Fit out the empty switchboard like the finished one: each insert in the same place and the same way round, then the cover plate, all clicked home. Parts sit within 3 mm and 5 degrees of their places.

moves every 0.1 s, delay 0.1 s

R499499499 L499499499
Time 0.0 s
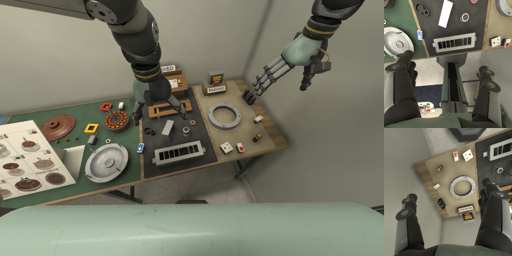C556 R572573337501600500400501499126t500425645i523574647m500574647r477574647e611491274 L476584319500600500600500501126t500576645i523426647m500426647r477426647e406496294

L497503499500498500500t500496500i500504500m500504500r500504500e500499499
L493508499500496500500t500493500i500507500m500507500r500507500e498497496
L486516500500491500500t500490500i500510500m500510500r500510500e492502497
L479525501500484500500t500489500i500510500m500510500r500510500e485512502
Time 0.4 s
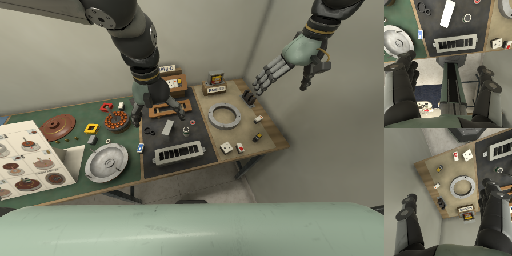C556 R572573338500600499400500499126t500425645i523574647m500574647r477574647e610491275 L472588319500600500600500508118t500569645i523433647m500433647r477433647e405495292

L474531502500477500500t500491500i500511500m500511500r500511500e481520506
R499499499 L472534502500471500500t500492500i500511500m500511500r500511500e479523506
L472535502501468500500t500494500i500511500m500511500r500511500e479524504
L473534502501467500500t500494500i500511500m500511500r500511500e480524503
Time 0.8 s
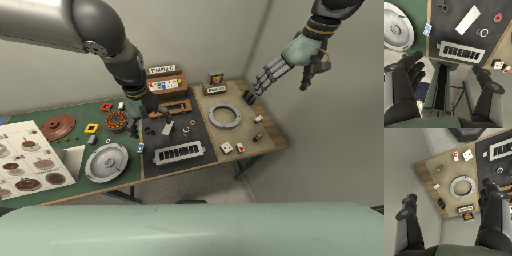C556 R572573337501600499400500499126t500425645i523574647m500574647r477574647e611491274 L461602320500600500588500548095t500559646i523447647m500447647r477447647e396505294

L474532502500467500500t500493500i500511500m500511500r500511500e480526503
L474532502500466500500t500492499i500511500m500511500r500511500e479530503
L474533502501466500500t500491499i500510500m500510500r500510500
L475534502501467500500t500491500i500505500m500505500r500505500
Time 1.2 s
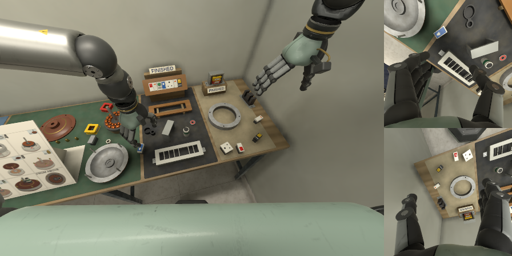C556 R572573337500600500400500499126t500425645i523574647m500574647r477574647e611492274 L451616322500600500559500581077t500553645i523458647m500458647r477458647e389514295

L476535502500469500500t500490500i500504500m500504500r500504500
L478535502500473500500t500490500
L482533501500478501500t500497500i500503500m500503500r500503500
L488529500500484501500t500483497i500511498m500511498r500511498e497516503
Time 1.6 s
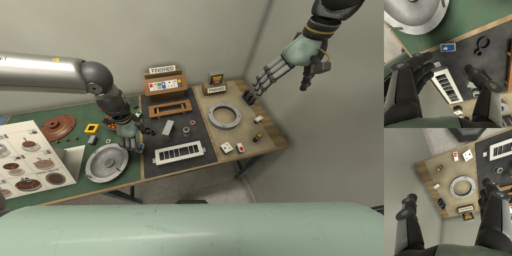C556 R572573337501600500400501499126t500425645i523574647m500574647r477574647e611492274 L441631323500600500518500598062t500543645i523463647m500463647r477463647e382526294

L494522500501491500500t500499500i500501500m500501500r500501500
L499514499501496500500t500497500i500499500m500499500r500499500
L500507499t500503501i500495501m500495501r500495501e500509503
Lt500501500i500497500m500497500r500497500
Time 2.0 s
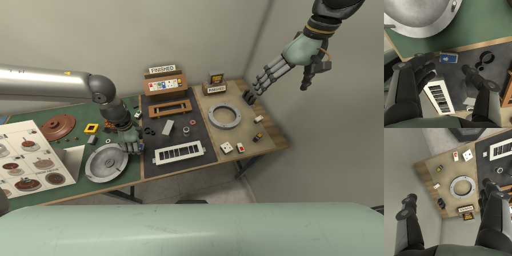C556 R572572337501600500400501499126t500425645i523574647m500574647r477574647e611491274 L438640323500600500506500600055t500538645i523465647m500465647r477465647e381533295

L500500499
hold
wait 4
L500498499
hold
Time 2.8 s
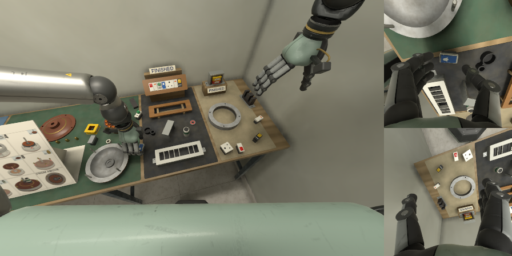C556 R572573337501600499400501499126t500425645i523574647m500574647r477574647e611491274 L438640323500600500506500600057t500538645i523463647m500463647r477463647e380533295

hold
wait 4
L498508500
L497515501e498515502
L498517501e497521502
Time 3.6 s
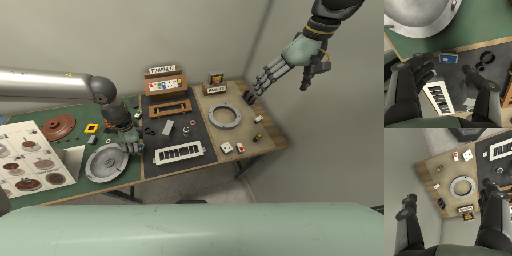C556 R572573337501600500400501499126t500425645i523574647m500574647r477574647e611492274 L438643323499600500506500600057t500538645i523463647m500463647r477463647e380536296

L499515500
L500511499
L500506499
L500502499
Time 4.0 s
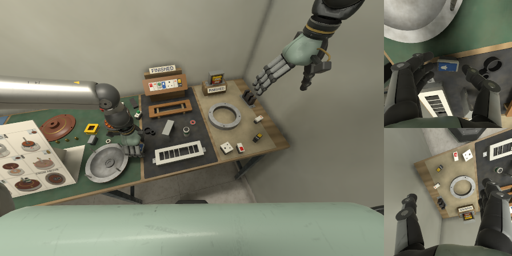C556 R572572337501600499400501499126t500425645i523574647m500574647r477574647e611491274 L437648323500600500506500600057t500538645i523463647m500463647r477463647e380540296

hold
hold
Lt500490500m500510500
hold
Lt500491500m500509500
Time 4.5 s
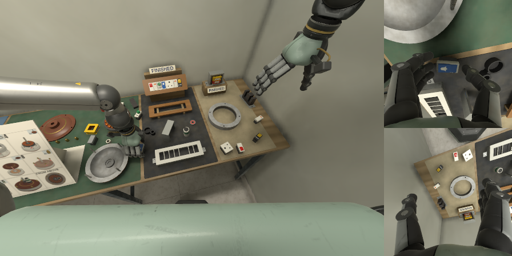C556 R572572337501600500400501499126t500425645i523574647m500574647r477574647e611491274 L437649324500600500506500600050t500535645i523463647m500467647r477463647e380541296

hold
Lt500494500m500505500
Lt500492499m500508499
Lt500490499m500511498
Lt500489498m500514497
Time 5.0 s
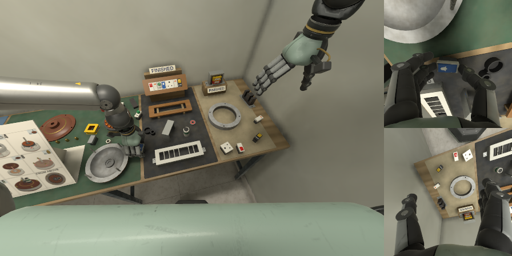C556 R572572337501600500400501499126t500425645i523574647m500574647r477574647e611491274 L437649324500600500506500600041t500529645i523463647m500471647r477463647e380541296

Lm500517496
Lt500489497m500519495
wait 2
L500494499
L500486499500501500500
L501477499500506500500
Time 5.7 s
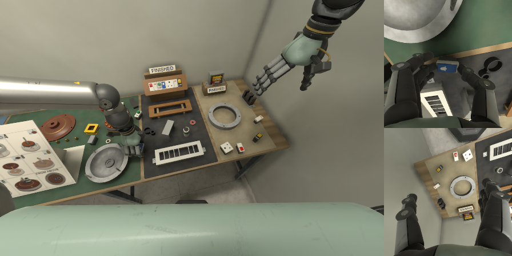C556 R572572337501600499400501499126t500425645i523574647m500574647r477574647e611491274 L437646323500600500507500600040t500528646i523463647m500471647r477463647e380539295

L502471498500514500500
L506471498500524500500
L511473497500533500500e507481502
L516477497500537500500e511482506
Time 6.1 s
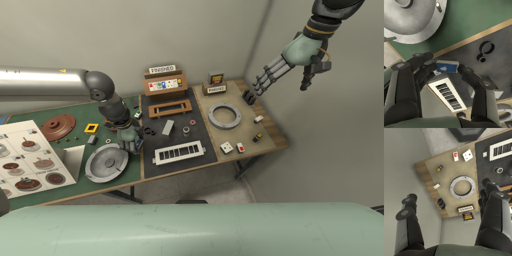C556 R572572337501600500400501499126t500425645i523574647m500574647r477574647e611491274 L440634323500600500540500592040t500528646i523463647m500471647r477463647e380532294

L519482496500538500500e515485509
L521487496500539500500
L521491495500540500500
L521493495500541500500
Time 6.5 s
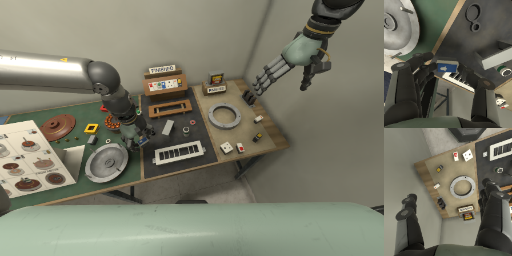C556 R572572337501600499400501499126t500425645i523574647m500574647r477574647e611491274 L448629322500600500580500560040t500528646i523463647m500471647r477463647e384528297

L521495495500540500500
L521497496500540500500e519491512
L522498496500540500500e521491512
L522499496500540499500e521493511
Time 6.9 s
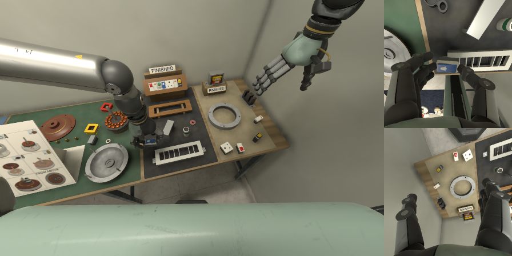C556 R572572337501600500400501499126t500425645i523574647m500574647r477574647e611491274 L458627320500600500600500496040t500528646i523463647m500471647r477463647e395523304

L522500495500540499500
L522500495500540500500
L522500495500540500500
L523501495500539499500
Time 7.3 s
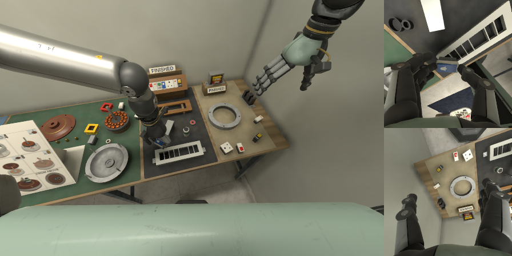C556 R572573337501600500400501499126t500425645i523574647m500574647r477574647e611491274 L468627319500600500579500439040t500528646i523463647m500471647r477463647e404521308

L524503495500538499500
L525505495500535500500e528498511
L522508495501530500500e527499510
L516512496501523499500
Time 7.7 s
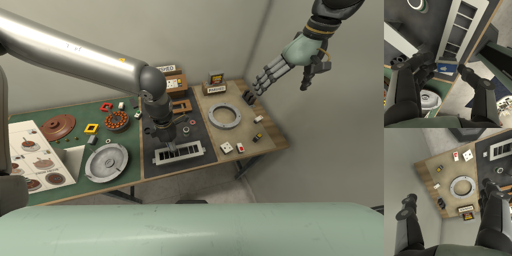C556 R572573337501600499400501499126t500425645i523574647m500574647r477574647e611491274 L479630317500600500538500407040t500528646i523463647m500471647r477463647e416521313

L509515497500516499500
L503513498500508500500
L500510499500502500500
L499505499
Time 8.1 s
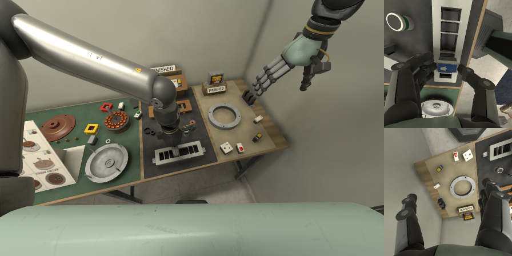C556 R572573337500600499400500499126t500425645i523574647m500574647r477574647e611491274 L482635316500600500524500403040t500528646i523463647m500471647r477463647e419523315

hold
hold
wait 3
L498499499
hold
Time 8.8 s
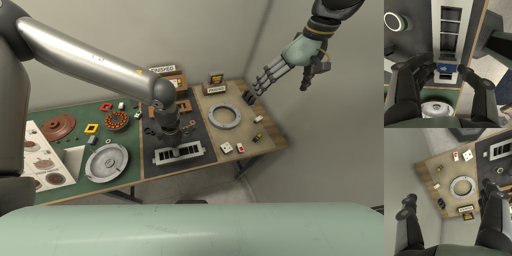C556 R572573337500600500400500499126t500425645i523574647m500574647r477574647e611491274 L481636316500600500524500403040t500528646i523463647m500471647r477463647e419524315

hold
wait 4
L501501499501501501500
L502502500
L501504500
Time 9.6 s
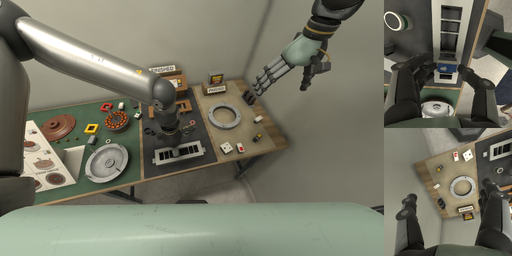C556 R572573337501600499400501499126t500425645i523574647m500574647r477574647e611491274 L482636317500600501523501403040t500528646i523463647m500471647r477463647e420524316

L500505499500500501500
L499506499
L499506499
L500507499
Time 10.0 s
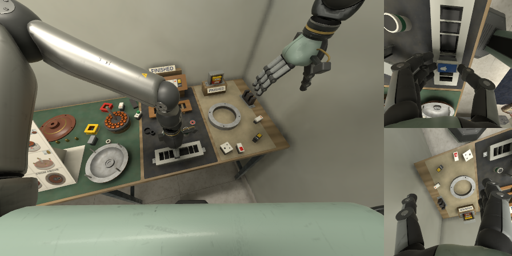C556 R572573337500600499400500499126t500425645i523574647m500574647r477574647e611491274 L482639317498600501523501403040t500528646i523463647m500471647r477463647e422526317

L500507499
L499508499
L499509499
L499508499
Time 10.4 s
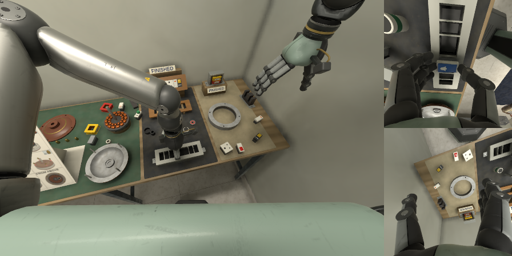C556 R572573337500600500400500499126t500425645i523574647m500574647r477574647e611491274 L482643317498600501523501403040t500528646i523463647m500471647r477463647e423529318

L499506499
L499503499
hold
hold
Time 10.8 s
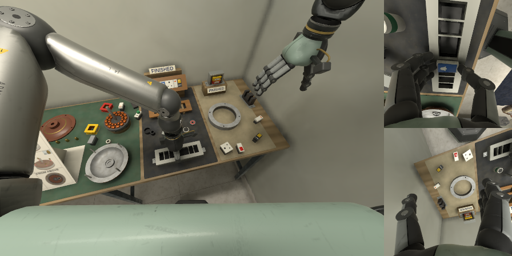C556 R572573337500600500400500499126t500425645i523574647m500574647r477574647e611491274 L482645317498600501523501403040t500528646i523463647m500471647r477463647e423531318

Lt500511500m500492500
Lt500520499m500486500
Lt500527497m500482499
Lt500512498m500491499
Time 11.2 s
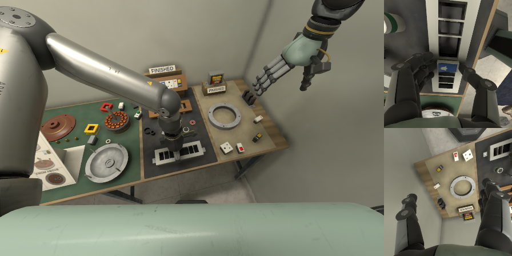C556 R572573337500600500400500499126t500425645i523574647m500574647r477574647e611491274 L482645317498600501523501403059t500539645i523463647m500463647r477463647e423531318

Lt500497500m500502500
Lt500489501m500507500
Lt500489501
Lm500504500
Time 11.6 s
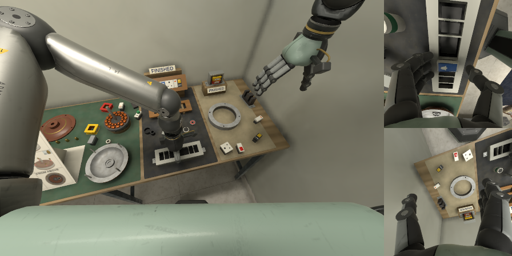C556 R572573337500600500400500499126t500425645i523574647m500574647r477574647e611491274 L482645317498600501523501403063t500542645i523463647m500461647r477463647e423531318

hold
hold
hold
L500495499
L500490499
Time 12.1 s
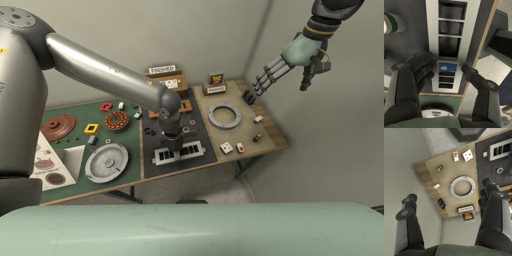C556 R572573337500600499400500499126t500425645i523574647m500574647r477574647e611491274 L482645317498600501523501403056t500537645i523463647m500464647r477463647e423531318

L499489499
L499492499
L499495499
L499498499
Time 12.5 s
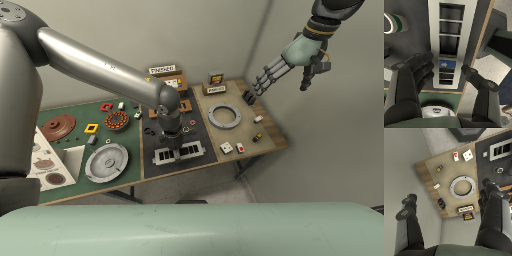C556 R572573337500600500400500499126t500425645i523574647m500574647r477574647e611491274 L482641317498600501523501403056t500537645i523463647m500464647r477463647e422528317

hold
hold
Lt500480500m500517500
Lt500475500m500514501
Lm500514501
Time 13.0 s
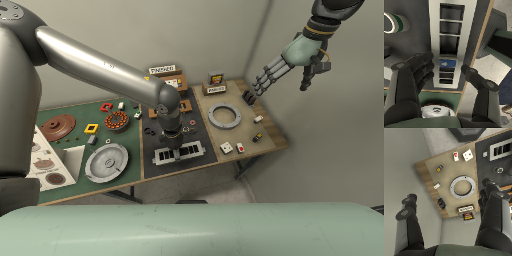C556 R572573337500600499400500499126t500425645i523574647m500574647r477574647e611491274 L482641317498600501523501403041t500529646i523463647m500471647r477463647e422528317

Lm500515499
Lm500513499
Lm500510499
Lt500498500
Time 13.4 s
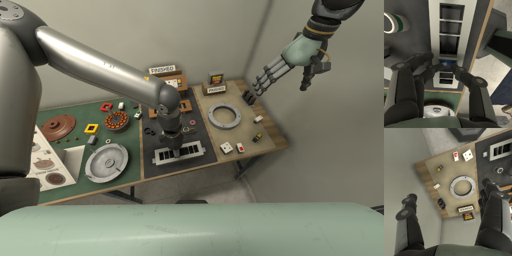C556 R572573337500600499400500499126t500425645i523574647m500574647r477574647e611491274 L482641317498600501523501403008t500513645i523463647m500487647r477463647e422528317

Lt500499500
hold
hold
L499500500
hold
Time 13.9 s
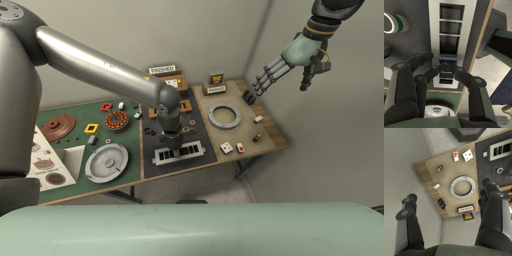C556 R572573337500600500400500499126t500425645i523574647m500574647r477574647e611491274 L482641317498600501523501403004t500512645i523463647m500490647r477463647e422528317

L499505500
L499511499
L499513499
L499516498m500498502
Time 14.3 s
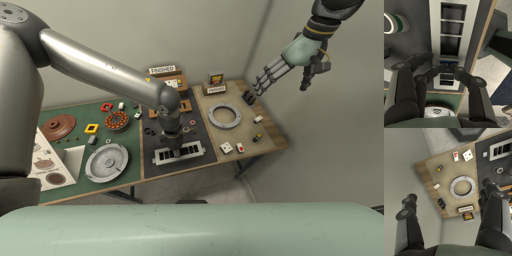C556 R572573338500600500400500499126t500425645i523574647m500574647r477574647e611492275 L482643318498600501523502403003t500511645i523463647m500491645r477463647e422529318

L499516499m500497503
L499515499m500497504
L499507499t500500502m500499504
L499499499m500500503
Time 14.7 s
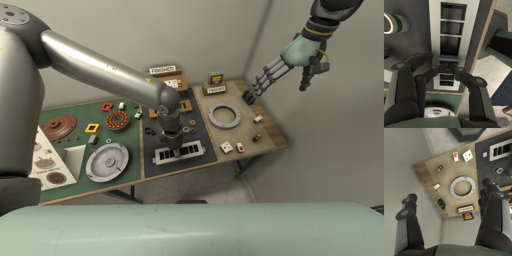C555 R572573338501600500400501499126t500425645i523574647m500574647r477574647e611492276 L482643318498600501523502403003t500512644i523463647m500491645r477463647e422530319

L499490498t500499502m500499504
L499484497t500499499m500497500e498487496
L500487497e499489497
L500494498
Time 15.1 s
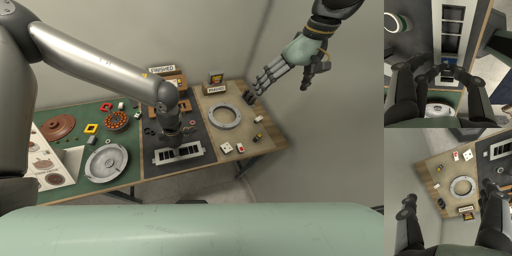C556 R572572337500600500400500499126t500425645i523574647m500574647r477574647e611491274 L482638317498600501523501403003t500511645i523463647m500491647r477463647e422525316

hold
Lm500501500
L499500499m500501500
hold
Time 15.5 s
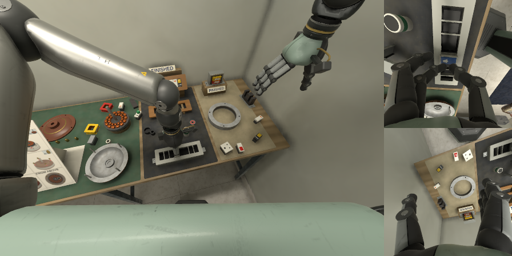C556 R572573337500600499400500499126t500425645i523574647m500574647r477574647e610491274 L482638317498600501523501403003t500511645i523463647m500490647r477463647e422525316

L499500498
L499500498
hold
hold
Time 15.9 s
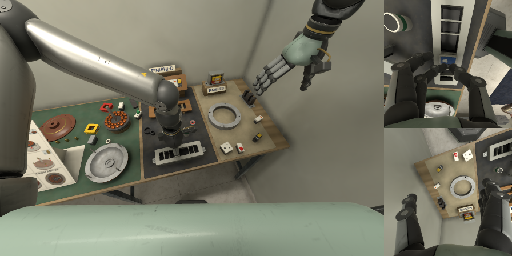C556 R572572337500600499400500499126t500425645i523574647m500574647r477574647e611491274 L482638317498600501523501403003t500511645i523463647m500491647r477463647e422525316

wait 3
L499496499500497499500
L499491499500494499500
L499485499500487500500
L500481499500481500500
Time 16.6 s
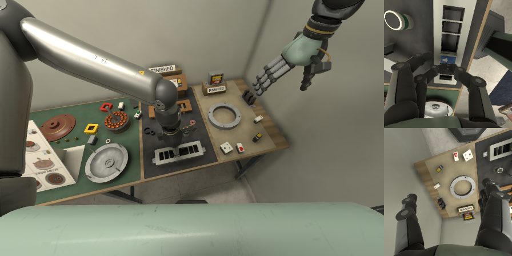C556 R572573337500600499400500499126t500425645i523574647m500574647r477574647e611491274 L482635317499600500530501404003t500511645i523463647m500491647r477463647e420523315

L500480499500477499500
L499480499500476499500
L498482499500480499500
L499485499500485500500
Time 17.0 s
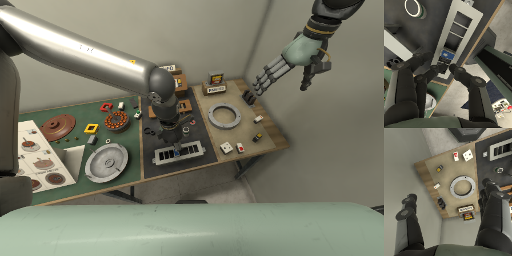C556 R572573337500600499400500499126t500425645i523574647m500574647r477574647e611491274 L482627317500600500560500420003t500511645i523463647m500491647r477463647e416520313

L500489499500490500500
L500493499500495500500
L499496499500498500500
hold
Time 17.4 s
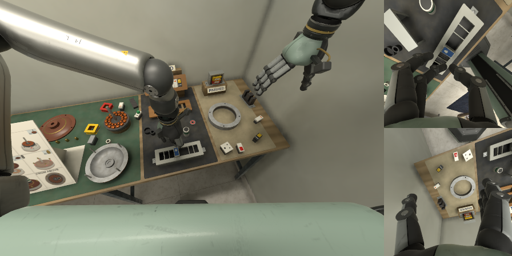C556 R572573337500600499400500499126t500425645i523574647m500574647r477574647e611491274 L482623317500600500570500428003t500511645i523463647m500491647r477463647e415519312

hold
hold
B501504498
B506514490
B512529480
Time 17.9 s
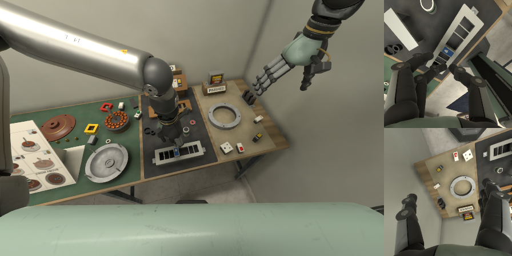C556 R572573337500600500400500499126t500425645i523574647m500574647r477574647e609491274 L481622317500600500570500428003t500511645i523463647m500491647r477463647e414519313

B518541472
B521548468
B522550467
B520547469
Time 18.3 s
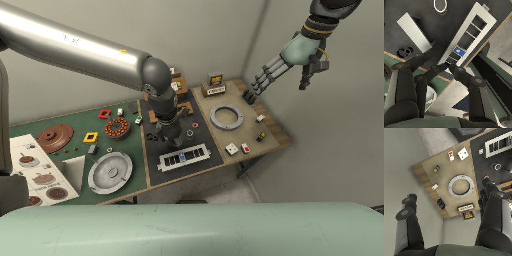C556 R572572338501600499400501499126t500425645i523574647m500574647r477574647e608491275 L481623317500600500570500428003t500511645i523463647m500491647r477463647e413519314

B515537475
B509522484
hold
hold
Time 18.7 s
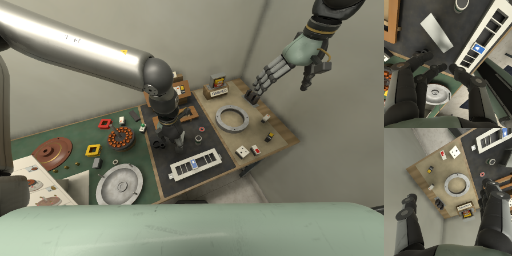C556 R573572337501600499400501499126t500425645i523574647m500574647r477574647e613491273 L482623316501600500570500428003t500511645i523463647m500491647r477463647e418518311

hold
hold
hold
hold
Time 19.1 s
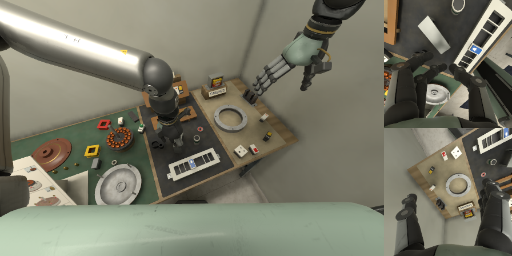C556 R572573337500600500400500499126t500425645i523574647m500574647r477574647e610491275 L481622317500600500570500428003t500511645i523463647m500491647r477463647e414519312

hold
hold
hold
hold
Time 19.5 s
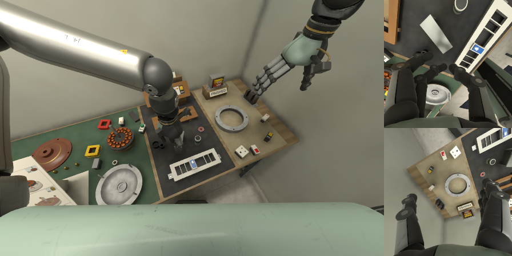C556 R572572337501600499400501499126t500425645i523574647m500574647r477574647e611491274 L482623317500600500570500428003t500511645i523463647m500491647r477463647e416519312

L495500502500497500500t500511500i500516500m500489500r500516500
L489501505500492500500t500515500i500512500m500485500r500512500
L482502509500484500500t500515500i500508500m500485500r500508500
L476502513500477500500m500491500
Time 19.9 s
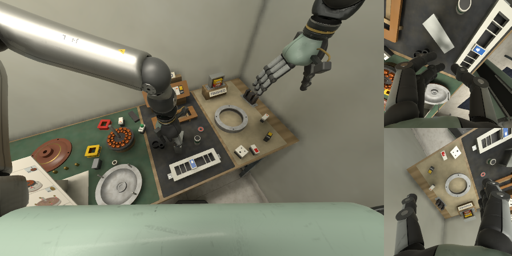C556 R572573337500600500400500499126t500425645i523574647m500574647r477574647e610491274 L479623318500600500575500434022t500520645i523474647m500481647r477474647e411520311

L472502516500470500500
L470502517500465500500
L472503516501463500500
L474502515501462500500e482507492
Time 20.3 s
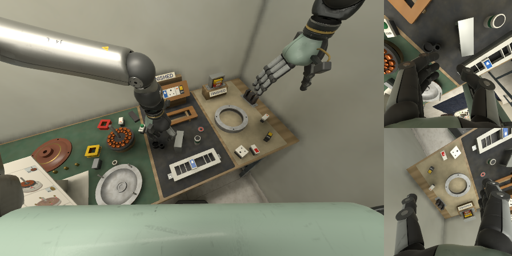C556 R572573337500600500400500499126t500425645i523574647m500574647r477574647e611491274 L467624326500600500597500476035t500527645i523474647m500475647r477474647e401524307

L475502514500461500500e484505492
L475502514500461500500
L476502513500461501500
L477502513500461501500
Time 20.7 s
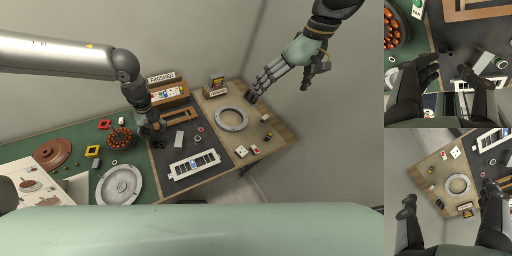C556 R572573337500600500400500499126t500425645i523574647m500574647r477574647e611491274 L456626332500600500594500535035t500527645i523474647m500475647r477474647e393527304

L478502513501460500500
L478501513501460500500
L478501513500460500500e492505495
L478502512500460500500e493503495
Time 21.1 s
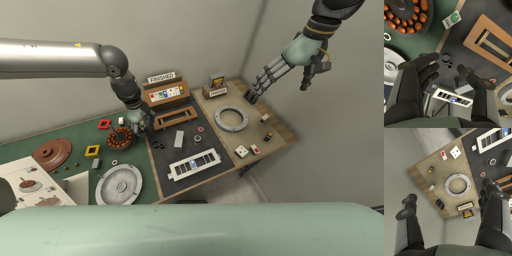C556 R572572337501600500400501499126t500425645i523574647m500574647r477574647e611491274 L446626338500600500557500582035t500527645i523474647m500475647r477474647e388530301

L478502512500460500500e497497496
L478502512500460501500e496497496
L478501513501460501500e495503497
L478502513501460500500e494507497
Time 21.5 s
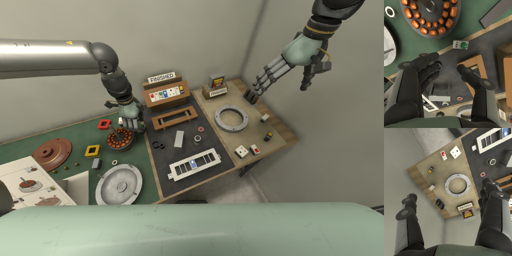C556 R572572337501600500400501499126t500425645i523574647m500574647r477574647e611491274 L436628344499600500500500600035t500527645i523474647m500475647r477474647e385530298

L478502513501460500500
L477502513500460500500
L477501513500460500500
L477502514501461500500
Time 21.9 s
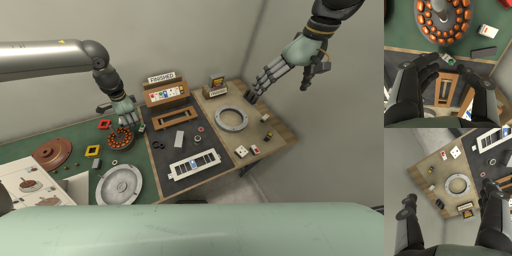C556 R572573337501600500400501499126t500425645i523574647m500574647r477574647e611491274 L426629350500600500442500582035t500527645i523474647m500475647r477474647e382534297

L477503514501462500500
L475503514500461500500e500505501
L474504515500462500500e503501503
L473505516501463501500e504500504
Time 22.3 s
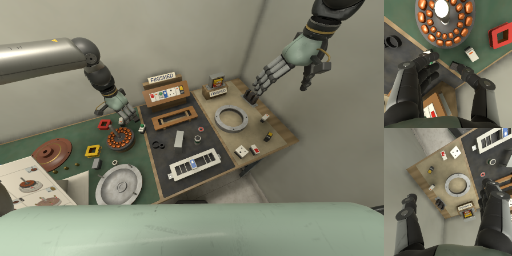C556 R572572337501600500400501499126t500425645i523574647m500574647r477574647e611491274 L416630357500600500407500536035t500527645i523474647m500475647r477474647e381536296

L474508515501466501500e504504505
L476512513501470500500e504510506
L482515510501476500500e504511506
L489515506501483500500
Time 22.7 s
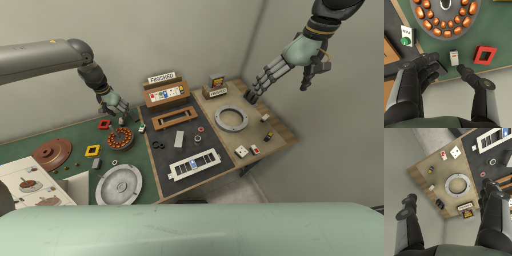C556 R572573337501600500400501499126t500425645i523574647m500574647r477574647e611491274 L404635363499600500401499488035t500527645i523474647m500475647r477474647e382539298

L495513502501491500500
L499510500
hold
L501500499500500500500
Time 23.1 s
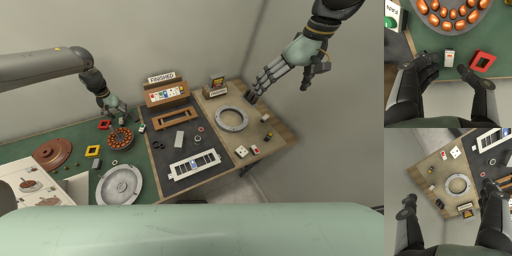C556 R572573337501600500400501499126t500425645i523574647m500574647r477574647e611491274 L402641365499600501403499476035t500527645i523474647m500475647r477474647e383541299

hold
hold
hold
hold
L501499499
hold
L501499499
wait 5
L498505497
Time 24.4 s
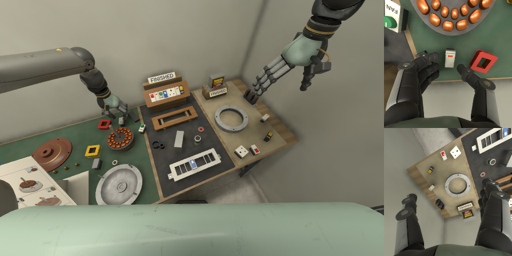C556 R572573337501600499400501499126t500425645i523574647m500574647r477574647e611491274 L403641365499600500403499476035t500527645i523474647m500475647r477474647e383541299

L496512496500499500500
L497515496
L499513498500500500500
L500510499
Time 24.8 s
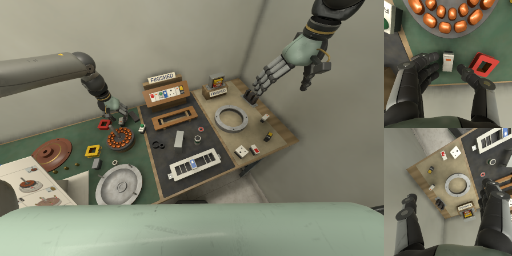C556 R572573337501600500400501499126t500425645i523574647m500574647r477574647e611491274 L401646364499600500403499475035t500527645i523474647m500475647r477474647e382545299

L501506499
L501503499
hold
L500499499
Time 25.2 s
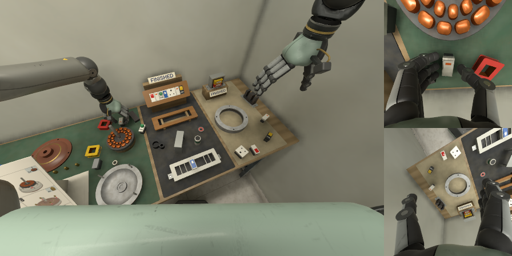C556 R572573337501600499400501499126t500425645i523574647m500574647r477574647e611491274 L401649364499600500403499475035t500527645i523474647m500475647r477474647e383546299

hold
Lt500491500m500509500
Lt500489500
hold
hold
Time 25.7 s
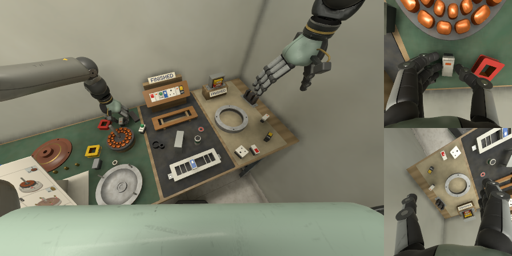C556 R572573337501600500400501499126t500425645i523574647m500574647r477574647e611491274 L401649364499600500403499475021t500520645i523474647m500481647r477474647e383546299

Lt500494500m500504500
Lt500493499m500507499
Lt500491499m500509498
Lt500491498m500512496
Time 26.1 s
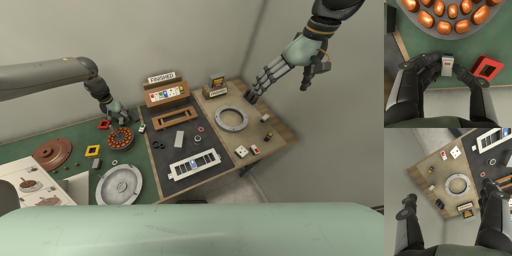C556 R572573337501600500400501499126t500425645i523574647m500574647r477574647e611491274 L401649364499600500403499475019t500517646i523474647m500481648r477474647e383546299

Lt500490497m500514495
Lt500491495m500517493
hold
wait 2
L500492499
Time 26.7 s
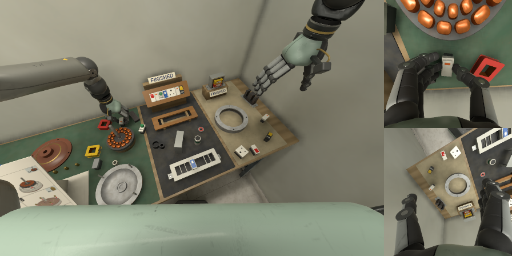C556 R572573337501600499400501499126t500425645i523574647m500574647r477574647e611491274 L401649364499600500403499475018t500517645i523474647m500482647r477474647e383546299

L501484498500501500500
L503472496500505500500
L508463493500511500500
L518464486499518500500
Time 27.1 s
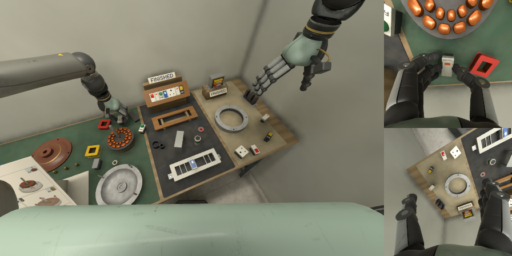C556 R572573337501600499400501499126t500425645i523574647m500574647r477574647e611491274 L402640363499600500402499481018t500517645i523474647m500482647r477474647e381540297

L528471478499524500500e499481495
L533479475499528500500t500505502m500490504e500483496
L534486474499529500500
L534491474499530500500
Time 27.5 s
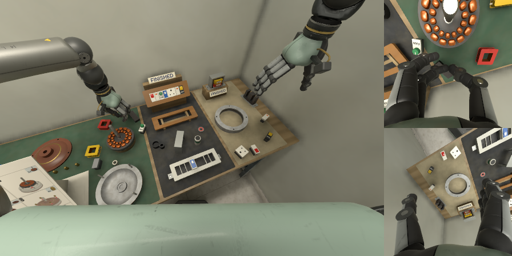C556 R572573337501600499400501499126t500425645i523574647m500574647r477574647e611491274 L414629354499600500402499518003t500512643i523474647m500491644r477474647e380533294

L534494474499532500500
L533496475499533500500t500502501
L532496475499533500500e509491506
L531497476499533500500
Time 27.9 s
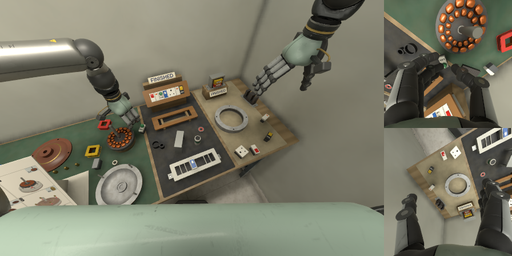C556 R572573337501600499400501499126t500425645i523574647m500574647r477574647e611491274 L429627344499600499422499562014t500516645i523474647m500484647r477474647e382530295

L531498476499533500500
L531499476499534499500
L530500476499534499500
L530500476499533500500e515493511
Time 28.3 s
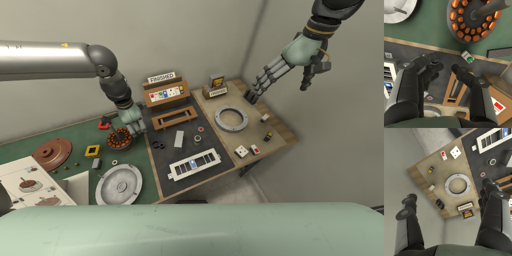C556 R572573337501600499400501499126t500425645i523574647m500574647r477574647e611491274 L443626334498600499463500593015t500516645i523474647m500484647r477474647e386528299

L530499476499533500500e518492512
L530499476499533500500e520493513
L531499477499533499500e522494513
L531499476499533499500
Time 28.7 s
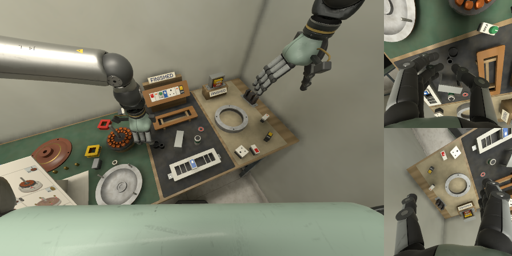C556 R572572337501600500400501499126t500425645i523574647m500574647r477574647e611491274 L454626325498600499506501600015t500516645i523474647m500484647r477474647e393525303

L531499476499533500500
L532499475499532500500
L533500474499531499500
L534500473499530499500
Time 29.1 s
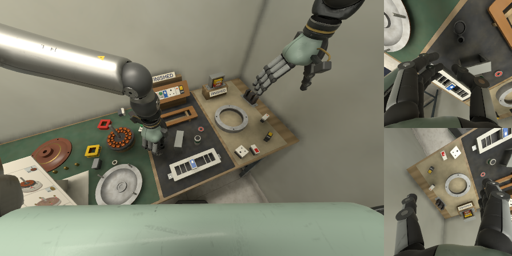C556 R572572337501600499400501499126t500425645i523574647m500574647r477574647e611491274 L470626313497600499559503581015t500516645i523474647m500484647r477474647e408522311

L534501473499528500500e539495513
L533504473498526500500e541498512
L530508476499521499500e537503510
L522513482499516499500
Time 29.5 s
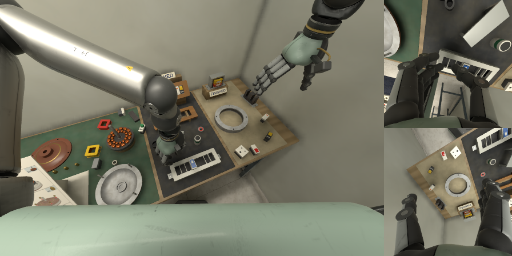C556 R572572337501600500400501499126t500425645i523574647m500574647r477574647e610491274 L485627302497600498586504550015t500516645i523474647m500484647r477474647e426522316

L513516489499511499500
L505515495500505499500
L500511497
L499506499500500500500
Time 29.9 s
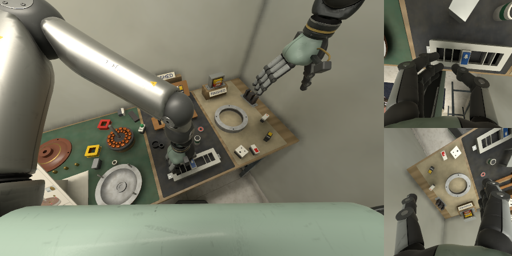C556 R572572337500600499400500499126t500425645i523574647m500574647r477574647e610491274 L491634298497600498593503538015t500516645i523474647m500484647r477474647e432526318

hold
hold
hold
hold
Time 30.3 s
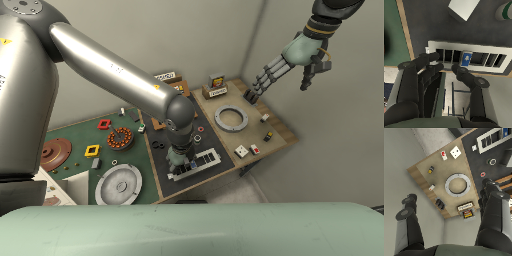C556 R572572337500600500400500499126t500425645i523574647m500574647r477574647e610491274 L491635299497600498592504538015t500516645i523474647m500484647r477474647e432527319

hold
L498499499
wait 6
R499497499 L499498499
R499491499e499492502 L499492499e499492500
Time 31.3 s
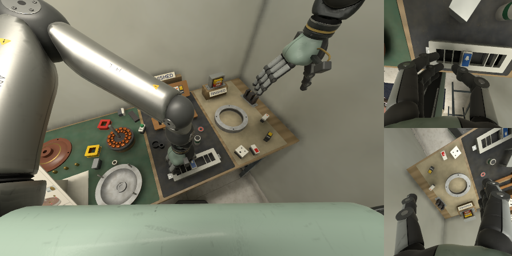C556 R572572337500600499400500499126t500425645i523574647m500574647r477574647e610491274 L490635299497600498592504538015t500516645i523474647m500484647r477474647e432527318

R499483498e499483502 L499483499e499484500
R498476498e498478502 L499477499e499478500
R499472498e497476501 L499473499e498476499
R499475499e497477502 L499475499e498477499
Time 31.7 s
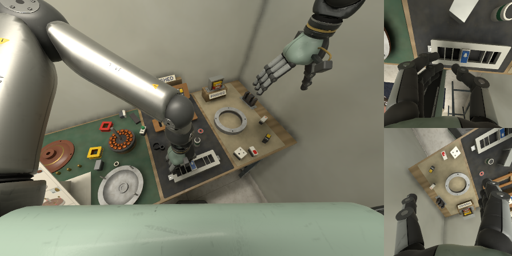C556 R572571337500600500400500499126t500425645i523574647m500574647r477574647e610489274 L490634299497600498592504538015t500516645i523474647m500484647r477474647e431524318

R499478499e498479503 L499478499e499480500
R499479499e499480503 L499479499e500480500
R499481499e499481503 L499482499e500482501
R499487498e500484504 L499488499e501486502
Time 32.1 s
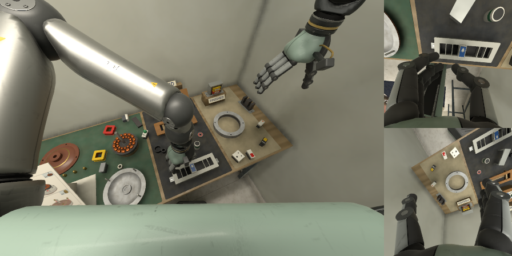C556 R572571337501600499400500499126t500425645i523574647m500574647r477574647e610490274 L490633299497600498592504538015t500516645i523474647m500484647r477474647e432525318

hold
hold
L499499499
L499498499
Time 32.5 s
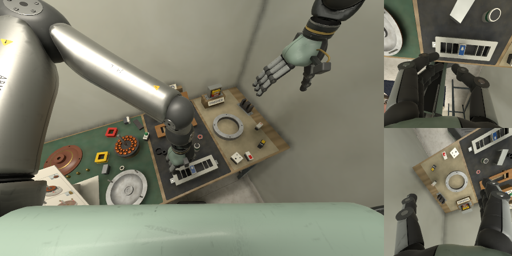C556 R572573337500600499400500499126t500425645i523574647m500574647r477574647e610491274 L490635299497600498592504538015t500516645i523474647m500484647r477474647e432527318

R498498499
L498499500t500507500i500505500m500495500r500505500
L494500503501497500500t500510500i500501500m500492500r500501500
L487501509501493500500t500513500i500497500m500489500r500497500
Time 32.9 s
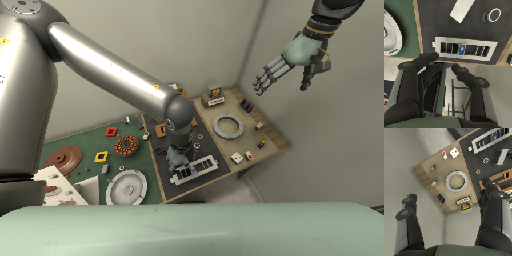C556 R572572337500600500400500499126t500425645i523574647m500574647r477574647e610491274 L490635299497600498592504538020t500519645i523476647m500482647r477476647e431527318

L478503517501488500500t500513500i500492500m500488500r500492500
L471504523502482500500t500509500
L467505526503478500500
L466505527504474500500
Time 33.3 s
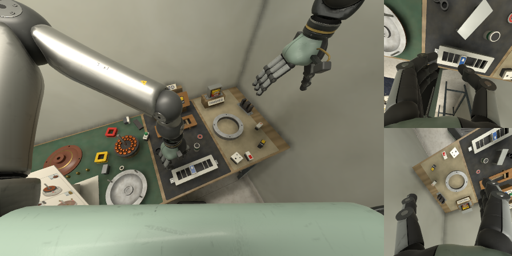C556 R572572337500600500400500499126t500425645i523574647m500574647r477574647e610491274 L482637306497600499584503554043t500531645i523470647m500470647r477470647e421528317

L467505527504472500500
L468505525504472500500
L469505525504470499500e470503488
L470504525504469499500
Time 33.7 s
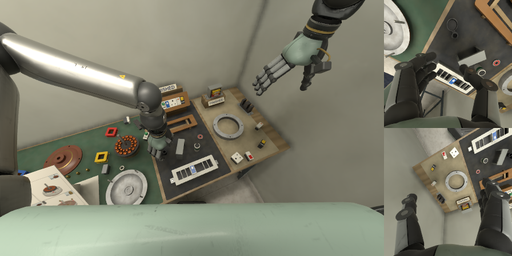C556 R572572337500600500400500499126t500425645i523574647m500574647r477574647e611491274 L466640319497600504551498586047t500533645i523469647m500468647r477469647e403531311

L470504525504469499500
L472504523504470498500
L472504522504469497500
L472504522504469497500
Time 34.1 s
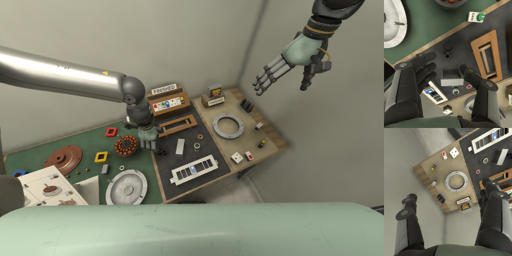C556 R572572337500600500400500499126t500425645i523574647m500574647r477574647e611491274 L453642330497600508506492600047t500533645i523469647m500468647r477469647e393534306

L472504523504469497500
L474504522504469497500e487506491
L474504522505469497500
L473503523505469497500
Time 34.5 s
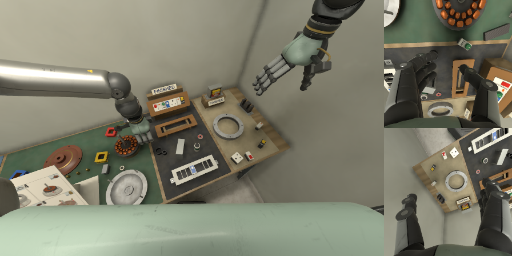C556 R572572337501600500400501499126t500425645i523574647m500574647r477574647e611491274 L441644341497599512459488590047t500533645i523469647m500468647r477469647e386537301

L473504522504469496500
L473504522504469495500
L472504523504469495500
L472504523504470495500e493505494
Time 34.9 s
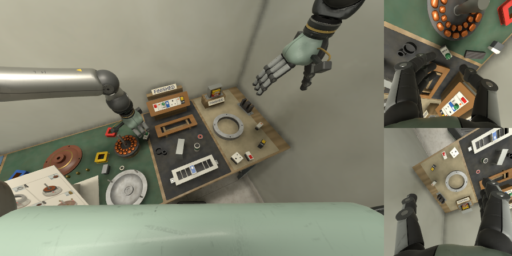C556 R572572337501600500400501499126t500425645i523574647m500574647r477574647e611491274 L430646350496599516425487565047t500533645i523469647m500468647r477469647e381541297

L472504524505470495500
L472504524505470494500
L471505524504471494500
L469507525504472494500
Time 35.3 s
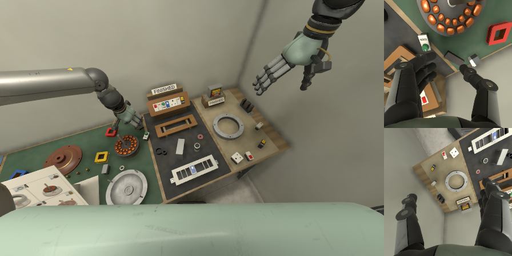C556 R572572337501600500400501499126t500425645i523574647m500574647r477574647e611491274 L416648362496598521402492518047t500533645i523469647m500468647r477469647e378545294

L469509527504472494500
L469512527504473494500
L473515527504477494500
L477518523503480495500e510513509
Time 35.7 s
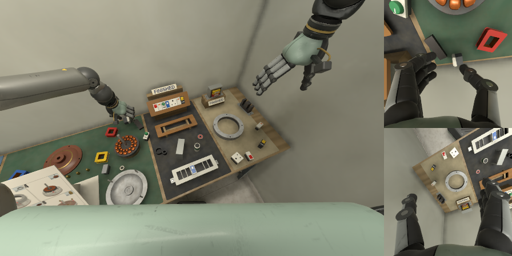C556 R572572337501600500400501499126t500425645i523574647m500574647r477574647e611491274 L402653374496597524403501477047t500533645i523469647m500468647r477469647e379551295

L484520518503485496500
L491519512502490498500
L497515506501495499500
L500509502
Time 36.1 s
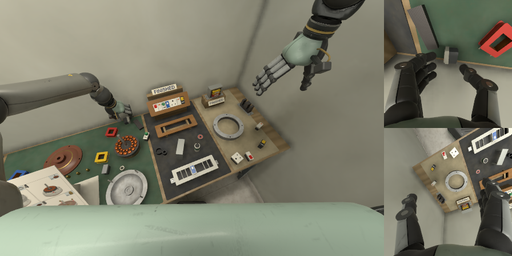C556 R572572337501600500400501499126t500425645i523574647m500574647r477574647e611491274 L396662381496596526410507458047t500533645i523469647m500468647r477469647e383557299

L501503500501500500500
hold
hold
hold
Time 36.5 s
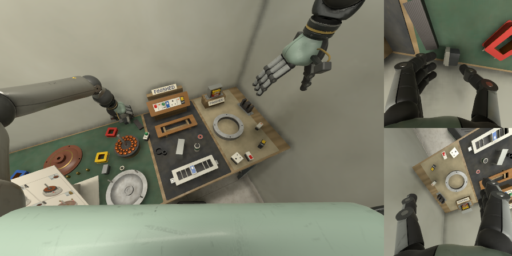C556 R572572337501600500400501499126t500425645i523574647m500574647r477574647e611491274 L396664381496596527410508457047t500533645i523469647m500468647r477469647e383557299

hold
hold
L501499499
hold
L501499498
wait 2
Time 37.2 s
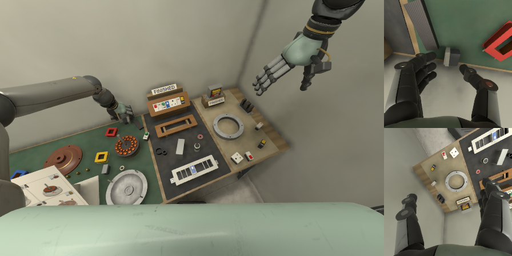C556 R572572337501600499400501499126t500425645i523574647m500574647r477574647e611491274 L396664381496596527410508458047t500533645i523469647m500468647r477469647e383557299

Li500495500r500495500
Li500476500r500476500
Li500479501r500479501
Li500475498r500475498
Li500478496r500478496
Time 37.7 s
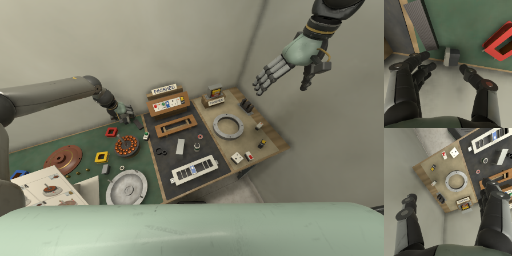C556 R572572337501600499400501499126t500425645i523574647m500574647r477574647e611491274 L396664381496596527410508458047t500533645i523449648m500468647r477449648e383557299

Li500481496r500481496
Li500486497r500486497
Li500490498r500490498
Li500492498r500492498
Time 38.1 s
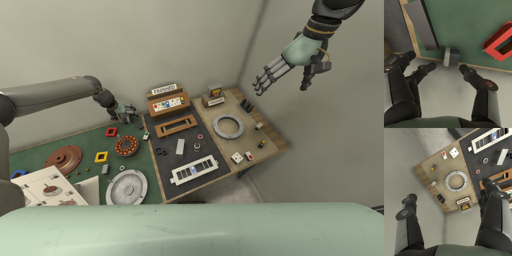C556 R572572337501600500400501499126t500425645i523574647m500574647r477574647e611491274 L396664381496596527410508458047t500533645i523428644m500468647r477428644e383557299

Li500492498r500492498
Li500493498r500493498
Li500493498r500493498
Li500493498r500493498
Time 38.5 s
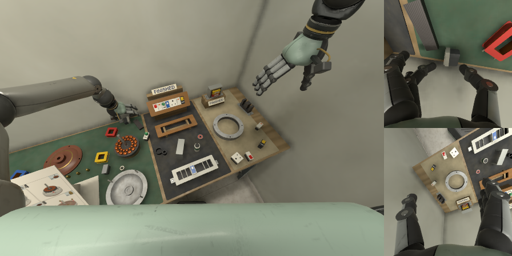C556 R572572337501600500400501499126t500425645i523574647m500574647r477574647e611491274 L396664381496596527410508458047t500533645i523419642m500468647r477419642e383557299

L499503499i500493497r500493497
L497507498499500501500i500494497r500494497
L496509497
L497508499499499501500
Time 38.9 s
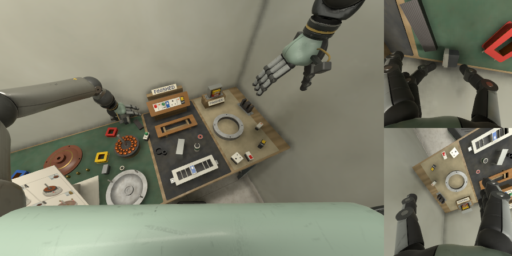C556 R572572337501600500400501499126t500425645i523574647m500574647r477574647e611491274 L395666381495597526410507458047t500533645i523410638m500468647r477410638e384559300

L498510500
L500512502
L500511502
L500507501
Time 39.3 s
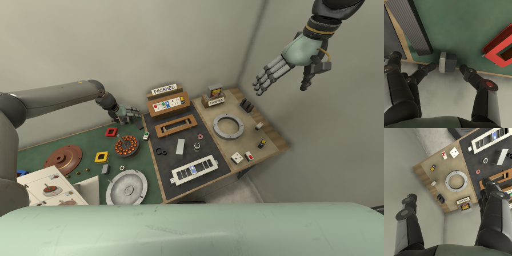C556 R572572337501600500400501499126t500425645i523574647m500574647r477574647e611491274 L395671382494597525410506457047t500533645i523409638m500468647r477409638e386562301

hold
hold
hold
L500499499
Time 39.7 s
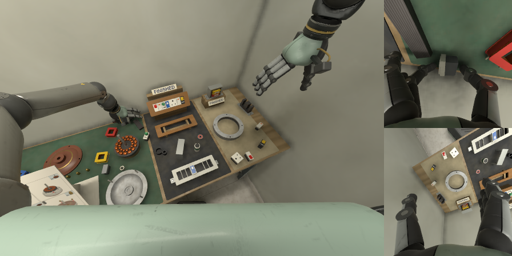C556 R572572337501600500400501499126t500425645i523574647m500574647r477574647e611491274 L394673382494597525410506457047t500533645i523409638m500468647r477409638e387563301

Lt500490500m500509500
hold
hold
hold
Lt500494499m500505499
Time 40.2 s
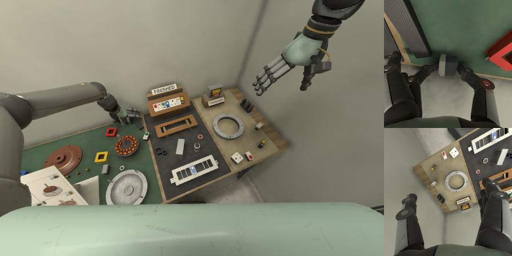C556 R572572337501600500400501499126t500425645i523574647m500574647r477574647e611491274 L394673382494597525410506457034t500526645i523409638m500474647r477409638e387563301

Lt500491499m500507499
Lt500489498m500510498
Lt500489497m500513497
Lt500489497m500516496
Lt500490496m500519494
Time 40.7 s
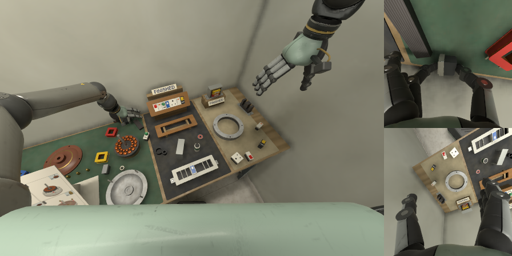C556 R572572337501600499400501499126t500425645i523574647m500574647r477574647e611491274 L394673382494597525410506457031t500523645i523409638m500474647r477409638e387563301

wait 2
L501492498
L501482496
L502467493
L503456489500501500500e486473490
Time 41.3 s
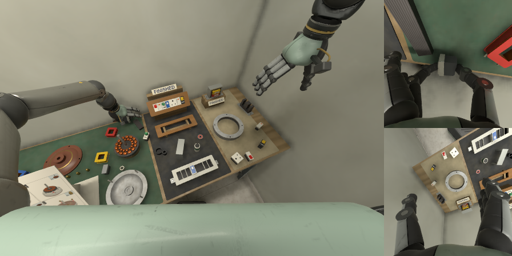C556 R572572337501600499400501499126t500425645i523574647m500574647r477574647e611491274 L395668381494597525410506457031t500523645i523409638m500474647r477409638e383559299

L507449487
L512447485500502499500
L521450483500502499500
L529457481499502500500
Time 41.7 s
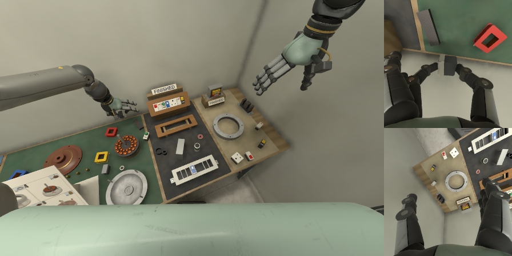C556 R572572337501600500400501499126t500425645i523574647m500574647r477574647e611491274 L399646376496596526409507459031t500523645i523409638m500474647r477409638e376547292

L540470480499502500500e502485501
L549483478499503499500e507491507
L551494475500503499500e508495508
L549499470500503499500
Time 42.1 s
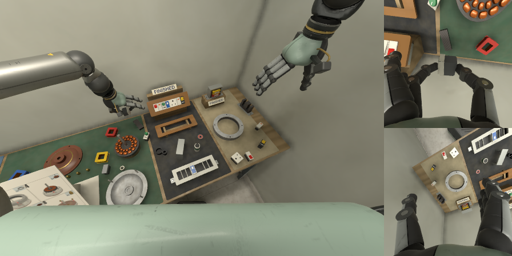C556 R572572337501600499400501499126t500425645i523574647m500574647r477574647e611491274 L414635368497597526408507462031t500523645i523409638m500474647r477409638e377543293

L542499462
L537499454500503499500
L527500449500503499500
L519500445499503499500
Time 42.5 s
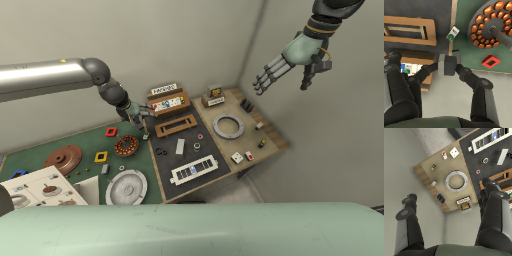C556 R572572337501600499400501499126t500425645i523574647m500574647r477574647e611491274 L433635353498596527406508466031t500523645i523409638m500474647r477409638e377542294

L511503444499503499500e490501489
L506509445e489503488
L503523453500502500500e493514493
L502538462500502500500e496524497
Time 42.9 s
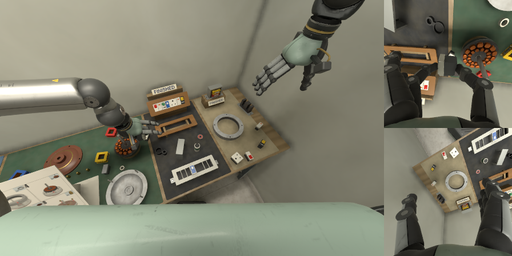C556 R572573337501600499400501499126t500425645i523574647m500574647r477574647e611491275 L439638328501596527405509470031t500523645i523409638m500474647r477409638e373546289

L502546475500502499500e497527498
L500550484e500527499
L500542493500501500500e501525500
L500534496e502521500
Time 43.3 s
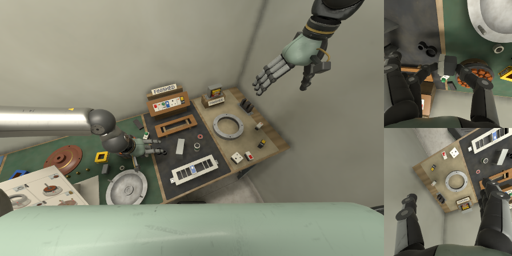C556 R572572338501600499400501499126t500425645i523574647m500574647r477574647e611491274 L440659318501596527404509472031t500523645i523409638m500474647r477409638e373557289

L500523498e500513500
L500514499e500508500
L501511499e501507501
L501511499e501507501
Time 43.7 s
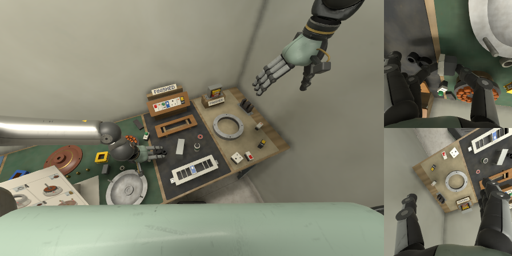C556 R572573337501600500400501499126t500425645i523574647m500574647r477574647e611491274 L439668318501596527404509473031t500523645i523409638m500474647r477409638e373561289

L500510500e500505501
L500507500e500503501
L500504499e500503500
L500503499e500501501
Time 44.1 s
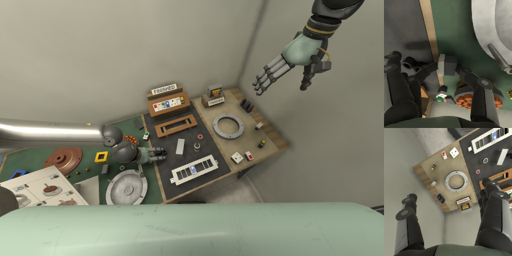C556 R572572338501600500400501499126t500425645i523574647m500574647r477574647e611491274 L440672318501596527404509473031t500523645i523409638m500474647r477409638e374564289

hold
hold
hold
Lt500519499i500488491m500483499r500488491
Lt500528498m500482500
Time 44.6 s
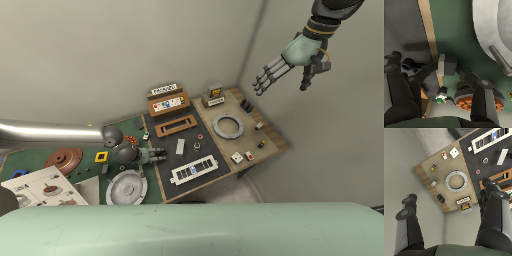C556 R572573338501600499400501499126t500425645i523574647m500574647r477574647e611491274 L440673318501596527404509473032t500523645i523409637m500474647r477409637e374564289

Lt500528498i500490492m500481500r500490492
Lt500514499m500491500
Lt500498500m500501499
Lt500491501m500505499
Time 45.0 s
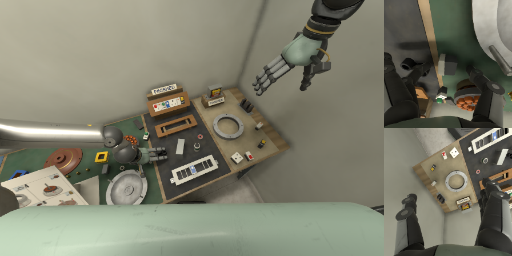C556 R572573338501600499400501499126t500425645i523574647m500574647r477574647e611491274 L440673318501596527404509473074t500548644i523397629m500457647r477397629e374564289

Lt500491501m500505500
Lt500494501
hold
hold
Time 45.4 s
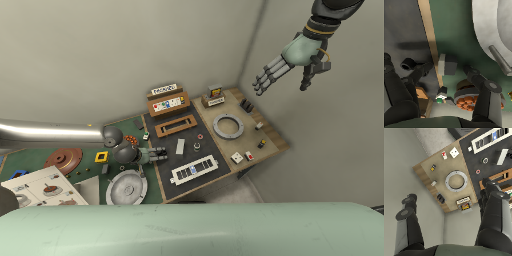C556 R572573338501600499400501499126t500425645i523574647m500574647r477574647e611491274 L440673318501596527404509473060t500539645i523397628m500462647r477397628e374564289

Lt500499500
hold
L501499498
L500494497
L500488497
L500482497
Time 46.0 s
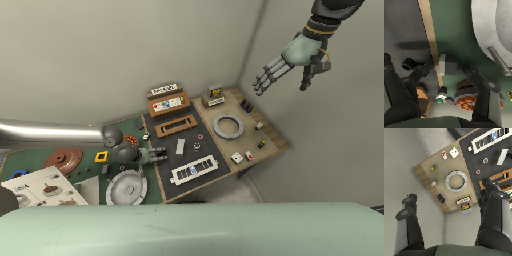C556 R572573338501600499400501499126t500425645i523574647m500574647r477574647e611491274 L439672317501596527404509473059t500538645i523397628m500462647r477397628e374563289

L500479495500501500500
L499483496500502501500
L500489497499503503500
L501491497497507506500
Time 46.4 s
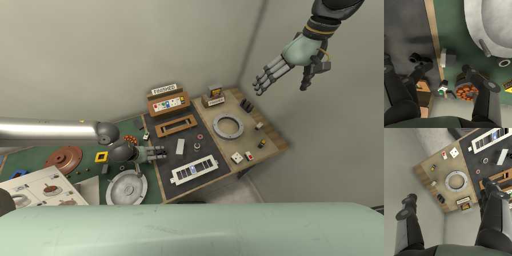C556 R572572338501600500400501499126t500425645i523574647m500574647r477574647e611491275 L439664316501596527404508475059t500538645i523397628m500462647r477397628e373560289

L501491498496512510500
L502491499494515512500
L503491499492517514500e533488534
L503491499491518514500e539483534
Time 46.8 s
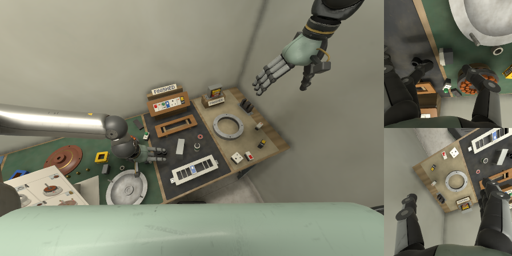C556 R572573338501600499400501499126t500425645i523574647m500574647r477574647e611491274 L440661315491598520401493493059t500538645i523397628m500462647r477397628e384556300

Re499501502 L504492500491518514500e543478533
L504494502490518513500e547476531
L506495504489518513500e546480526
L505499504488517512500e545487521
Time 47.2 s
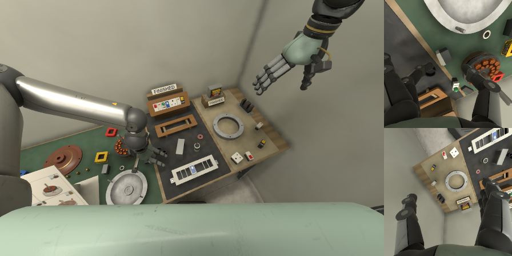C556 R572573337501600500400501499126t500425645i523574647m500574647r477574647e611492274 L441658316476596510406474523059t500538645i523397628m500462647r477397628e402546313

L505499504488517511500e547485518
L506500505488518511500
L506502504487517511500
L505504503485517510500e544500509
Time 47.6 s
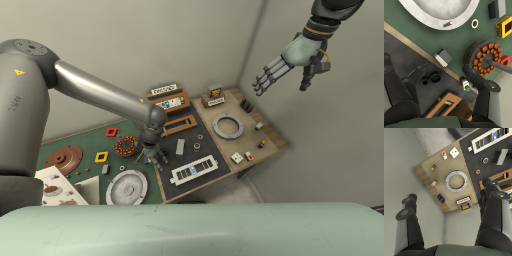C556 R572573337501600499400501499126t500425645i523574647m500574647r477574647e611492274 L444658318460592501422466552059t500538645i523397628m500462647r477397628e421544320

L504505503485517509500e546498507
L503505504485516509500e541505505
L503506502484515509500e543508503
L502508501483515508500e543508501
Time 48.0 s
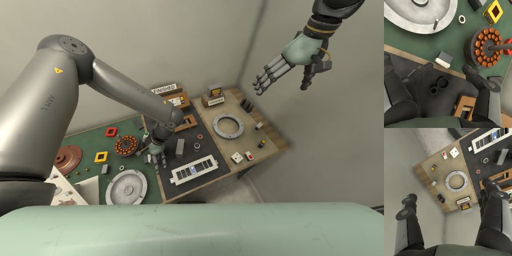C556 R572572337501600500400501499126t500425645i523574647m500574647r477574647e610492274 L446660319447584491442472577059t500538645i523397628m500462647r477397628e440544322

L501508502483515507500e540510499
L501509501484513507500
L500508500485511506500
L500507500487510504500
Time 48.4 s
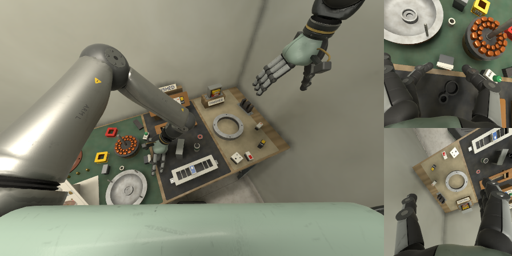C556 R572573337500600500400500499126t500425645i523574647m500574647r477574647e610491274 L446663320436575483462488592059t500538645i523397628m500462647r477397628e455550321

L500506500490508503500
L499505499494504502500
L499503499497502502500
L498501499499501501500
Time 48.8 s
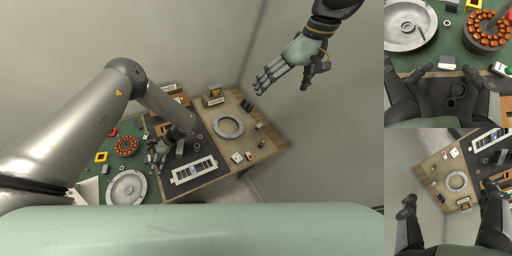C556 R572573337500600500400500499126t500425645i523574647m500574647r477574647e610491274 L446666320431569479471499596059t500538645i523397628m500462647r477397628e460554320

L499500499500501500500
hold
hold
hold
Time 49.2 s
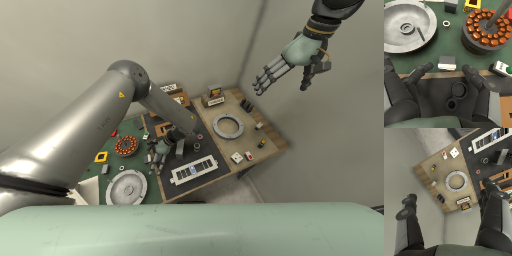C556 R572572337500600500400500499126t500425645i523574647m500574647r477574647e610491274 L446666320430569480472500596059t500538645i523397628m500462647r477397628e461554320

hold
L498500499
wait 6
L499502499
L498504499
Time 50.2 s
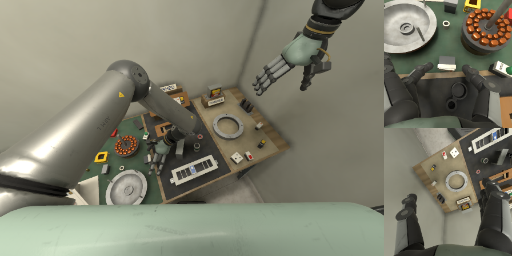C556 R572573337500600500400500499126t500425645i523574647m500574647r477574647e610491274 L446667320430569480472500596059t500538645i523397628m500462647r477397628e461555320

L498505498500499500500
L498506498
L498509498
L497511498
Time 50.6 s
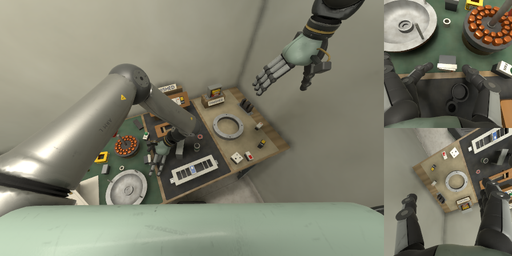C556 R572572337500600500400500499126t500425645i523574647m500574647r477574647e610491274 L446670320430568479471500596059t500538645i523397628m500462647r477397628e461558319

L496509498
L497505498
L498502499
hold
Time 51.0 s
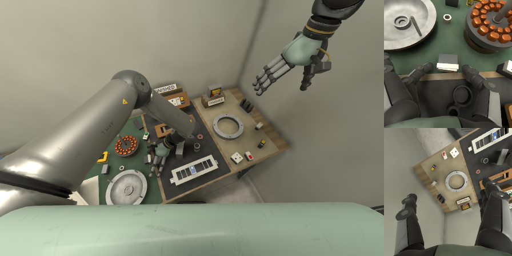C556 R572572337500600500400500499126t500425645i523574647m500574647r477574647e610491274 L445673319430568479471500596059t500538645i523397628m500462647r477397628e460561319

hold
Lt500490500m500508500
Lm500512500
Lt500491500
hold
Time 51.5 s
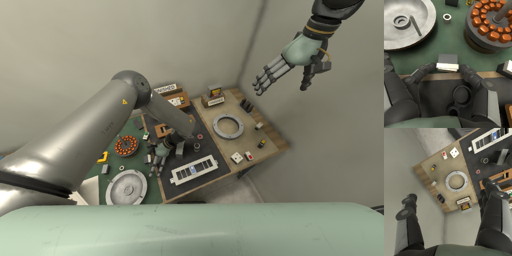C556 R572572337500600500400500499126t500425645i523574647m500574647r477574647e610491274 L445673319430568479471500596043t500531645i523397628m500471647r477397628e460561319

Lt500495500m500505499
Lt500493500m500508499
Lt500491499m500511498
Lt500490498m500513497
Lt500489497m500516496
Lt500489496m500518495
hold
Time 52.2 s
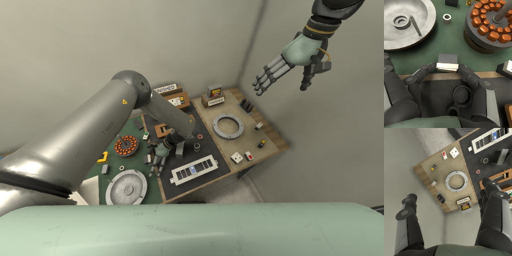C556 R572573337500600499400500499126t500425645i523574647m500574647r477574647e610491274 L445673319430568479471500596040t500528645i523397628m500471647r477397628e460561319

hold
L499492499
L499484499500500499500
L500474498501500496500
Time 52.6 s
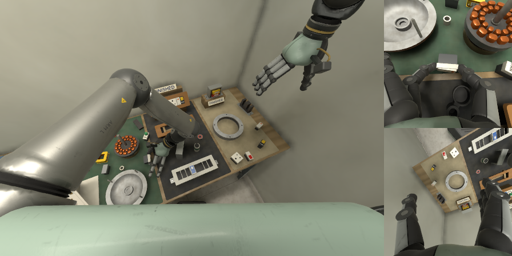C556 R572573337500600499400500499126t500425645i523574647m500574647r477574647e610491274 L445670319430569479471500596040t500528645i523397628m500471647r477397628e460560319

L501468497503499492500
L503466495505499487500
L507469493506499483500
L511473491506499482500
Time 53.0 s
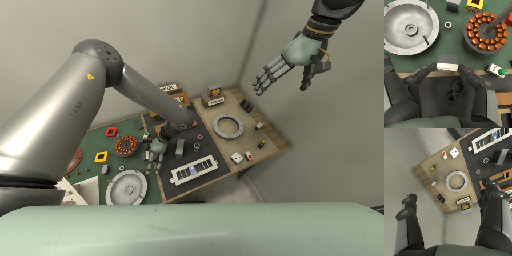C556 R572573337500600499400500499126t500425645i523574647m500574647r477574647e610491274 L446657318442579483471499596040t500528645i523397628m500471647r477397628e448544322

L515478489507499481500
L518483488507499480500
L518487488507499481500
L519491488506498481500e457496490
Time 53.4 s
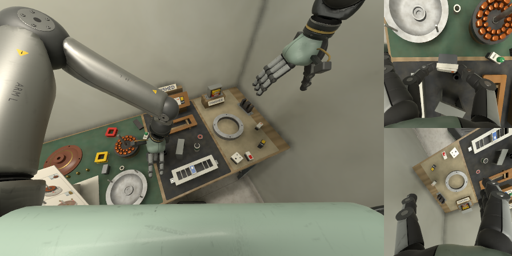C556 R572572337500600499400500499126t500425645i523574647m500574647r477574647e611491274 L455648314470595494469496595040t500528645i523397628m500471647r477397628e424530318

L520493487506498480500e451509488
L519495487507499480500e453514487
L518497487507499480500e457513485
L519498487507499480500e461514484
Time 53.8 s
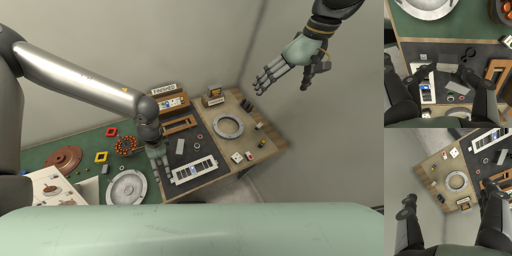C556 R572573337500600500400500499126t500425645i523574647m500574647r477574647e611492274 L465647309499600504466496594040t500528645i523397628m500471647r477397628e404534312

L520499487506499480500e462518482
L521500487506499480500e462522480
L522501487507499479500e462527477
L522501486507499480500e464532475
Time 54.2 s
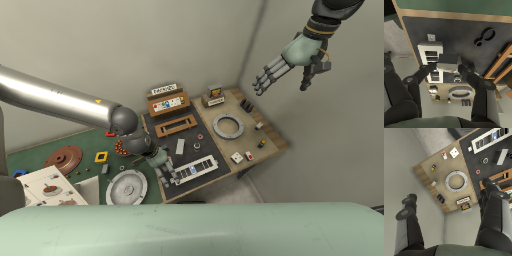C556 R572572337500600499400500499126t500425645i523574647m500574647r477574647e611491274 L475647304529595514464497593040t500528645i523397628m500471647r477397628e389543304

L523502486506499480500e465538471
L524505486505499481500e467549466
L522509487505499483500e474549466
L517514490504500487500e483541472
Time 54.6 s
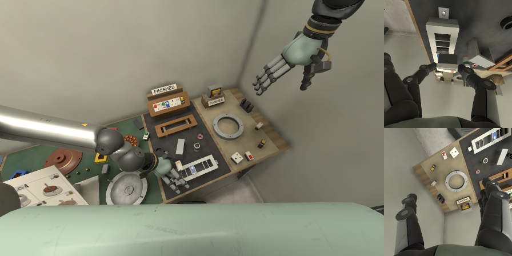C556 R572572338501600500400501499126t500425645i523574647m500574647r477574647e611492275 L485649299552582522462500592040t500528645i523397628m500471647r477397628e376561292

L511517494504500491500e490532479
L505516497502500495500e496520488
L502512498e499511495
L500506499e500504498
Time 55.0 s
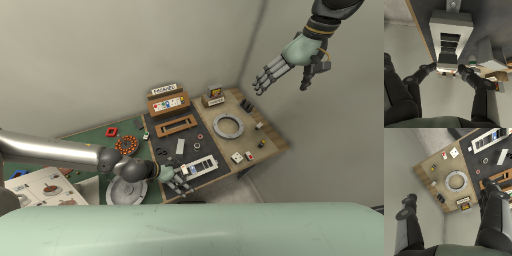C556 R572572338501600499400501499126t500425645i523574647m500574647r477574647e611492275 L488656298559577524462500592040t500528645i523397628m500471647r477397628e374571286

L500502498501500499500e500500500
hold
hold
hold
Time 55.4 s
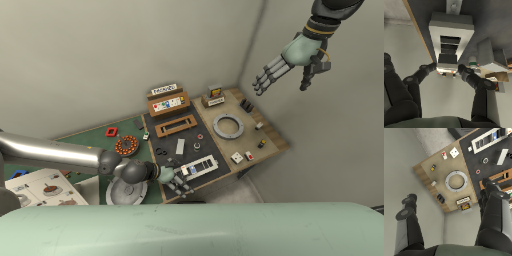C556 R572573338501600499400501499126t500425645i523574647m500574647r477574647e611492275 L488656298559577525462500592040t500528645i523397628m500471647r477397628e374571286

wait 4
L501499499
hold
hold
hold
L498501499500501501500
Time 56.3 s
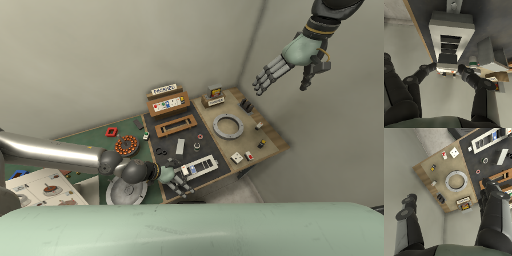C556 R572573338501600499400501499126t500425645i523574647m500574647r477574647e611492275 L488656298559577525462500592040t500528645i523397628m500471647r477397628e374571286

L496502499499502502500
L497507500
L499511500
L500510499
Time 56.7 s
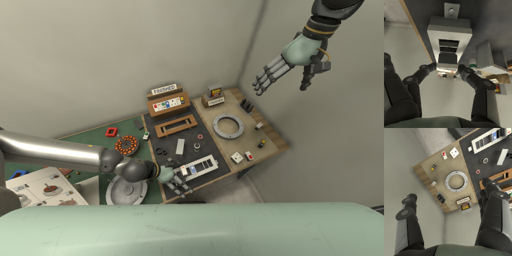C556 R572573338501600500400501499126t500425645i523574647m500574647r477574647e611492275 L487659298558578523463500593040t500528645i523397628m500471647r477397628e374571287

L500507499
L500507499
L500507499
L500508499
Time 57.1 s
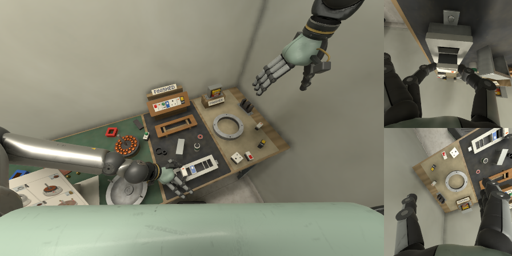C556 R572573338501600500400501499126t500425645i523574647m500574647r477574647e611492275 L487663298558578523463500593040t500528645i523397628m500471647r477397628e375574287

L500509499
L500508499
L500505499
L500503499
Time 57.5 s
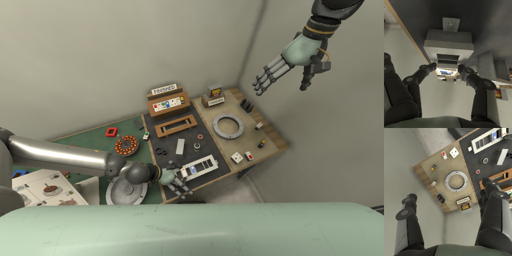C556 R572573338501600500400501499126t500425645i523574647m500574647r477574647e611492275 L487666298558578523463500593040t500528645i523397628m500471647r477397628e375576286

hold
Lt500500501m500504499
Lt500499501m500507499
Lt500505501m500496500
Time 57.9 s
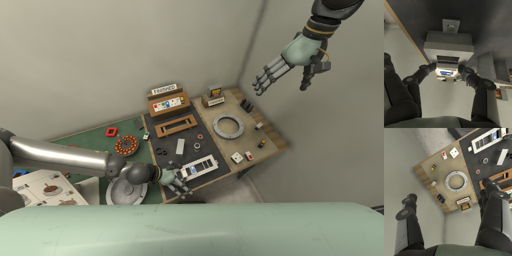C556 R572573338501600500400501499126t500425645i523574647m500574647r477574647e611492275 L487666298558578523463500593041t500529645i523397628m500470647r477397628e375576286

L500500500t500508500m500491500
Lt500511499m500486499
Lt500512498m500491499
Lt500505499m500499500
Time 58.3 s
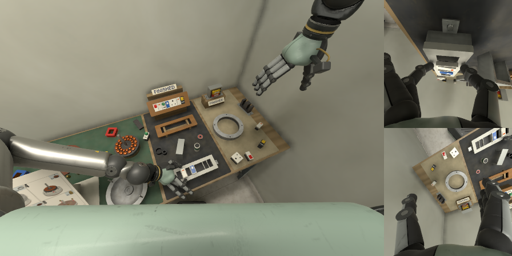C556 R572573338501600499400501499126t500425645i523574647m500574647r477574647e611492275 L487667298558578523463500593058t500536645i523397628m500461647r477397628e375576286

Lt500499500m500504500
Lt500496501
Lm500503500
hold
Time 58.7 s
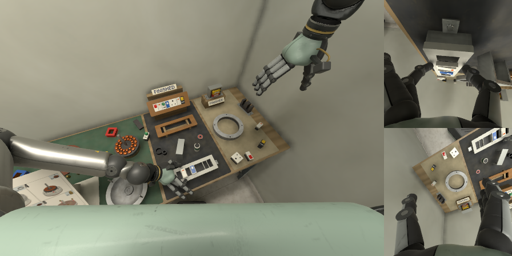C556 R572572338501600500400501499126t500425645i523574647m500574647r477574647e611492275 L487667298558578523463500593056t500537645i523397628m500463647r477397628e376576286

hold
hold
L501495499499500504500
L501490498497500508500
L502489499496500510500
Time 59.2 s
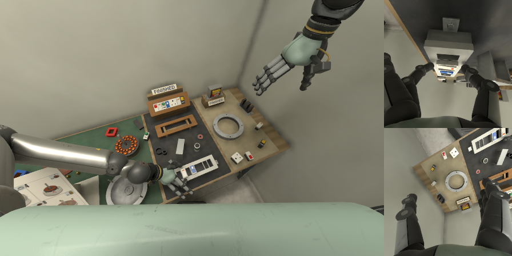C556 R572572338501600500400501499126t500425645i523574647m500574647r477574647e611492275 L487665298554581521463500593055t500536645i523397628m500464647r477397628e378574290

L502489499495500511500
L503492497496501512500
L503495494496501512500
L504496493496500511500
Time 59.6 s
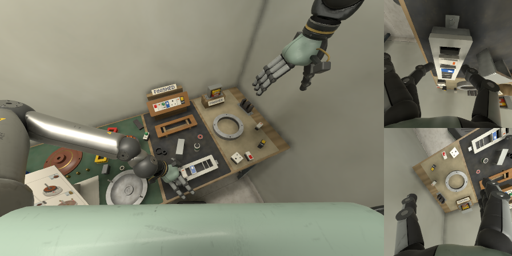C556 R572573338501600499400501499126t500425645i523574647m500574647r477574647e611491274 L488661297540590516464500593055t500536645i523397628m500464647r477397628e391567304

L505496493496500511500
L506498492495500511500
L507499492495500511500
L507500491496500511500
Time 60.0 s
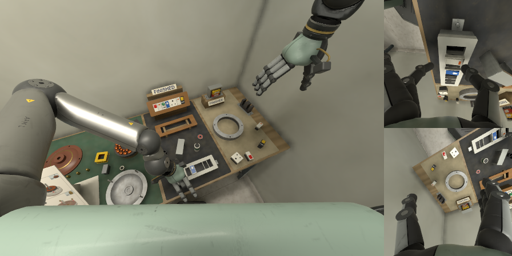C556 R572573337501600499400501499126t500425645i523574647m500574647r477574647e611491274 L491660294525596510464500593055t500536645i523397628m500464647r477397628e410562316

L506500491496499511500e548488516
L505501492496499511500e544490512
L504502495496500511500
L503503496496500511500
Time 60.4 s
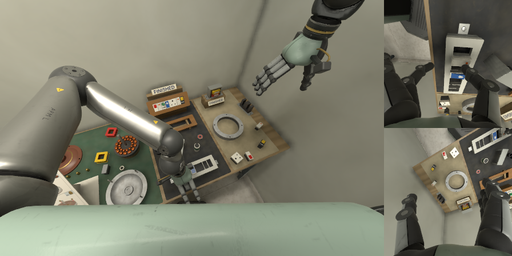C556 R572573337501600500400501499126t500425645i523574647m500574647r477574647e610491274 L493661291509600504463500593055t500536645i523397628m500464647r477397628e429558321

L503504496497500510500
L501508497498500506500
L499511499
L498514499
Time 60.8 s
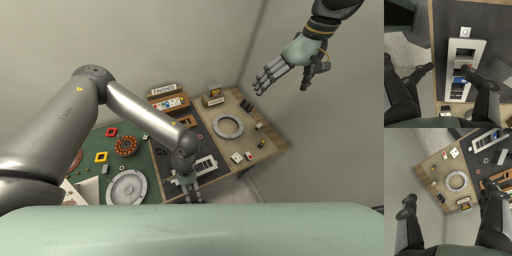C556 R572573338500600500400500499126t500425645i523574647m500574647r477574647e610492275 L493663291499600502463498593054t500535644i523397628m500464647r477397628e437559322

L498518498
L499517498t500502502
L499515498t500504504
L499507498t500504506
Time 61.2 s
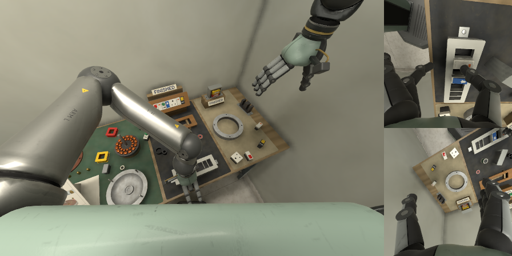C555 R572573338500600500400500499126t500425645i523574647m500574647r477574647e610492276 L494664292498600505463494593053t500534643i523397628m500464647r477397628e440560323

L499498497t500505507
L499491498t500506506
L498486498t500507503
L499488497t500501499
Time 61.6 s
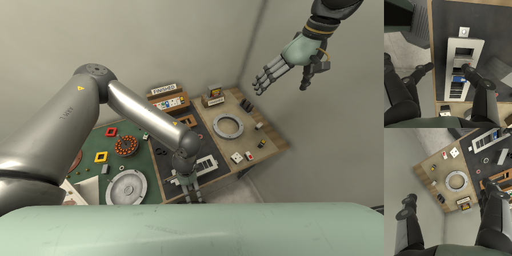C556 R572573338501600499400501499126t500425645i523574647m500574647r477574647e610491274 L494660290499600501463498593059t500540649i523397628m500464647r477397628e438557322

Lt500497496
hold
Lt500497497
hold
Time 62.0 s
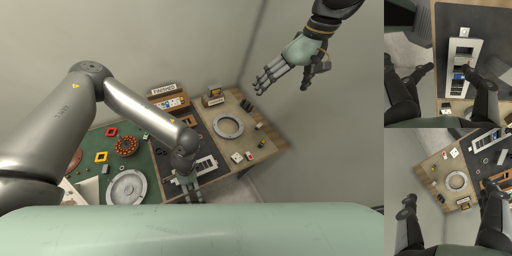C556 R572572337500600500400500499126t500425645i523574647m500574647r477574647e610491275 L494659290500600501463499593056t500537646i523397628m500464647r477397628e437556322

hold
L498499499
L498499499
hold
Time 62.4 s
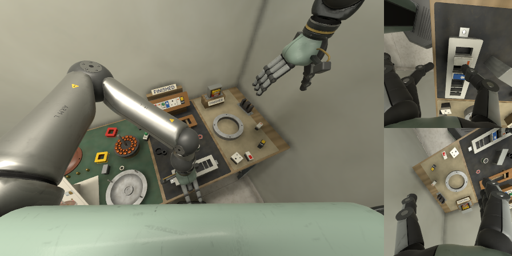C556 R572573337500600499400500499126t500425645i523574647m500574647r477574647e610491274 L493659290500600500463500593055t500536645i523397628m500464647r477397628e436556322

L499500499
hold
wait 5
R501499498
R504498498501502500500
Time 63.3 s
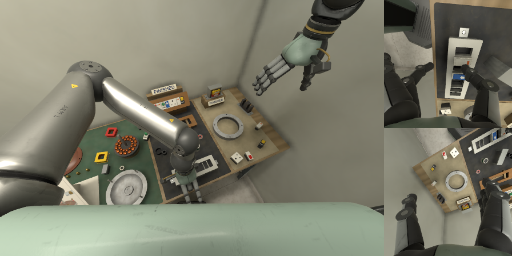C556 R572573337500600499400500499126t500425645i523574647m500574647r477574647e610491274 L493659290500600501463500593055t500536645i523397628m500464647r477397628e436556322

R508498497501503500500
R512497496501504499500e503499493
R515497496502505499500e503498491
R518496495502505500500e506499488
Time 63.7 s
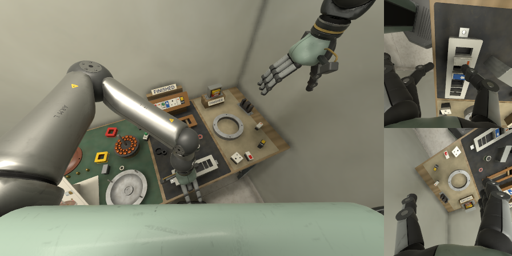C556 R578572337501600501400501505126t500425645i523574647m500574647r477574647e613491270 L493658290500600500463500593055t500536645i523397628m500464647r477397628e436556322

R521497494502506500500e508500487
R524497492502508500500e510501485
R526498491502509500500e511502483
R527499489503509500500e512504481
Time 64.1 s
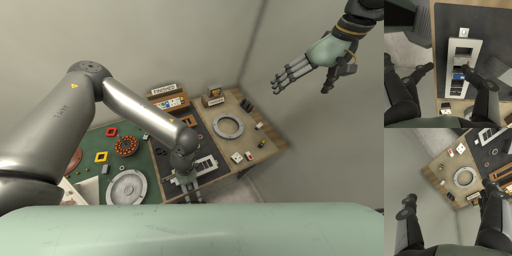C556 R588571334501600504401500516126t500425645i523574647m500574647r477574647e618492263 L493659290500600500463500593055t500536645i523397628m500464647r477397628e436556322

R528500487503509500500e513506479
R529502485502510501500e514507478
R528504484502510502500e514509478
R527507484502510503500e515512477
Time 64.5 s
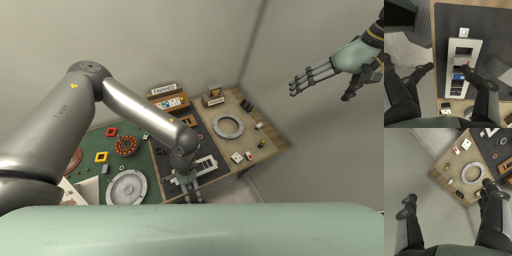C556 R601572329499600508405497530126t500425645i523574647m500574647r477574647e625496252 L493659290500600501463500593055t500536645i523397628m500464647r477397628e436556322

R525510482502510504500e516515477
R522513481501510504500e516517478
R519516481501510505500e516520479
R514519482501509506500e515523480
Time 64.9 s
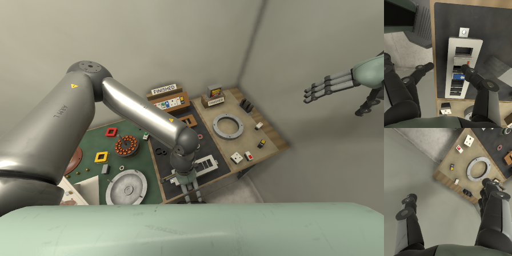C556 R610578322494599510410490542126t500425645i523574647m500574647r477574647e630502244 L493659290500600500463500593055t500536645i523397628m500464647r477397628e436556322

R509522483500508506500e515525483
R504525484500507507500e515529485
R499527486500506507500
R493528488499504507500
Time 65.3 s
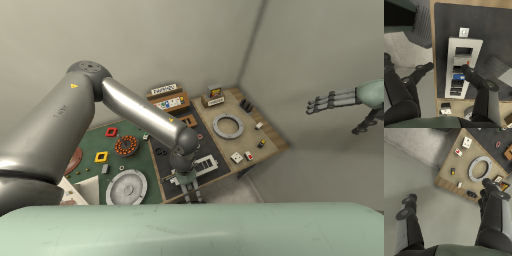C556 R613590315484598513418479553126t500425645i523574647m500574647r477574647e639517233 L493659290500600500463500593055t500536645i523397628m500464647r477397628e436556322

R486529489499503508500e511533497
R481528492499502508500e512538499
R476527495499500508500e509536506
R471526497498498507500e508533511
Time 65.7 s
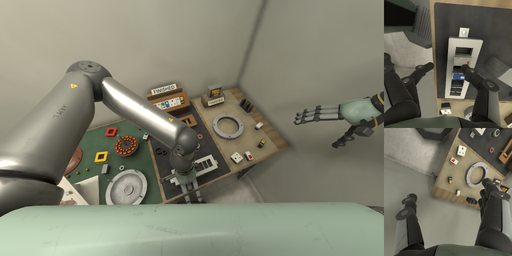C556 R605602313472595511422470555126t500425645i523574647m500574647r477574647e643531232 L493658290500600501463500593055t500536645i523397628m500464647r477397628e436556322

R467524498498496507500e507534514
R464522499499495506500e505534517
R462519500499495505500e502529521
R461516500499493504500e500523524
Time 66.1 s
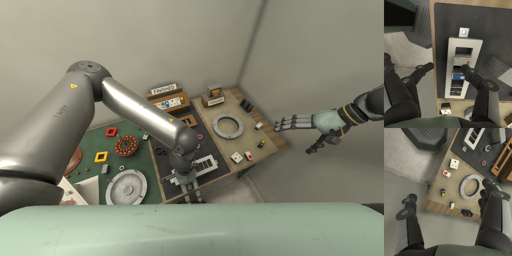C556 R590612312463593507421465551126t500425645i523574647m500574647r477574647e645545239 L493659290500600501463500593055t500536645i523397628m500464647r477397628e436556322

R461514499499492503500e499521526
R462511499500492502500e497517527 Le500500501
R463509498500491500500e496513529 Le500500501
R465507497500490499500e495508530
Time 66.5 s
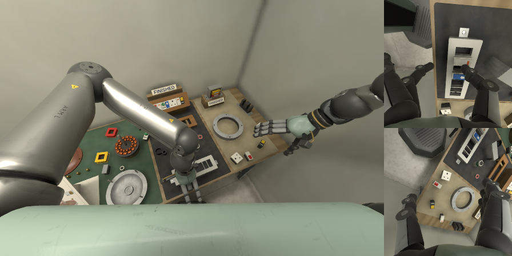C556 R574618312460592501417463541126t500425645i523574647m500574647r477574647e644553251 L493659290500600500463500593055t500536645i523397628m500464647r477397628e436557322

R467506496500490498500e494504532
R471504496501490497500e493501531
R475504495501490496500e492497530
R480503494501491495500e492494528
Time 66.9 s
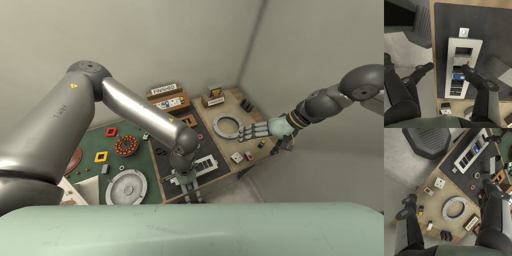C556 R562620310465593496410467527126t500425645i523574647m500574647r477574647e641553264 L493659290500600501463499593055t500536645i523397628m500464647r477397628e436556322

R484503495501492494500e491491527
R487503495501492493500e490487526
R491502495502492493500e491486522
R494500495502493493500e491486519
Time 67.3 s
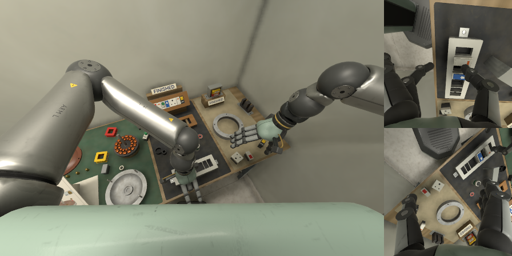C556 R557621309475597494404476515126t500425645i523574647m500574647r477574647e637547274 L493658290500600500463500593055t500536645i523397628m500464647r477397628e436556322

R497501495502494493500e490483517
R500501496502495493500e489485515
R501500497502495493500e489484514
R502500498502496493500
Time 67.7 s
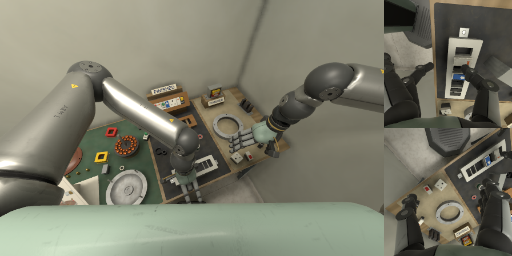C556 R557623308484599495401485507126t500425645i523574647m500574647r477574647e634543279 L493659290500600500463500593055t500536645i523397628m500464647r477397628e436556322

R503499498502497493500e491485511
R504499497502497494500
R505498498502497495500e492488506
R505499499501498495500e494488506
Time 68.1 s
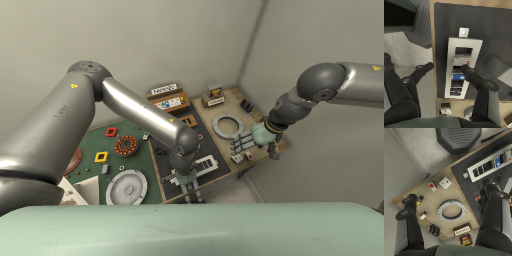C556 R560623307495600498400495501126t500425645i523574647m500574647r477574647e630535284 L493659290500600500463500593055t500536645i523397628m500464647r477397628e436556322

R504498499501499496500e493489505
R502498499501499497500e495494504
R501499499501499498500e496496503
R501499499e497497501
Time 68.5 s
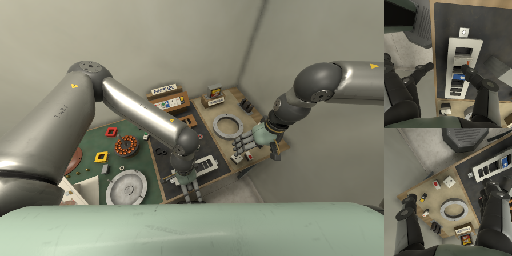C556 R562622307500600499400500499126t500425645i523574647m500574647r477574647e628532285 L493659290500600500463500593055t500536645i523397628m500464647r477397628e436556322

R500499499500500499500
R499499498
hold
hold
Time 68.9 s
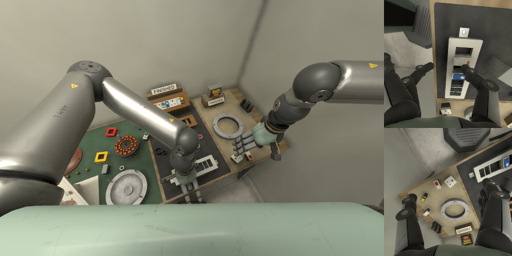C556 R562622307501600499400501499126t500425645i523574647m500574647r477574647e628531285 L493658290500600501463500593055t500536645i523397628m500464647r477397628e436556322

R499499499
hold
hold
R498498498
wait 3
R498502500500495500500t500502500i500498500m500498500r500498500e498497502 L497494499t500502500i500532519r500532519
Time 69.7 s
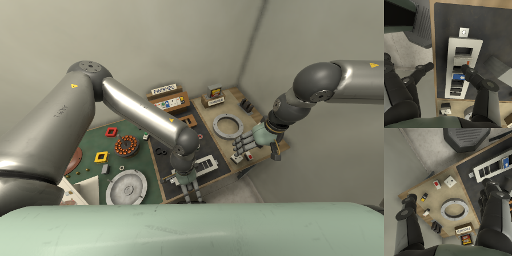C556 R562622307501600499400500499126t500425645i523574647m500574647r477574647e628531286 L493658290500600501463500593055t500536645i523397628m500464647r477397628e436556322

R498506501500489500500t500506500i500494500m500494500r500494500e497493503 L493488501i500536519r500536519
R498509503501480500500t500509500i500491500m500491500r500491500e496497505 L480483504i500534514r500534514
R498513504501470500500t500511500i500490500m500490500r500490500e496503507 L467481507i500520504r500520504
R498515504501463500500t500510500i500490500m500490500r500490500e496506507 L455483510i500513501r500513501
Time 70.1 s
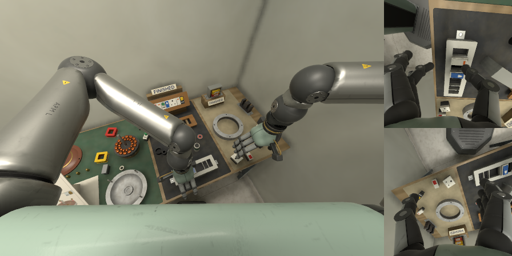C556 R561625308500600500403500476116t500432645i523566647m500566647r477566647e626530288 L487653291500600501463499593056t500537645i523432646m500464647r477432646e426550321

R497514504501459500500t500508500i500489500m500489500r500489500e497507507 L447487512i500511500r500511500
R498514504500457500500t500506499i500489499m500489499r500489499e498508507 L444489513i500511500r500511500
R499513504500456500500t500506499i500489499m500489499r500489499e496504507 L443491514i500511500r500511500
R499513503501455501500t500506500i500490500m500490500r500490500e497506505 L443492514i500511500r500511500
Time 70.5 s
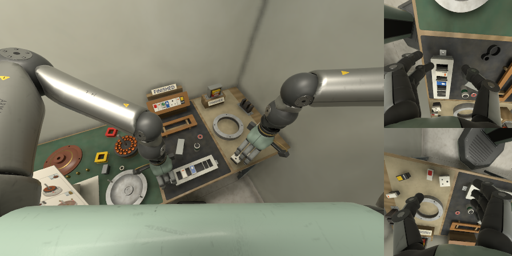C556 R561632311501600499435500424094t500441645i523553647m500553647r477553647e625532290 L465648297500600500463500593056t500538645i523446647m500464647r477446647e398544310

R498512503501455501500t500507499i500489500m500489500r500489500e499510505 L444492513i500512500r500512500
R499512502501456500500t500509499i500489500m500489500r500489500e497508506 L449492512i500512500r500512500
R499511503501455500500t500510500i500495500m500495500r500495500 L454493511t500496499i500501500m500502500r500501500
R499511503501455500500t500510500i500495500m500495500r500495500 L463495509t500487497i500503500m500507499r500503500
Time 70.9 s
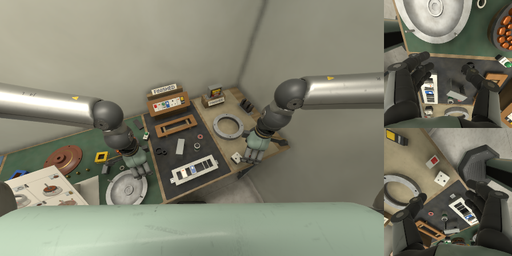C556 R561637312500600500496500400074t500449645i523540646m500540646r477540646e624535293 L442644303500600500463500593057t500538645i523460647m500464647r477460647e375542291

R500512503501455500500t500510500 L472496508t500501500i500502500m500499500r500502500
R500512504501456500500t500499500i500499500m500499500r500499500 L482497505i500505500m500498500r500505500
R500511504501456501500t500510499i500493499m500493499r500493499e495501505 L489497502
R500511503501456501500t500501500i500499500m500499500r500499500e495501505 L495498501
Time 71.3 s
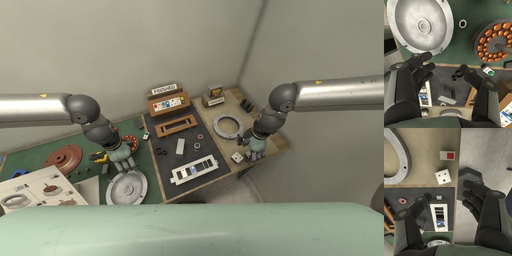C556 R560642314500600500553500415063t500457645i523538646m500538646r477538646e623537295 L431643306500600500463500593052t500535645i523461647m500465647r477461647e369542283

R500511503501456500500t500505500e497507505 L499499500500500500500
R500513503501455500500e497509505
R500513503501456500500e499517503
R499513503500455500500
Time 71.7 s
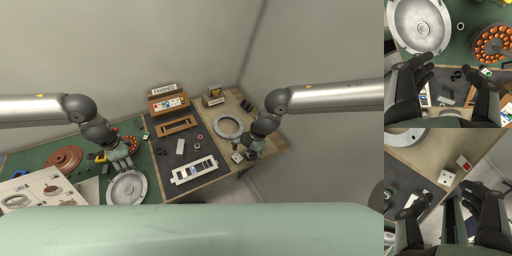C556 R560648316500600500597500474058t500461645i523536646m500536646r477536646e622542297 L430643306500600500463500593056t500538645i523463647m500464647r477463647e368542281

R499514504500456500500t500501500
R499514504501459500500
R499514504501463500500
R499513503501469500500
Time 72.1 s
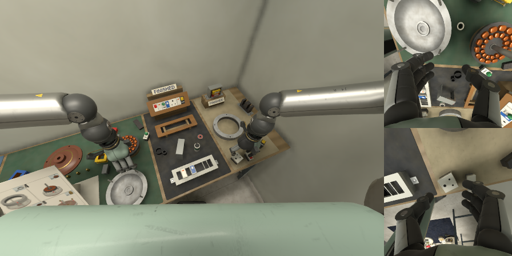C556 R559655318500600500593500536057t500461645i523536646m500536646r477536646e619545299 L430643306500600500463500593056t500538645i523463647m500464647r477463647e368542281

R500512503501477500500
R500510502501487500500
R501509500500495500500
R501505498
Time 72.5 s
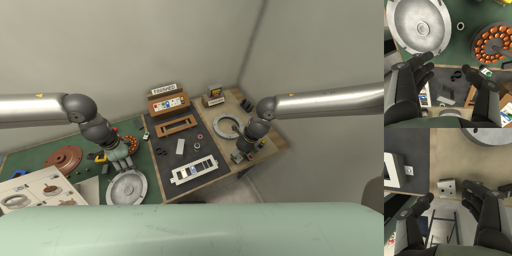C556 R559659320500600501580500561057t500461645i523536646m500536646r477536646e618547300 L430643306500600500463500593056t500538645i523463647m500464647r477463647e368542281

R500501499
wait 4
R501499499 L501499499
hold
R501500499
hold
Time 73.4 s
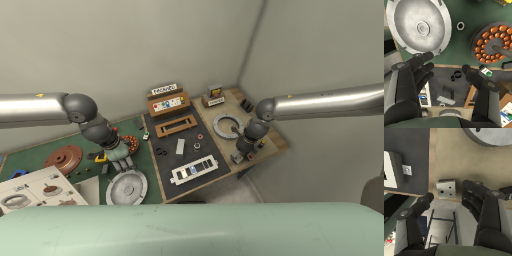C556 R559661320500600500579500561057t500461645i523536646m500536646r477536646e618548301 L430643306500600500463500593056t500538645i523463647m500464647r477463647e368542281

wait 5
R500501498500499500500
R500503496
R500505494500499500500
R500507494
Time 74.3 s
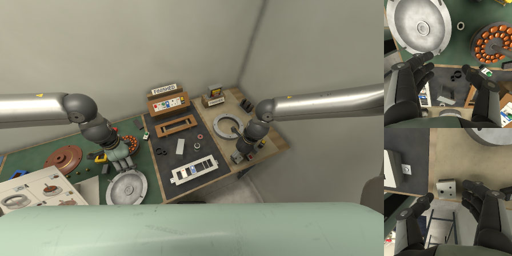C556 R559662319500600500579500562057t500461645i523536646m500536646r477536646e618548301 L430643306500600500463500593056t500538645i523463647m500464647r477463647e368542281

R500511496500499500500
R501513498e496507503
R501511499e498505503
R500507499e497503503
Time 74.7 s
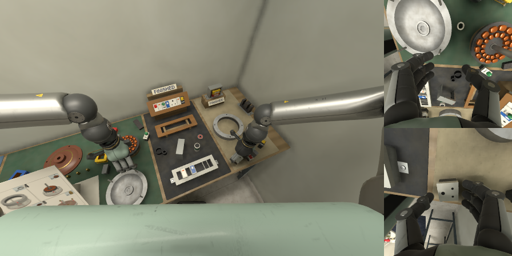C556 R559667318500600500578500563057t500461645i523536646m500536646r477536646e617551301 L430643306500600500463500593056t500538645i523463647m500464647r477463647e368542281

Le502498502
hold
hold
hold
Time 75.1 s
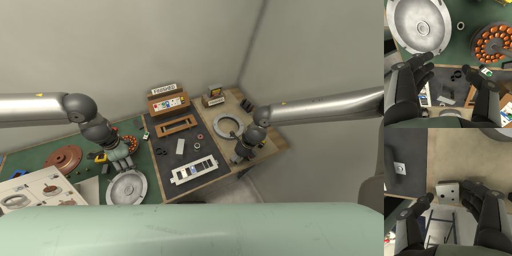C556 R559668318500600500578500563057t500461645i523536646m500536646r477536646e617551302 L430643306500600500463500593056t500538645i523463647m500464647r477463647e368541282

Rt500509500m500492500
Rt500511500m500490500
hold
hold
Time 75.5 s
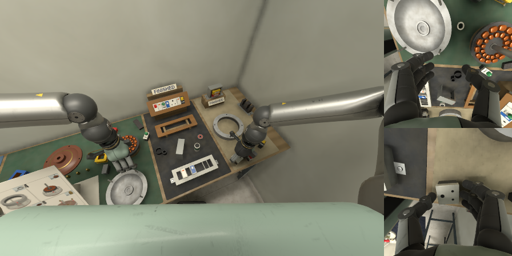C556 R559668318500600500578500563044t500468645i523536646m500530647r477536646e617551302 L430643306500600500463500593056t500538645i523463647m500464647r477463647e368541282

Rt500505500m500495500
Rt500507499m500492499
Rt500509499m500489499
Rt500511498m500487498
Rt500512497m500484497
Rt500512497m500482496
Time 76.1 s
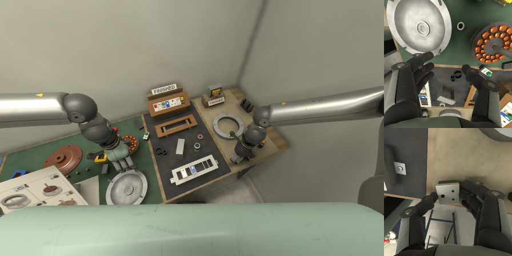C556 R559668318500600500578500563040t500471645i523536646m500529648r477536646e617551302 L430643306500600500463500593056t500538645i523463647m500464647r477463647e368541282

hold
hold
R500493499
R500484499500501500500
R497471499500507501500
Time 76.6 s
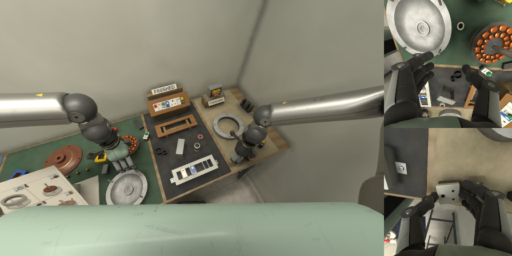C556 R559665318500600500578500562040t500472645i523536646m500529648r477536646e617549301 L430643306500600500463500593056t500538645i523463647m500464647r477463647e368541281

R493463497500515500500
R483464494500524500500
R473469492499532500500
R467478491499536500500e478489518
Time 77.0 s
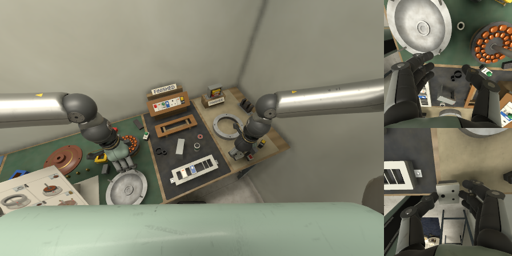C556 R552650316499600500595500532040t500472645i523536646m500529648r477536646e616543302 L430642306500600500463500593056t500538645i523463647m500464647r477463647e368541282

R465486491499536500500
R465492491499537500500
R466496490499538500500
R465497489499539500500
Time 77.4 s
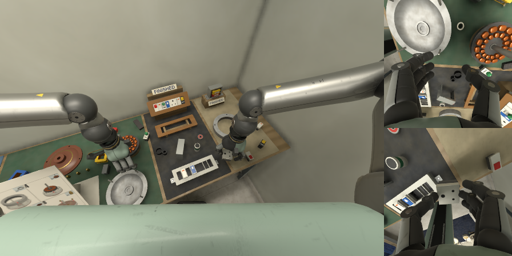C556 R540647313500600500599500485040t500472645i523536646m500529648r477536646e607542309 L430643306500600500463500593056t500538645i523463647m500464647r477463647e368542282

R465499489499539500500e464506518
R464500490499538500500e462505517
R463500490499537500500
R464503490500534500500
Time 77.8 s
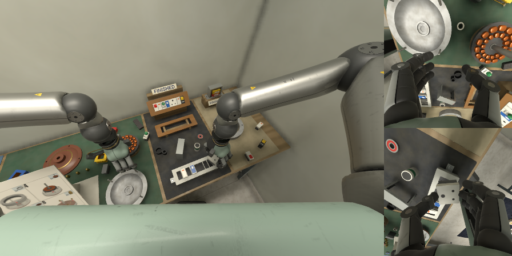C556 R522647308500600499570500428040t500472645i523536646m500529648r477536646e588545318 L430643306500600500463500593056t500538645i523463647m500464647r477463647e368542282

R466508490500530500500e459506511
R473512492500523500500e463501508
R484515495500515500500e475506504
R493515497500508500500
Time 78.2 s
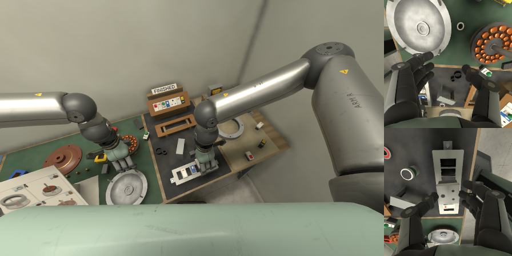C556 R510651305500600500541500409040t500472645i523536646m500529648r477536646e574546322 L430642306500600500463500593056t500538645i523463647m500464647r477463647e369541281

R500512498
R502506499
hold
hold
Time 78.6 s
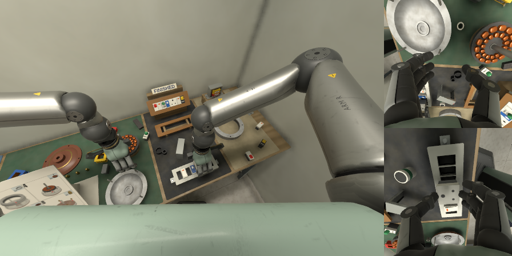C556 R509654305500600499539499408040t500472645i523536646m500529648r477536646e572549322 L430641306500600500463500593056t500538645i523463647m500464647r477463647e368541281

hold
hold
hold
L502499499
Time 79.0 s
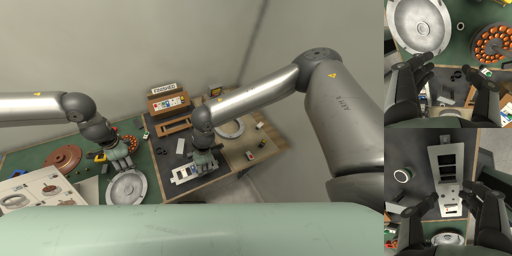C556 R510654305500600499539499408040t500472645i523536646m500529648r477536646e573549322 L430642306500600500463500593056t500538645i523463647m500464647r477463647e368541281

hold
hold
hold
R502500499500500499500
R504502499499499499500
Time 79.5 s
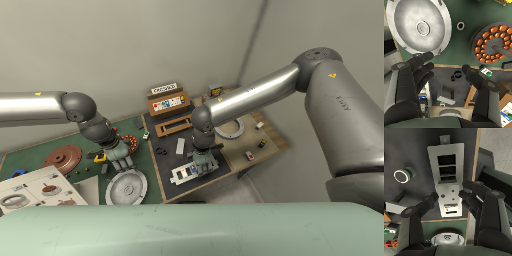C556 R510654305501600499539499408040t500472645i523536646m500529648r477536646e572549322 L430642306500600500463500593056t500538645i523463647m500464647r477463647e368541281

R503505499499499499500
R502507499
R501507499
R501507499
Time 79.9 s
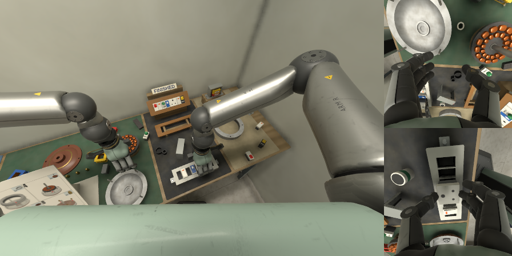C556 R510657305502600498540498408040t500472645i523536646m500529648r477536646e572551322 L430642306500600500463500593056t500538645i523463647m500464647r477463647e368541281

R501507499
R501507499
R501508499
R501509499501500500500
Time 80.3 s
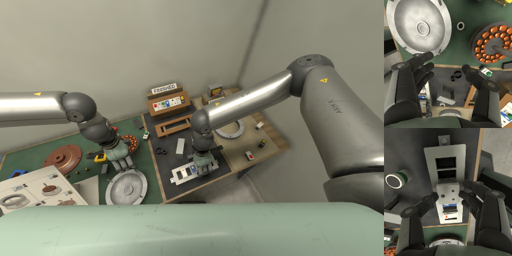C556 R510660305502600498540498408040t500472645i523536646m500529648r477536646e571553323 L430642306500600500463500593056t500538645i523463647m500464647r477463647e369541281

R501509499
R501508499
hold
hold
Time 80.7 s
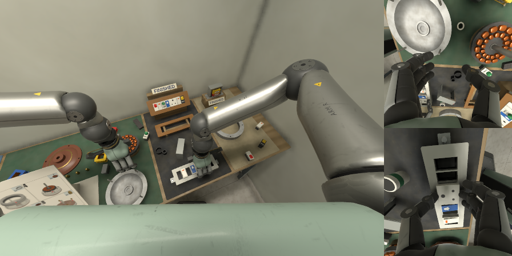C556 R510664305502600499540498408040t500472645i523536646m500529648r477536646e571556322 L430642306500600500463500593056t500538645i523463647m500464647r477463647e369541281

R502500500
hold
Rt500490500m500506500
Rt500483499m500510500
Rt500476498m500514500
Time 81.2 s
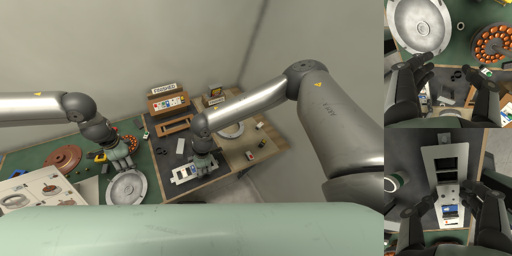C556 R510664305502600499540498408044t500469645i523536646m500531648r477536646e571556323 L430642306500600500463500593056t500538645i523463647m500464647r477463647e369541282

Rm500514499
Rt500498500m500509500
Rt500509501m500499500
R500499498t500512501m500493500
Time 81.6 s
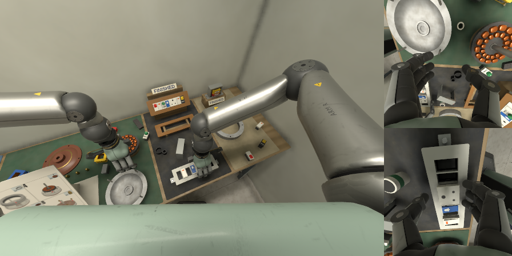C556 R510664305502600499540498408072t500454645i523536646m500544648r477536646e571556322 L430642306500600500463500593056t500538645i523463647m500464647r477463647e369541281

Rm500492499
Rt500505500
Rt500503500
hold
hold
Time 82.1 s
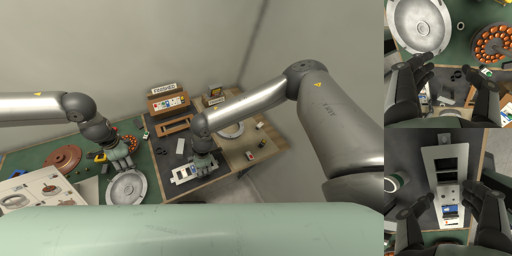C556 R510664305502600499540498408056t500463645i523536646m500537647r477536646e571556322 L430642306500600500463500593056t500538645i523463647m500464647r477463647e369541281

R501493499
R501487498
R503488494
R505492489
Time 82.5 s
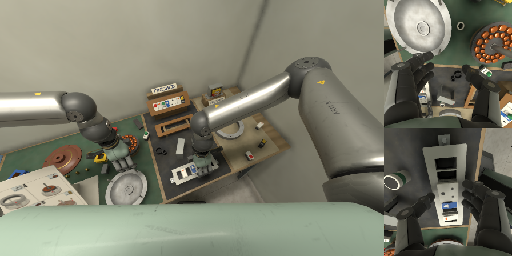C556 R511660304502600499540498408055t500463645i523536646m500537647r477536646e572554322 L430642306500600500463500593056t500538645i523463647m500464647r477463647e369541281

R507495484
R509499482
R508502484
R505504489
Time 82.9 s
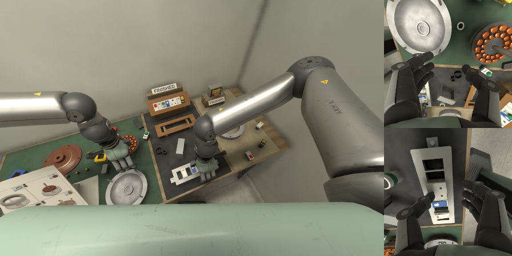C556 R514659298502600499540499408055t500463645i523536646m500537647r477536646e573554322 L430642306500600500463500593056t500538645i523463647m500464647r477463647e368541281

R503508495
R502512498
R501513499
R502516498
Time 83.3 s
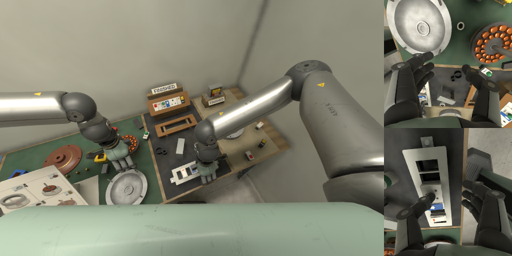C556 R514662297501600501540501408053t500466644i523536646m500537647r477536646e573557323 L430642306500600500463500593056t500538645i523463647m500464647r477463647e369541282

R503516498t500497502
R503513497t500494504
R503505497t500492505e498499501
R502497497t500491506
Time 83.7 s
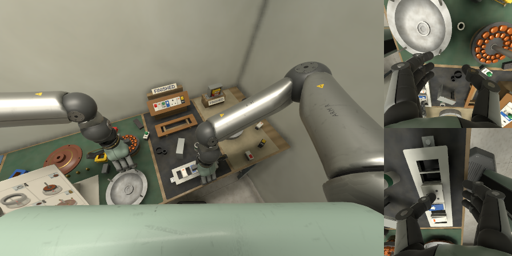C556 R514662298500600503540503408053t500466644i523536646m500537647r477536646e573557323 L430642307500600500463500593056t500538645i523463647m500464647r477463647e369541283

R501489498t500491505
R501484500
R501487499t500501499
Rt500506497
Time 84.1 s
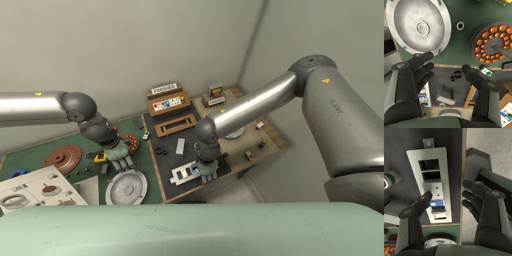C556 R514657296502600500540499408062t500457649i523536646m500537647r477536646e573552322 L430642306500600500463500593056t500538645i523463647m500464647r477463647e369541281

Rt500506496
Rt500504497
hold
hold
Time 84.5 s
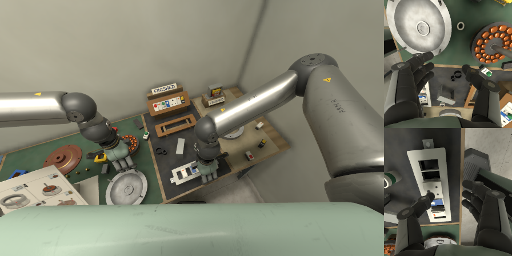C556 R514657296502600499540498408055t500464645i523536646m500537647r477536646e573552322 L430642306500600500463500593056t500538645i523463647m500464647r477463647e369541281

hold
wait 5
R502495499500503500500t500498500
R505490500500508500500
R513488503500515500500
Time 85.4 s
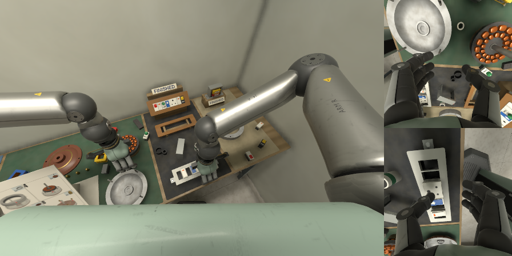C556 R515656297502600499536498407056t500463645i523536646m500537647r477536646e574551322 L430642306500600500463500593056t500538645i523463647m500464647r477463647e369541281

R521487506500522500500
R526490508500529500500
R529493510501535500500
R529496510501537500500e534495488
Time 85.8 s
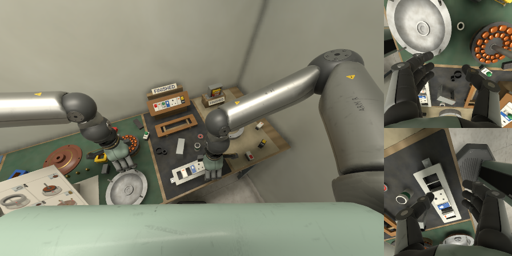C556 R524651300501600499500499400057t500462645i523536646m500537647r477536646e588549318 L430642306500600500463500593056t500538645i523463647m500464647r477463647e369541282

R527497509500537500500
R526499509500538499500
R526500508500538499500
R525499508501539500500
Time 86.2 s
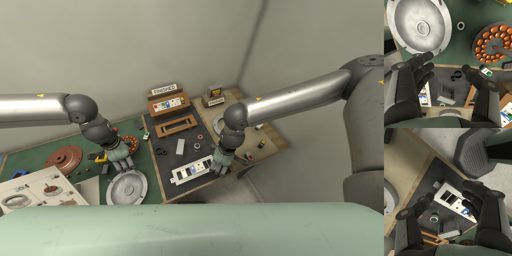C556 R534652304501600499452499413057t500462645i523536646m500537647r477536646e598549314 L430643306500600500463500593056t500538645i523463647m500464647r477463647e368542282

R524500508501539500500
R524500508500539500500e523500484 Le502500501
R524499508500539500500e521497484
R524499508500539500500
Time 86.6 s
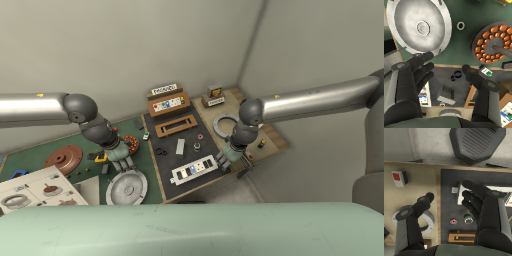C556 R545650308500600499408500461057t500462645i523536646m500537647r477536646e613548305 L430642306500600500463500593056t500538645i523463647m500464647r477463647e368540282

R524499508500539500500
R525500508500539499500
R525500508500538499500
R525501508500539500500
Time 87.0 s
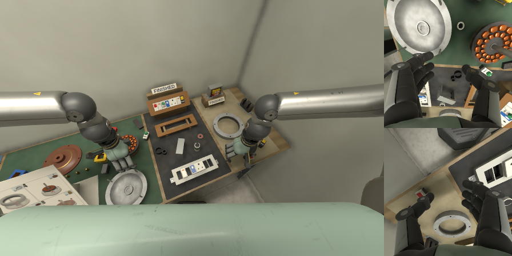C556 R556650312500600499402500519057t500462645i523536646m500537647r477536646e622549297 L430641306500600500463500593056t500538645i523463647m500464647r477463647e368540282

R526501508500538500500e516500481
R527502509500537500500e515499482 Le499503500
R528504510500536500500
R526506509500533500500
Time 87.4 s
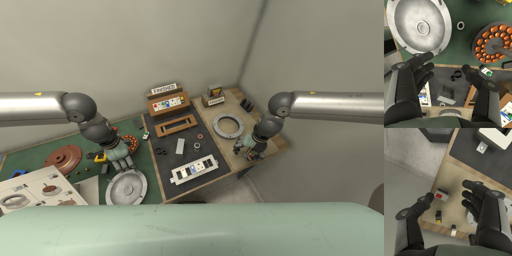C556 R565651316499600499424500565057t500462645i523536646m500537647r477536646e628550290 L430642306500600500463500593056t500538645i523463647m500464647r477463647e368541282

R524509508500529500500
R519513505500523500500
R513514503500517499500
R506512501501508499500
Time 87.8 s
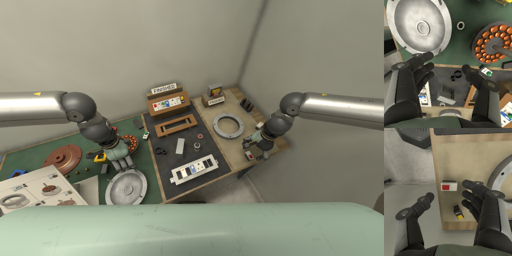C556 R575655320499600499459500591057t500462645i523536646m500537647r477536646e632552284 L430641306500600500463500593056t500538645i523463647m500464647r477463647e368541281

R501509500501502500500
R499505499
R499501499500500500500
hold
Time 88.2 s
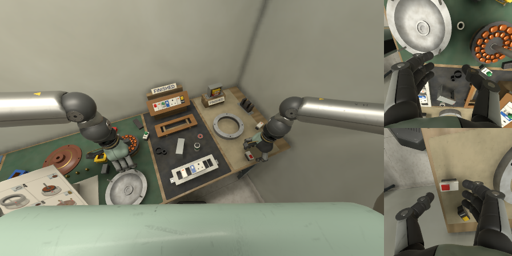C556 R577660320499600500466500594057t500462645i523536646m500537647r477536646e632554284 L430641306500600500463500593056t500538645i523463647m500464647r477463647e368541281

R500499499
hold
hold
hold
R499499499
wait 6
R498505500500499500500
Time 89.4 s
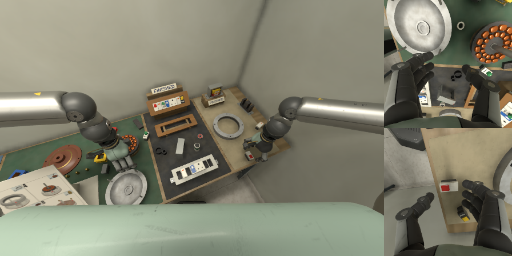C556 R577659320499600500466500594057t500462645i523536646m500537647r477536646e632554284 L430641306500600500463500593056t500538645i523463647m500464647r477463647e368541281

R496512500501498499500
R497515499e493505509
R499514499e496503506
R500510500
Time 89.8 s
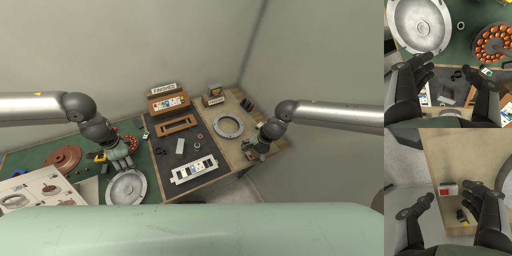C556 R575665320500600500465500594057t500462645i523536646m500537647r477536646e630556287 L430641306500600500463500593056t500538645i523463647m500464647r477463647e368541281

R501507498
R500503498
hold
hold
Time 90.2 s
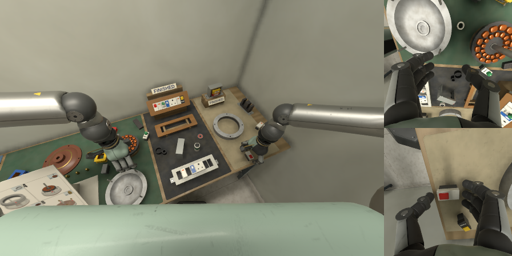C556 R576667321500600500465500594057t500462645i523536646m500537647r477536646e630557287 L430641306500600500463500593056t500538645i523463647m500464647r477463647e368541281

Rt500510500m500491500
Rm500490500
Rm500491500
hold
Rt500505499m500494499
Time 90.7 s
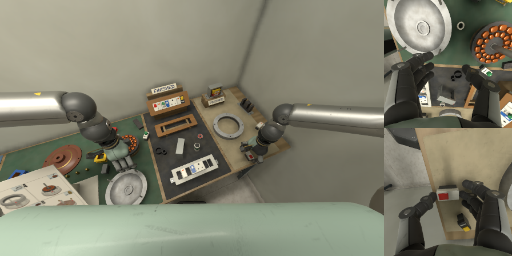C556 R575667320500600500465500594042t500470645i523536646m500529647r477536646e630557287 L430641306500600500463500593056t500538645i523463647m500464647r477463647e368541281

Rt500507499m500492499
Rt500509499m500489498
Rt500511498m500486497
Rt500512498m500484496
Rt500512497m500482495
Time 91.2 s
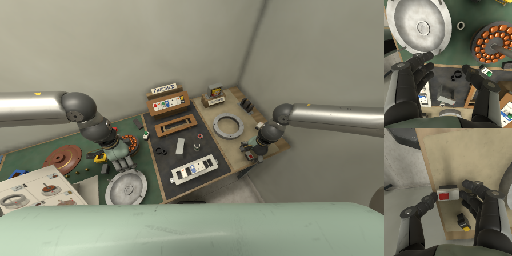C556 R576667320500600500465500594040t500472645i523536646m500529647r477536646e630557287 L430641306500600500463500593056t500538645i523463647m500464647r477463647e368541281

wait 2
R500492499
R499483499500499500500
R495472498500493500500
R490464497500486500500
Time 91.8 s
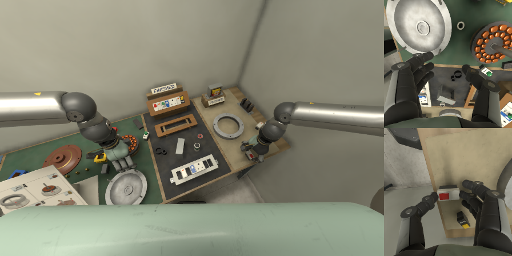C556 R575664320500600500464500593040t500472645i523536646m500529647r477536646e630556286 L430641306500600500463500593056t500538645i523463647m500464647r477463647e368541281

R479466494500478500500
R468473491500471500500e485486519
R462480489499466500500e480487526
R462486489499465500500e475490528
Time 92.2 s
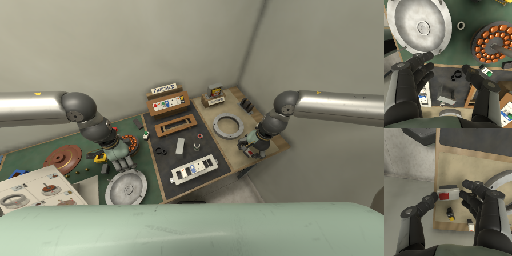C556 R565649318500600501432499573040t500472645i523536646m500529647r477536646e626548292 L430641306500600500463500593056t500538645i523463647m500464647r477463647e368541282

R463491489500465500500
R464493489500464500500
R465495489500463500500
R465497489500462500500
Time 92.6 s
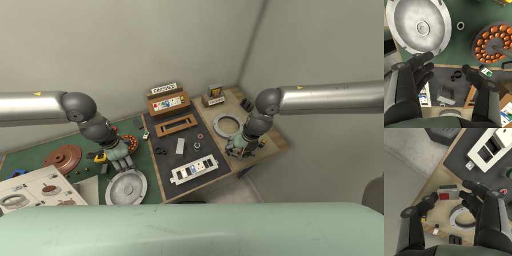C556 R551646314500600500406500534040t500472645i523536646m500529647r477536646e618546301 L430641306500600500463500593056t500538645i523463647m500464647r477463647e368541281

R466497489500462501500
R466498489500462501500e467496521
R467499489500463500500
R467499490500463500500
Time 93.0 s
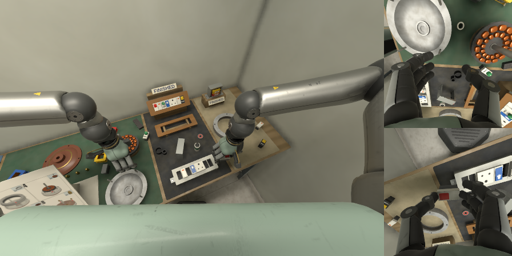C556 R535645309501600500405500470040t500472645i523536646m500529647r477536646e599545313 L430642306500600500463500593056t500538645i523463647m500464647r477463647e368541281

R466499490500462501500
R467499489500462501500
R467499488500463500500e460496513
R466499489500463500500
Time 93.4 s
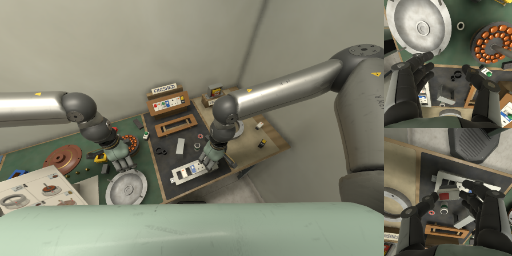C556 R520645304501600500436500423040t500472645i523536646m500529647r477536646e583545320 L430642306500600500463500593056t500538645i523463647m500464647r477463647e368541281

R465499489500463501500
R464499489500463501500
R464500488500464501500
R463501487500466500500
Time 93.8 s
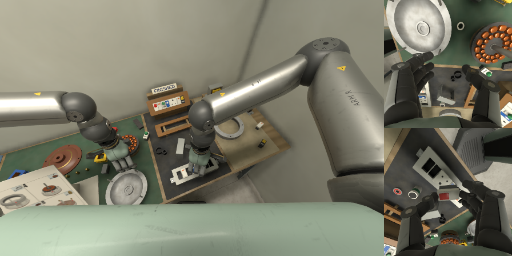C556 R504645300501600500487500401040t500472645i523536646m500529647r477536646e565544323 L430642306500600500463500593056t500538645i523463647m500464647r477463647e369541281

R462504488500469500500
R465508489500474501500e461501498
R474513491500480501500e469504497
R485517494500486501500e481509498
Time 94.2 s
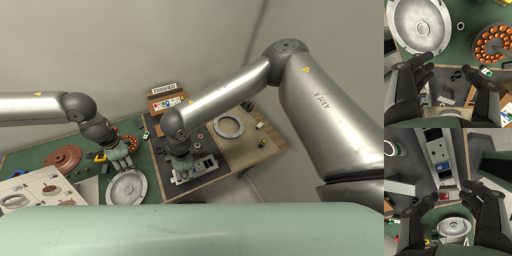C556 R489648295501600499531499405040t500472645i523536646m500529647r477536646e547545322 L430642306500600500463500593056t500538645i523463647m500464647r477463647e369541282

R495516497500493501500e492512499
R500511499
R501505500
R501501499500500500500
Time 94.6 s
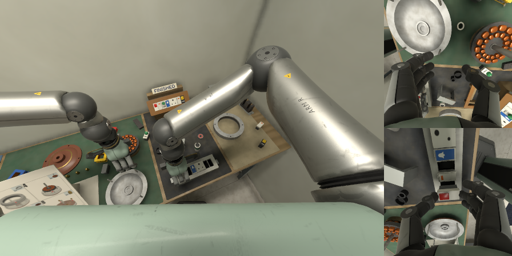C556 R486653294501600499540499408040t500472645i523536646m500529647r477536646e545548322 L431641306500600500463500593056t500538645i523463647m500464647r477463647e369541282

hold
hold
hold
hold
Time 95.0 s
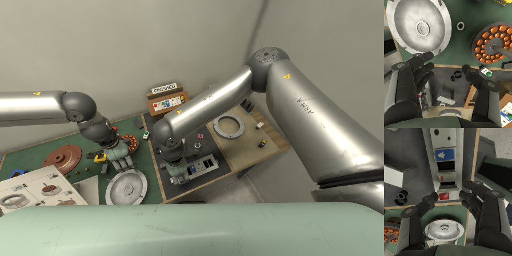C556 R486654294501600499540499408040t500472645i523536646m500529647r477536646e544548322 L430641306500600500463500593056t500538645i523463647m500464647r477463647e369541281

hold
R502499499
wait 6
R501500500
R501502500
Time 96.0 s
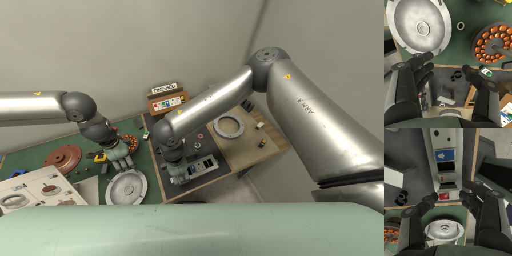C556 R486654295501600499540499408040t500472645i523536646m500529647r477536646e545548322 L430641306500600500463500593056t500538645i523463647m500464647r477463647e369541282

R501505500
R501507499501499500500
R501508499
R501507499
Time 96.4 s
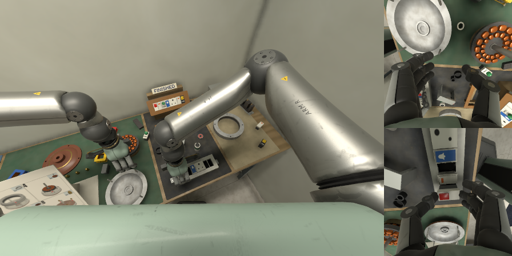C556 R486657295501600500540499408040t500472645i523536646m500529647r477536646e544550322 L430641306500600500463500593056t500538645i523463647m500464647r477463647e369541281

R501507499
R501507499
R502508499
R502509500
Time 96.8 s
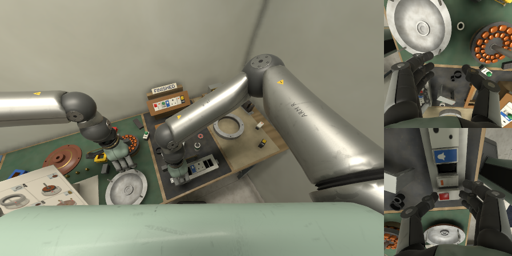C556 R486661295501600500540499408040t500472645i523536646m500529647r477536646e544553322 L430641306500600500463500593056t500538645i523463647m500464647r477463647e369541281

R501508500
R501505499
R501503499
hold
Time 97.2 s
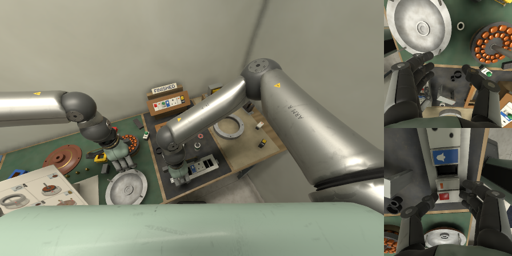C556 R486663295501600500540499408040t500472645i523536646m500529647r477536646e544555322 L430641306500600500463500593056t500538645i523463647m500464647r477463647e369541282

hold
hold
Rt500487500m500511500
Rt500479498m500517499
Rt500473497m500518499
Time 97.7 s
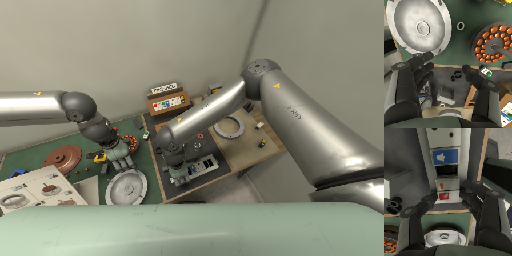C556 R486663295501600500540500408054t500464645i523536646m500536647r477536646e543555322 L430641306500600500463500593056t500538645i523463647m500464647r477463647e369541282

Rt500490499m500508499
Rt500504500m500497500
Rt500512501m500492500
Rm500493500
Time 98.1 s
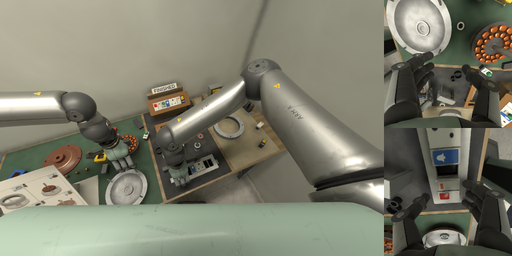C556 R486663295501600500540500408070t500455644i523536646m500542646r477536646e543555322 L430641306500600500463500593056t500538645i523463647m500464647r477463647e369541282

Rm500495500
Rt500504500
hold
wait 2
R501493499
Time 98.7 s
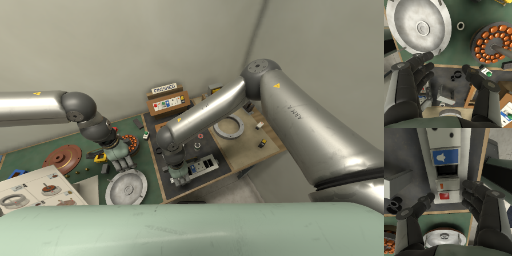C556 R486663295501600500540500408055t500464645i523536646m500536646r477536646e543555322 L430641306500600500463500593056t500538645i523463647m500464647r477463647e369541281

R501488498
R503488494
R505492489
R508496484
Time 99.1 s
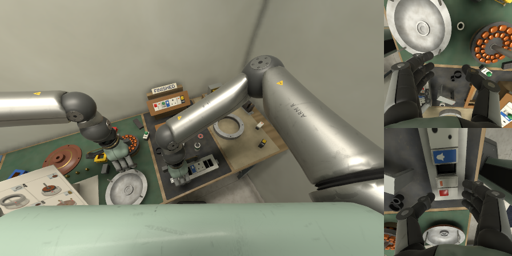C556 R487659293501600500540500408055t500464645i523536646m500536646r477536646e544552322 L430641306500600500463500593056t500538645i523463647m500464647r477463647e369541281

R509499482
R508502484
R505504489
R503508494
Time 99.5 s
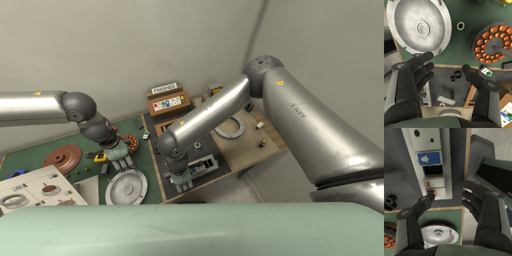C556 R490660287501600500540500409055t500464645i523536646m500536646r477536646e544554322 L430641306500600500463500593056t500538645i523463647m500464647r477463647e369541282

R502512498
R502514499
R502517498t500499502e497510498
R502517498t500497504
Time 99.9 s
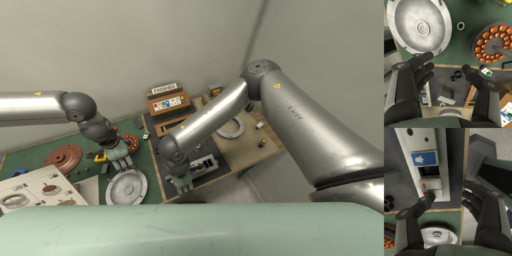C556 R490662288499600503540503408053t500466643i523536646m500536646r477536646e543555322 L430642307500600500463500593056t500538645i523463647m500464647r477463647e369541283

R502515498496500498500t500495505
R502507497t500493507
R502498497t500494506
R502491499t500492505
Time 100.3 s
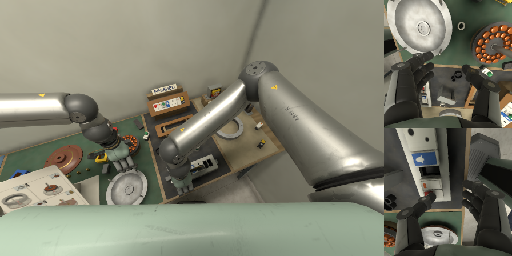C556 R490662287499600504540504408054t500465646i523536646m500536646r477536646e542555322 L430643307500600500463500593056t500538645i523463647m500464647r477463647e369542283

R501486500t500493502
R501487499t500499498
Rt500504496
hold
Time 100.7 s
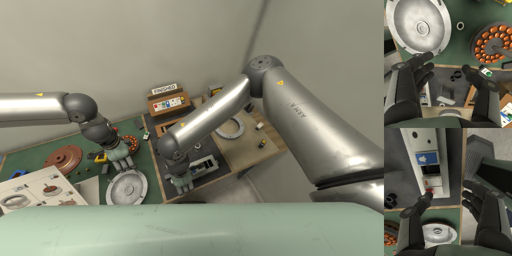C556 R490658286501600501540500408060t500459649i523536646m500536646r477536646e544553322 L431642306500600500463500593056t500538645i523463647m500464647r477463647e369541282

Rt500503497
hold
Rt500501499
hold
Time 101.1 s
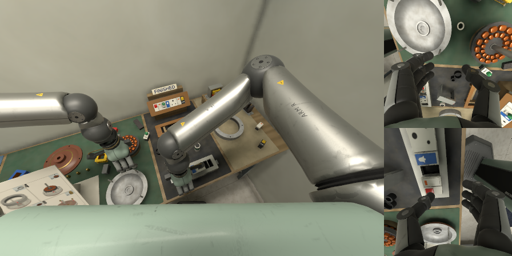C556 R490658286501600500540500408055t500463645i523536646m500536646r477536646e544553322 L430643306500600500463500593056t500538645i523463647m500464647r477463647e369541282

hold
R503494500500501500500t500498500
R507488502500502500500
R519485508500505500500
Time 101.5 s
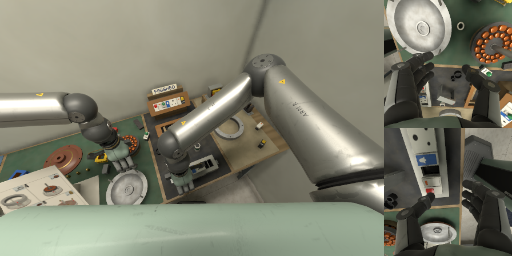C556 R491656287501600500539499408055t500463645i523536646m500536646r477536646e545552322 L430643306500600500463500593056t500538645i523463647m500464647r477463647e369541282

R533485514500507500500
R545489520500509501500e554487502
R550495523500512501500e559489498
R552498524500514500500
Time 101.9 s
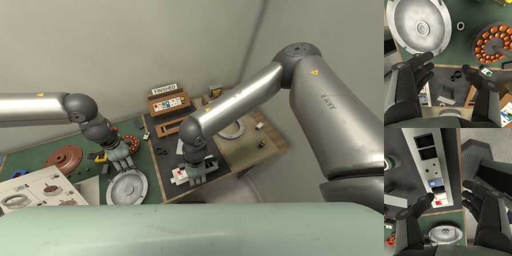C556 R509651295500600500525500403056t500462645i523536646m500536646r477536646e567546323 L431643306500600500463500593056t500538645i523463647m500464647r477463647e369541282

R552499524500515500500
R552500523500516500500
R551500523501516499500
R552500523501516499500e554495476
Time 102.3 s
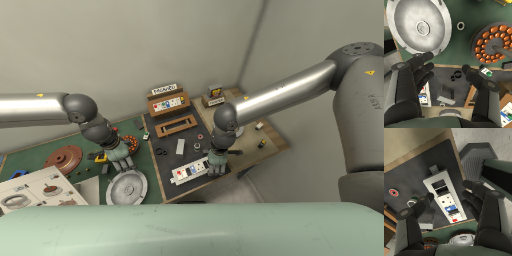C556 R528651305500600500505500400056t500462645i523536646m500536646r477536646e588544318 L430643306500600500463500593056t500538645i523463647m500464647r477463647e368541282

R551500523500516500500e550495473
R551500523500517500500e546496471
R551500523500518500500
R551500522500517500500
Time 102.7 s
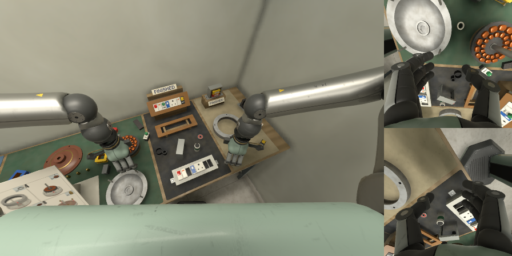C556 R552651316500600499476499403056t500462645i523536646m500536646r477536646e615543303 L430643306500600500463500593056t500538645i523463647m500464647r477463647e368541282

R551499523501516500500
R550499523501516499500e529507471
R551500523500516499500e522509475
R551501523500514500500e518504478
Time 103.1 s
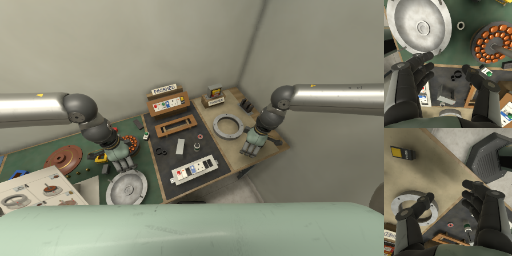C556 R574651327500600500453500412056t500462645i523536646m500536646r477536646e628545290 L430642306500600500463500593056t500538645i523463647m500464647r477463647e368541282

R551501523501513500500
R547505521501511499500
R542510518500510499500
R530514513500507500500
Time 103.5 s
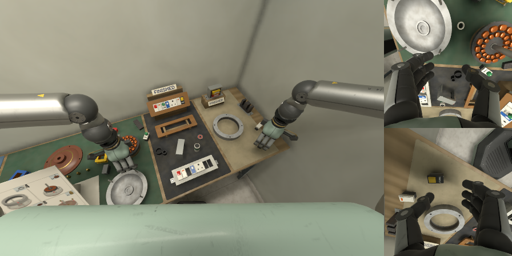C556 R594654337500600500439499421056t500462645i523536646m500536646r477536646e632547284 L430643306500600500463500593056t500538645i523463647m500464647r477463647e368542282

R520517508501505499500
R509515503
R501510500
R499504499500500500500
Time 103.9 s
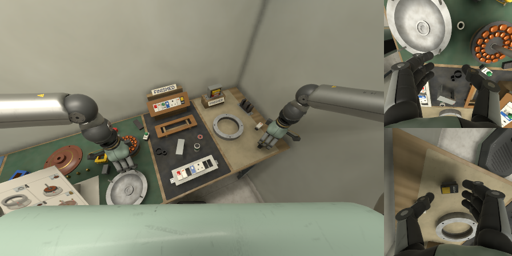C556 R599661339500600500435500424056t500462645i523536646m500536646r477536646e632550284 L430643306500600500463500593056t500538645i523463647m500464647r477463647e368542282

hold
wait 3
R499499499
R498499499
hold
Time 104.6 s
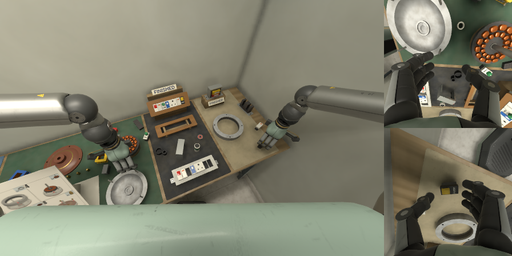C556 R599661339500600500435500424056t500462645i523536646m500536646r477536646e632550285 L430643306500600500463500593056t500538645i523463647m500464647r477463647e368542282

hold
hold
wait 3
R498505500500499500500
R497511500500498500500
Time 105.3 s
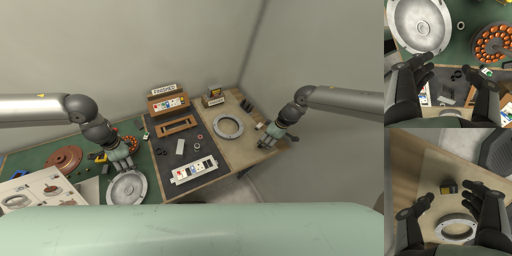C556 R599662339500600500435500424056t500462645i523536646m500536646r477536646e631550285 L430643306500600500463500593056t500538645i523463647m500464647r477463647e368542282

R497514500e496512505
R499514499
R500511499
R500506499501500500500
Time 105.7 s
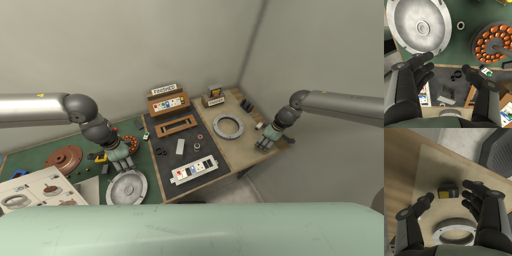C556 R598668339500600499436499423056t500462645i523536646m500536646r477536646e630554286 L430643306500600500463500593056t500538645i523463647m500464647r477463647e368542282

R500502499
hold
R500499499
hold
Rt500510500m500490500
hold
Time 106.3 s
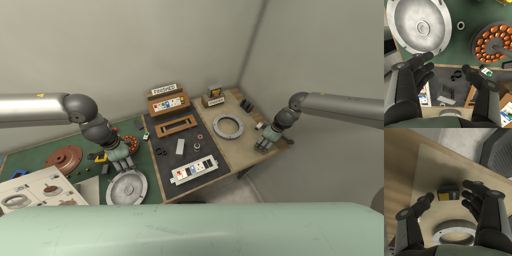C556 R598669340500600500436500423056t500462645i523536646m500536647r477536646e630555286 L430643306500600500463500593056t500538645i523463647m500464647r477463647e368542282

hold
hold
Rt500506499m500494499
Rt500508499m500491499
Rt500510499m500489499
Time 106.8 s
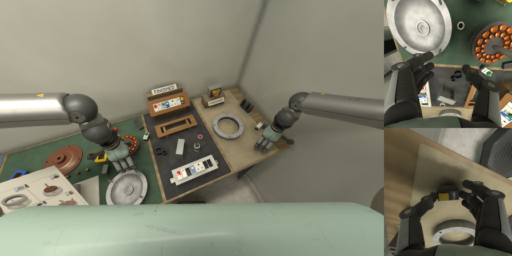C556 R598669340500600500436500423041t500470645i523536646m500529647r477536646e630555286 L430643306500600500463500593056t500538645i523463647m500464647r477463647e368542282

Rt500511499m500486498
Rt500512498m500484497
Rt500512497m500481495
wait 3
R500494499
R499485498
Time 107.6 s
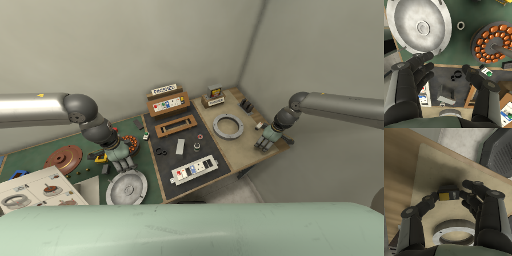C556 R598669340500600500436500423040t500472646i523536646m500529648r477536646e630555286 L430643306500600500463500593056t500538645i523463647m500464647r477463647e368542282

R496472498500497500500
R490463496500494500500
R476463492500490500500
R463468486499486500500
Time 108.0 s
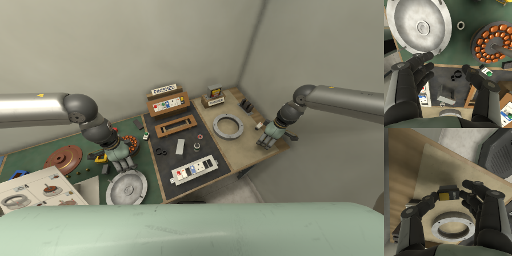C556 R595656338500600501441500419040t500472646i523536646m500529648r477536646e632549284 L430643306500600500463500593056t500538645i523463647m500464647r477463647e368542282

R455477483499482500500e491487513
R452485482500480500500
R451491482500479500500
R452494482499479500500
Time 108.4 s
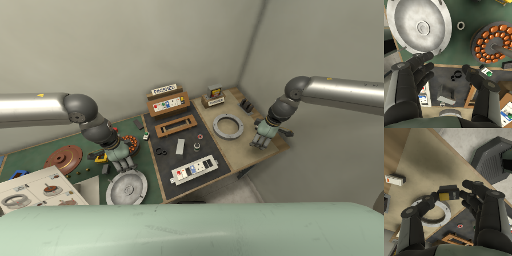C556 R579648332500600500462500407040t500472646i523536646m500529648r477536646e629546288 L430643306500600500463500593056t500538645i523463647m500464647r477463647e368542282

R452497481499479500500
R452498482499478501500
R452499482499478501500e471496528
R452500481500479501500
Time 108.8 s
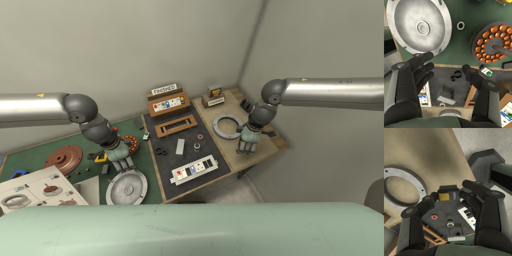C556 R555646324500600499498499400040t500472646i523536646m500529648r477536646e616545302 L430643306500600500463500593056t500538645i523463647m500464647r477463647e368542282

R451500481500480500500
R451500480499481500500
R454503482499484501500
R459508484500487501500
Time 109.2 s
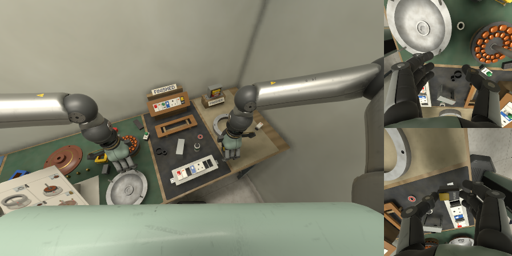C556 R535647315501600499528499404040t500472646i523536646m500529648r477536646e599546314 L430643306500600500463500593056t500538645i523463647m500464647r477463647e368542282

R472514488500491501500e470508514
R484517492500494501500e480510508
R494515496
R499511498
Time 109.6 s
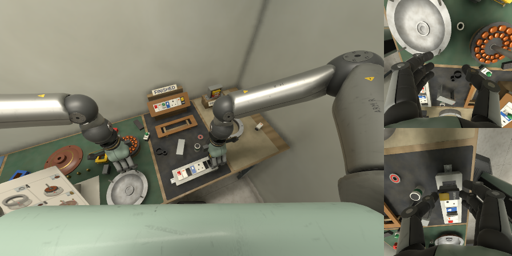C556 R524654311500600498540498408040t500472646i523536646m500529648r477536646e589550318 L430643306500600500463500593056t500538645i523463647m500464647r477463647e369542282

R501505500
hold
hold
hold
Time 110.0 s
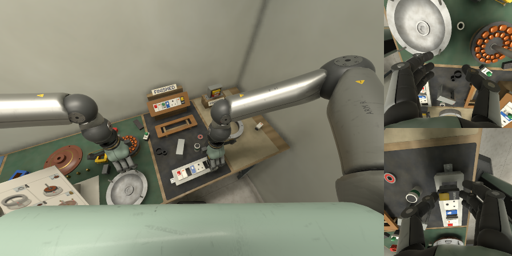C556 R523656311500600498539499408040t500472646i523536646m500529648r477536646e589551318 L430643306500600500463500593056t500538645i523463647m500464647r477463647e369542282

hold
hold
R502499499
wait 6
R501501497501499500500
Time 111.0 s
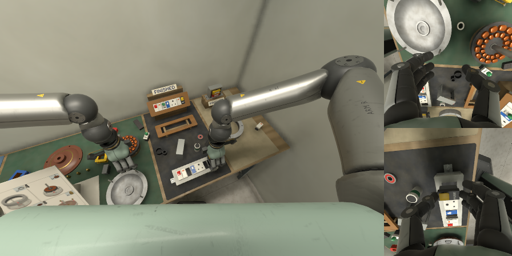C556 R524656311500600498539499408040t500472646i523536646m500529648r477536646e589551318 L430643306500600500463500593056t500538645i523463647m500464647r477463647e369542282

R501502496
R501505496
R501507498
R501507499
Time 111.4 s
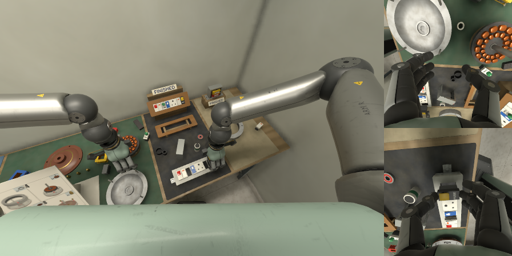C556 R524658310500600499540499408040t500472646i523536646m500529648r477536646e589553318 L430643306500600500463500593056t500538645i523463647m500464647r477463647e369542282

R501507499
R501507499
R501507499
R501508499
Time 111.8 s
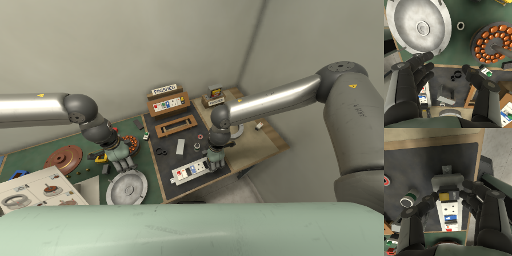C556 R524661310500600499540499408040t500472646i523536646m500529648r477536646e589555318 L430643306500600500463500593056t500538645i523463647m500464647r477463647e369542282

R501509499
R501509499
R501508499
hold
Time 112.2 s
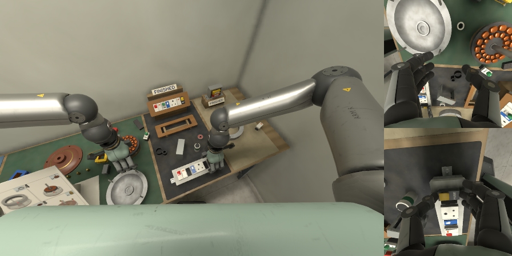C556 R524665310500600499540499408040t500472646i523536646m500529648r477536646e588558318 L430643306500600500463500593056t500538645i523463647m500464647r477463647e369542282

R502501500
Rt500500499m500495498
Rt500500498m500492497
Rt500490499m500501499
Rt500483499m500505500
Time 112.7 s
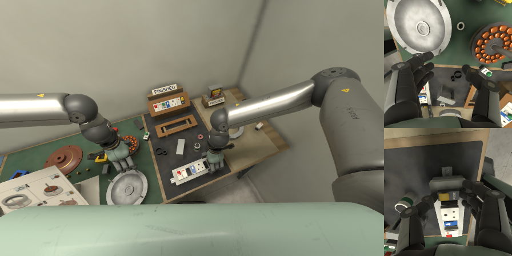C556 R524665311500600499540499408041t500470645i523536646m500529647r477536646e588558318 L430643306500600500463500593056t500538645i523463647m500464647r477463647e369542282

Rt500477498m500510501
Rt500485499m500513501
Rt500500501m500513502
Rt500508501m500510502
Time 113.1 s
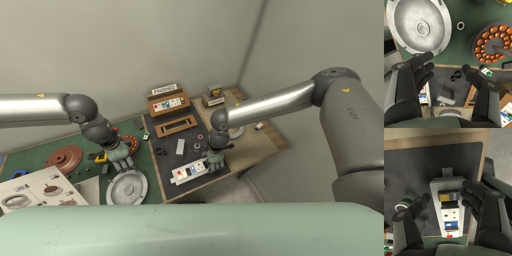C556 R524665311500600499540499408068t500451644i523536646m500537647r477536646e588558318 L430643306500600500463500593056t500538645i523463647m500464647r477463647e369542282

Rt500510501m500504502
Rt500508501m500495500
Rm500492498
Rt500503500m500492498
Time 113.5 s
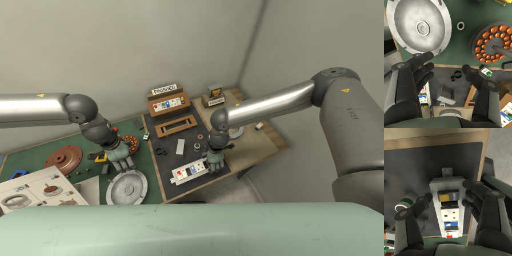C556 R524665311500600499540499408063t500461645i523536646m500542649r477536646e588558318 L430643306500600500463500593056t500538645i523463647m500464647r477463647e369542282

Rm500490497
hold
Rm500489498
R500498500m500487498
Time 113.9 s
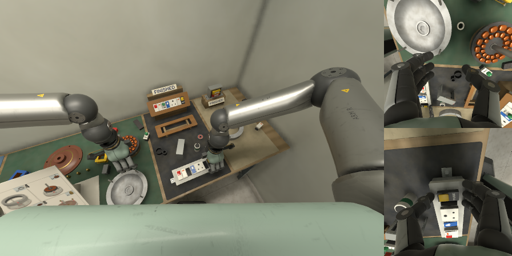C556 R524665310500600499540499408057t500463645i523536646m500537647r477536646e588558318 L430643306500600500463500593056t500538645i523463647m500464647r477463647e369542282

R500493500m500490499
R500488498m500502501
R502487494m500509502
R505491488500500499500
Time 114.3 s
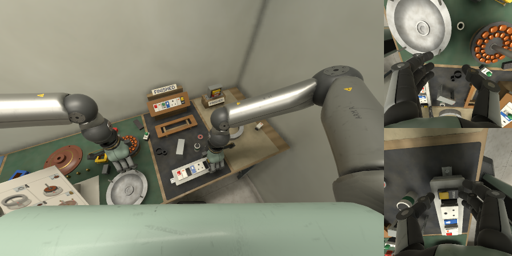C556 R524663310500600499540499408048t500463645i523536646m500528646r477536646e589557318 L430643306500600500463500593056t500538645i523463647m500464647r477463647e369542282

R507496484t500501500m500505500
R507499481
R507502483
R505504489
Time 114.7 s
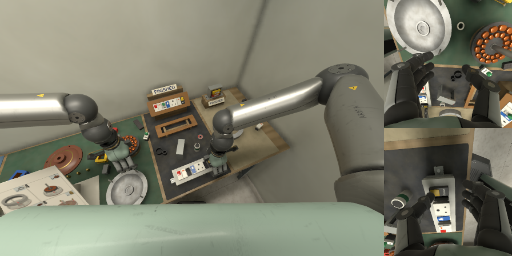C556 R526661304500600499540499408055t500463645i523536646m500536647r477536646e591556317 L430643306500600500463500593056t500538645i523463647m500464647r477463647e369542282

R504508494
R502512498
R502515498e496509500
R503519498e496511500
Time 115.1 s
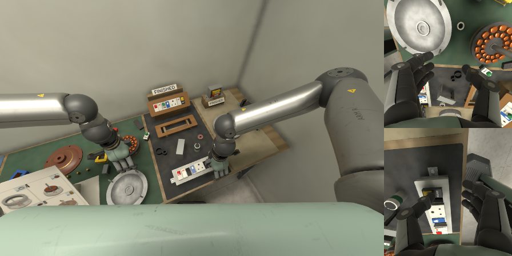C556 R527663303500600501540501408053t500465644i523536646m500536647r477536646e591558318 L430643306500600500463500593056t500538645i523463647m500464647r477463647e369542282

R503518498t500498503e497511500
R503516497t500495505e496509501
R503508496t500493506
R503499496t500492507
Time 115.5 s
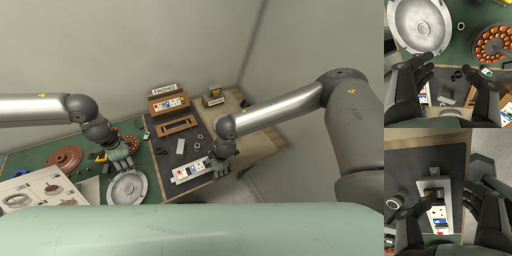C555 R527663304498600505540505408051t500467643i523536646m500536647r477536646e592558318 L430643307500600500463500593056t500538645i523463647m500464647r477463647e369542283

R502492497t500490505
R501487499
R500488499t500499499
Rt500504497
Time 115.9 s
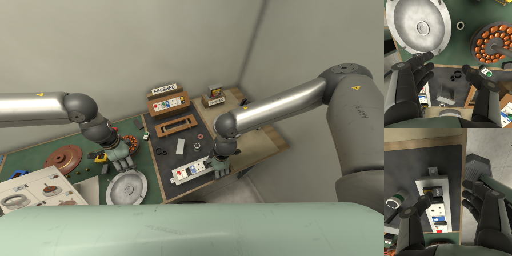C556 R527658302500600500540500408061t500457649i523536646m500536647r477536646e591554317 L430643306500600500463500593056t500538645i523463647m500464647r477463647e368541281

Rt500506496
hold
Rt500503498
hold
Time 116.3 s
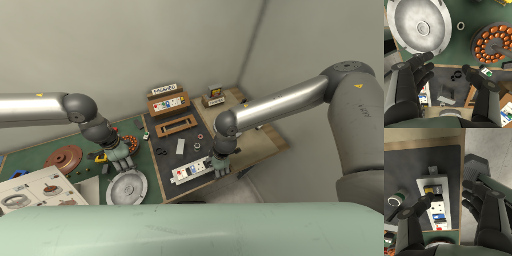C556 R527658302501600499540499408056t500463646i523536646m500536647r477536646e591554318 L430643306500600500463500593056t500538645i523463647m500464647r477463647e368541282

hold
hold
R503493500500502500500t500498500
R507487504500504500500
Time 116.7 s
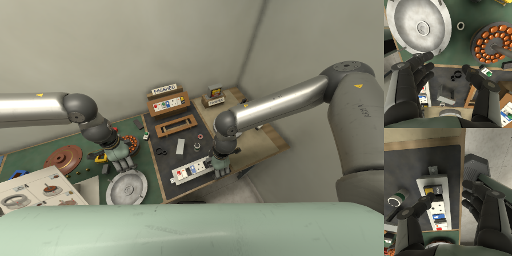C556 R528658302501600499540499408054t500464645i523536646m500536647r477536646e591554317 L430643306500600500463500593056t500538645i523463647m500464647r477463647e368541282

R518485515500507501500
R531486526501510501500
R540490533501514500500
R544495536500518500500e536490477
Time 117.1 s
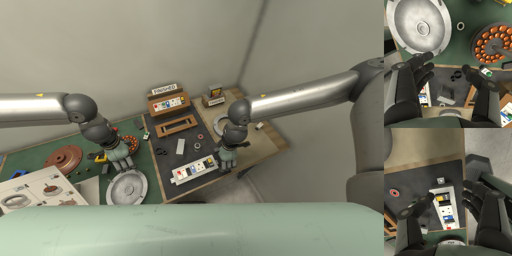C556 R539651312500600500525500403056t500463645i523536646m500536647r477536646e606548310 L430643306500600500463500593056t500538645i523463647m500464647r477463647e368541282

R545498536500520500500
R544499536501521500500
R544500536501522500500
R543500536500523500500
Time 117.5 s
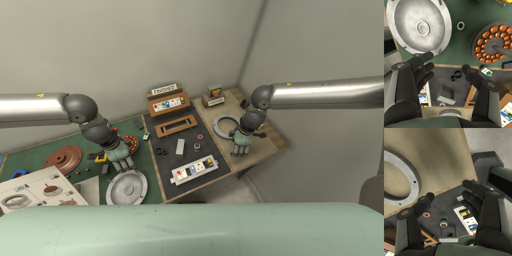C556 R558651329499600500493500400056t500463645i523536646m500536647r477536646e618547300 L430643306500600500463500593056t500538645i523463647m500464647r477463647e368542282

R542499535500523499500
R542499535501522499500
R543499536501523500500
R542500535501522500500e501500499
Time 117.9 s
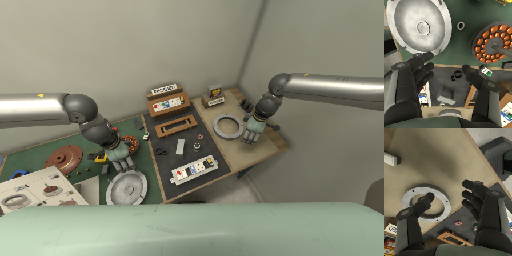C556 R577651345499600500459500409056t500463645i523536646m500536647r477536646e623548296 L430643306500600500463500593056t500538645i523463647m500464647r477463647e368542282

R543500535501521500500e497499503
R543500536501520500500
R541503534501517500500
R538508531501514499500
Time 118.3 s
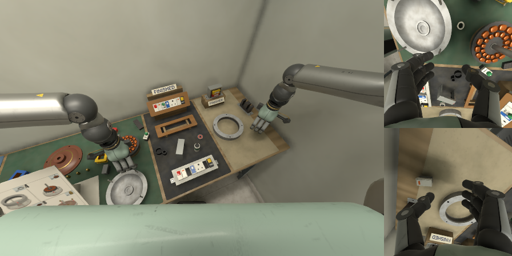C556 R592652359499600501436500423056t500463645i523536646m500536647r477536646e622548297 L430643306500600500463500593056t500538645i523463647m500464647r477463647e368541282

R530514524500511499500
R520517515500508499500
R510516507
R502511501501501500500
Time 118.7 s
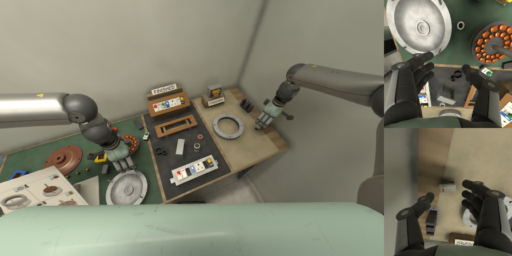C556 R604659369500600500425500434056t500463645i523536646m500536647r477536646e616553302 L430643306500600500463500593056t500538645i523463647m500464647r477463647e368541281

R500505498
R500501498
hold
hold
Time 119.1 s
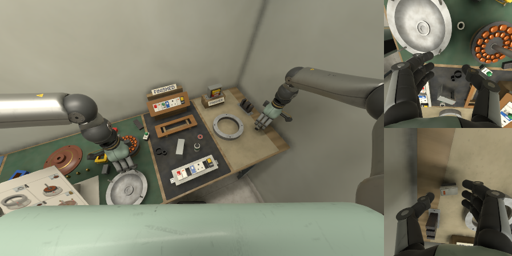C556 R604661369499600501425500434056t500463645i523536646m500536647r477536646e616554302 L430643306500600500463500593056t500538645i523463647m500464647r477463647e368541281

hold
hold
R499499499
R498499499
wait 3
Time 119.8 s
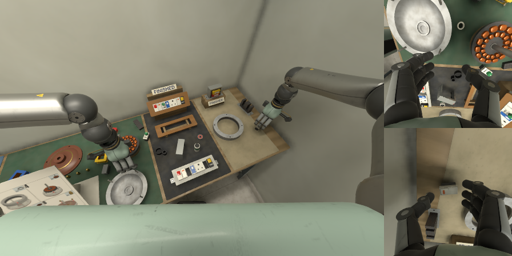C556 R603661369499600501425500434056t500463645i523536646m500536647r477536646e615555302 L430643306500600500463500593056t500538645i523463647m500464647r477463647e368541282

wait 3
R498505501
R496511503500499499500
R496514502
R499514500
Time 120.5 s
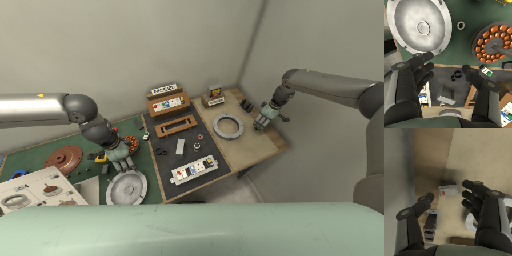C556 R602665370500600501426500433056t500463645i523536646m500536647r477536646e613557304 L430643306500600500463500593056t500538645i523463647m500464647r477463647e368541282

R500511499500499500500
R500506499
R500502498500500500500
hold
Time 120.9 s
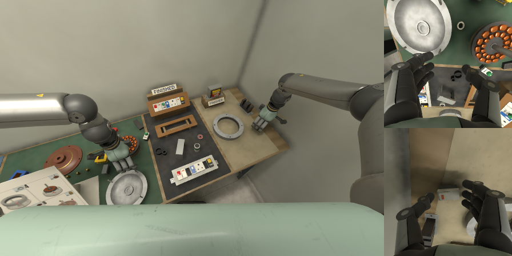C556 R602669370500600500426500433056t500463645i523536646m500536647r477536646e612559305 L430643306500600500463500593056t500538645i523463647m500464647r477463647e368541281

R500499499
hold
Rt500510500m500492500
Rm500490500
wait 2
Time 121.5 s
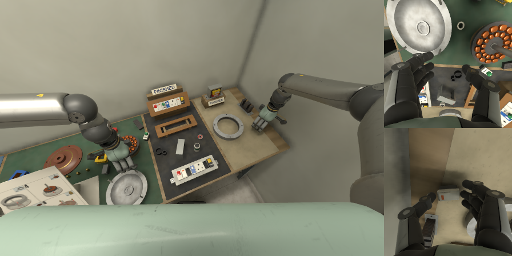C556 R602669370500600500426500433043t500469645i523536646m500530647r477536646e612559305 L430643306500600500463500593056t500538645i523463647m500464647r477463647e368542281

Rt500505499m500494499
Rt500507498m500491498
Rt500509497m500488497
Rt500510497m500485496
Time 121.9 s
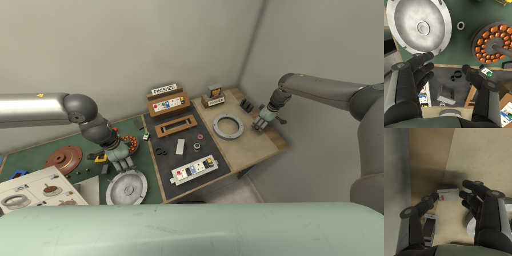C556 R602669370500600500426500433041t500471645i523536646m500529647r477536646e612559305 L430643306500600500463500593056t500538645i523463647m500464647r477463647e368542281

Rt500510497m500483495
Rt500510497m500480494
hold
hold
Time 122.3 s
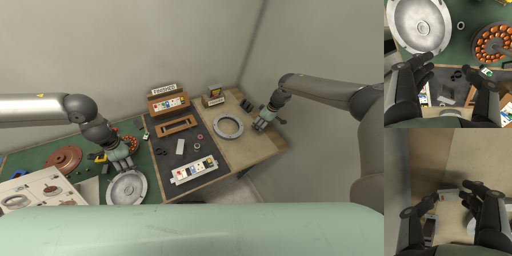C556 R602669370500600500426500433040t500471645i523536646m500529647r477536646e612559305 L430643306500600500463500593056t500538645i523463647m500464647r477463647e368542281

R500492499
R499482498
R494469495500497500500
R487461490500493500500
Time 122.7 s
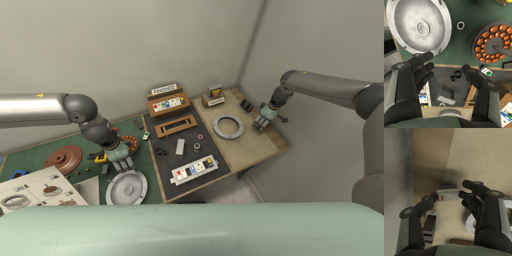C556 R601662369500600500427500431040t500471645i523536646m500528647r477536646e614555303 L430643306500600500463500593056t500538645i523463647m500464647r477463647e368541281

R474462481500489500500e511475491 Le500500501
R461470472499486500500e509480492
R454480467499484500500e506486494
R453487466499482500500
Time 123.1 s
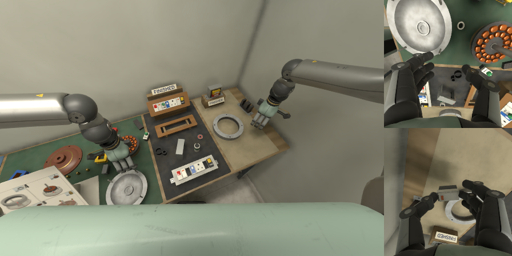C556 R587648359501600501442501418040t500471645i523536646m500528647r477536646e619546299 L430642306500600500463500593056t500538645i523463647m500464647r477463647e368541282

R453492467499480501500
R454495467499479501500
R454497466499479500500
R454498466499479500500
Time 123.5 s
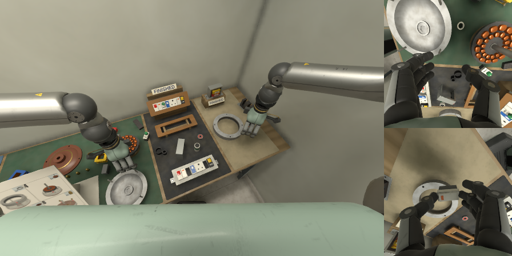C556 R567646344501600500470500404040t500471645i523536646m500528647r477536646e618544300 L430642306500600500463500593056t500538645i523463647m500464647r477463647e368541281

R453500466499479501500e484497514
R453500466499479501500
R454499466499479501500
R454499466499479500500
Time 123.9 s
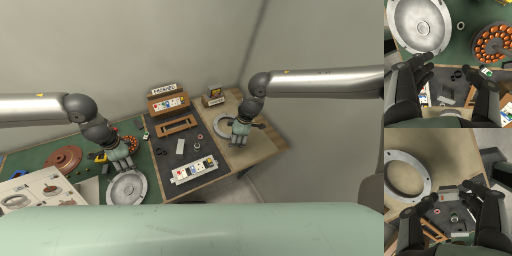C556 R547646330500600499502499400040t500471645i523536646m500528647r477536646e610543307 L430643306500600500463500593056t500538645i523463647m500464647r477463647e368542282

R454499466499481500500
R453500465499482501500e462501521
R454503466500484501500e460504520
R459507469500487501500e459508517
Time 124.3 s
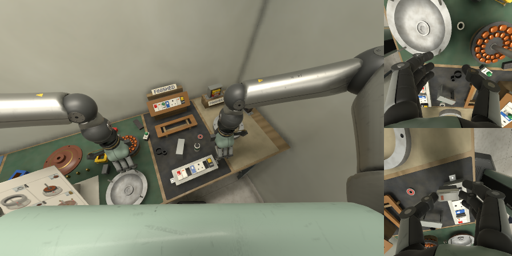C556 R530646317501600498527498404040t500471645i523536646m500528647r477536646e598544314 L430643306500600500463500593056t500538645i523463647m500464647r477463647e368542282

R470513477499491501500e467511513
R482518486499494501500
R493517493500497501500
R500513497
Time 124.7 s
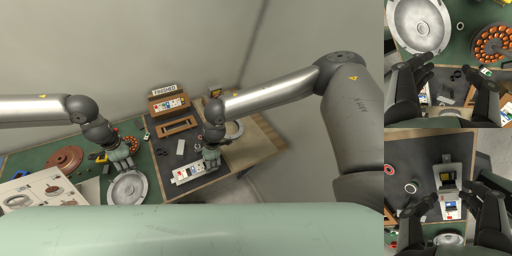C556 R518655308500600498539498408040t500471645i523536646m500528647r477536646e583551320 L430644306500600500463500593056t500538645i523463647m500464647r477463647e369542282

R501506499
hold
R501499499
hold
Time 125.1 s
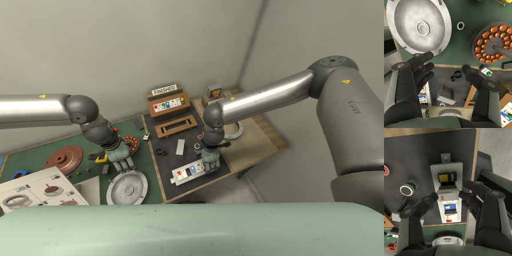C556 R518657308500600498539498408040t500471645i523536646m500528647r477536646e583552320 L430644306500600500463500593056t500538645i523463647m500464647r477463647e369542282

hold
hold
R502499500
hold
R502499499
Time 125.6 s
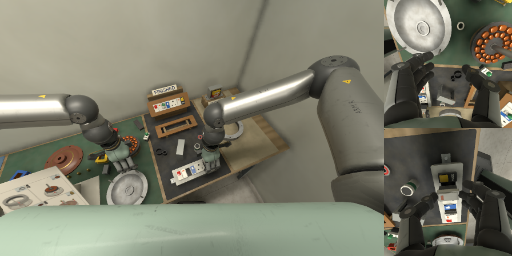C556 R518656308500600498539498408040t500471645i523536646m500528647r477536646e583552320 L430644306500600500463500593056t500538645i523463647m500464647r477463647e369542282

hold
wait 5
R501501498501499500500
R501502498502499500500
R501505498
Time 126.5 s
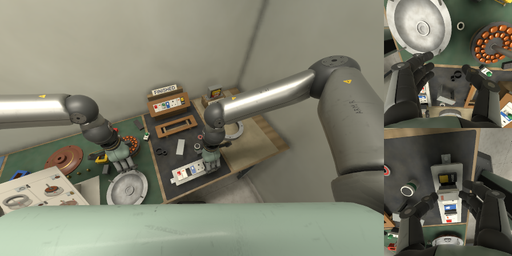C556 R518657308500600499540499408040t500471645i523536646m500528647r477536646e583552320 L430644306500600500463500593056t500538645i523463647m500464647r477463647e369542282

R501508498
R502509499
R502508499
R501507499
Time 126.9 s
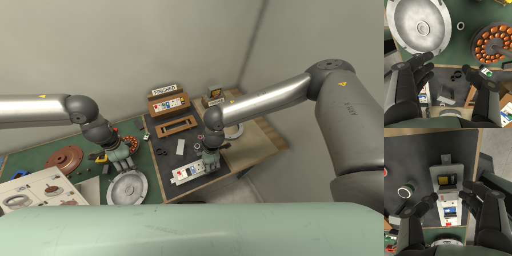C556 R518660308500600499540500408040t500471645i523536646m500528647r477536646e583555320 L430644306500600500463500593056t500538645i523463647m500464647r477463647e369542282

R500507499
R501508499
R501509499
R501508499
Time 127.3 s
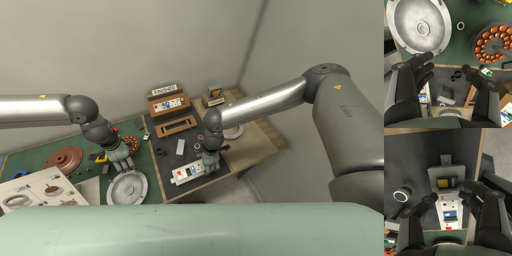C556 R518664308500600499540500408040t500471645i523536646m500528647r477536646e582558320 L430644306500600500463500593056t500538645i523463647m500464647r477463647e369542282

R501507500
hold
hold
hold
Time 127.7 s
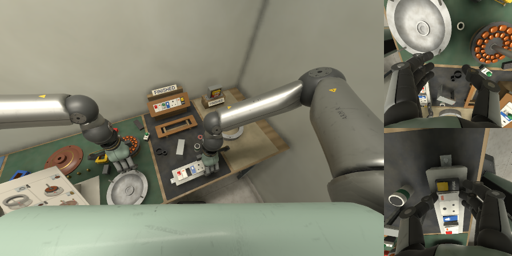C556 R518666308500600499540499408040t500471645i523536646m500528647r477536646e582559320 L430644306500600500463500593056t500538645i523463647m500464647r477463647e369542282

Rt500494500m500508500
Rt500490500m500514500
Rt500486500m500518499
Rt500493500m500510500
R501500498t500500501m500501500
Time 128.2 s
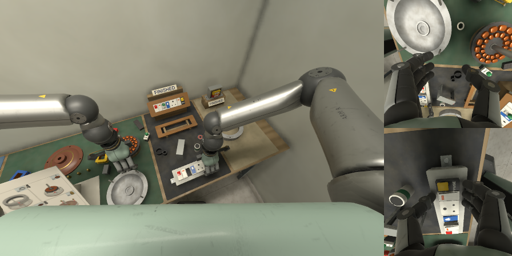C556 R518666308500600499540500408063t500462645i523536646m500542646r477536646e582559320 L430644306500600500463500593056t500538645i523463647m500464647r477463647e369542282

Rt500504500m500493500
Rt500505500m500493500
Rm500494500
hold
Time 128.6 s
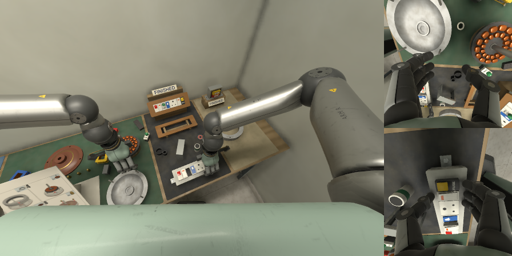C556 R519666308500600499540499408056t500464645i523536646m500537646r477536646e582559320 L430644306500600500463500593056t500538645i523463647m500464647r477463647e369542282

hold
Rm500498500
Rm500497501
R501498499m500497501
R501492499m500497501
R501487499m500499500
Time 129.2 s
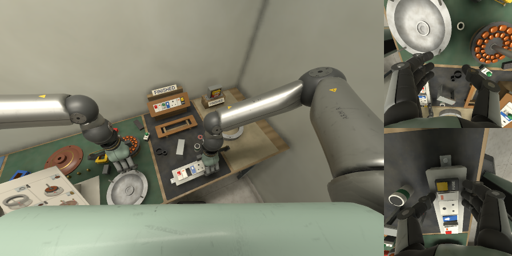C556 R519666308500600499540499408051t500465645i523536646m500534647r477536646e582559320 L430644306500600500463500593056t500538645i523463647m500464647r477463647e369542282

R503487495t500499500m500502499
R505491489
R506495484
R507498482t500499500m500502500
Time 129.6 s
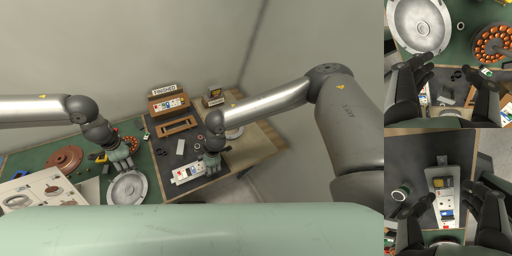C556 R520661304500600500540500408052t500465645i523536646m500535647r477536646e584556320 L430644306500600500463500593056t500538645i523463647m500464647r477463647e369542282

R506502485
R505505490
R503508495500500499500
R502511498
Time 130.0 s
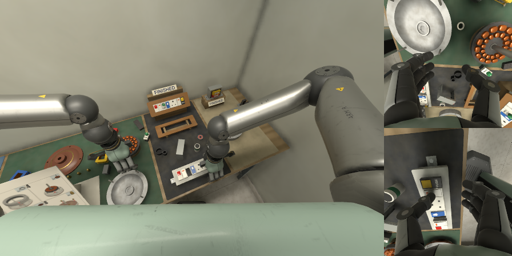C556 R522663300500600500540500408054t500465645i523536646m500536647r477536646e585558319 L430644306500600500463500593056t500538645i523463647m500464647r477463647e369542282

R501514499
R502517498t500497502
R503516497t500494503e497508500
R503514497t500490505
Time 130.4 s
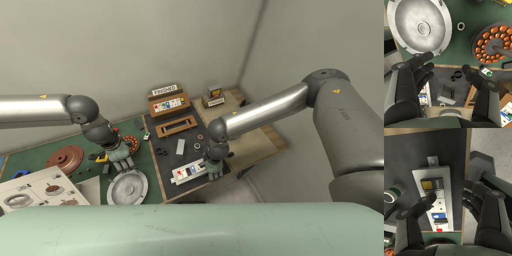C556 R521664302499600503540504408051t500467643i523536646m500536647r477536646e585560320 L430644307500600500463500593056t500538645i523463647m500464647r477463647e369542283

R503507497t500488506
R502498497
R501491499t500487505
R500485500t500490502
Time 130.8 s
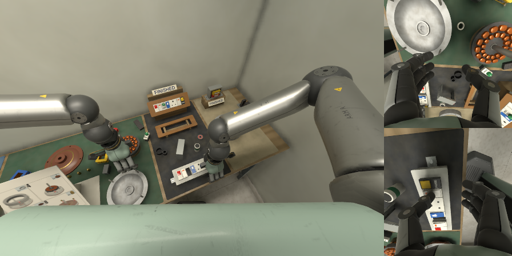C556 R522662300500600501540501408060t500458648i523536646m500536647r477536646e584557320 L430644306500600500463500593056t500538645i523463647m500464647r477463647e369542282

R500487498t500501499
Rt500507497
Rt500508497
Rt500506497
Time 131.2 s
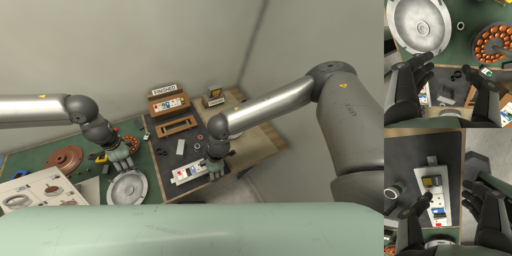C556 R522659300501600500540500408058t500461647i523536646m500536647r477536646e584555320 L430644306500600500463500593056t500538645i523463647m500464647r477463647e369542282

R501500500
hold
hold
hold
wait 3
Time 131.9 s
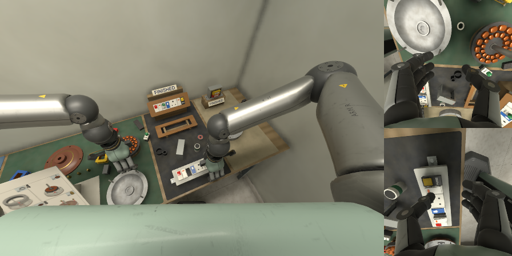C556 R522659300501600500540499408054t500464645i523536646m500536647r477536646e584555320 L430644306500600500463500593056t500538645i523463647m500464647r477463647e369542282

R504493500 L501500503500497500500
R510486501 L502501508500492500500
R526481503 L503502515500483500500
R543480505500500501500 L503503521500474500500
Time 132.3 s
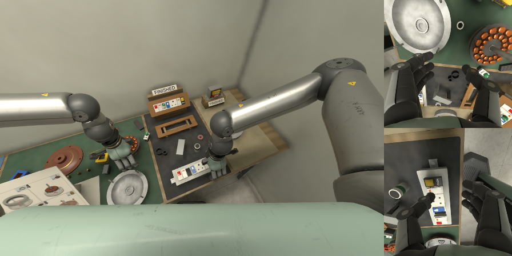C556 R527654301501600500540499408054t500464645i523536646m500536647r477536646e591551318 L431645310500600500451501587056t500538645i523463647m500464647r477463647e370543284

R556482507e562481468 L504503524500467501500
R562485508e564483459 L504504524500462501500
R561488507e561488453 L504504523501461500500
R556490507501500500500 L502504522501460500500
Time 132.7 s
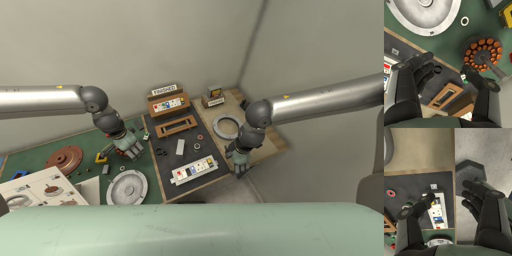C556 R551647304499600500540500408054t500464645i523536646m500536647r477536646e618544300 L431647321500600500413500550056t500538645i523463647m500464647r477463647e373544289

R547491506 L501503520500459500500
R536493504 L501503520500459500500e509502511
R524495503 L502504520501459500500e511502512
R514497502 L502504520501459500500e510504511
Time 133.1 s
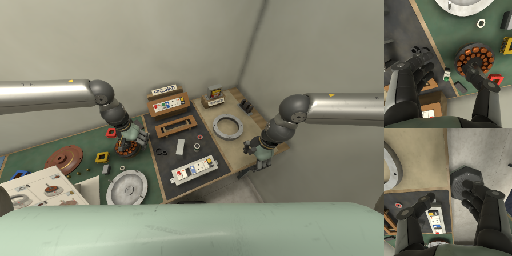C556 R568644307499600500540501408054t500464645i523536646m500536647r477536646e632544284 L432648330500600500401500490056t500538645i523463647m500464647r477463647e377545294

R507499500 L501504520500459499500
L501504520500460499500
L502505520500460500500
R499499499 L502505519501460500500
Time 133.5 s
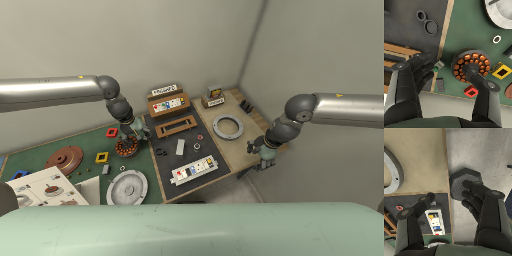C556 R570645307500600500540500408054t500464645i523536646m500536647r477536646e633544282 L433651339500600500425500434056t500538645i523463647m500464647r477463647e381549298

L502506521501459500500e511508511
L502508521500460499500e512507512
L502511520500464499500
L502512518501468500500
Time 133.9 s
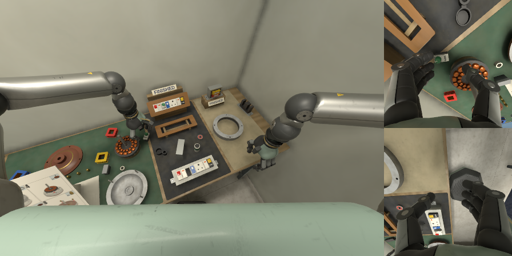C556 R570644307500600500540500408054t500464645i523536646m500536647r477536646e633543282 L434653347500600500469500405056t500538645i523463647m500464647r477463647e384550301

L501513513501475500500
L501514508501481500500
L500513503500489500500
L500510500
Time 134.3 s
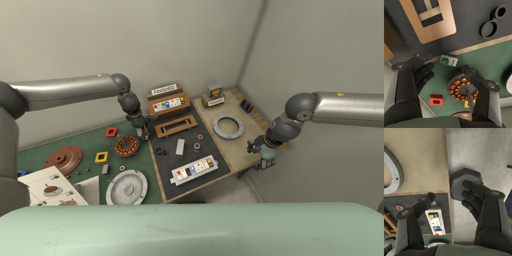C556 R570644307500600500540500408054t500464645i523536646m500536647r477536646e633543282 L434660353500600500504501400056t500538645i523463647m500464647r477463647e389557304

hold
hold
hold
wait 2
R499499499
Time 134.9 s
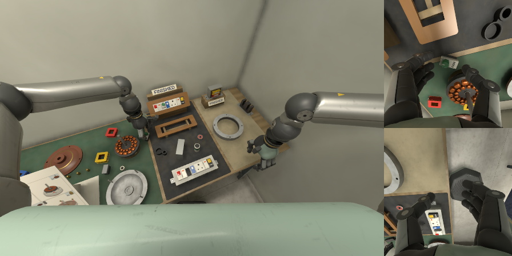C556 R570644307500600500540500408054t500464645i523536646m500536647r477536646e633544282 L434661353500600501504501400056t500538645i523463647m500464647r477463647e389557304

R498499499
hold
hold
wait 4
L498502498500504500500
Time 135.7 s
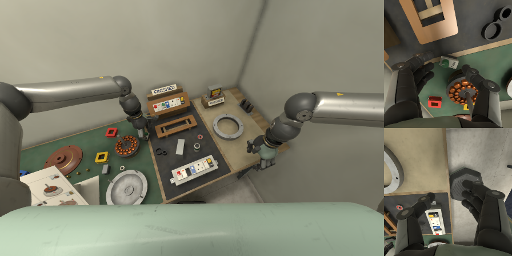C556 R569644307500600500540500408054t500464645i523536646m500536647r477536646e632543283 L434661353500600501504501400056t500538645i523463647m500464647r477463647e389557304

L497504497500509500500
L496506497500512500500
L496508497500513500500e501499500
L498511497500508500500
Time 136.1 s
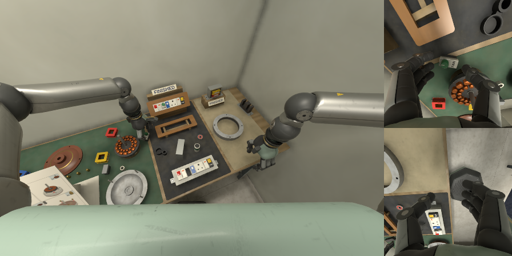C556 R569644307500600500540500408054t500464645i523536646m500536647r477536646e632543283 L433663352500600500492500400056t500538645i523463647m500464647r477463647e389558304

L500512499
L500511499
L499507499
hold
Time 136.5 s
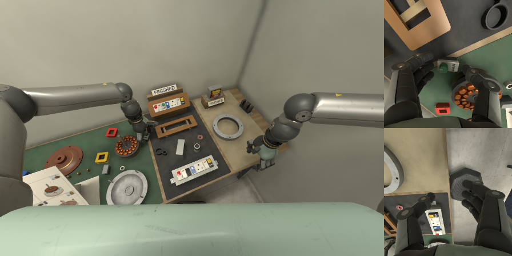C556 R569644307500600500540500408054t500464645i523536646m500536647r477536646e632544283 L433669352500600500485500401056t500538645i523463647m500464647r477463647e390560305

hold
hold
hold
Lt500490500m500510500
hold
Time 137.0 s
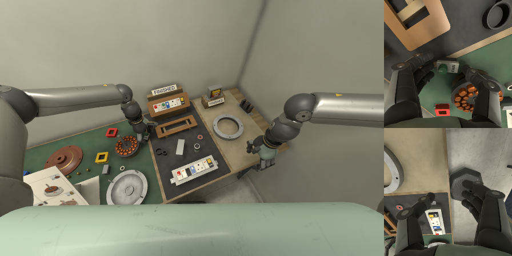C556 R569644307500600500540500408054t500464645i523536646m500536647r477536646e632544283 L433670352500600500485500401056t500538645i523463647m500464647r477463647e390561305

hold
hold
Lt500494499m500505499
Lt500491499m500508499
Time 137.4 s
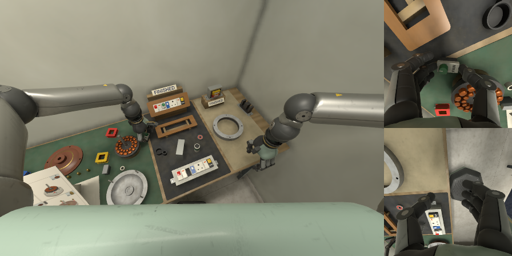C556 R569644307500600500540500408054t500464645i523536646m500536647r477536646e632544283 L433670352500600500485500401042t500530645i523463647m500471647r477463647e390561305

Lt500489498m500511498
Lt500488497m500513497
Lm500516497
Lt500489496m500519495
hold
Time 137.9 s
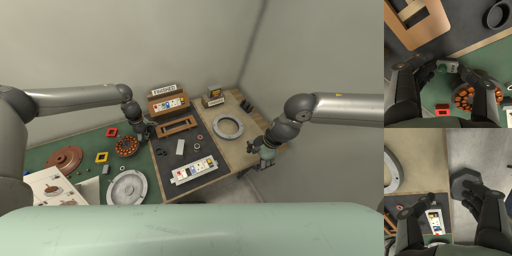C556 R569644307500600500540500408054t500464645i523536646m500536647r477536646e632544283 L433670352500600500485500401040t500528645i523463647m500470647r477463647e390560305

hold
L500492499
L500484499500502500500
L501475498500510500500
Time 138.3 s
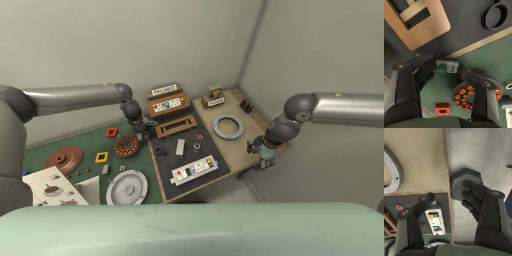C556 R569644307500600500540500408054t500464645i523536646m500536647r477536646e632544283 L433667352500600500484500401040t500528645i523463647m500470647r477463647e389559304

L504471495500520500500
L509471491501530501500e500479502
L513477488500536501500e503481504
L516482486500540501500e504484504
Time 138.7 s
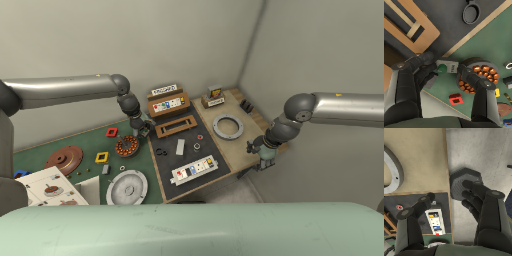C556 R569644307500600500540500408054t500464645i523536646m500536647r477536646e632544283 L436656350500600501452501412040t500528645i523463647m500470647r477463647e388553304

L517487484500541500500e504487503
L517489484500542500500
L516492485500542501500
L516494485500543501500
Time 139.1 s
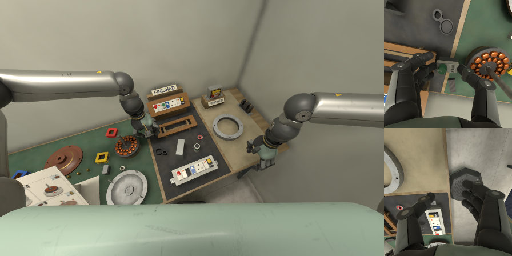C556 R569644307500600500540500408054t500464645i523536646m500536647r477536646e632544283 L444650343500600501407500464040t500528645i523463647m500470647r477463647e390546305

L516495485500543501500
L516495486500542500500e510491506
L515496486500543500500e511490506
L515497486500542501500e512492507
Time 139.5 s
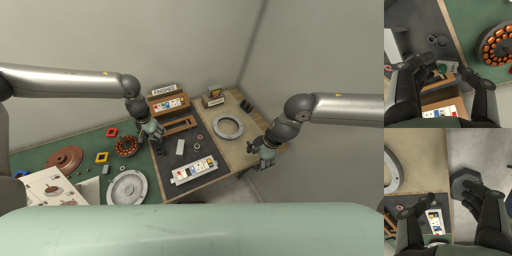C556 R569644307500600500540500408054t500464645i523536646m500536647r477536646e632544283 L451649337500600502404499529040t500528645i523463647m500470647r477463647e393542307

L514498486500543501500e513493507
L514498487500543500500
L514498487500543500500
L514498486500543501500
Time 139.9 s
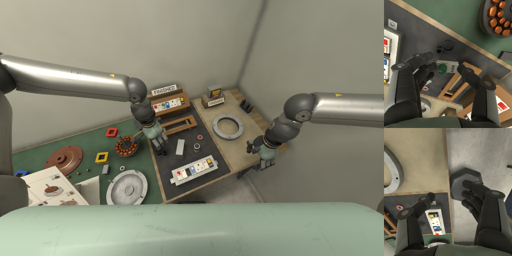C556 R569644307500600500540500408054t500464645i523536646m500536647r477536646e632544283 L457648332500600502435499576040t500528645i523463647m500470647r477463647e397539309

L514499486500543501500e515492507
L514499487500543501500e516491507
L514499487500543500500e515493506
L514499486500544500500
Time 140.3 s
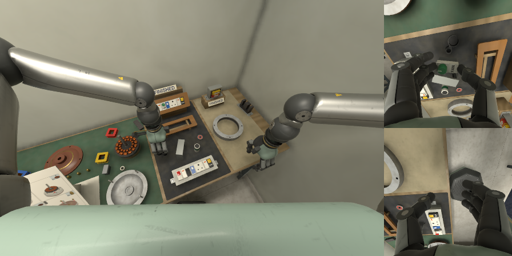C556 R569644307500600500540500408054t500464645i523536646m500536647r477536646e632544283 L464648326499600502502498600040t500528645i523463647m500470647r477463647e404536313

L514499487501544501500
L513499487501543501500
L514499486500544501500e520494506
L514500486500543501500e519491505
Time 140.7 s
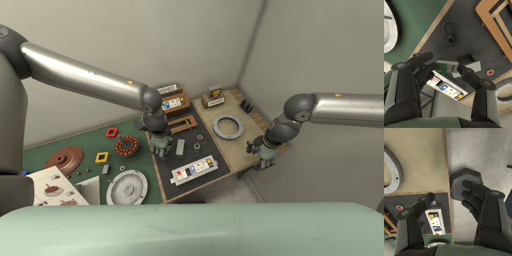C556 R569645307500600500540500408054t500464645i523536646m500536647r477536646e632544283 L470648321499600503563498577040t500528645i523463647m500470647r477463647e411533315

L515500486500543501500
L515499486500543501500
L515499486500543501500
L514499486500542501500
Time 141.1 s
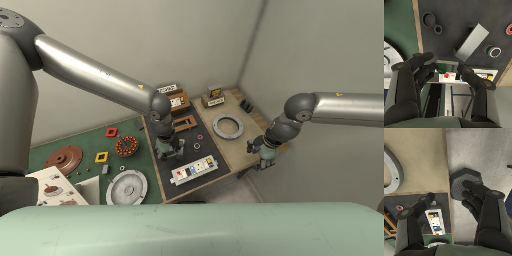C556 R569644307500600500540500408054t500464645i523536646m500536647r477536646e632544283 L477648315499600503597500522040t500528645i523463647m500470647r477463647e420530317

L515499485500542501500e525493503
L516500484500542501500
L517501484500542501500
L518501484499541501500
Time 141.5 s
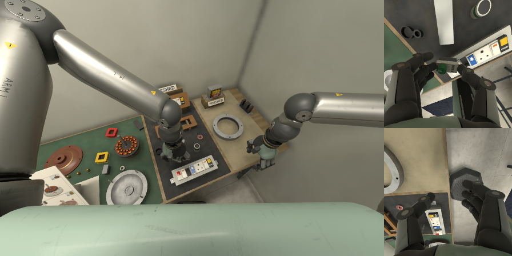C556 R569644307500600500540500408054t500464645i523536646m500536647r477536646e632544283 L484648310499600504594502467040t500528645i523463647m500470647r477463647e429528318

L519502483499541501500
R499499499 L518505483500539501500e531499501
L517508483500535501500
L512511487500527501500
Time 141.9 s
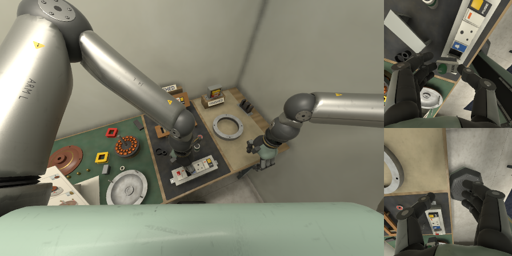C556 R569644307500600500540500408054t500464645i523536646m500536647r477536646e632544283 L493651302499600504554504416040t500528645i523463647m500470647r477463647e444527319

L507514492500519500500
L503513497500510500500
L500511498
L499506498
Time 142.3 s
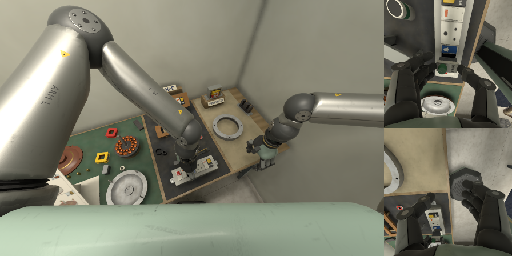C556 R569644307500600500540500408054t500464645i523536646m500536647r477536646e632544283 L496656300498600504538504408040t500528645i523463647m500470647r477463647e449531320

L499501499
hold
hold
hold
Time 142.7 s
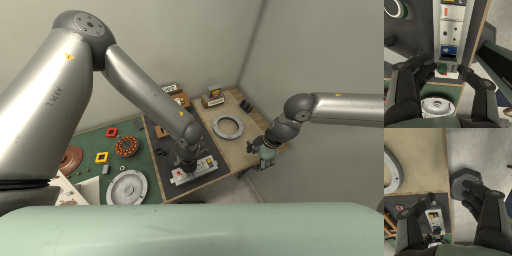C556 R569644307500600500540500408054t500464645i523536646m500536647r477536646e632544283 L496657300499600504538504408040t500528645i523463647m500470647r477463647e449532320

hold
hold
L498499499
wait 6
L501501499501501500500
L502502499501501501500
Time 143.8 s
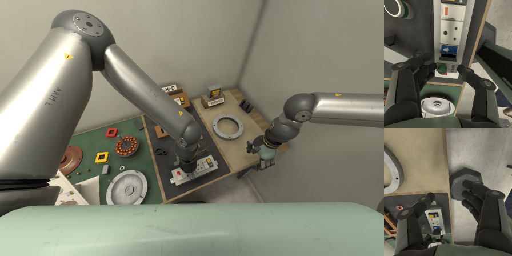C556 R569644307500600500540500408054t500464645i523536646m500536647r477536646e632544283 L495657300499600504538504408040t500528645i523463647m500470647r477463647e450532320

L501504499501500501500
L500506498
L499507498
L499507499
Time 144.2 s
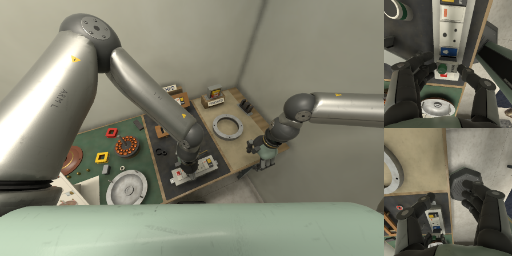C556 R569644307500600500540500408054t500464645i523536646m500536647r477536646e632544283 L496659300498600505538506408040t500528645i523463647m500470647r477463647e452535320

L499507500
L499507499
L499508499
L499509499e498512502
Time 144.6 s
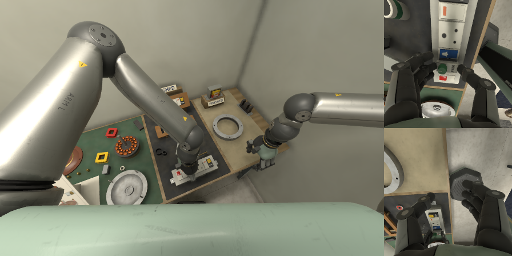C556 R569644307500600500540500408054t500464645i523536646m500536647r477536646e632544283 L496663300497600505538505408040t500528645i523463647m500470647r477463647e452538320

L499509499e493517503
L499508499e492515503
Le497508501
L500501499
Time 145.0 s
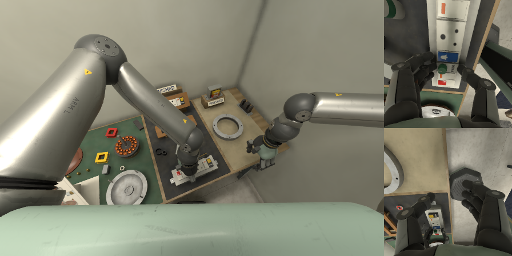C556 R569644307500600500540500408054t500464645i523536646m500536647r477536646e632544283 L496667300498600505538505408040t500528644i523463647m500470647r477463647e450543321

Lt500500501m500506499
Lm500509498
Lt500506501m500500499
Lt500509500m500496499
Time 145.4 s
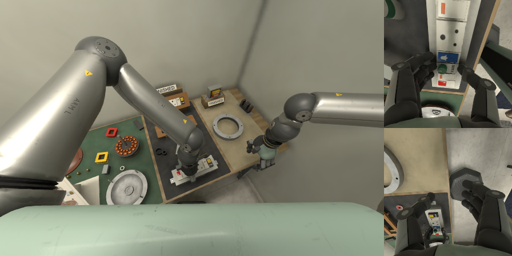C556 R569644307500600500540500408054t500464645i523536646m500536647r477536646e632544283 L496666301497600505538505408041t500529645i523463647m500470647r477463647e450543321

Lt500512499m500492499
Lt500513499m500490500
Lt500510499m500496501
Lt500501500m500501500
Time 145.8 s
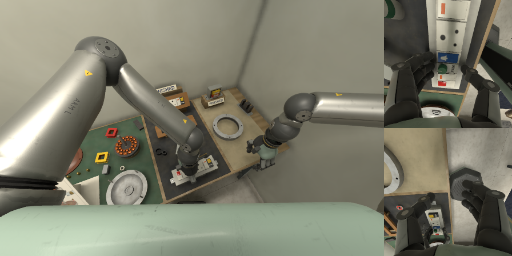C556 R569644307500600500540500408054t500464645i523536646m500536647r477536646e632544283 L496666300498600505538505408057t500538644i523463647m500464647r477463647e450543321

Lt500496501
Lt500495501
Lt500496501
L499499499
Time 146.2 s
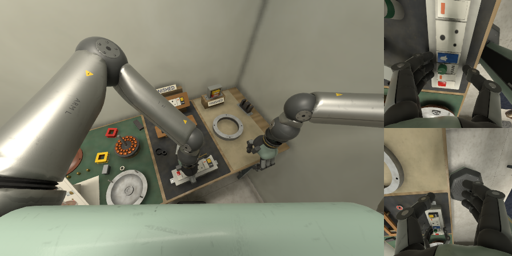C556 R569644307500600500540500408054t500464645i523536646m500536647r477536646e632544283 L496667300497600505538506408056t500537645i523463647m500464647r477463647e451543321

Lt500497500
Lt500496500
hold
L499498499
L499492499
L499485499t500501500
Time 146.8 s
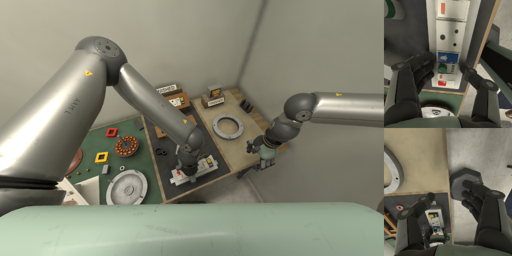C556 R569644307500600500540500408054t500464645i523536646m500536647r477536646e632544283 L496666300497600505538505408052t500534645i523463647m500464647r477463647e451543321

L499484499t500502500
L499487499
L499493499t500502500
L499497499
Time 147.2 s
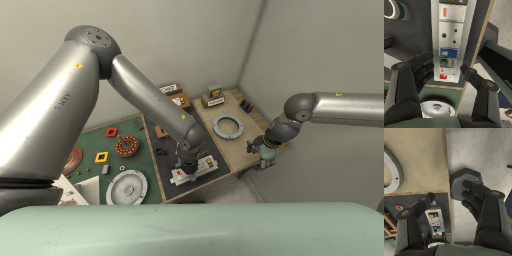C556 R569644307500600500540500408054t500464645i523536646m500536647r477536646e632544283 L496660300498600505538506408053t500535645i523463647m500464647r477463647e449538321

hold
hold
L499500499t500491500m500510500
Lt500476500m500513502
Lm500513502
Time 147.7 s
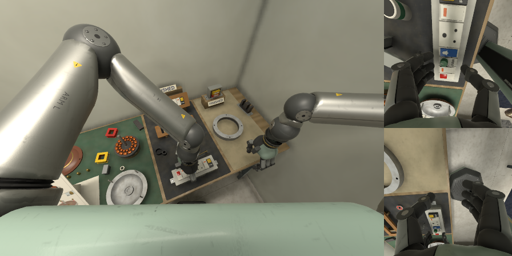C556 R569644307500600500540500408054t500464645i523536646m500536647r477536646e632544283 L496660300497600505538506408051t500534645i523463647m500466647r477463647e449538321

Lm500514501
Lm500516498
hold
hold
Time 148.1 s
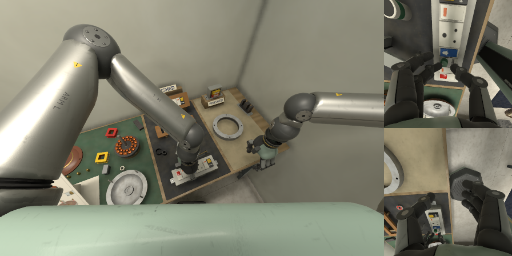C556 R569644307500600500540500408054t500464645i523536646m500536647r477536646e632544283 L496660300497600505538506408013t500513645i523463647m500483648r477463647e449538321

hold
Lm500501500
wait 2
L498499501
L497499504
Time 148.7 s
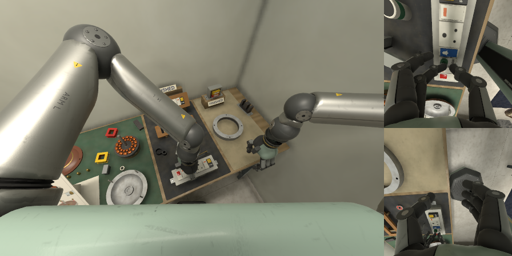C556 R569644307500600500540500408054t500464645i523536646m500536647r477536646e632544283 L496660300498600505538506408004t500512645i523463647m500490647r477463647e449538321

L496500505
L496501504
L498506502
L499511500
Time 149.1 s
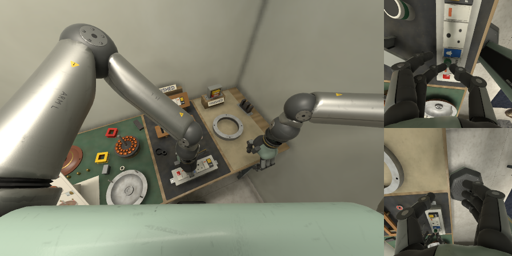C556 R569644307500600500540500408054t500464645i523536646m500536647r477536646e632544283 L495660303498600505538505408004t500512645i523463647m500490647r477463647e448538321

L499513499
L499515498
L499515499m500501503
L499513499m500504503
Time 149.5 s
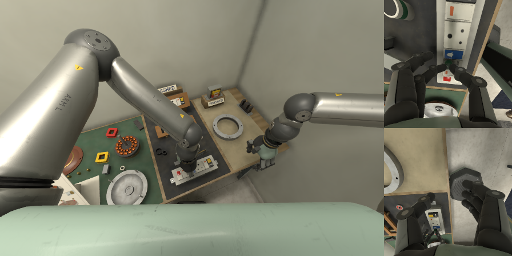C556 R569644308500600501540501408054t500464645i523536646m500536647r477536646e632544284 L495663304497600506538506408004t500511644i523463647m500489644r477463647e448540322

L499505499t500500502m500509502
L499496499m500511501
L499489498t500498502m500508501
L500483497t500498499m500497499
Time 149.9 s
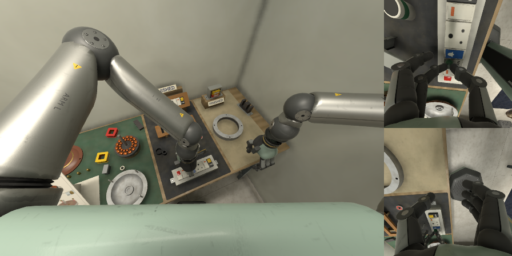C556 R569644307500600500540500408054t500464645i523536646m500536647r477536646e632544283 L495661303497600505538506408001t500513646i523463647m500494648r477463647e447537321

L499486497m500493499
Lm500494499
hold
hold
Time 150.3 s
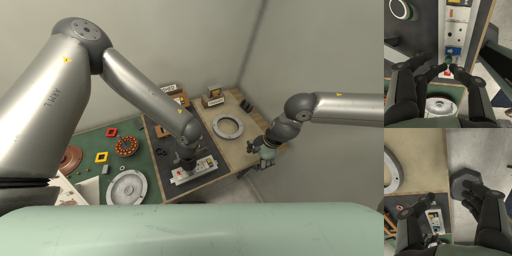C556 R569644307500600500540501408054t500464645i523536646m500536647r477536646e632544283 L495657303498600505538506408003t500511645i523463647m500490646r477463647e446535321

hold
hold
hold
hold
Lm500501500
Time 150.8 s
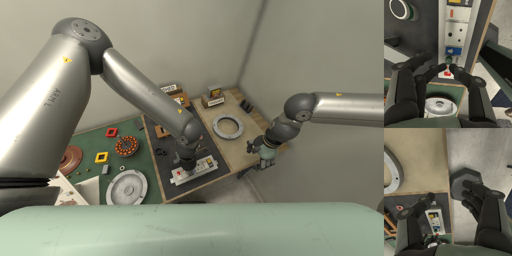C556 R569644307500600500540500408054t500464645i523536646m500536647r477536646e632544283 L495657303498600505538506408003t500511645i523463647m500490646r477463647e446535321

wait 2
L499495501500497500500t500513500i500515500m500488500r500515500
L498491505500492499500t500516500i500511500m500484500r500511500
L495491514500484499500t500518500i500505500m500482500r500505500
L492492523500477499500t500516500i500495500m500485500r500495500
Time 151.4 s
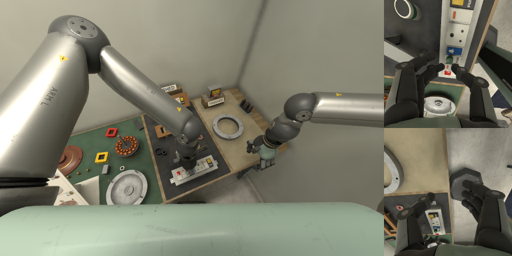C556 R569644307500600500540500408054t500464645i523536646m500536647r477536646e632544283 L494654305498600505546505411024t500521645i523473647m500480646r477473647e443534321

L491494529501470498500t500514500i500491500m500487500r500491500
L491497530501464498500t500513500i500489500m500488500r500489500
L492499529500462498500t500513500i500488500m500488500r500488500e484505500
L493499527500463498500t500513500i500488500m500488500r500488500
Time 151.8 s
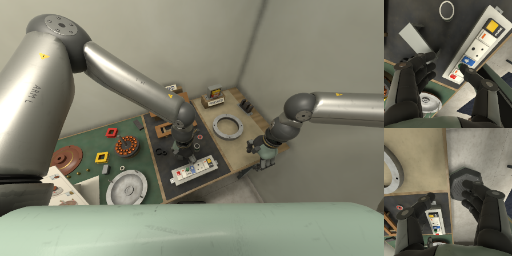C556 R569644307500600500540500408054t500464645i523536646m500536647r477536646e632544283 L491653317498600504582504443055t500537645i523464647m500464647r477464647e434534320

L493499526500462499500t500513500i500488500m500488500r500488500
L492500525500461499500t500513500i500488500m500488500r500488500
L492500525501461498500t500513500i500488500m500488500r500488500
L492500524501461498500t500512499i500489499m500489499r500489499
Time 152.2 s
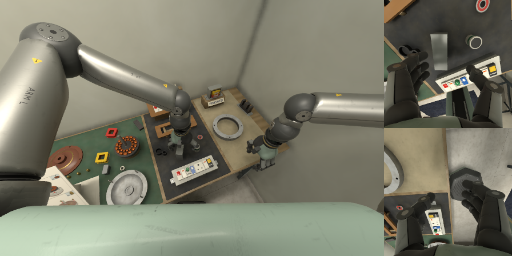C556 R569644307500600500540500408054t500464645i523536646m500536647r477536646e632544283 L488653329498600503600502497084t500551646i523449647m500450647r477449647e428539320

L493499524500461499500m500493499r500493499
L493499524500461499500m500496500
L493499524500461499500
L493499524500461499500e498508500
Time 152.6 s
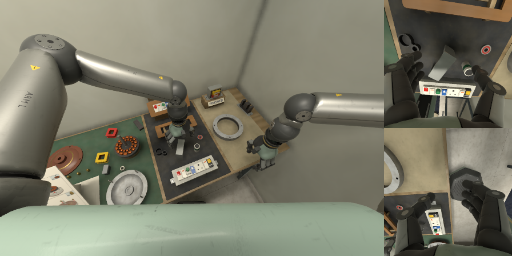C556 R569644307500600500540500408054t500464645i523536646m500536647r477536646e632544283 L485653340499600502584500554102t500560645i523441646m500441646r477441646e425543320

L493499525500460499500t500501500e498508501
L493499525500461499500e499509501
L492500526500461499500
L492501527500462499500
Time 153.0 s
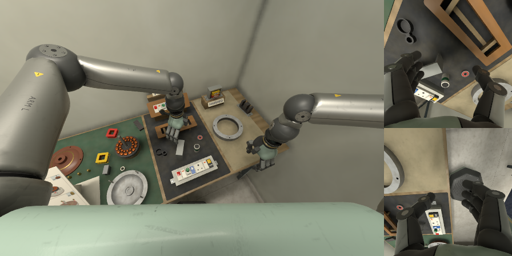C556 R569645307500600500540500408054t500464645i523536646m500536647r477536646e632544283 L482653351500600501539499592103t500561645i523441646m500440647r477441646e424548320

L492500529500463499500
L492502529500465500500
L491506528500468500500
L493511525500474500500
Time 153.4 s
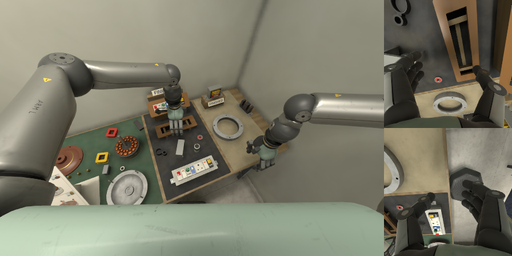C556 R569645307500600500540500408054t500464645i523536646m500536647r477536646e632544283 L479654364500600500484500599104t500561645i523441646m500440647r477441646e428553321

L495518515501483500500
L498521506501491500500
L498518500
L499512499
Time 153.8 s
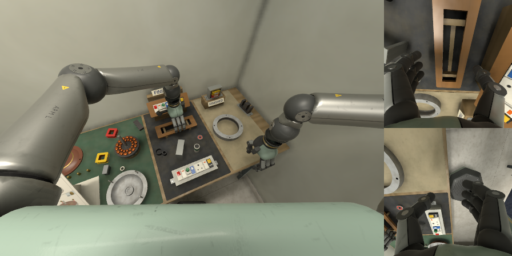C556 R569645307500600500540500408054t500464645i523536646m500536647r477536646e632544283 L477662370500600500462500593104t500561645i523441646m500440647r477441646e431560321

hold
L499501498
hold
hold
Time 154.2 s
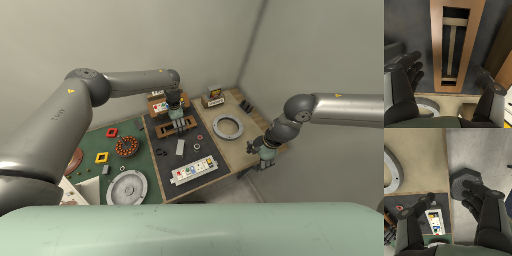C556 R569645307500600500540500408054t500464645i523536646m500536647r477536646e632544283 L477665370500600500463500593104t500561645i523441646m500440647r477441646e432561321

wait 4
Re501505499 L498501499
L496504500
L494505500500499500500
L493506501
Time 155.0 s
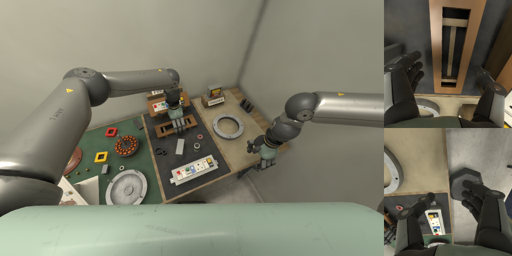C556 R569643307500600500540500408054t500464645i523536646m500536647r477536646e632543282 L476664370500600500462500593104t500561645i523441646m500440647r477441646e431560321

L495512500
L499515499
L500512499
L499507499
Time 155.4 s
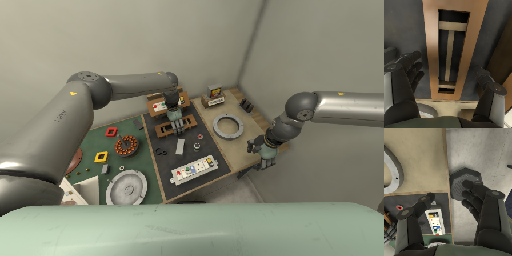C556 R569643307500600500540500408054t500464645i523536646m500536647r477536646e632543282 L475670370500600500462500592104t500561645i523441646m500440647r477441646e433564321

hold
hold
hold
hold
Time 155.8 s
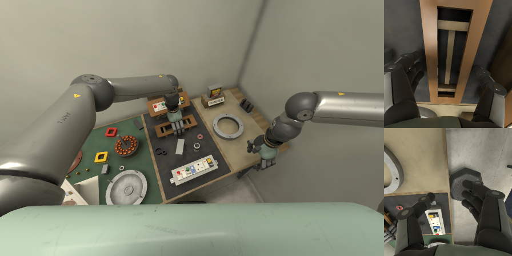C556 R569643307500600500540500408054t500464645i523536646m500536647r477536646e632543282 L475671371500600500462500592103t500561645i523441646m500440647r477441646e433564320

Lt500497500i500503500m500502500r500502500
Lt500494500i500506500m500505500r500506500
Lt500491500i500509500m500509500r500509500
Lt500489500i500511500m500510500r500511500
Li500506500m500505500r500506500
Lt500494500i500505500m500505500r500505500
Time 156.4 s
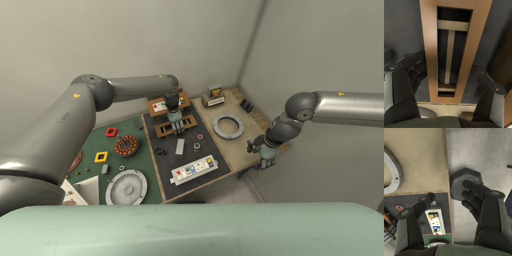C556 R569643307500600500540500408054t500464645i523536646m500536647r477536646e632543282 L475671371500600500462500592086t500553645i523450646m500449647r477450646e432564320

Lt500497501i500505500m500504500r500505500
Lt500479500i500514500m500513500r500514500
Lt500461495i500523499m500522499r500522499
Lt500456492i500523498m500522498r500523498
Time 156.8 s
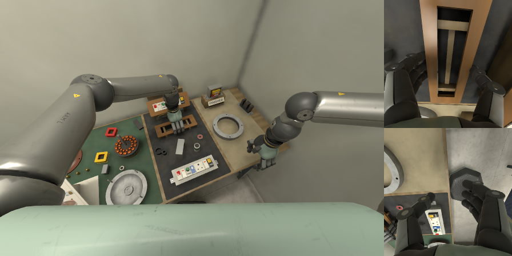C556 R569643307500600500540500408054t500464645i523536646m500536647r477536646e632543282 L475671371500600500462500592082t500552645i523453646m500453647r477453646e432564321

Lt500457491i500525497m500524497r500525497
Lt500462493i500522498m500521498r500522498
Lt500468496i500520499m500518499r500519499
Lt500473497i500517499m500515499r500517499
Lt500477498i500515499m500513499r500514499
L499498498t500481500i500513500m500511500r500512500
L499492498t500482500i500512500m500510500
L499484499t500483500i500511500m500509500r500511500
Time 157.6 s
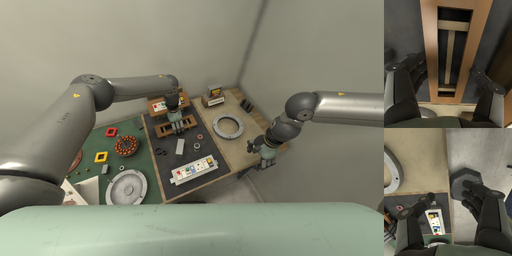C556 R569643307500600500540500408054t500464645i523536646m500536647r477536646e632543282 L475671370500600500462500592083t500553645i523453647m500453647r477453647e432564320

L501470496i500510500r500510500
L503459489
L508458476
L514465463e488473499
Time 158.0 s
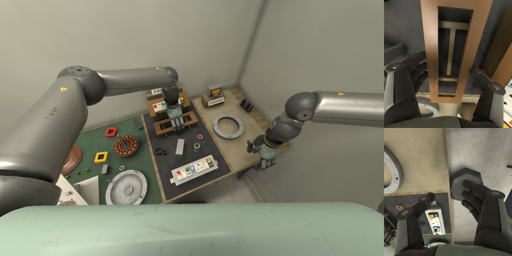C556 R569643307500600500540500408054t500464645i523536646m500536647r477536646e632543282 L476657367500600501462499592083t500553645i523453647m500453647r477453647e426555320

L518474454e492473500
L520483449e497477500
L520491447e502487500
L521495448e505495501
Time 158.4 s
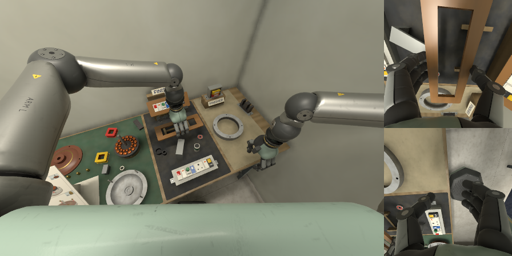C556 R569644307500600500540501408054t500464645i523536646m500536647r477536646e632544283 L485648348500600501462499592083t500553645i523453647m500453647r477453647e424546320

L521498447
L522498447
L521502447e521501503
L521504448e527495503
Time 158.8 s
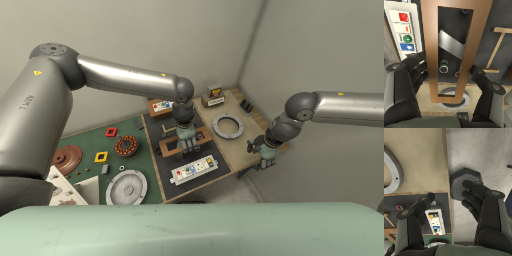C556 R569643307500600500540500408054t500464645i523536646m500536647r477536646e632544282 L495647325500600501462499592083t500553645i523453647m500453647r477453647e430546321

L520509451e528503503
L517515455e527513502
L511522468e522518501
L506524483
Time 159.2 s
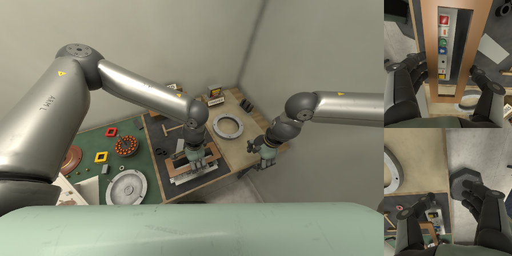C556 R569643307500600500540500408054t500464645i523536646m500536647r477536646e632543283 L502651308500600501462499592083t500553645i523453647m500453647r477453647e439548322

L502519493
L499513497
L499506499
hold
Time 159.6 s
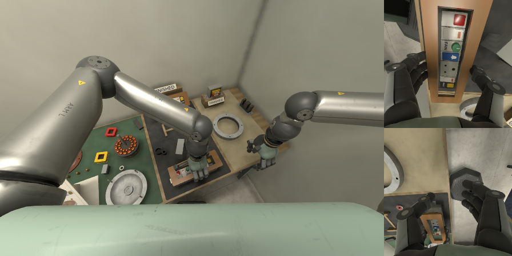C556 R569643307500600500540500408054t500464645i523536646m500536647r477536646e632543283 L504660303500600501462499593083t500553645i523453647m500453647r477453647e443554322

hold
hold
hold
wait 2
L498500500
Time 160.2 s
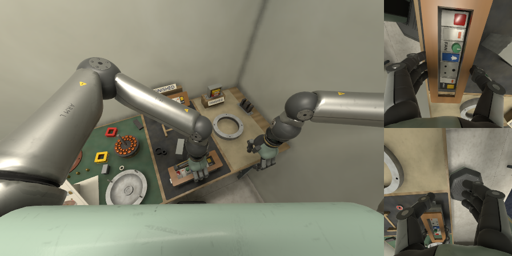C556 R569643307500600500540500408054t500464645i523536646m500536647r477536646e632543283 L504660303500600501462499593083t500553645i523453647m500453647r477453647e443554322

L497501500501500500500
L497504500
L498507499
L499508499
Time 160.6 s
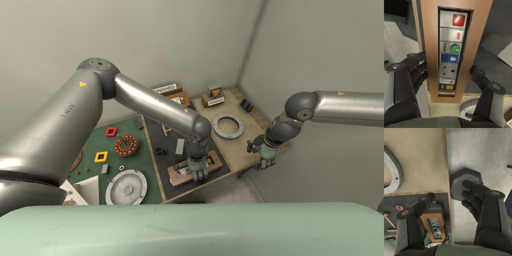C556 R569643307500600500540500408054t500464645i523536646m500536647r477536646e632543283 L504661303500600502462498593083t500553645i523453647m500453647r477453647e443555322

L499507499
L499505499
L499504499
L499503499
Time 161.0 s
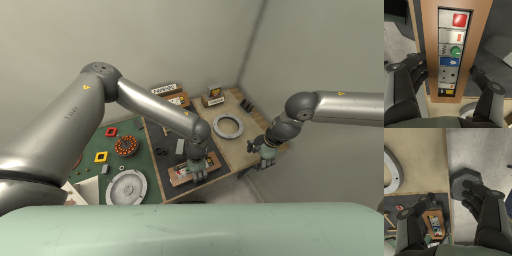C556 R569643307500600500540500408054t500464645i523536646m500536647r477536646e632543283 L503664303499600502462498593083t500553645i523453647m500453647r477453647e443558322

L499503499
L499503500
L499503500
Lt500481500
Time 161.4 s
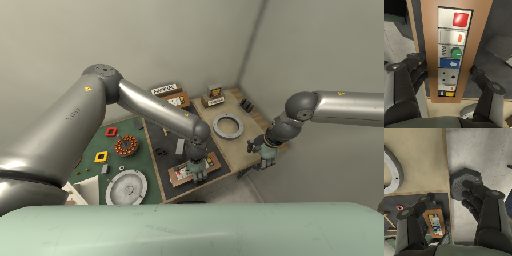C556 R569643307500600500540500408054t500464645i523536646m500536647r477536646e632543283 L503666304500600502462498593083t500553645i523453647m500453647r477453647e443558322

hold
hold
Lt500514499i500492500m500492500r500492500
Lt500517498i500487499m500487499r500487499
Lt500519497i500484499m500484499r500484499
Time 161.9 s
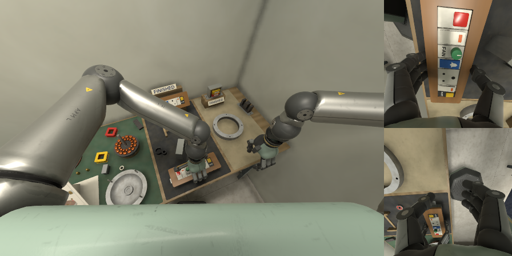C556 R569643307500600500540500408054t500464645i523536646m500536647r477536646e632543283 L503666304500600502462498593089t500557645i523450647m500450647r477450647e443559322

Lt500512498i500494499m500495499r500495499
Lt500500501i500504500m500504500r500504500
Lt500494501i500508500m500508500r500508500
Lt500493502
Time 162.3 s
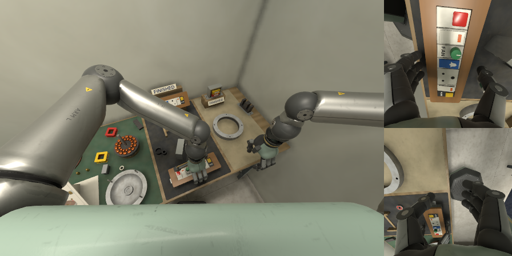C556 R569643307500600500540500408054t500464645i523536646m500536647r477536646e632543283 L503666304500600502462498593108t500569644i523443646m500443646r477443646e443559322

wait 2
Lt500498500
Lt500499500
hold
L499498499
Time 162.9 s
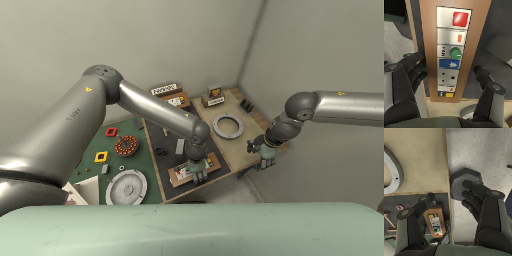C556 R569643307500600500540500408054t500464645i523536646m500536647r477536646e632543283 L503666304500600502462498593098t500563645i523447646m500447646r477447646e443559322

L499493499
L499488499
L499488500
L499492501499500500500
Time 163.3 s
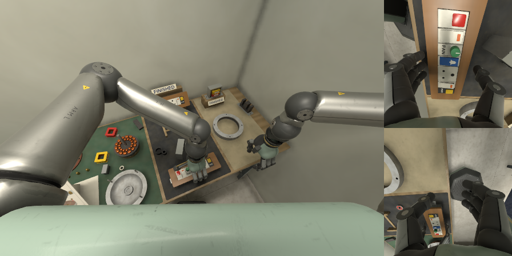C556 R569643307500600500540500408054t500464645i523536646m500536647r477536646e632543283 L503663304500600502462498593098t500563645i523447646m500447646r477447646e442556322

L499496501
hold
hold
hold
Lt500478500i500519501m500519501r500519501
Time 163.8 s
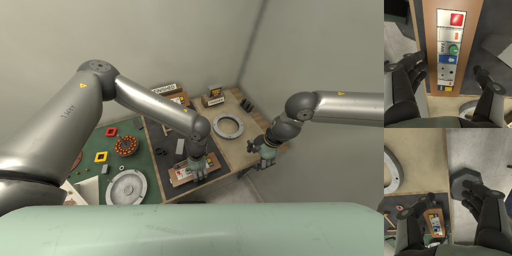C556 R569643307500600500540500408054t500464645i523536646m500536647r477536646e632543283 L503662304499600501462499593098t500563645i523447646m500447646r477447646e442556322

Lt500472500
Lm500515500r500515500
hold
hold
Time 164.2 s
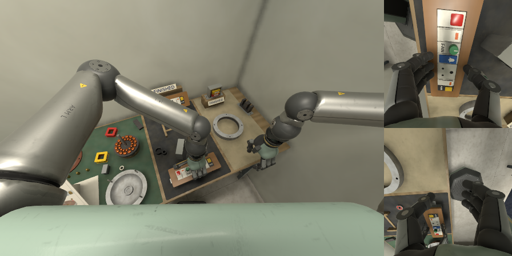C556 R569643307500600500540500408054t500464645i523536646m500536647r477536646e632543283 L503662304499600501462499593056t500538645i523465647m500465647r477465647e442556322

Lm500501500
hold
hold
hold
L499505499
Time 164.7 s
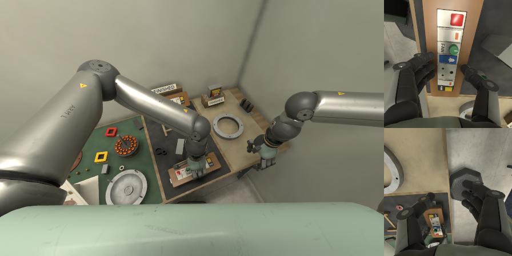C556 R569643307500600500540500408054t500464645i523536646m500536647r477536646e632543283 L503662304499600501462499593052t500535645i523465647m500465647r477465647e442556322

L499511499
L499513499
L499515500t500499500
L499516500t500498500
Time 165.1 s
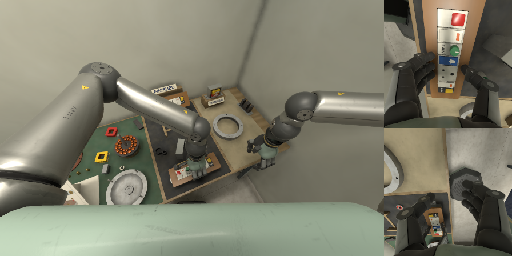C556 R569643308500600501540501408054t500464645i523536646m500536647r477536646e632544284 L504664305500600500462500593052t500536645i523466646m500466646r477466646e442558323

L498514501t500497500i500499501m500499501r500500501
L498508501t500495500i500498502m500498502r500500502
L498499500t500494500i500497502m500497502
L499490499t500494501i500498502m500498503r500501503
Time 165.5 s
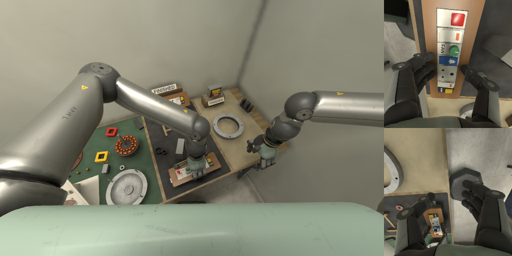C556 R569643308500600500540500408054t500464645i523536646m500536647r477536646e632544283 L503663305500600500462500593050t500533645i523465647m500465647r477464647e442557322

L499482498t500502500i500501499m500501499r500502499e500485501
L499485497r500501499
Li500502499
hold
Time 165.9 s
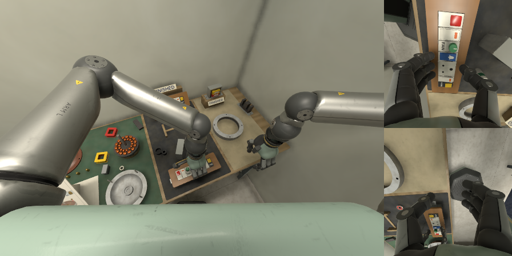C556 R569643307500600500540500408054t500464645i523536646m500536647r477536646e632543283 L503658304499600501462499593050t500534645i523466647m500466646r477466647e442553322

hold
hold
hold
hold
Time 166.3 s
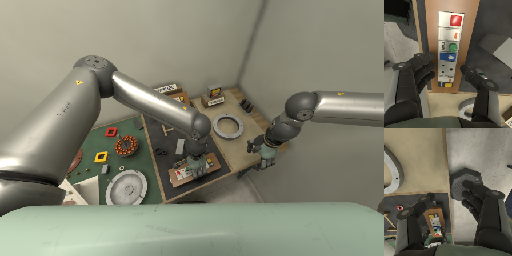C556 R569643307500600500540500408054t500464645i523536646m500536647r477536646e632543283 L503659304499600501462499593051t500535645i523466647m500466646r477466647e442553322

hold
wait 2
L499494500t500504500i500497500m500497500r500497499
L499487499t500508500i500494500m500494500r500493499
L499478499t500511500i500491500m500491500r500490500
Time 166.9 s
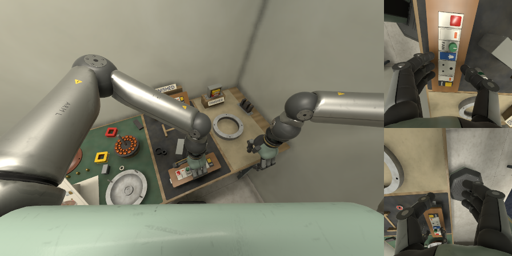C556 R569643307500600500540500408054t500464645i523536646m500536647r477536646e632543283 L503656304500600501462499593056t500537645i523463647m500463646r477464646e441552322

L499470497t500512500i500489500m500489500r500489500
L498466491t500512500i500488500m500488500r500488500e498473499
L498465483t500513500i500488500m500488500r500488500e503462497
L498464479t500513500i500488500m500488500r500488500e506464495
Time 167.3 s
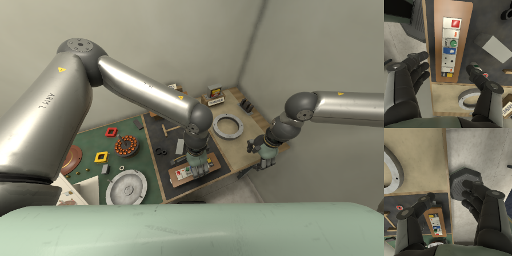C556 R569643307500600500540500408054t500464645i523536646m500536647r477536646e632543283 L503644302500600501462499593079t500549645i523452647m500452646r477452647e440544322

L498464479e504464493
L498469482e504464492
L498476485e503473493
L498484490
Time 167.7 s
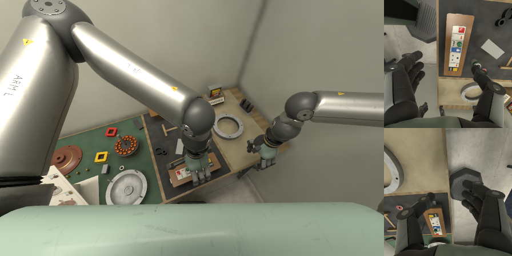C556 R569643307500600500540500408054t500464645i523536646m500536647r477536646e632544283 L503629293500600501462499593099t500559645i523442647m500442647r477442647e443525319

L498490494
hold
hold
hold
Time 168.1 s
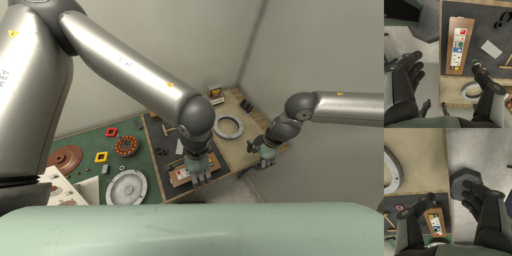C556 R569643307500600500540500408054t500464645i523536646m500536647r477536646e632544283 L503626292500600501462499593100t500559645i523442647m500442647r477442647e443523318

hold
hold
hold
hold
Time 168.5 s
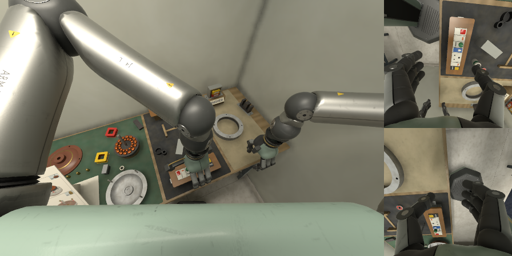C556 R569643307500600500540500408054t500464645i523536646m500536647r477536646e632544283 L503626292500600501462499593100t500560645i523442647m500442647r477442647e442523318

hold
hold
hold
hold
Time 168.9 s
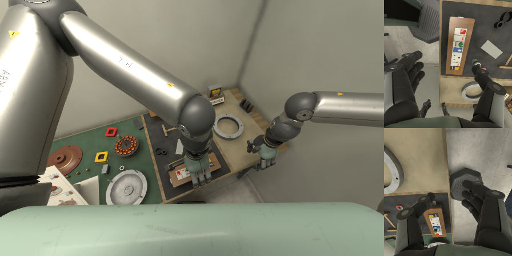C556 R569643307500600500540500408054t500464645i523536646m500536647r477536646e632544283 L503626292500600501462499593100t500560645i523442647m500442647r477442647e443523318

done
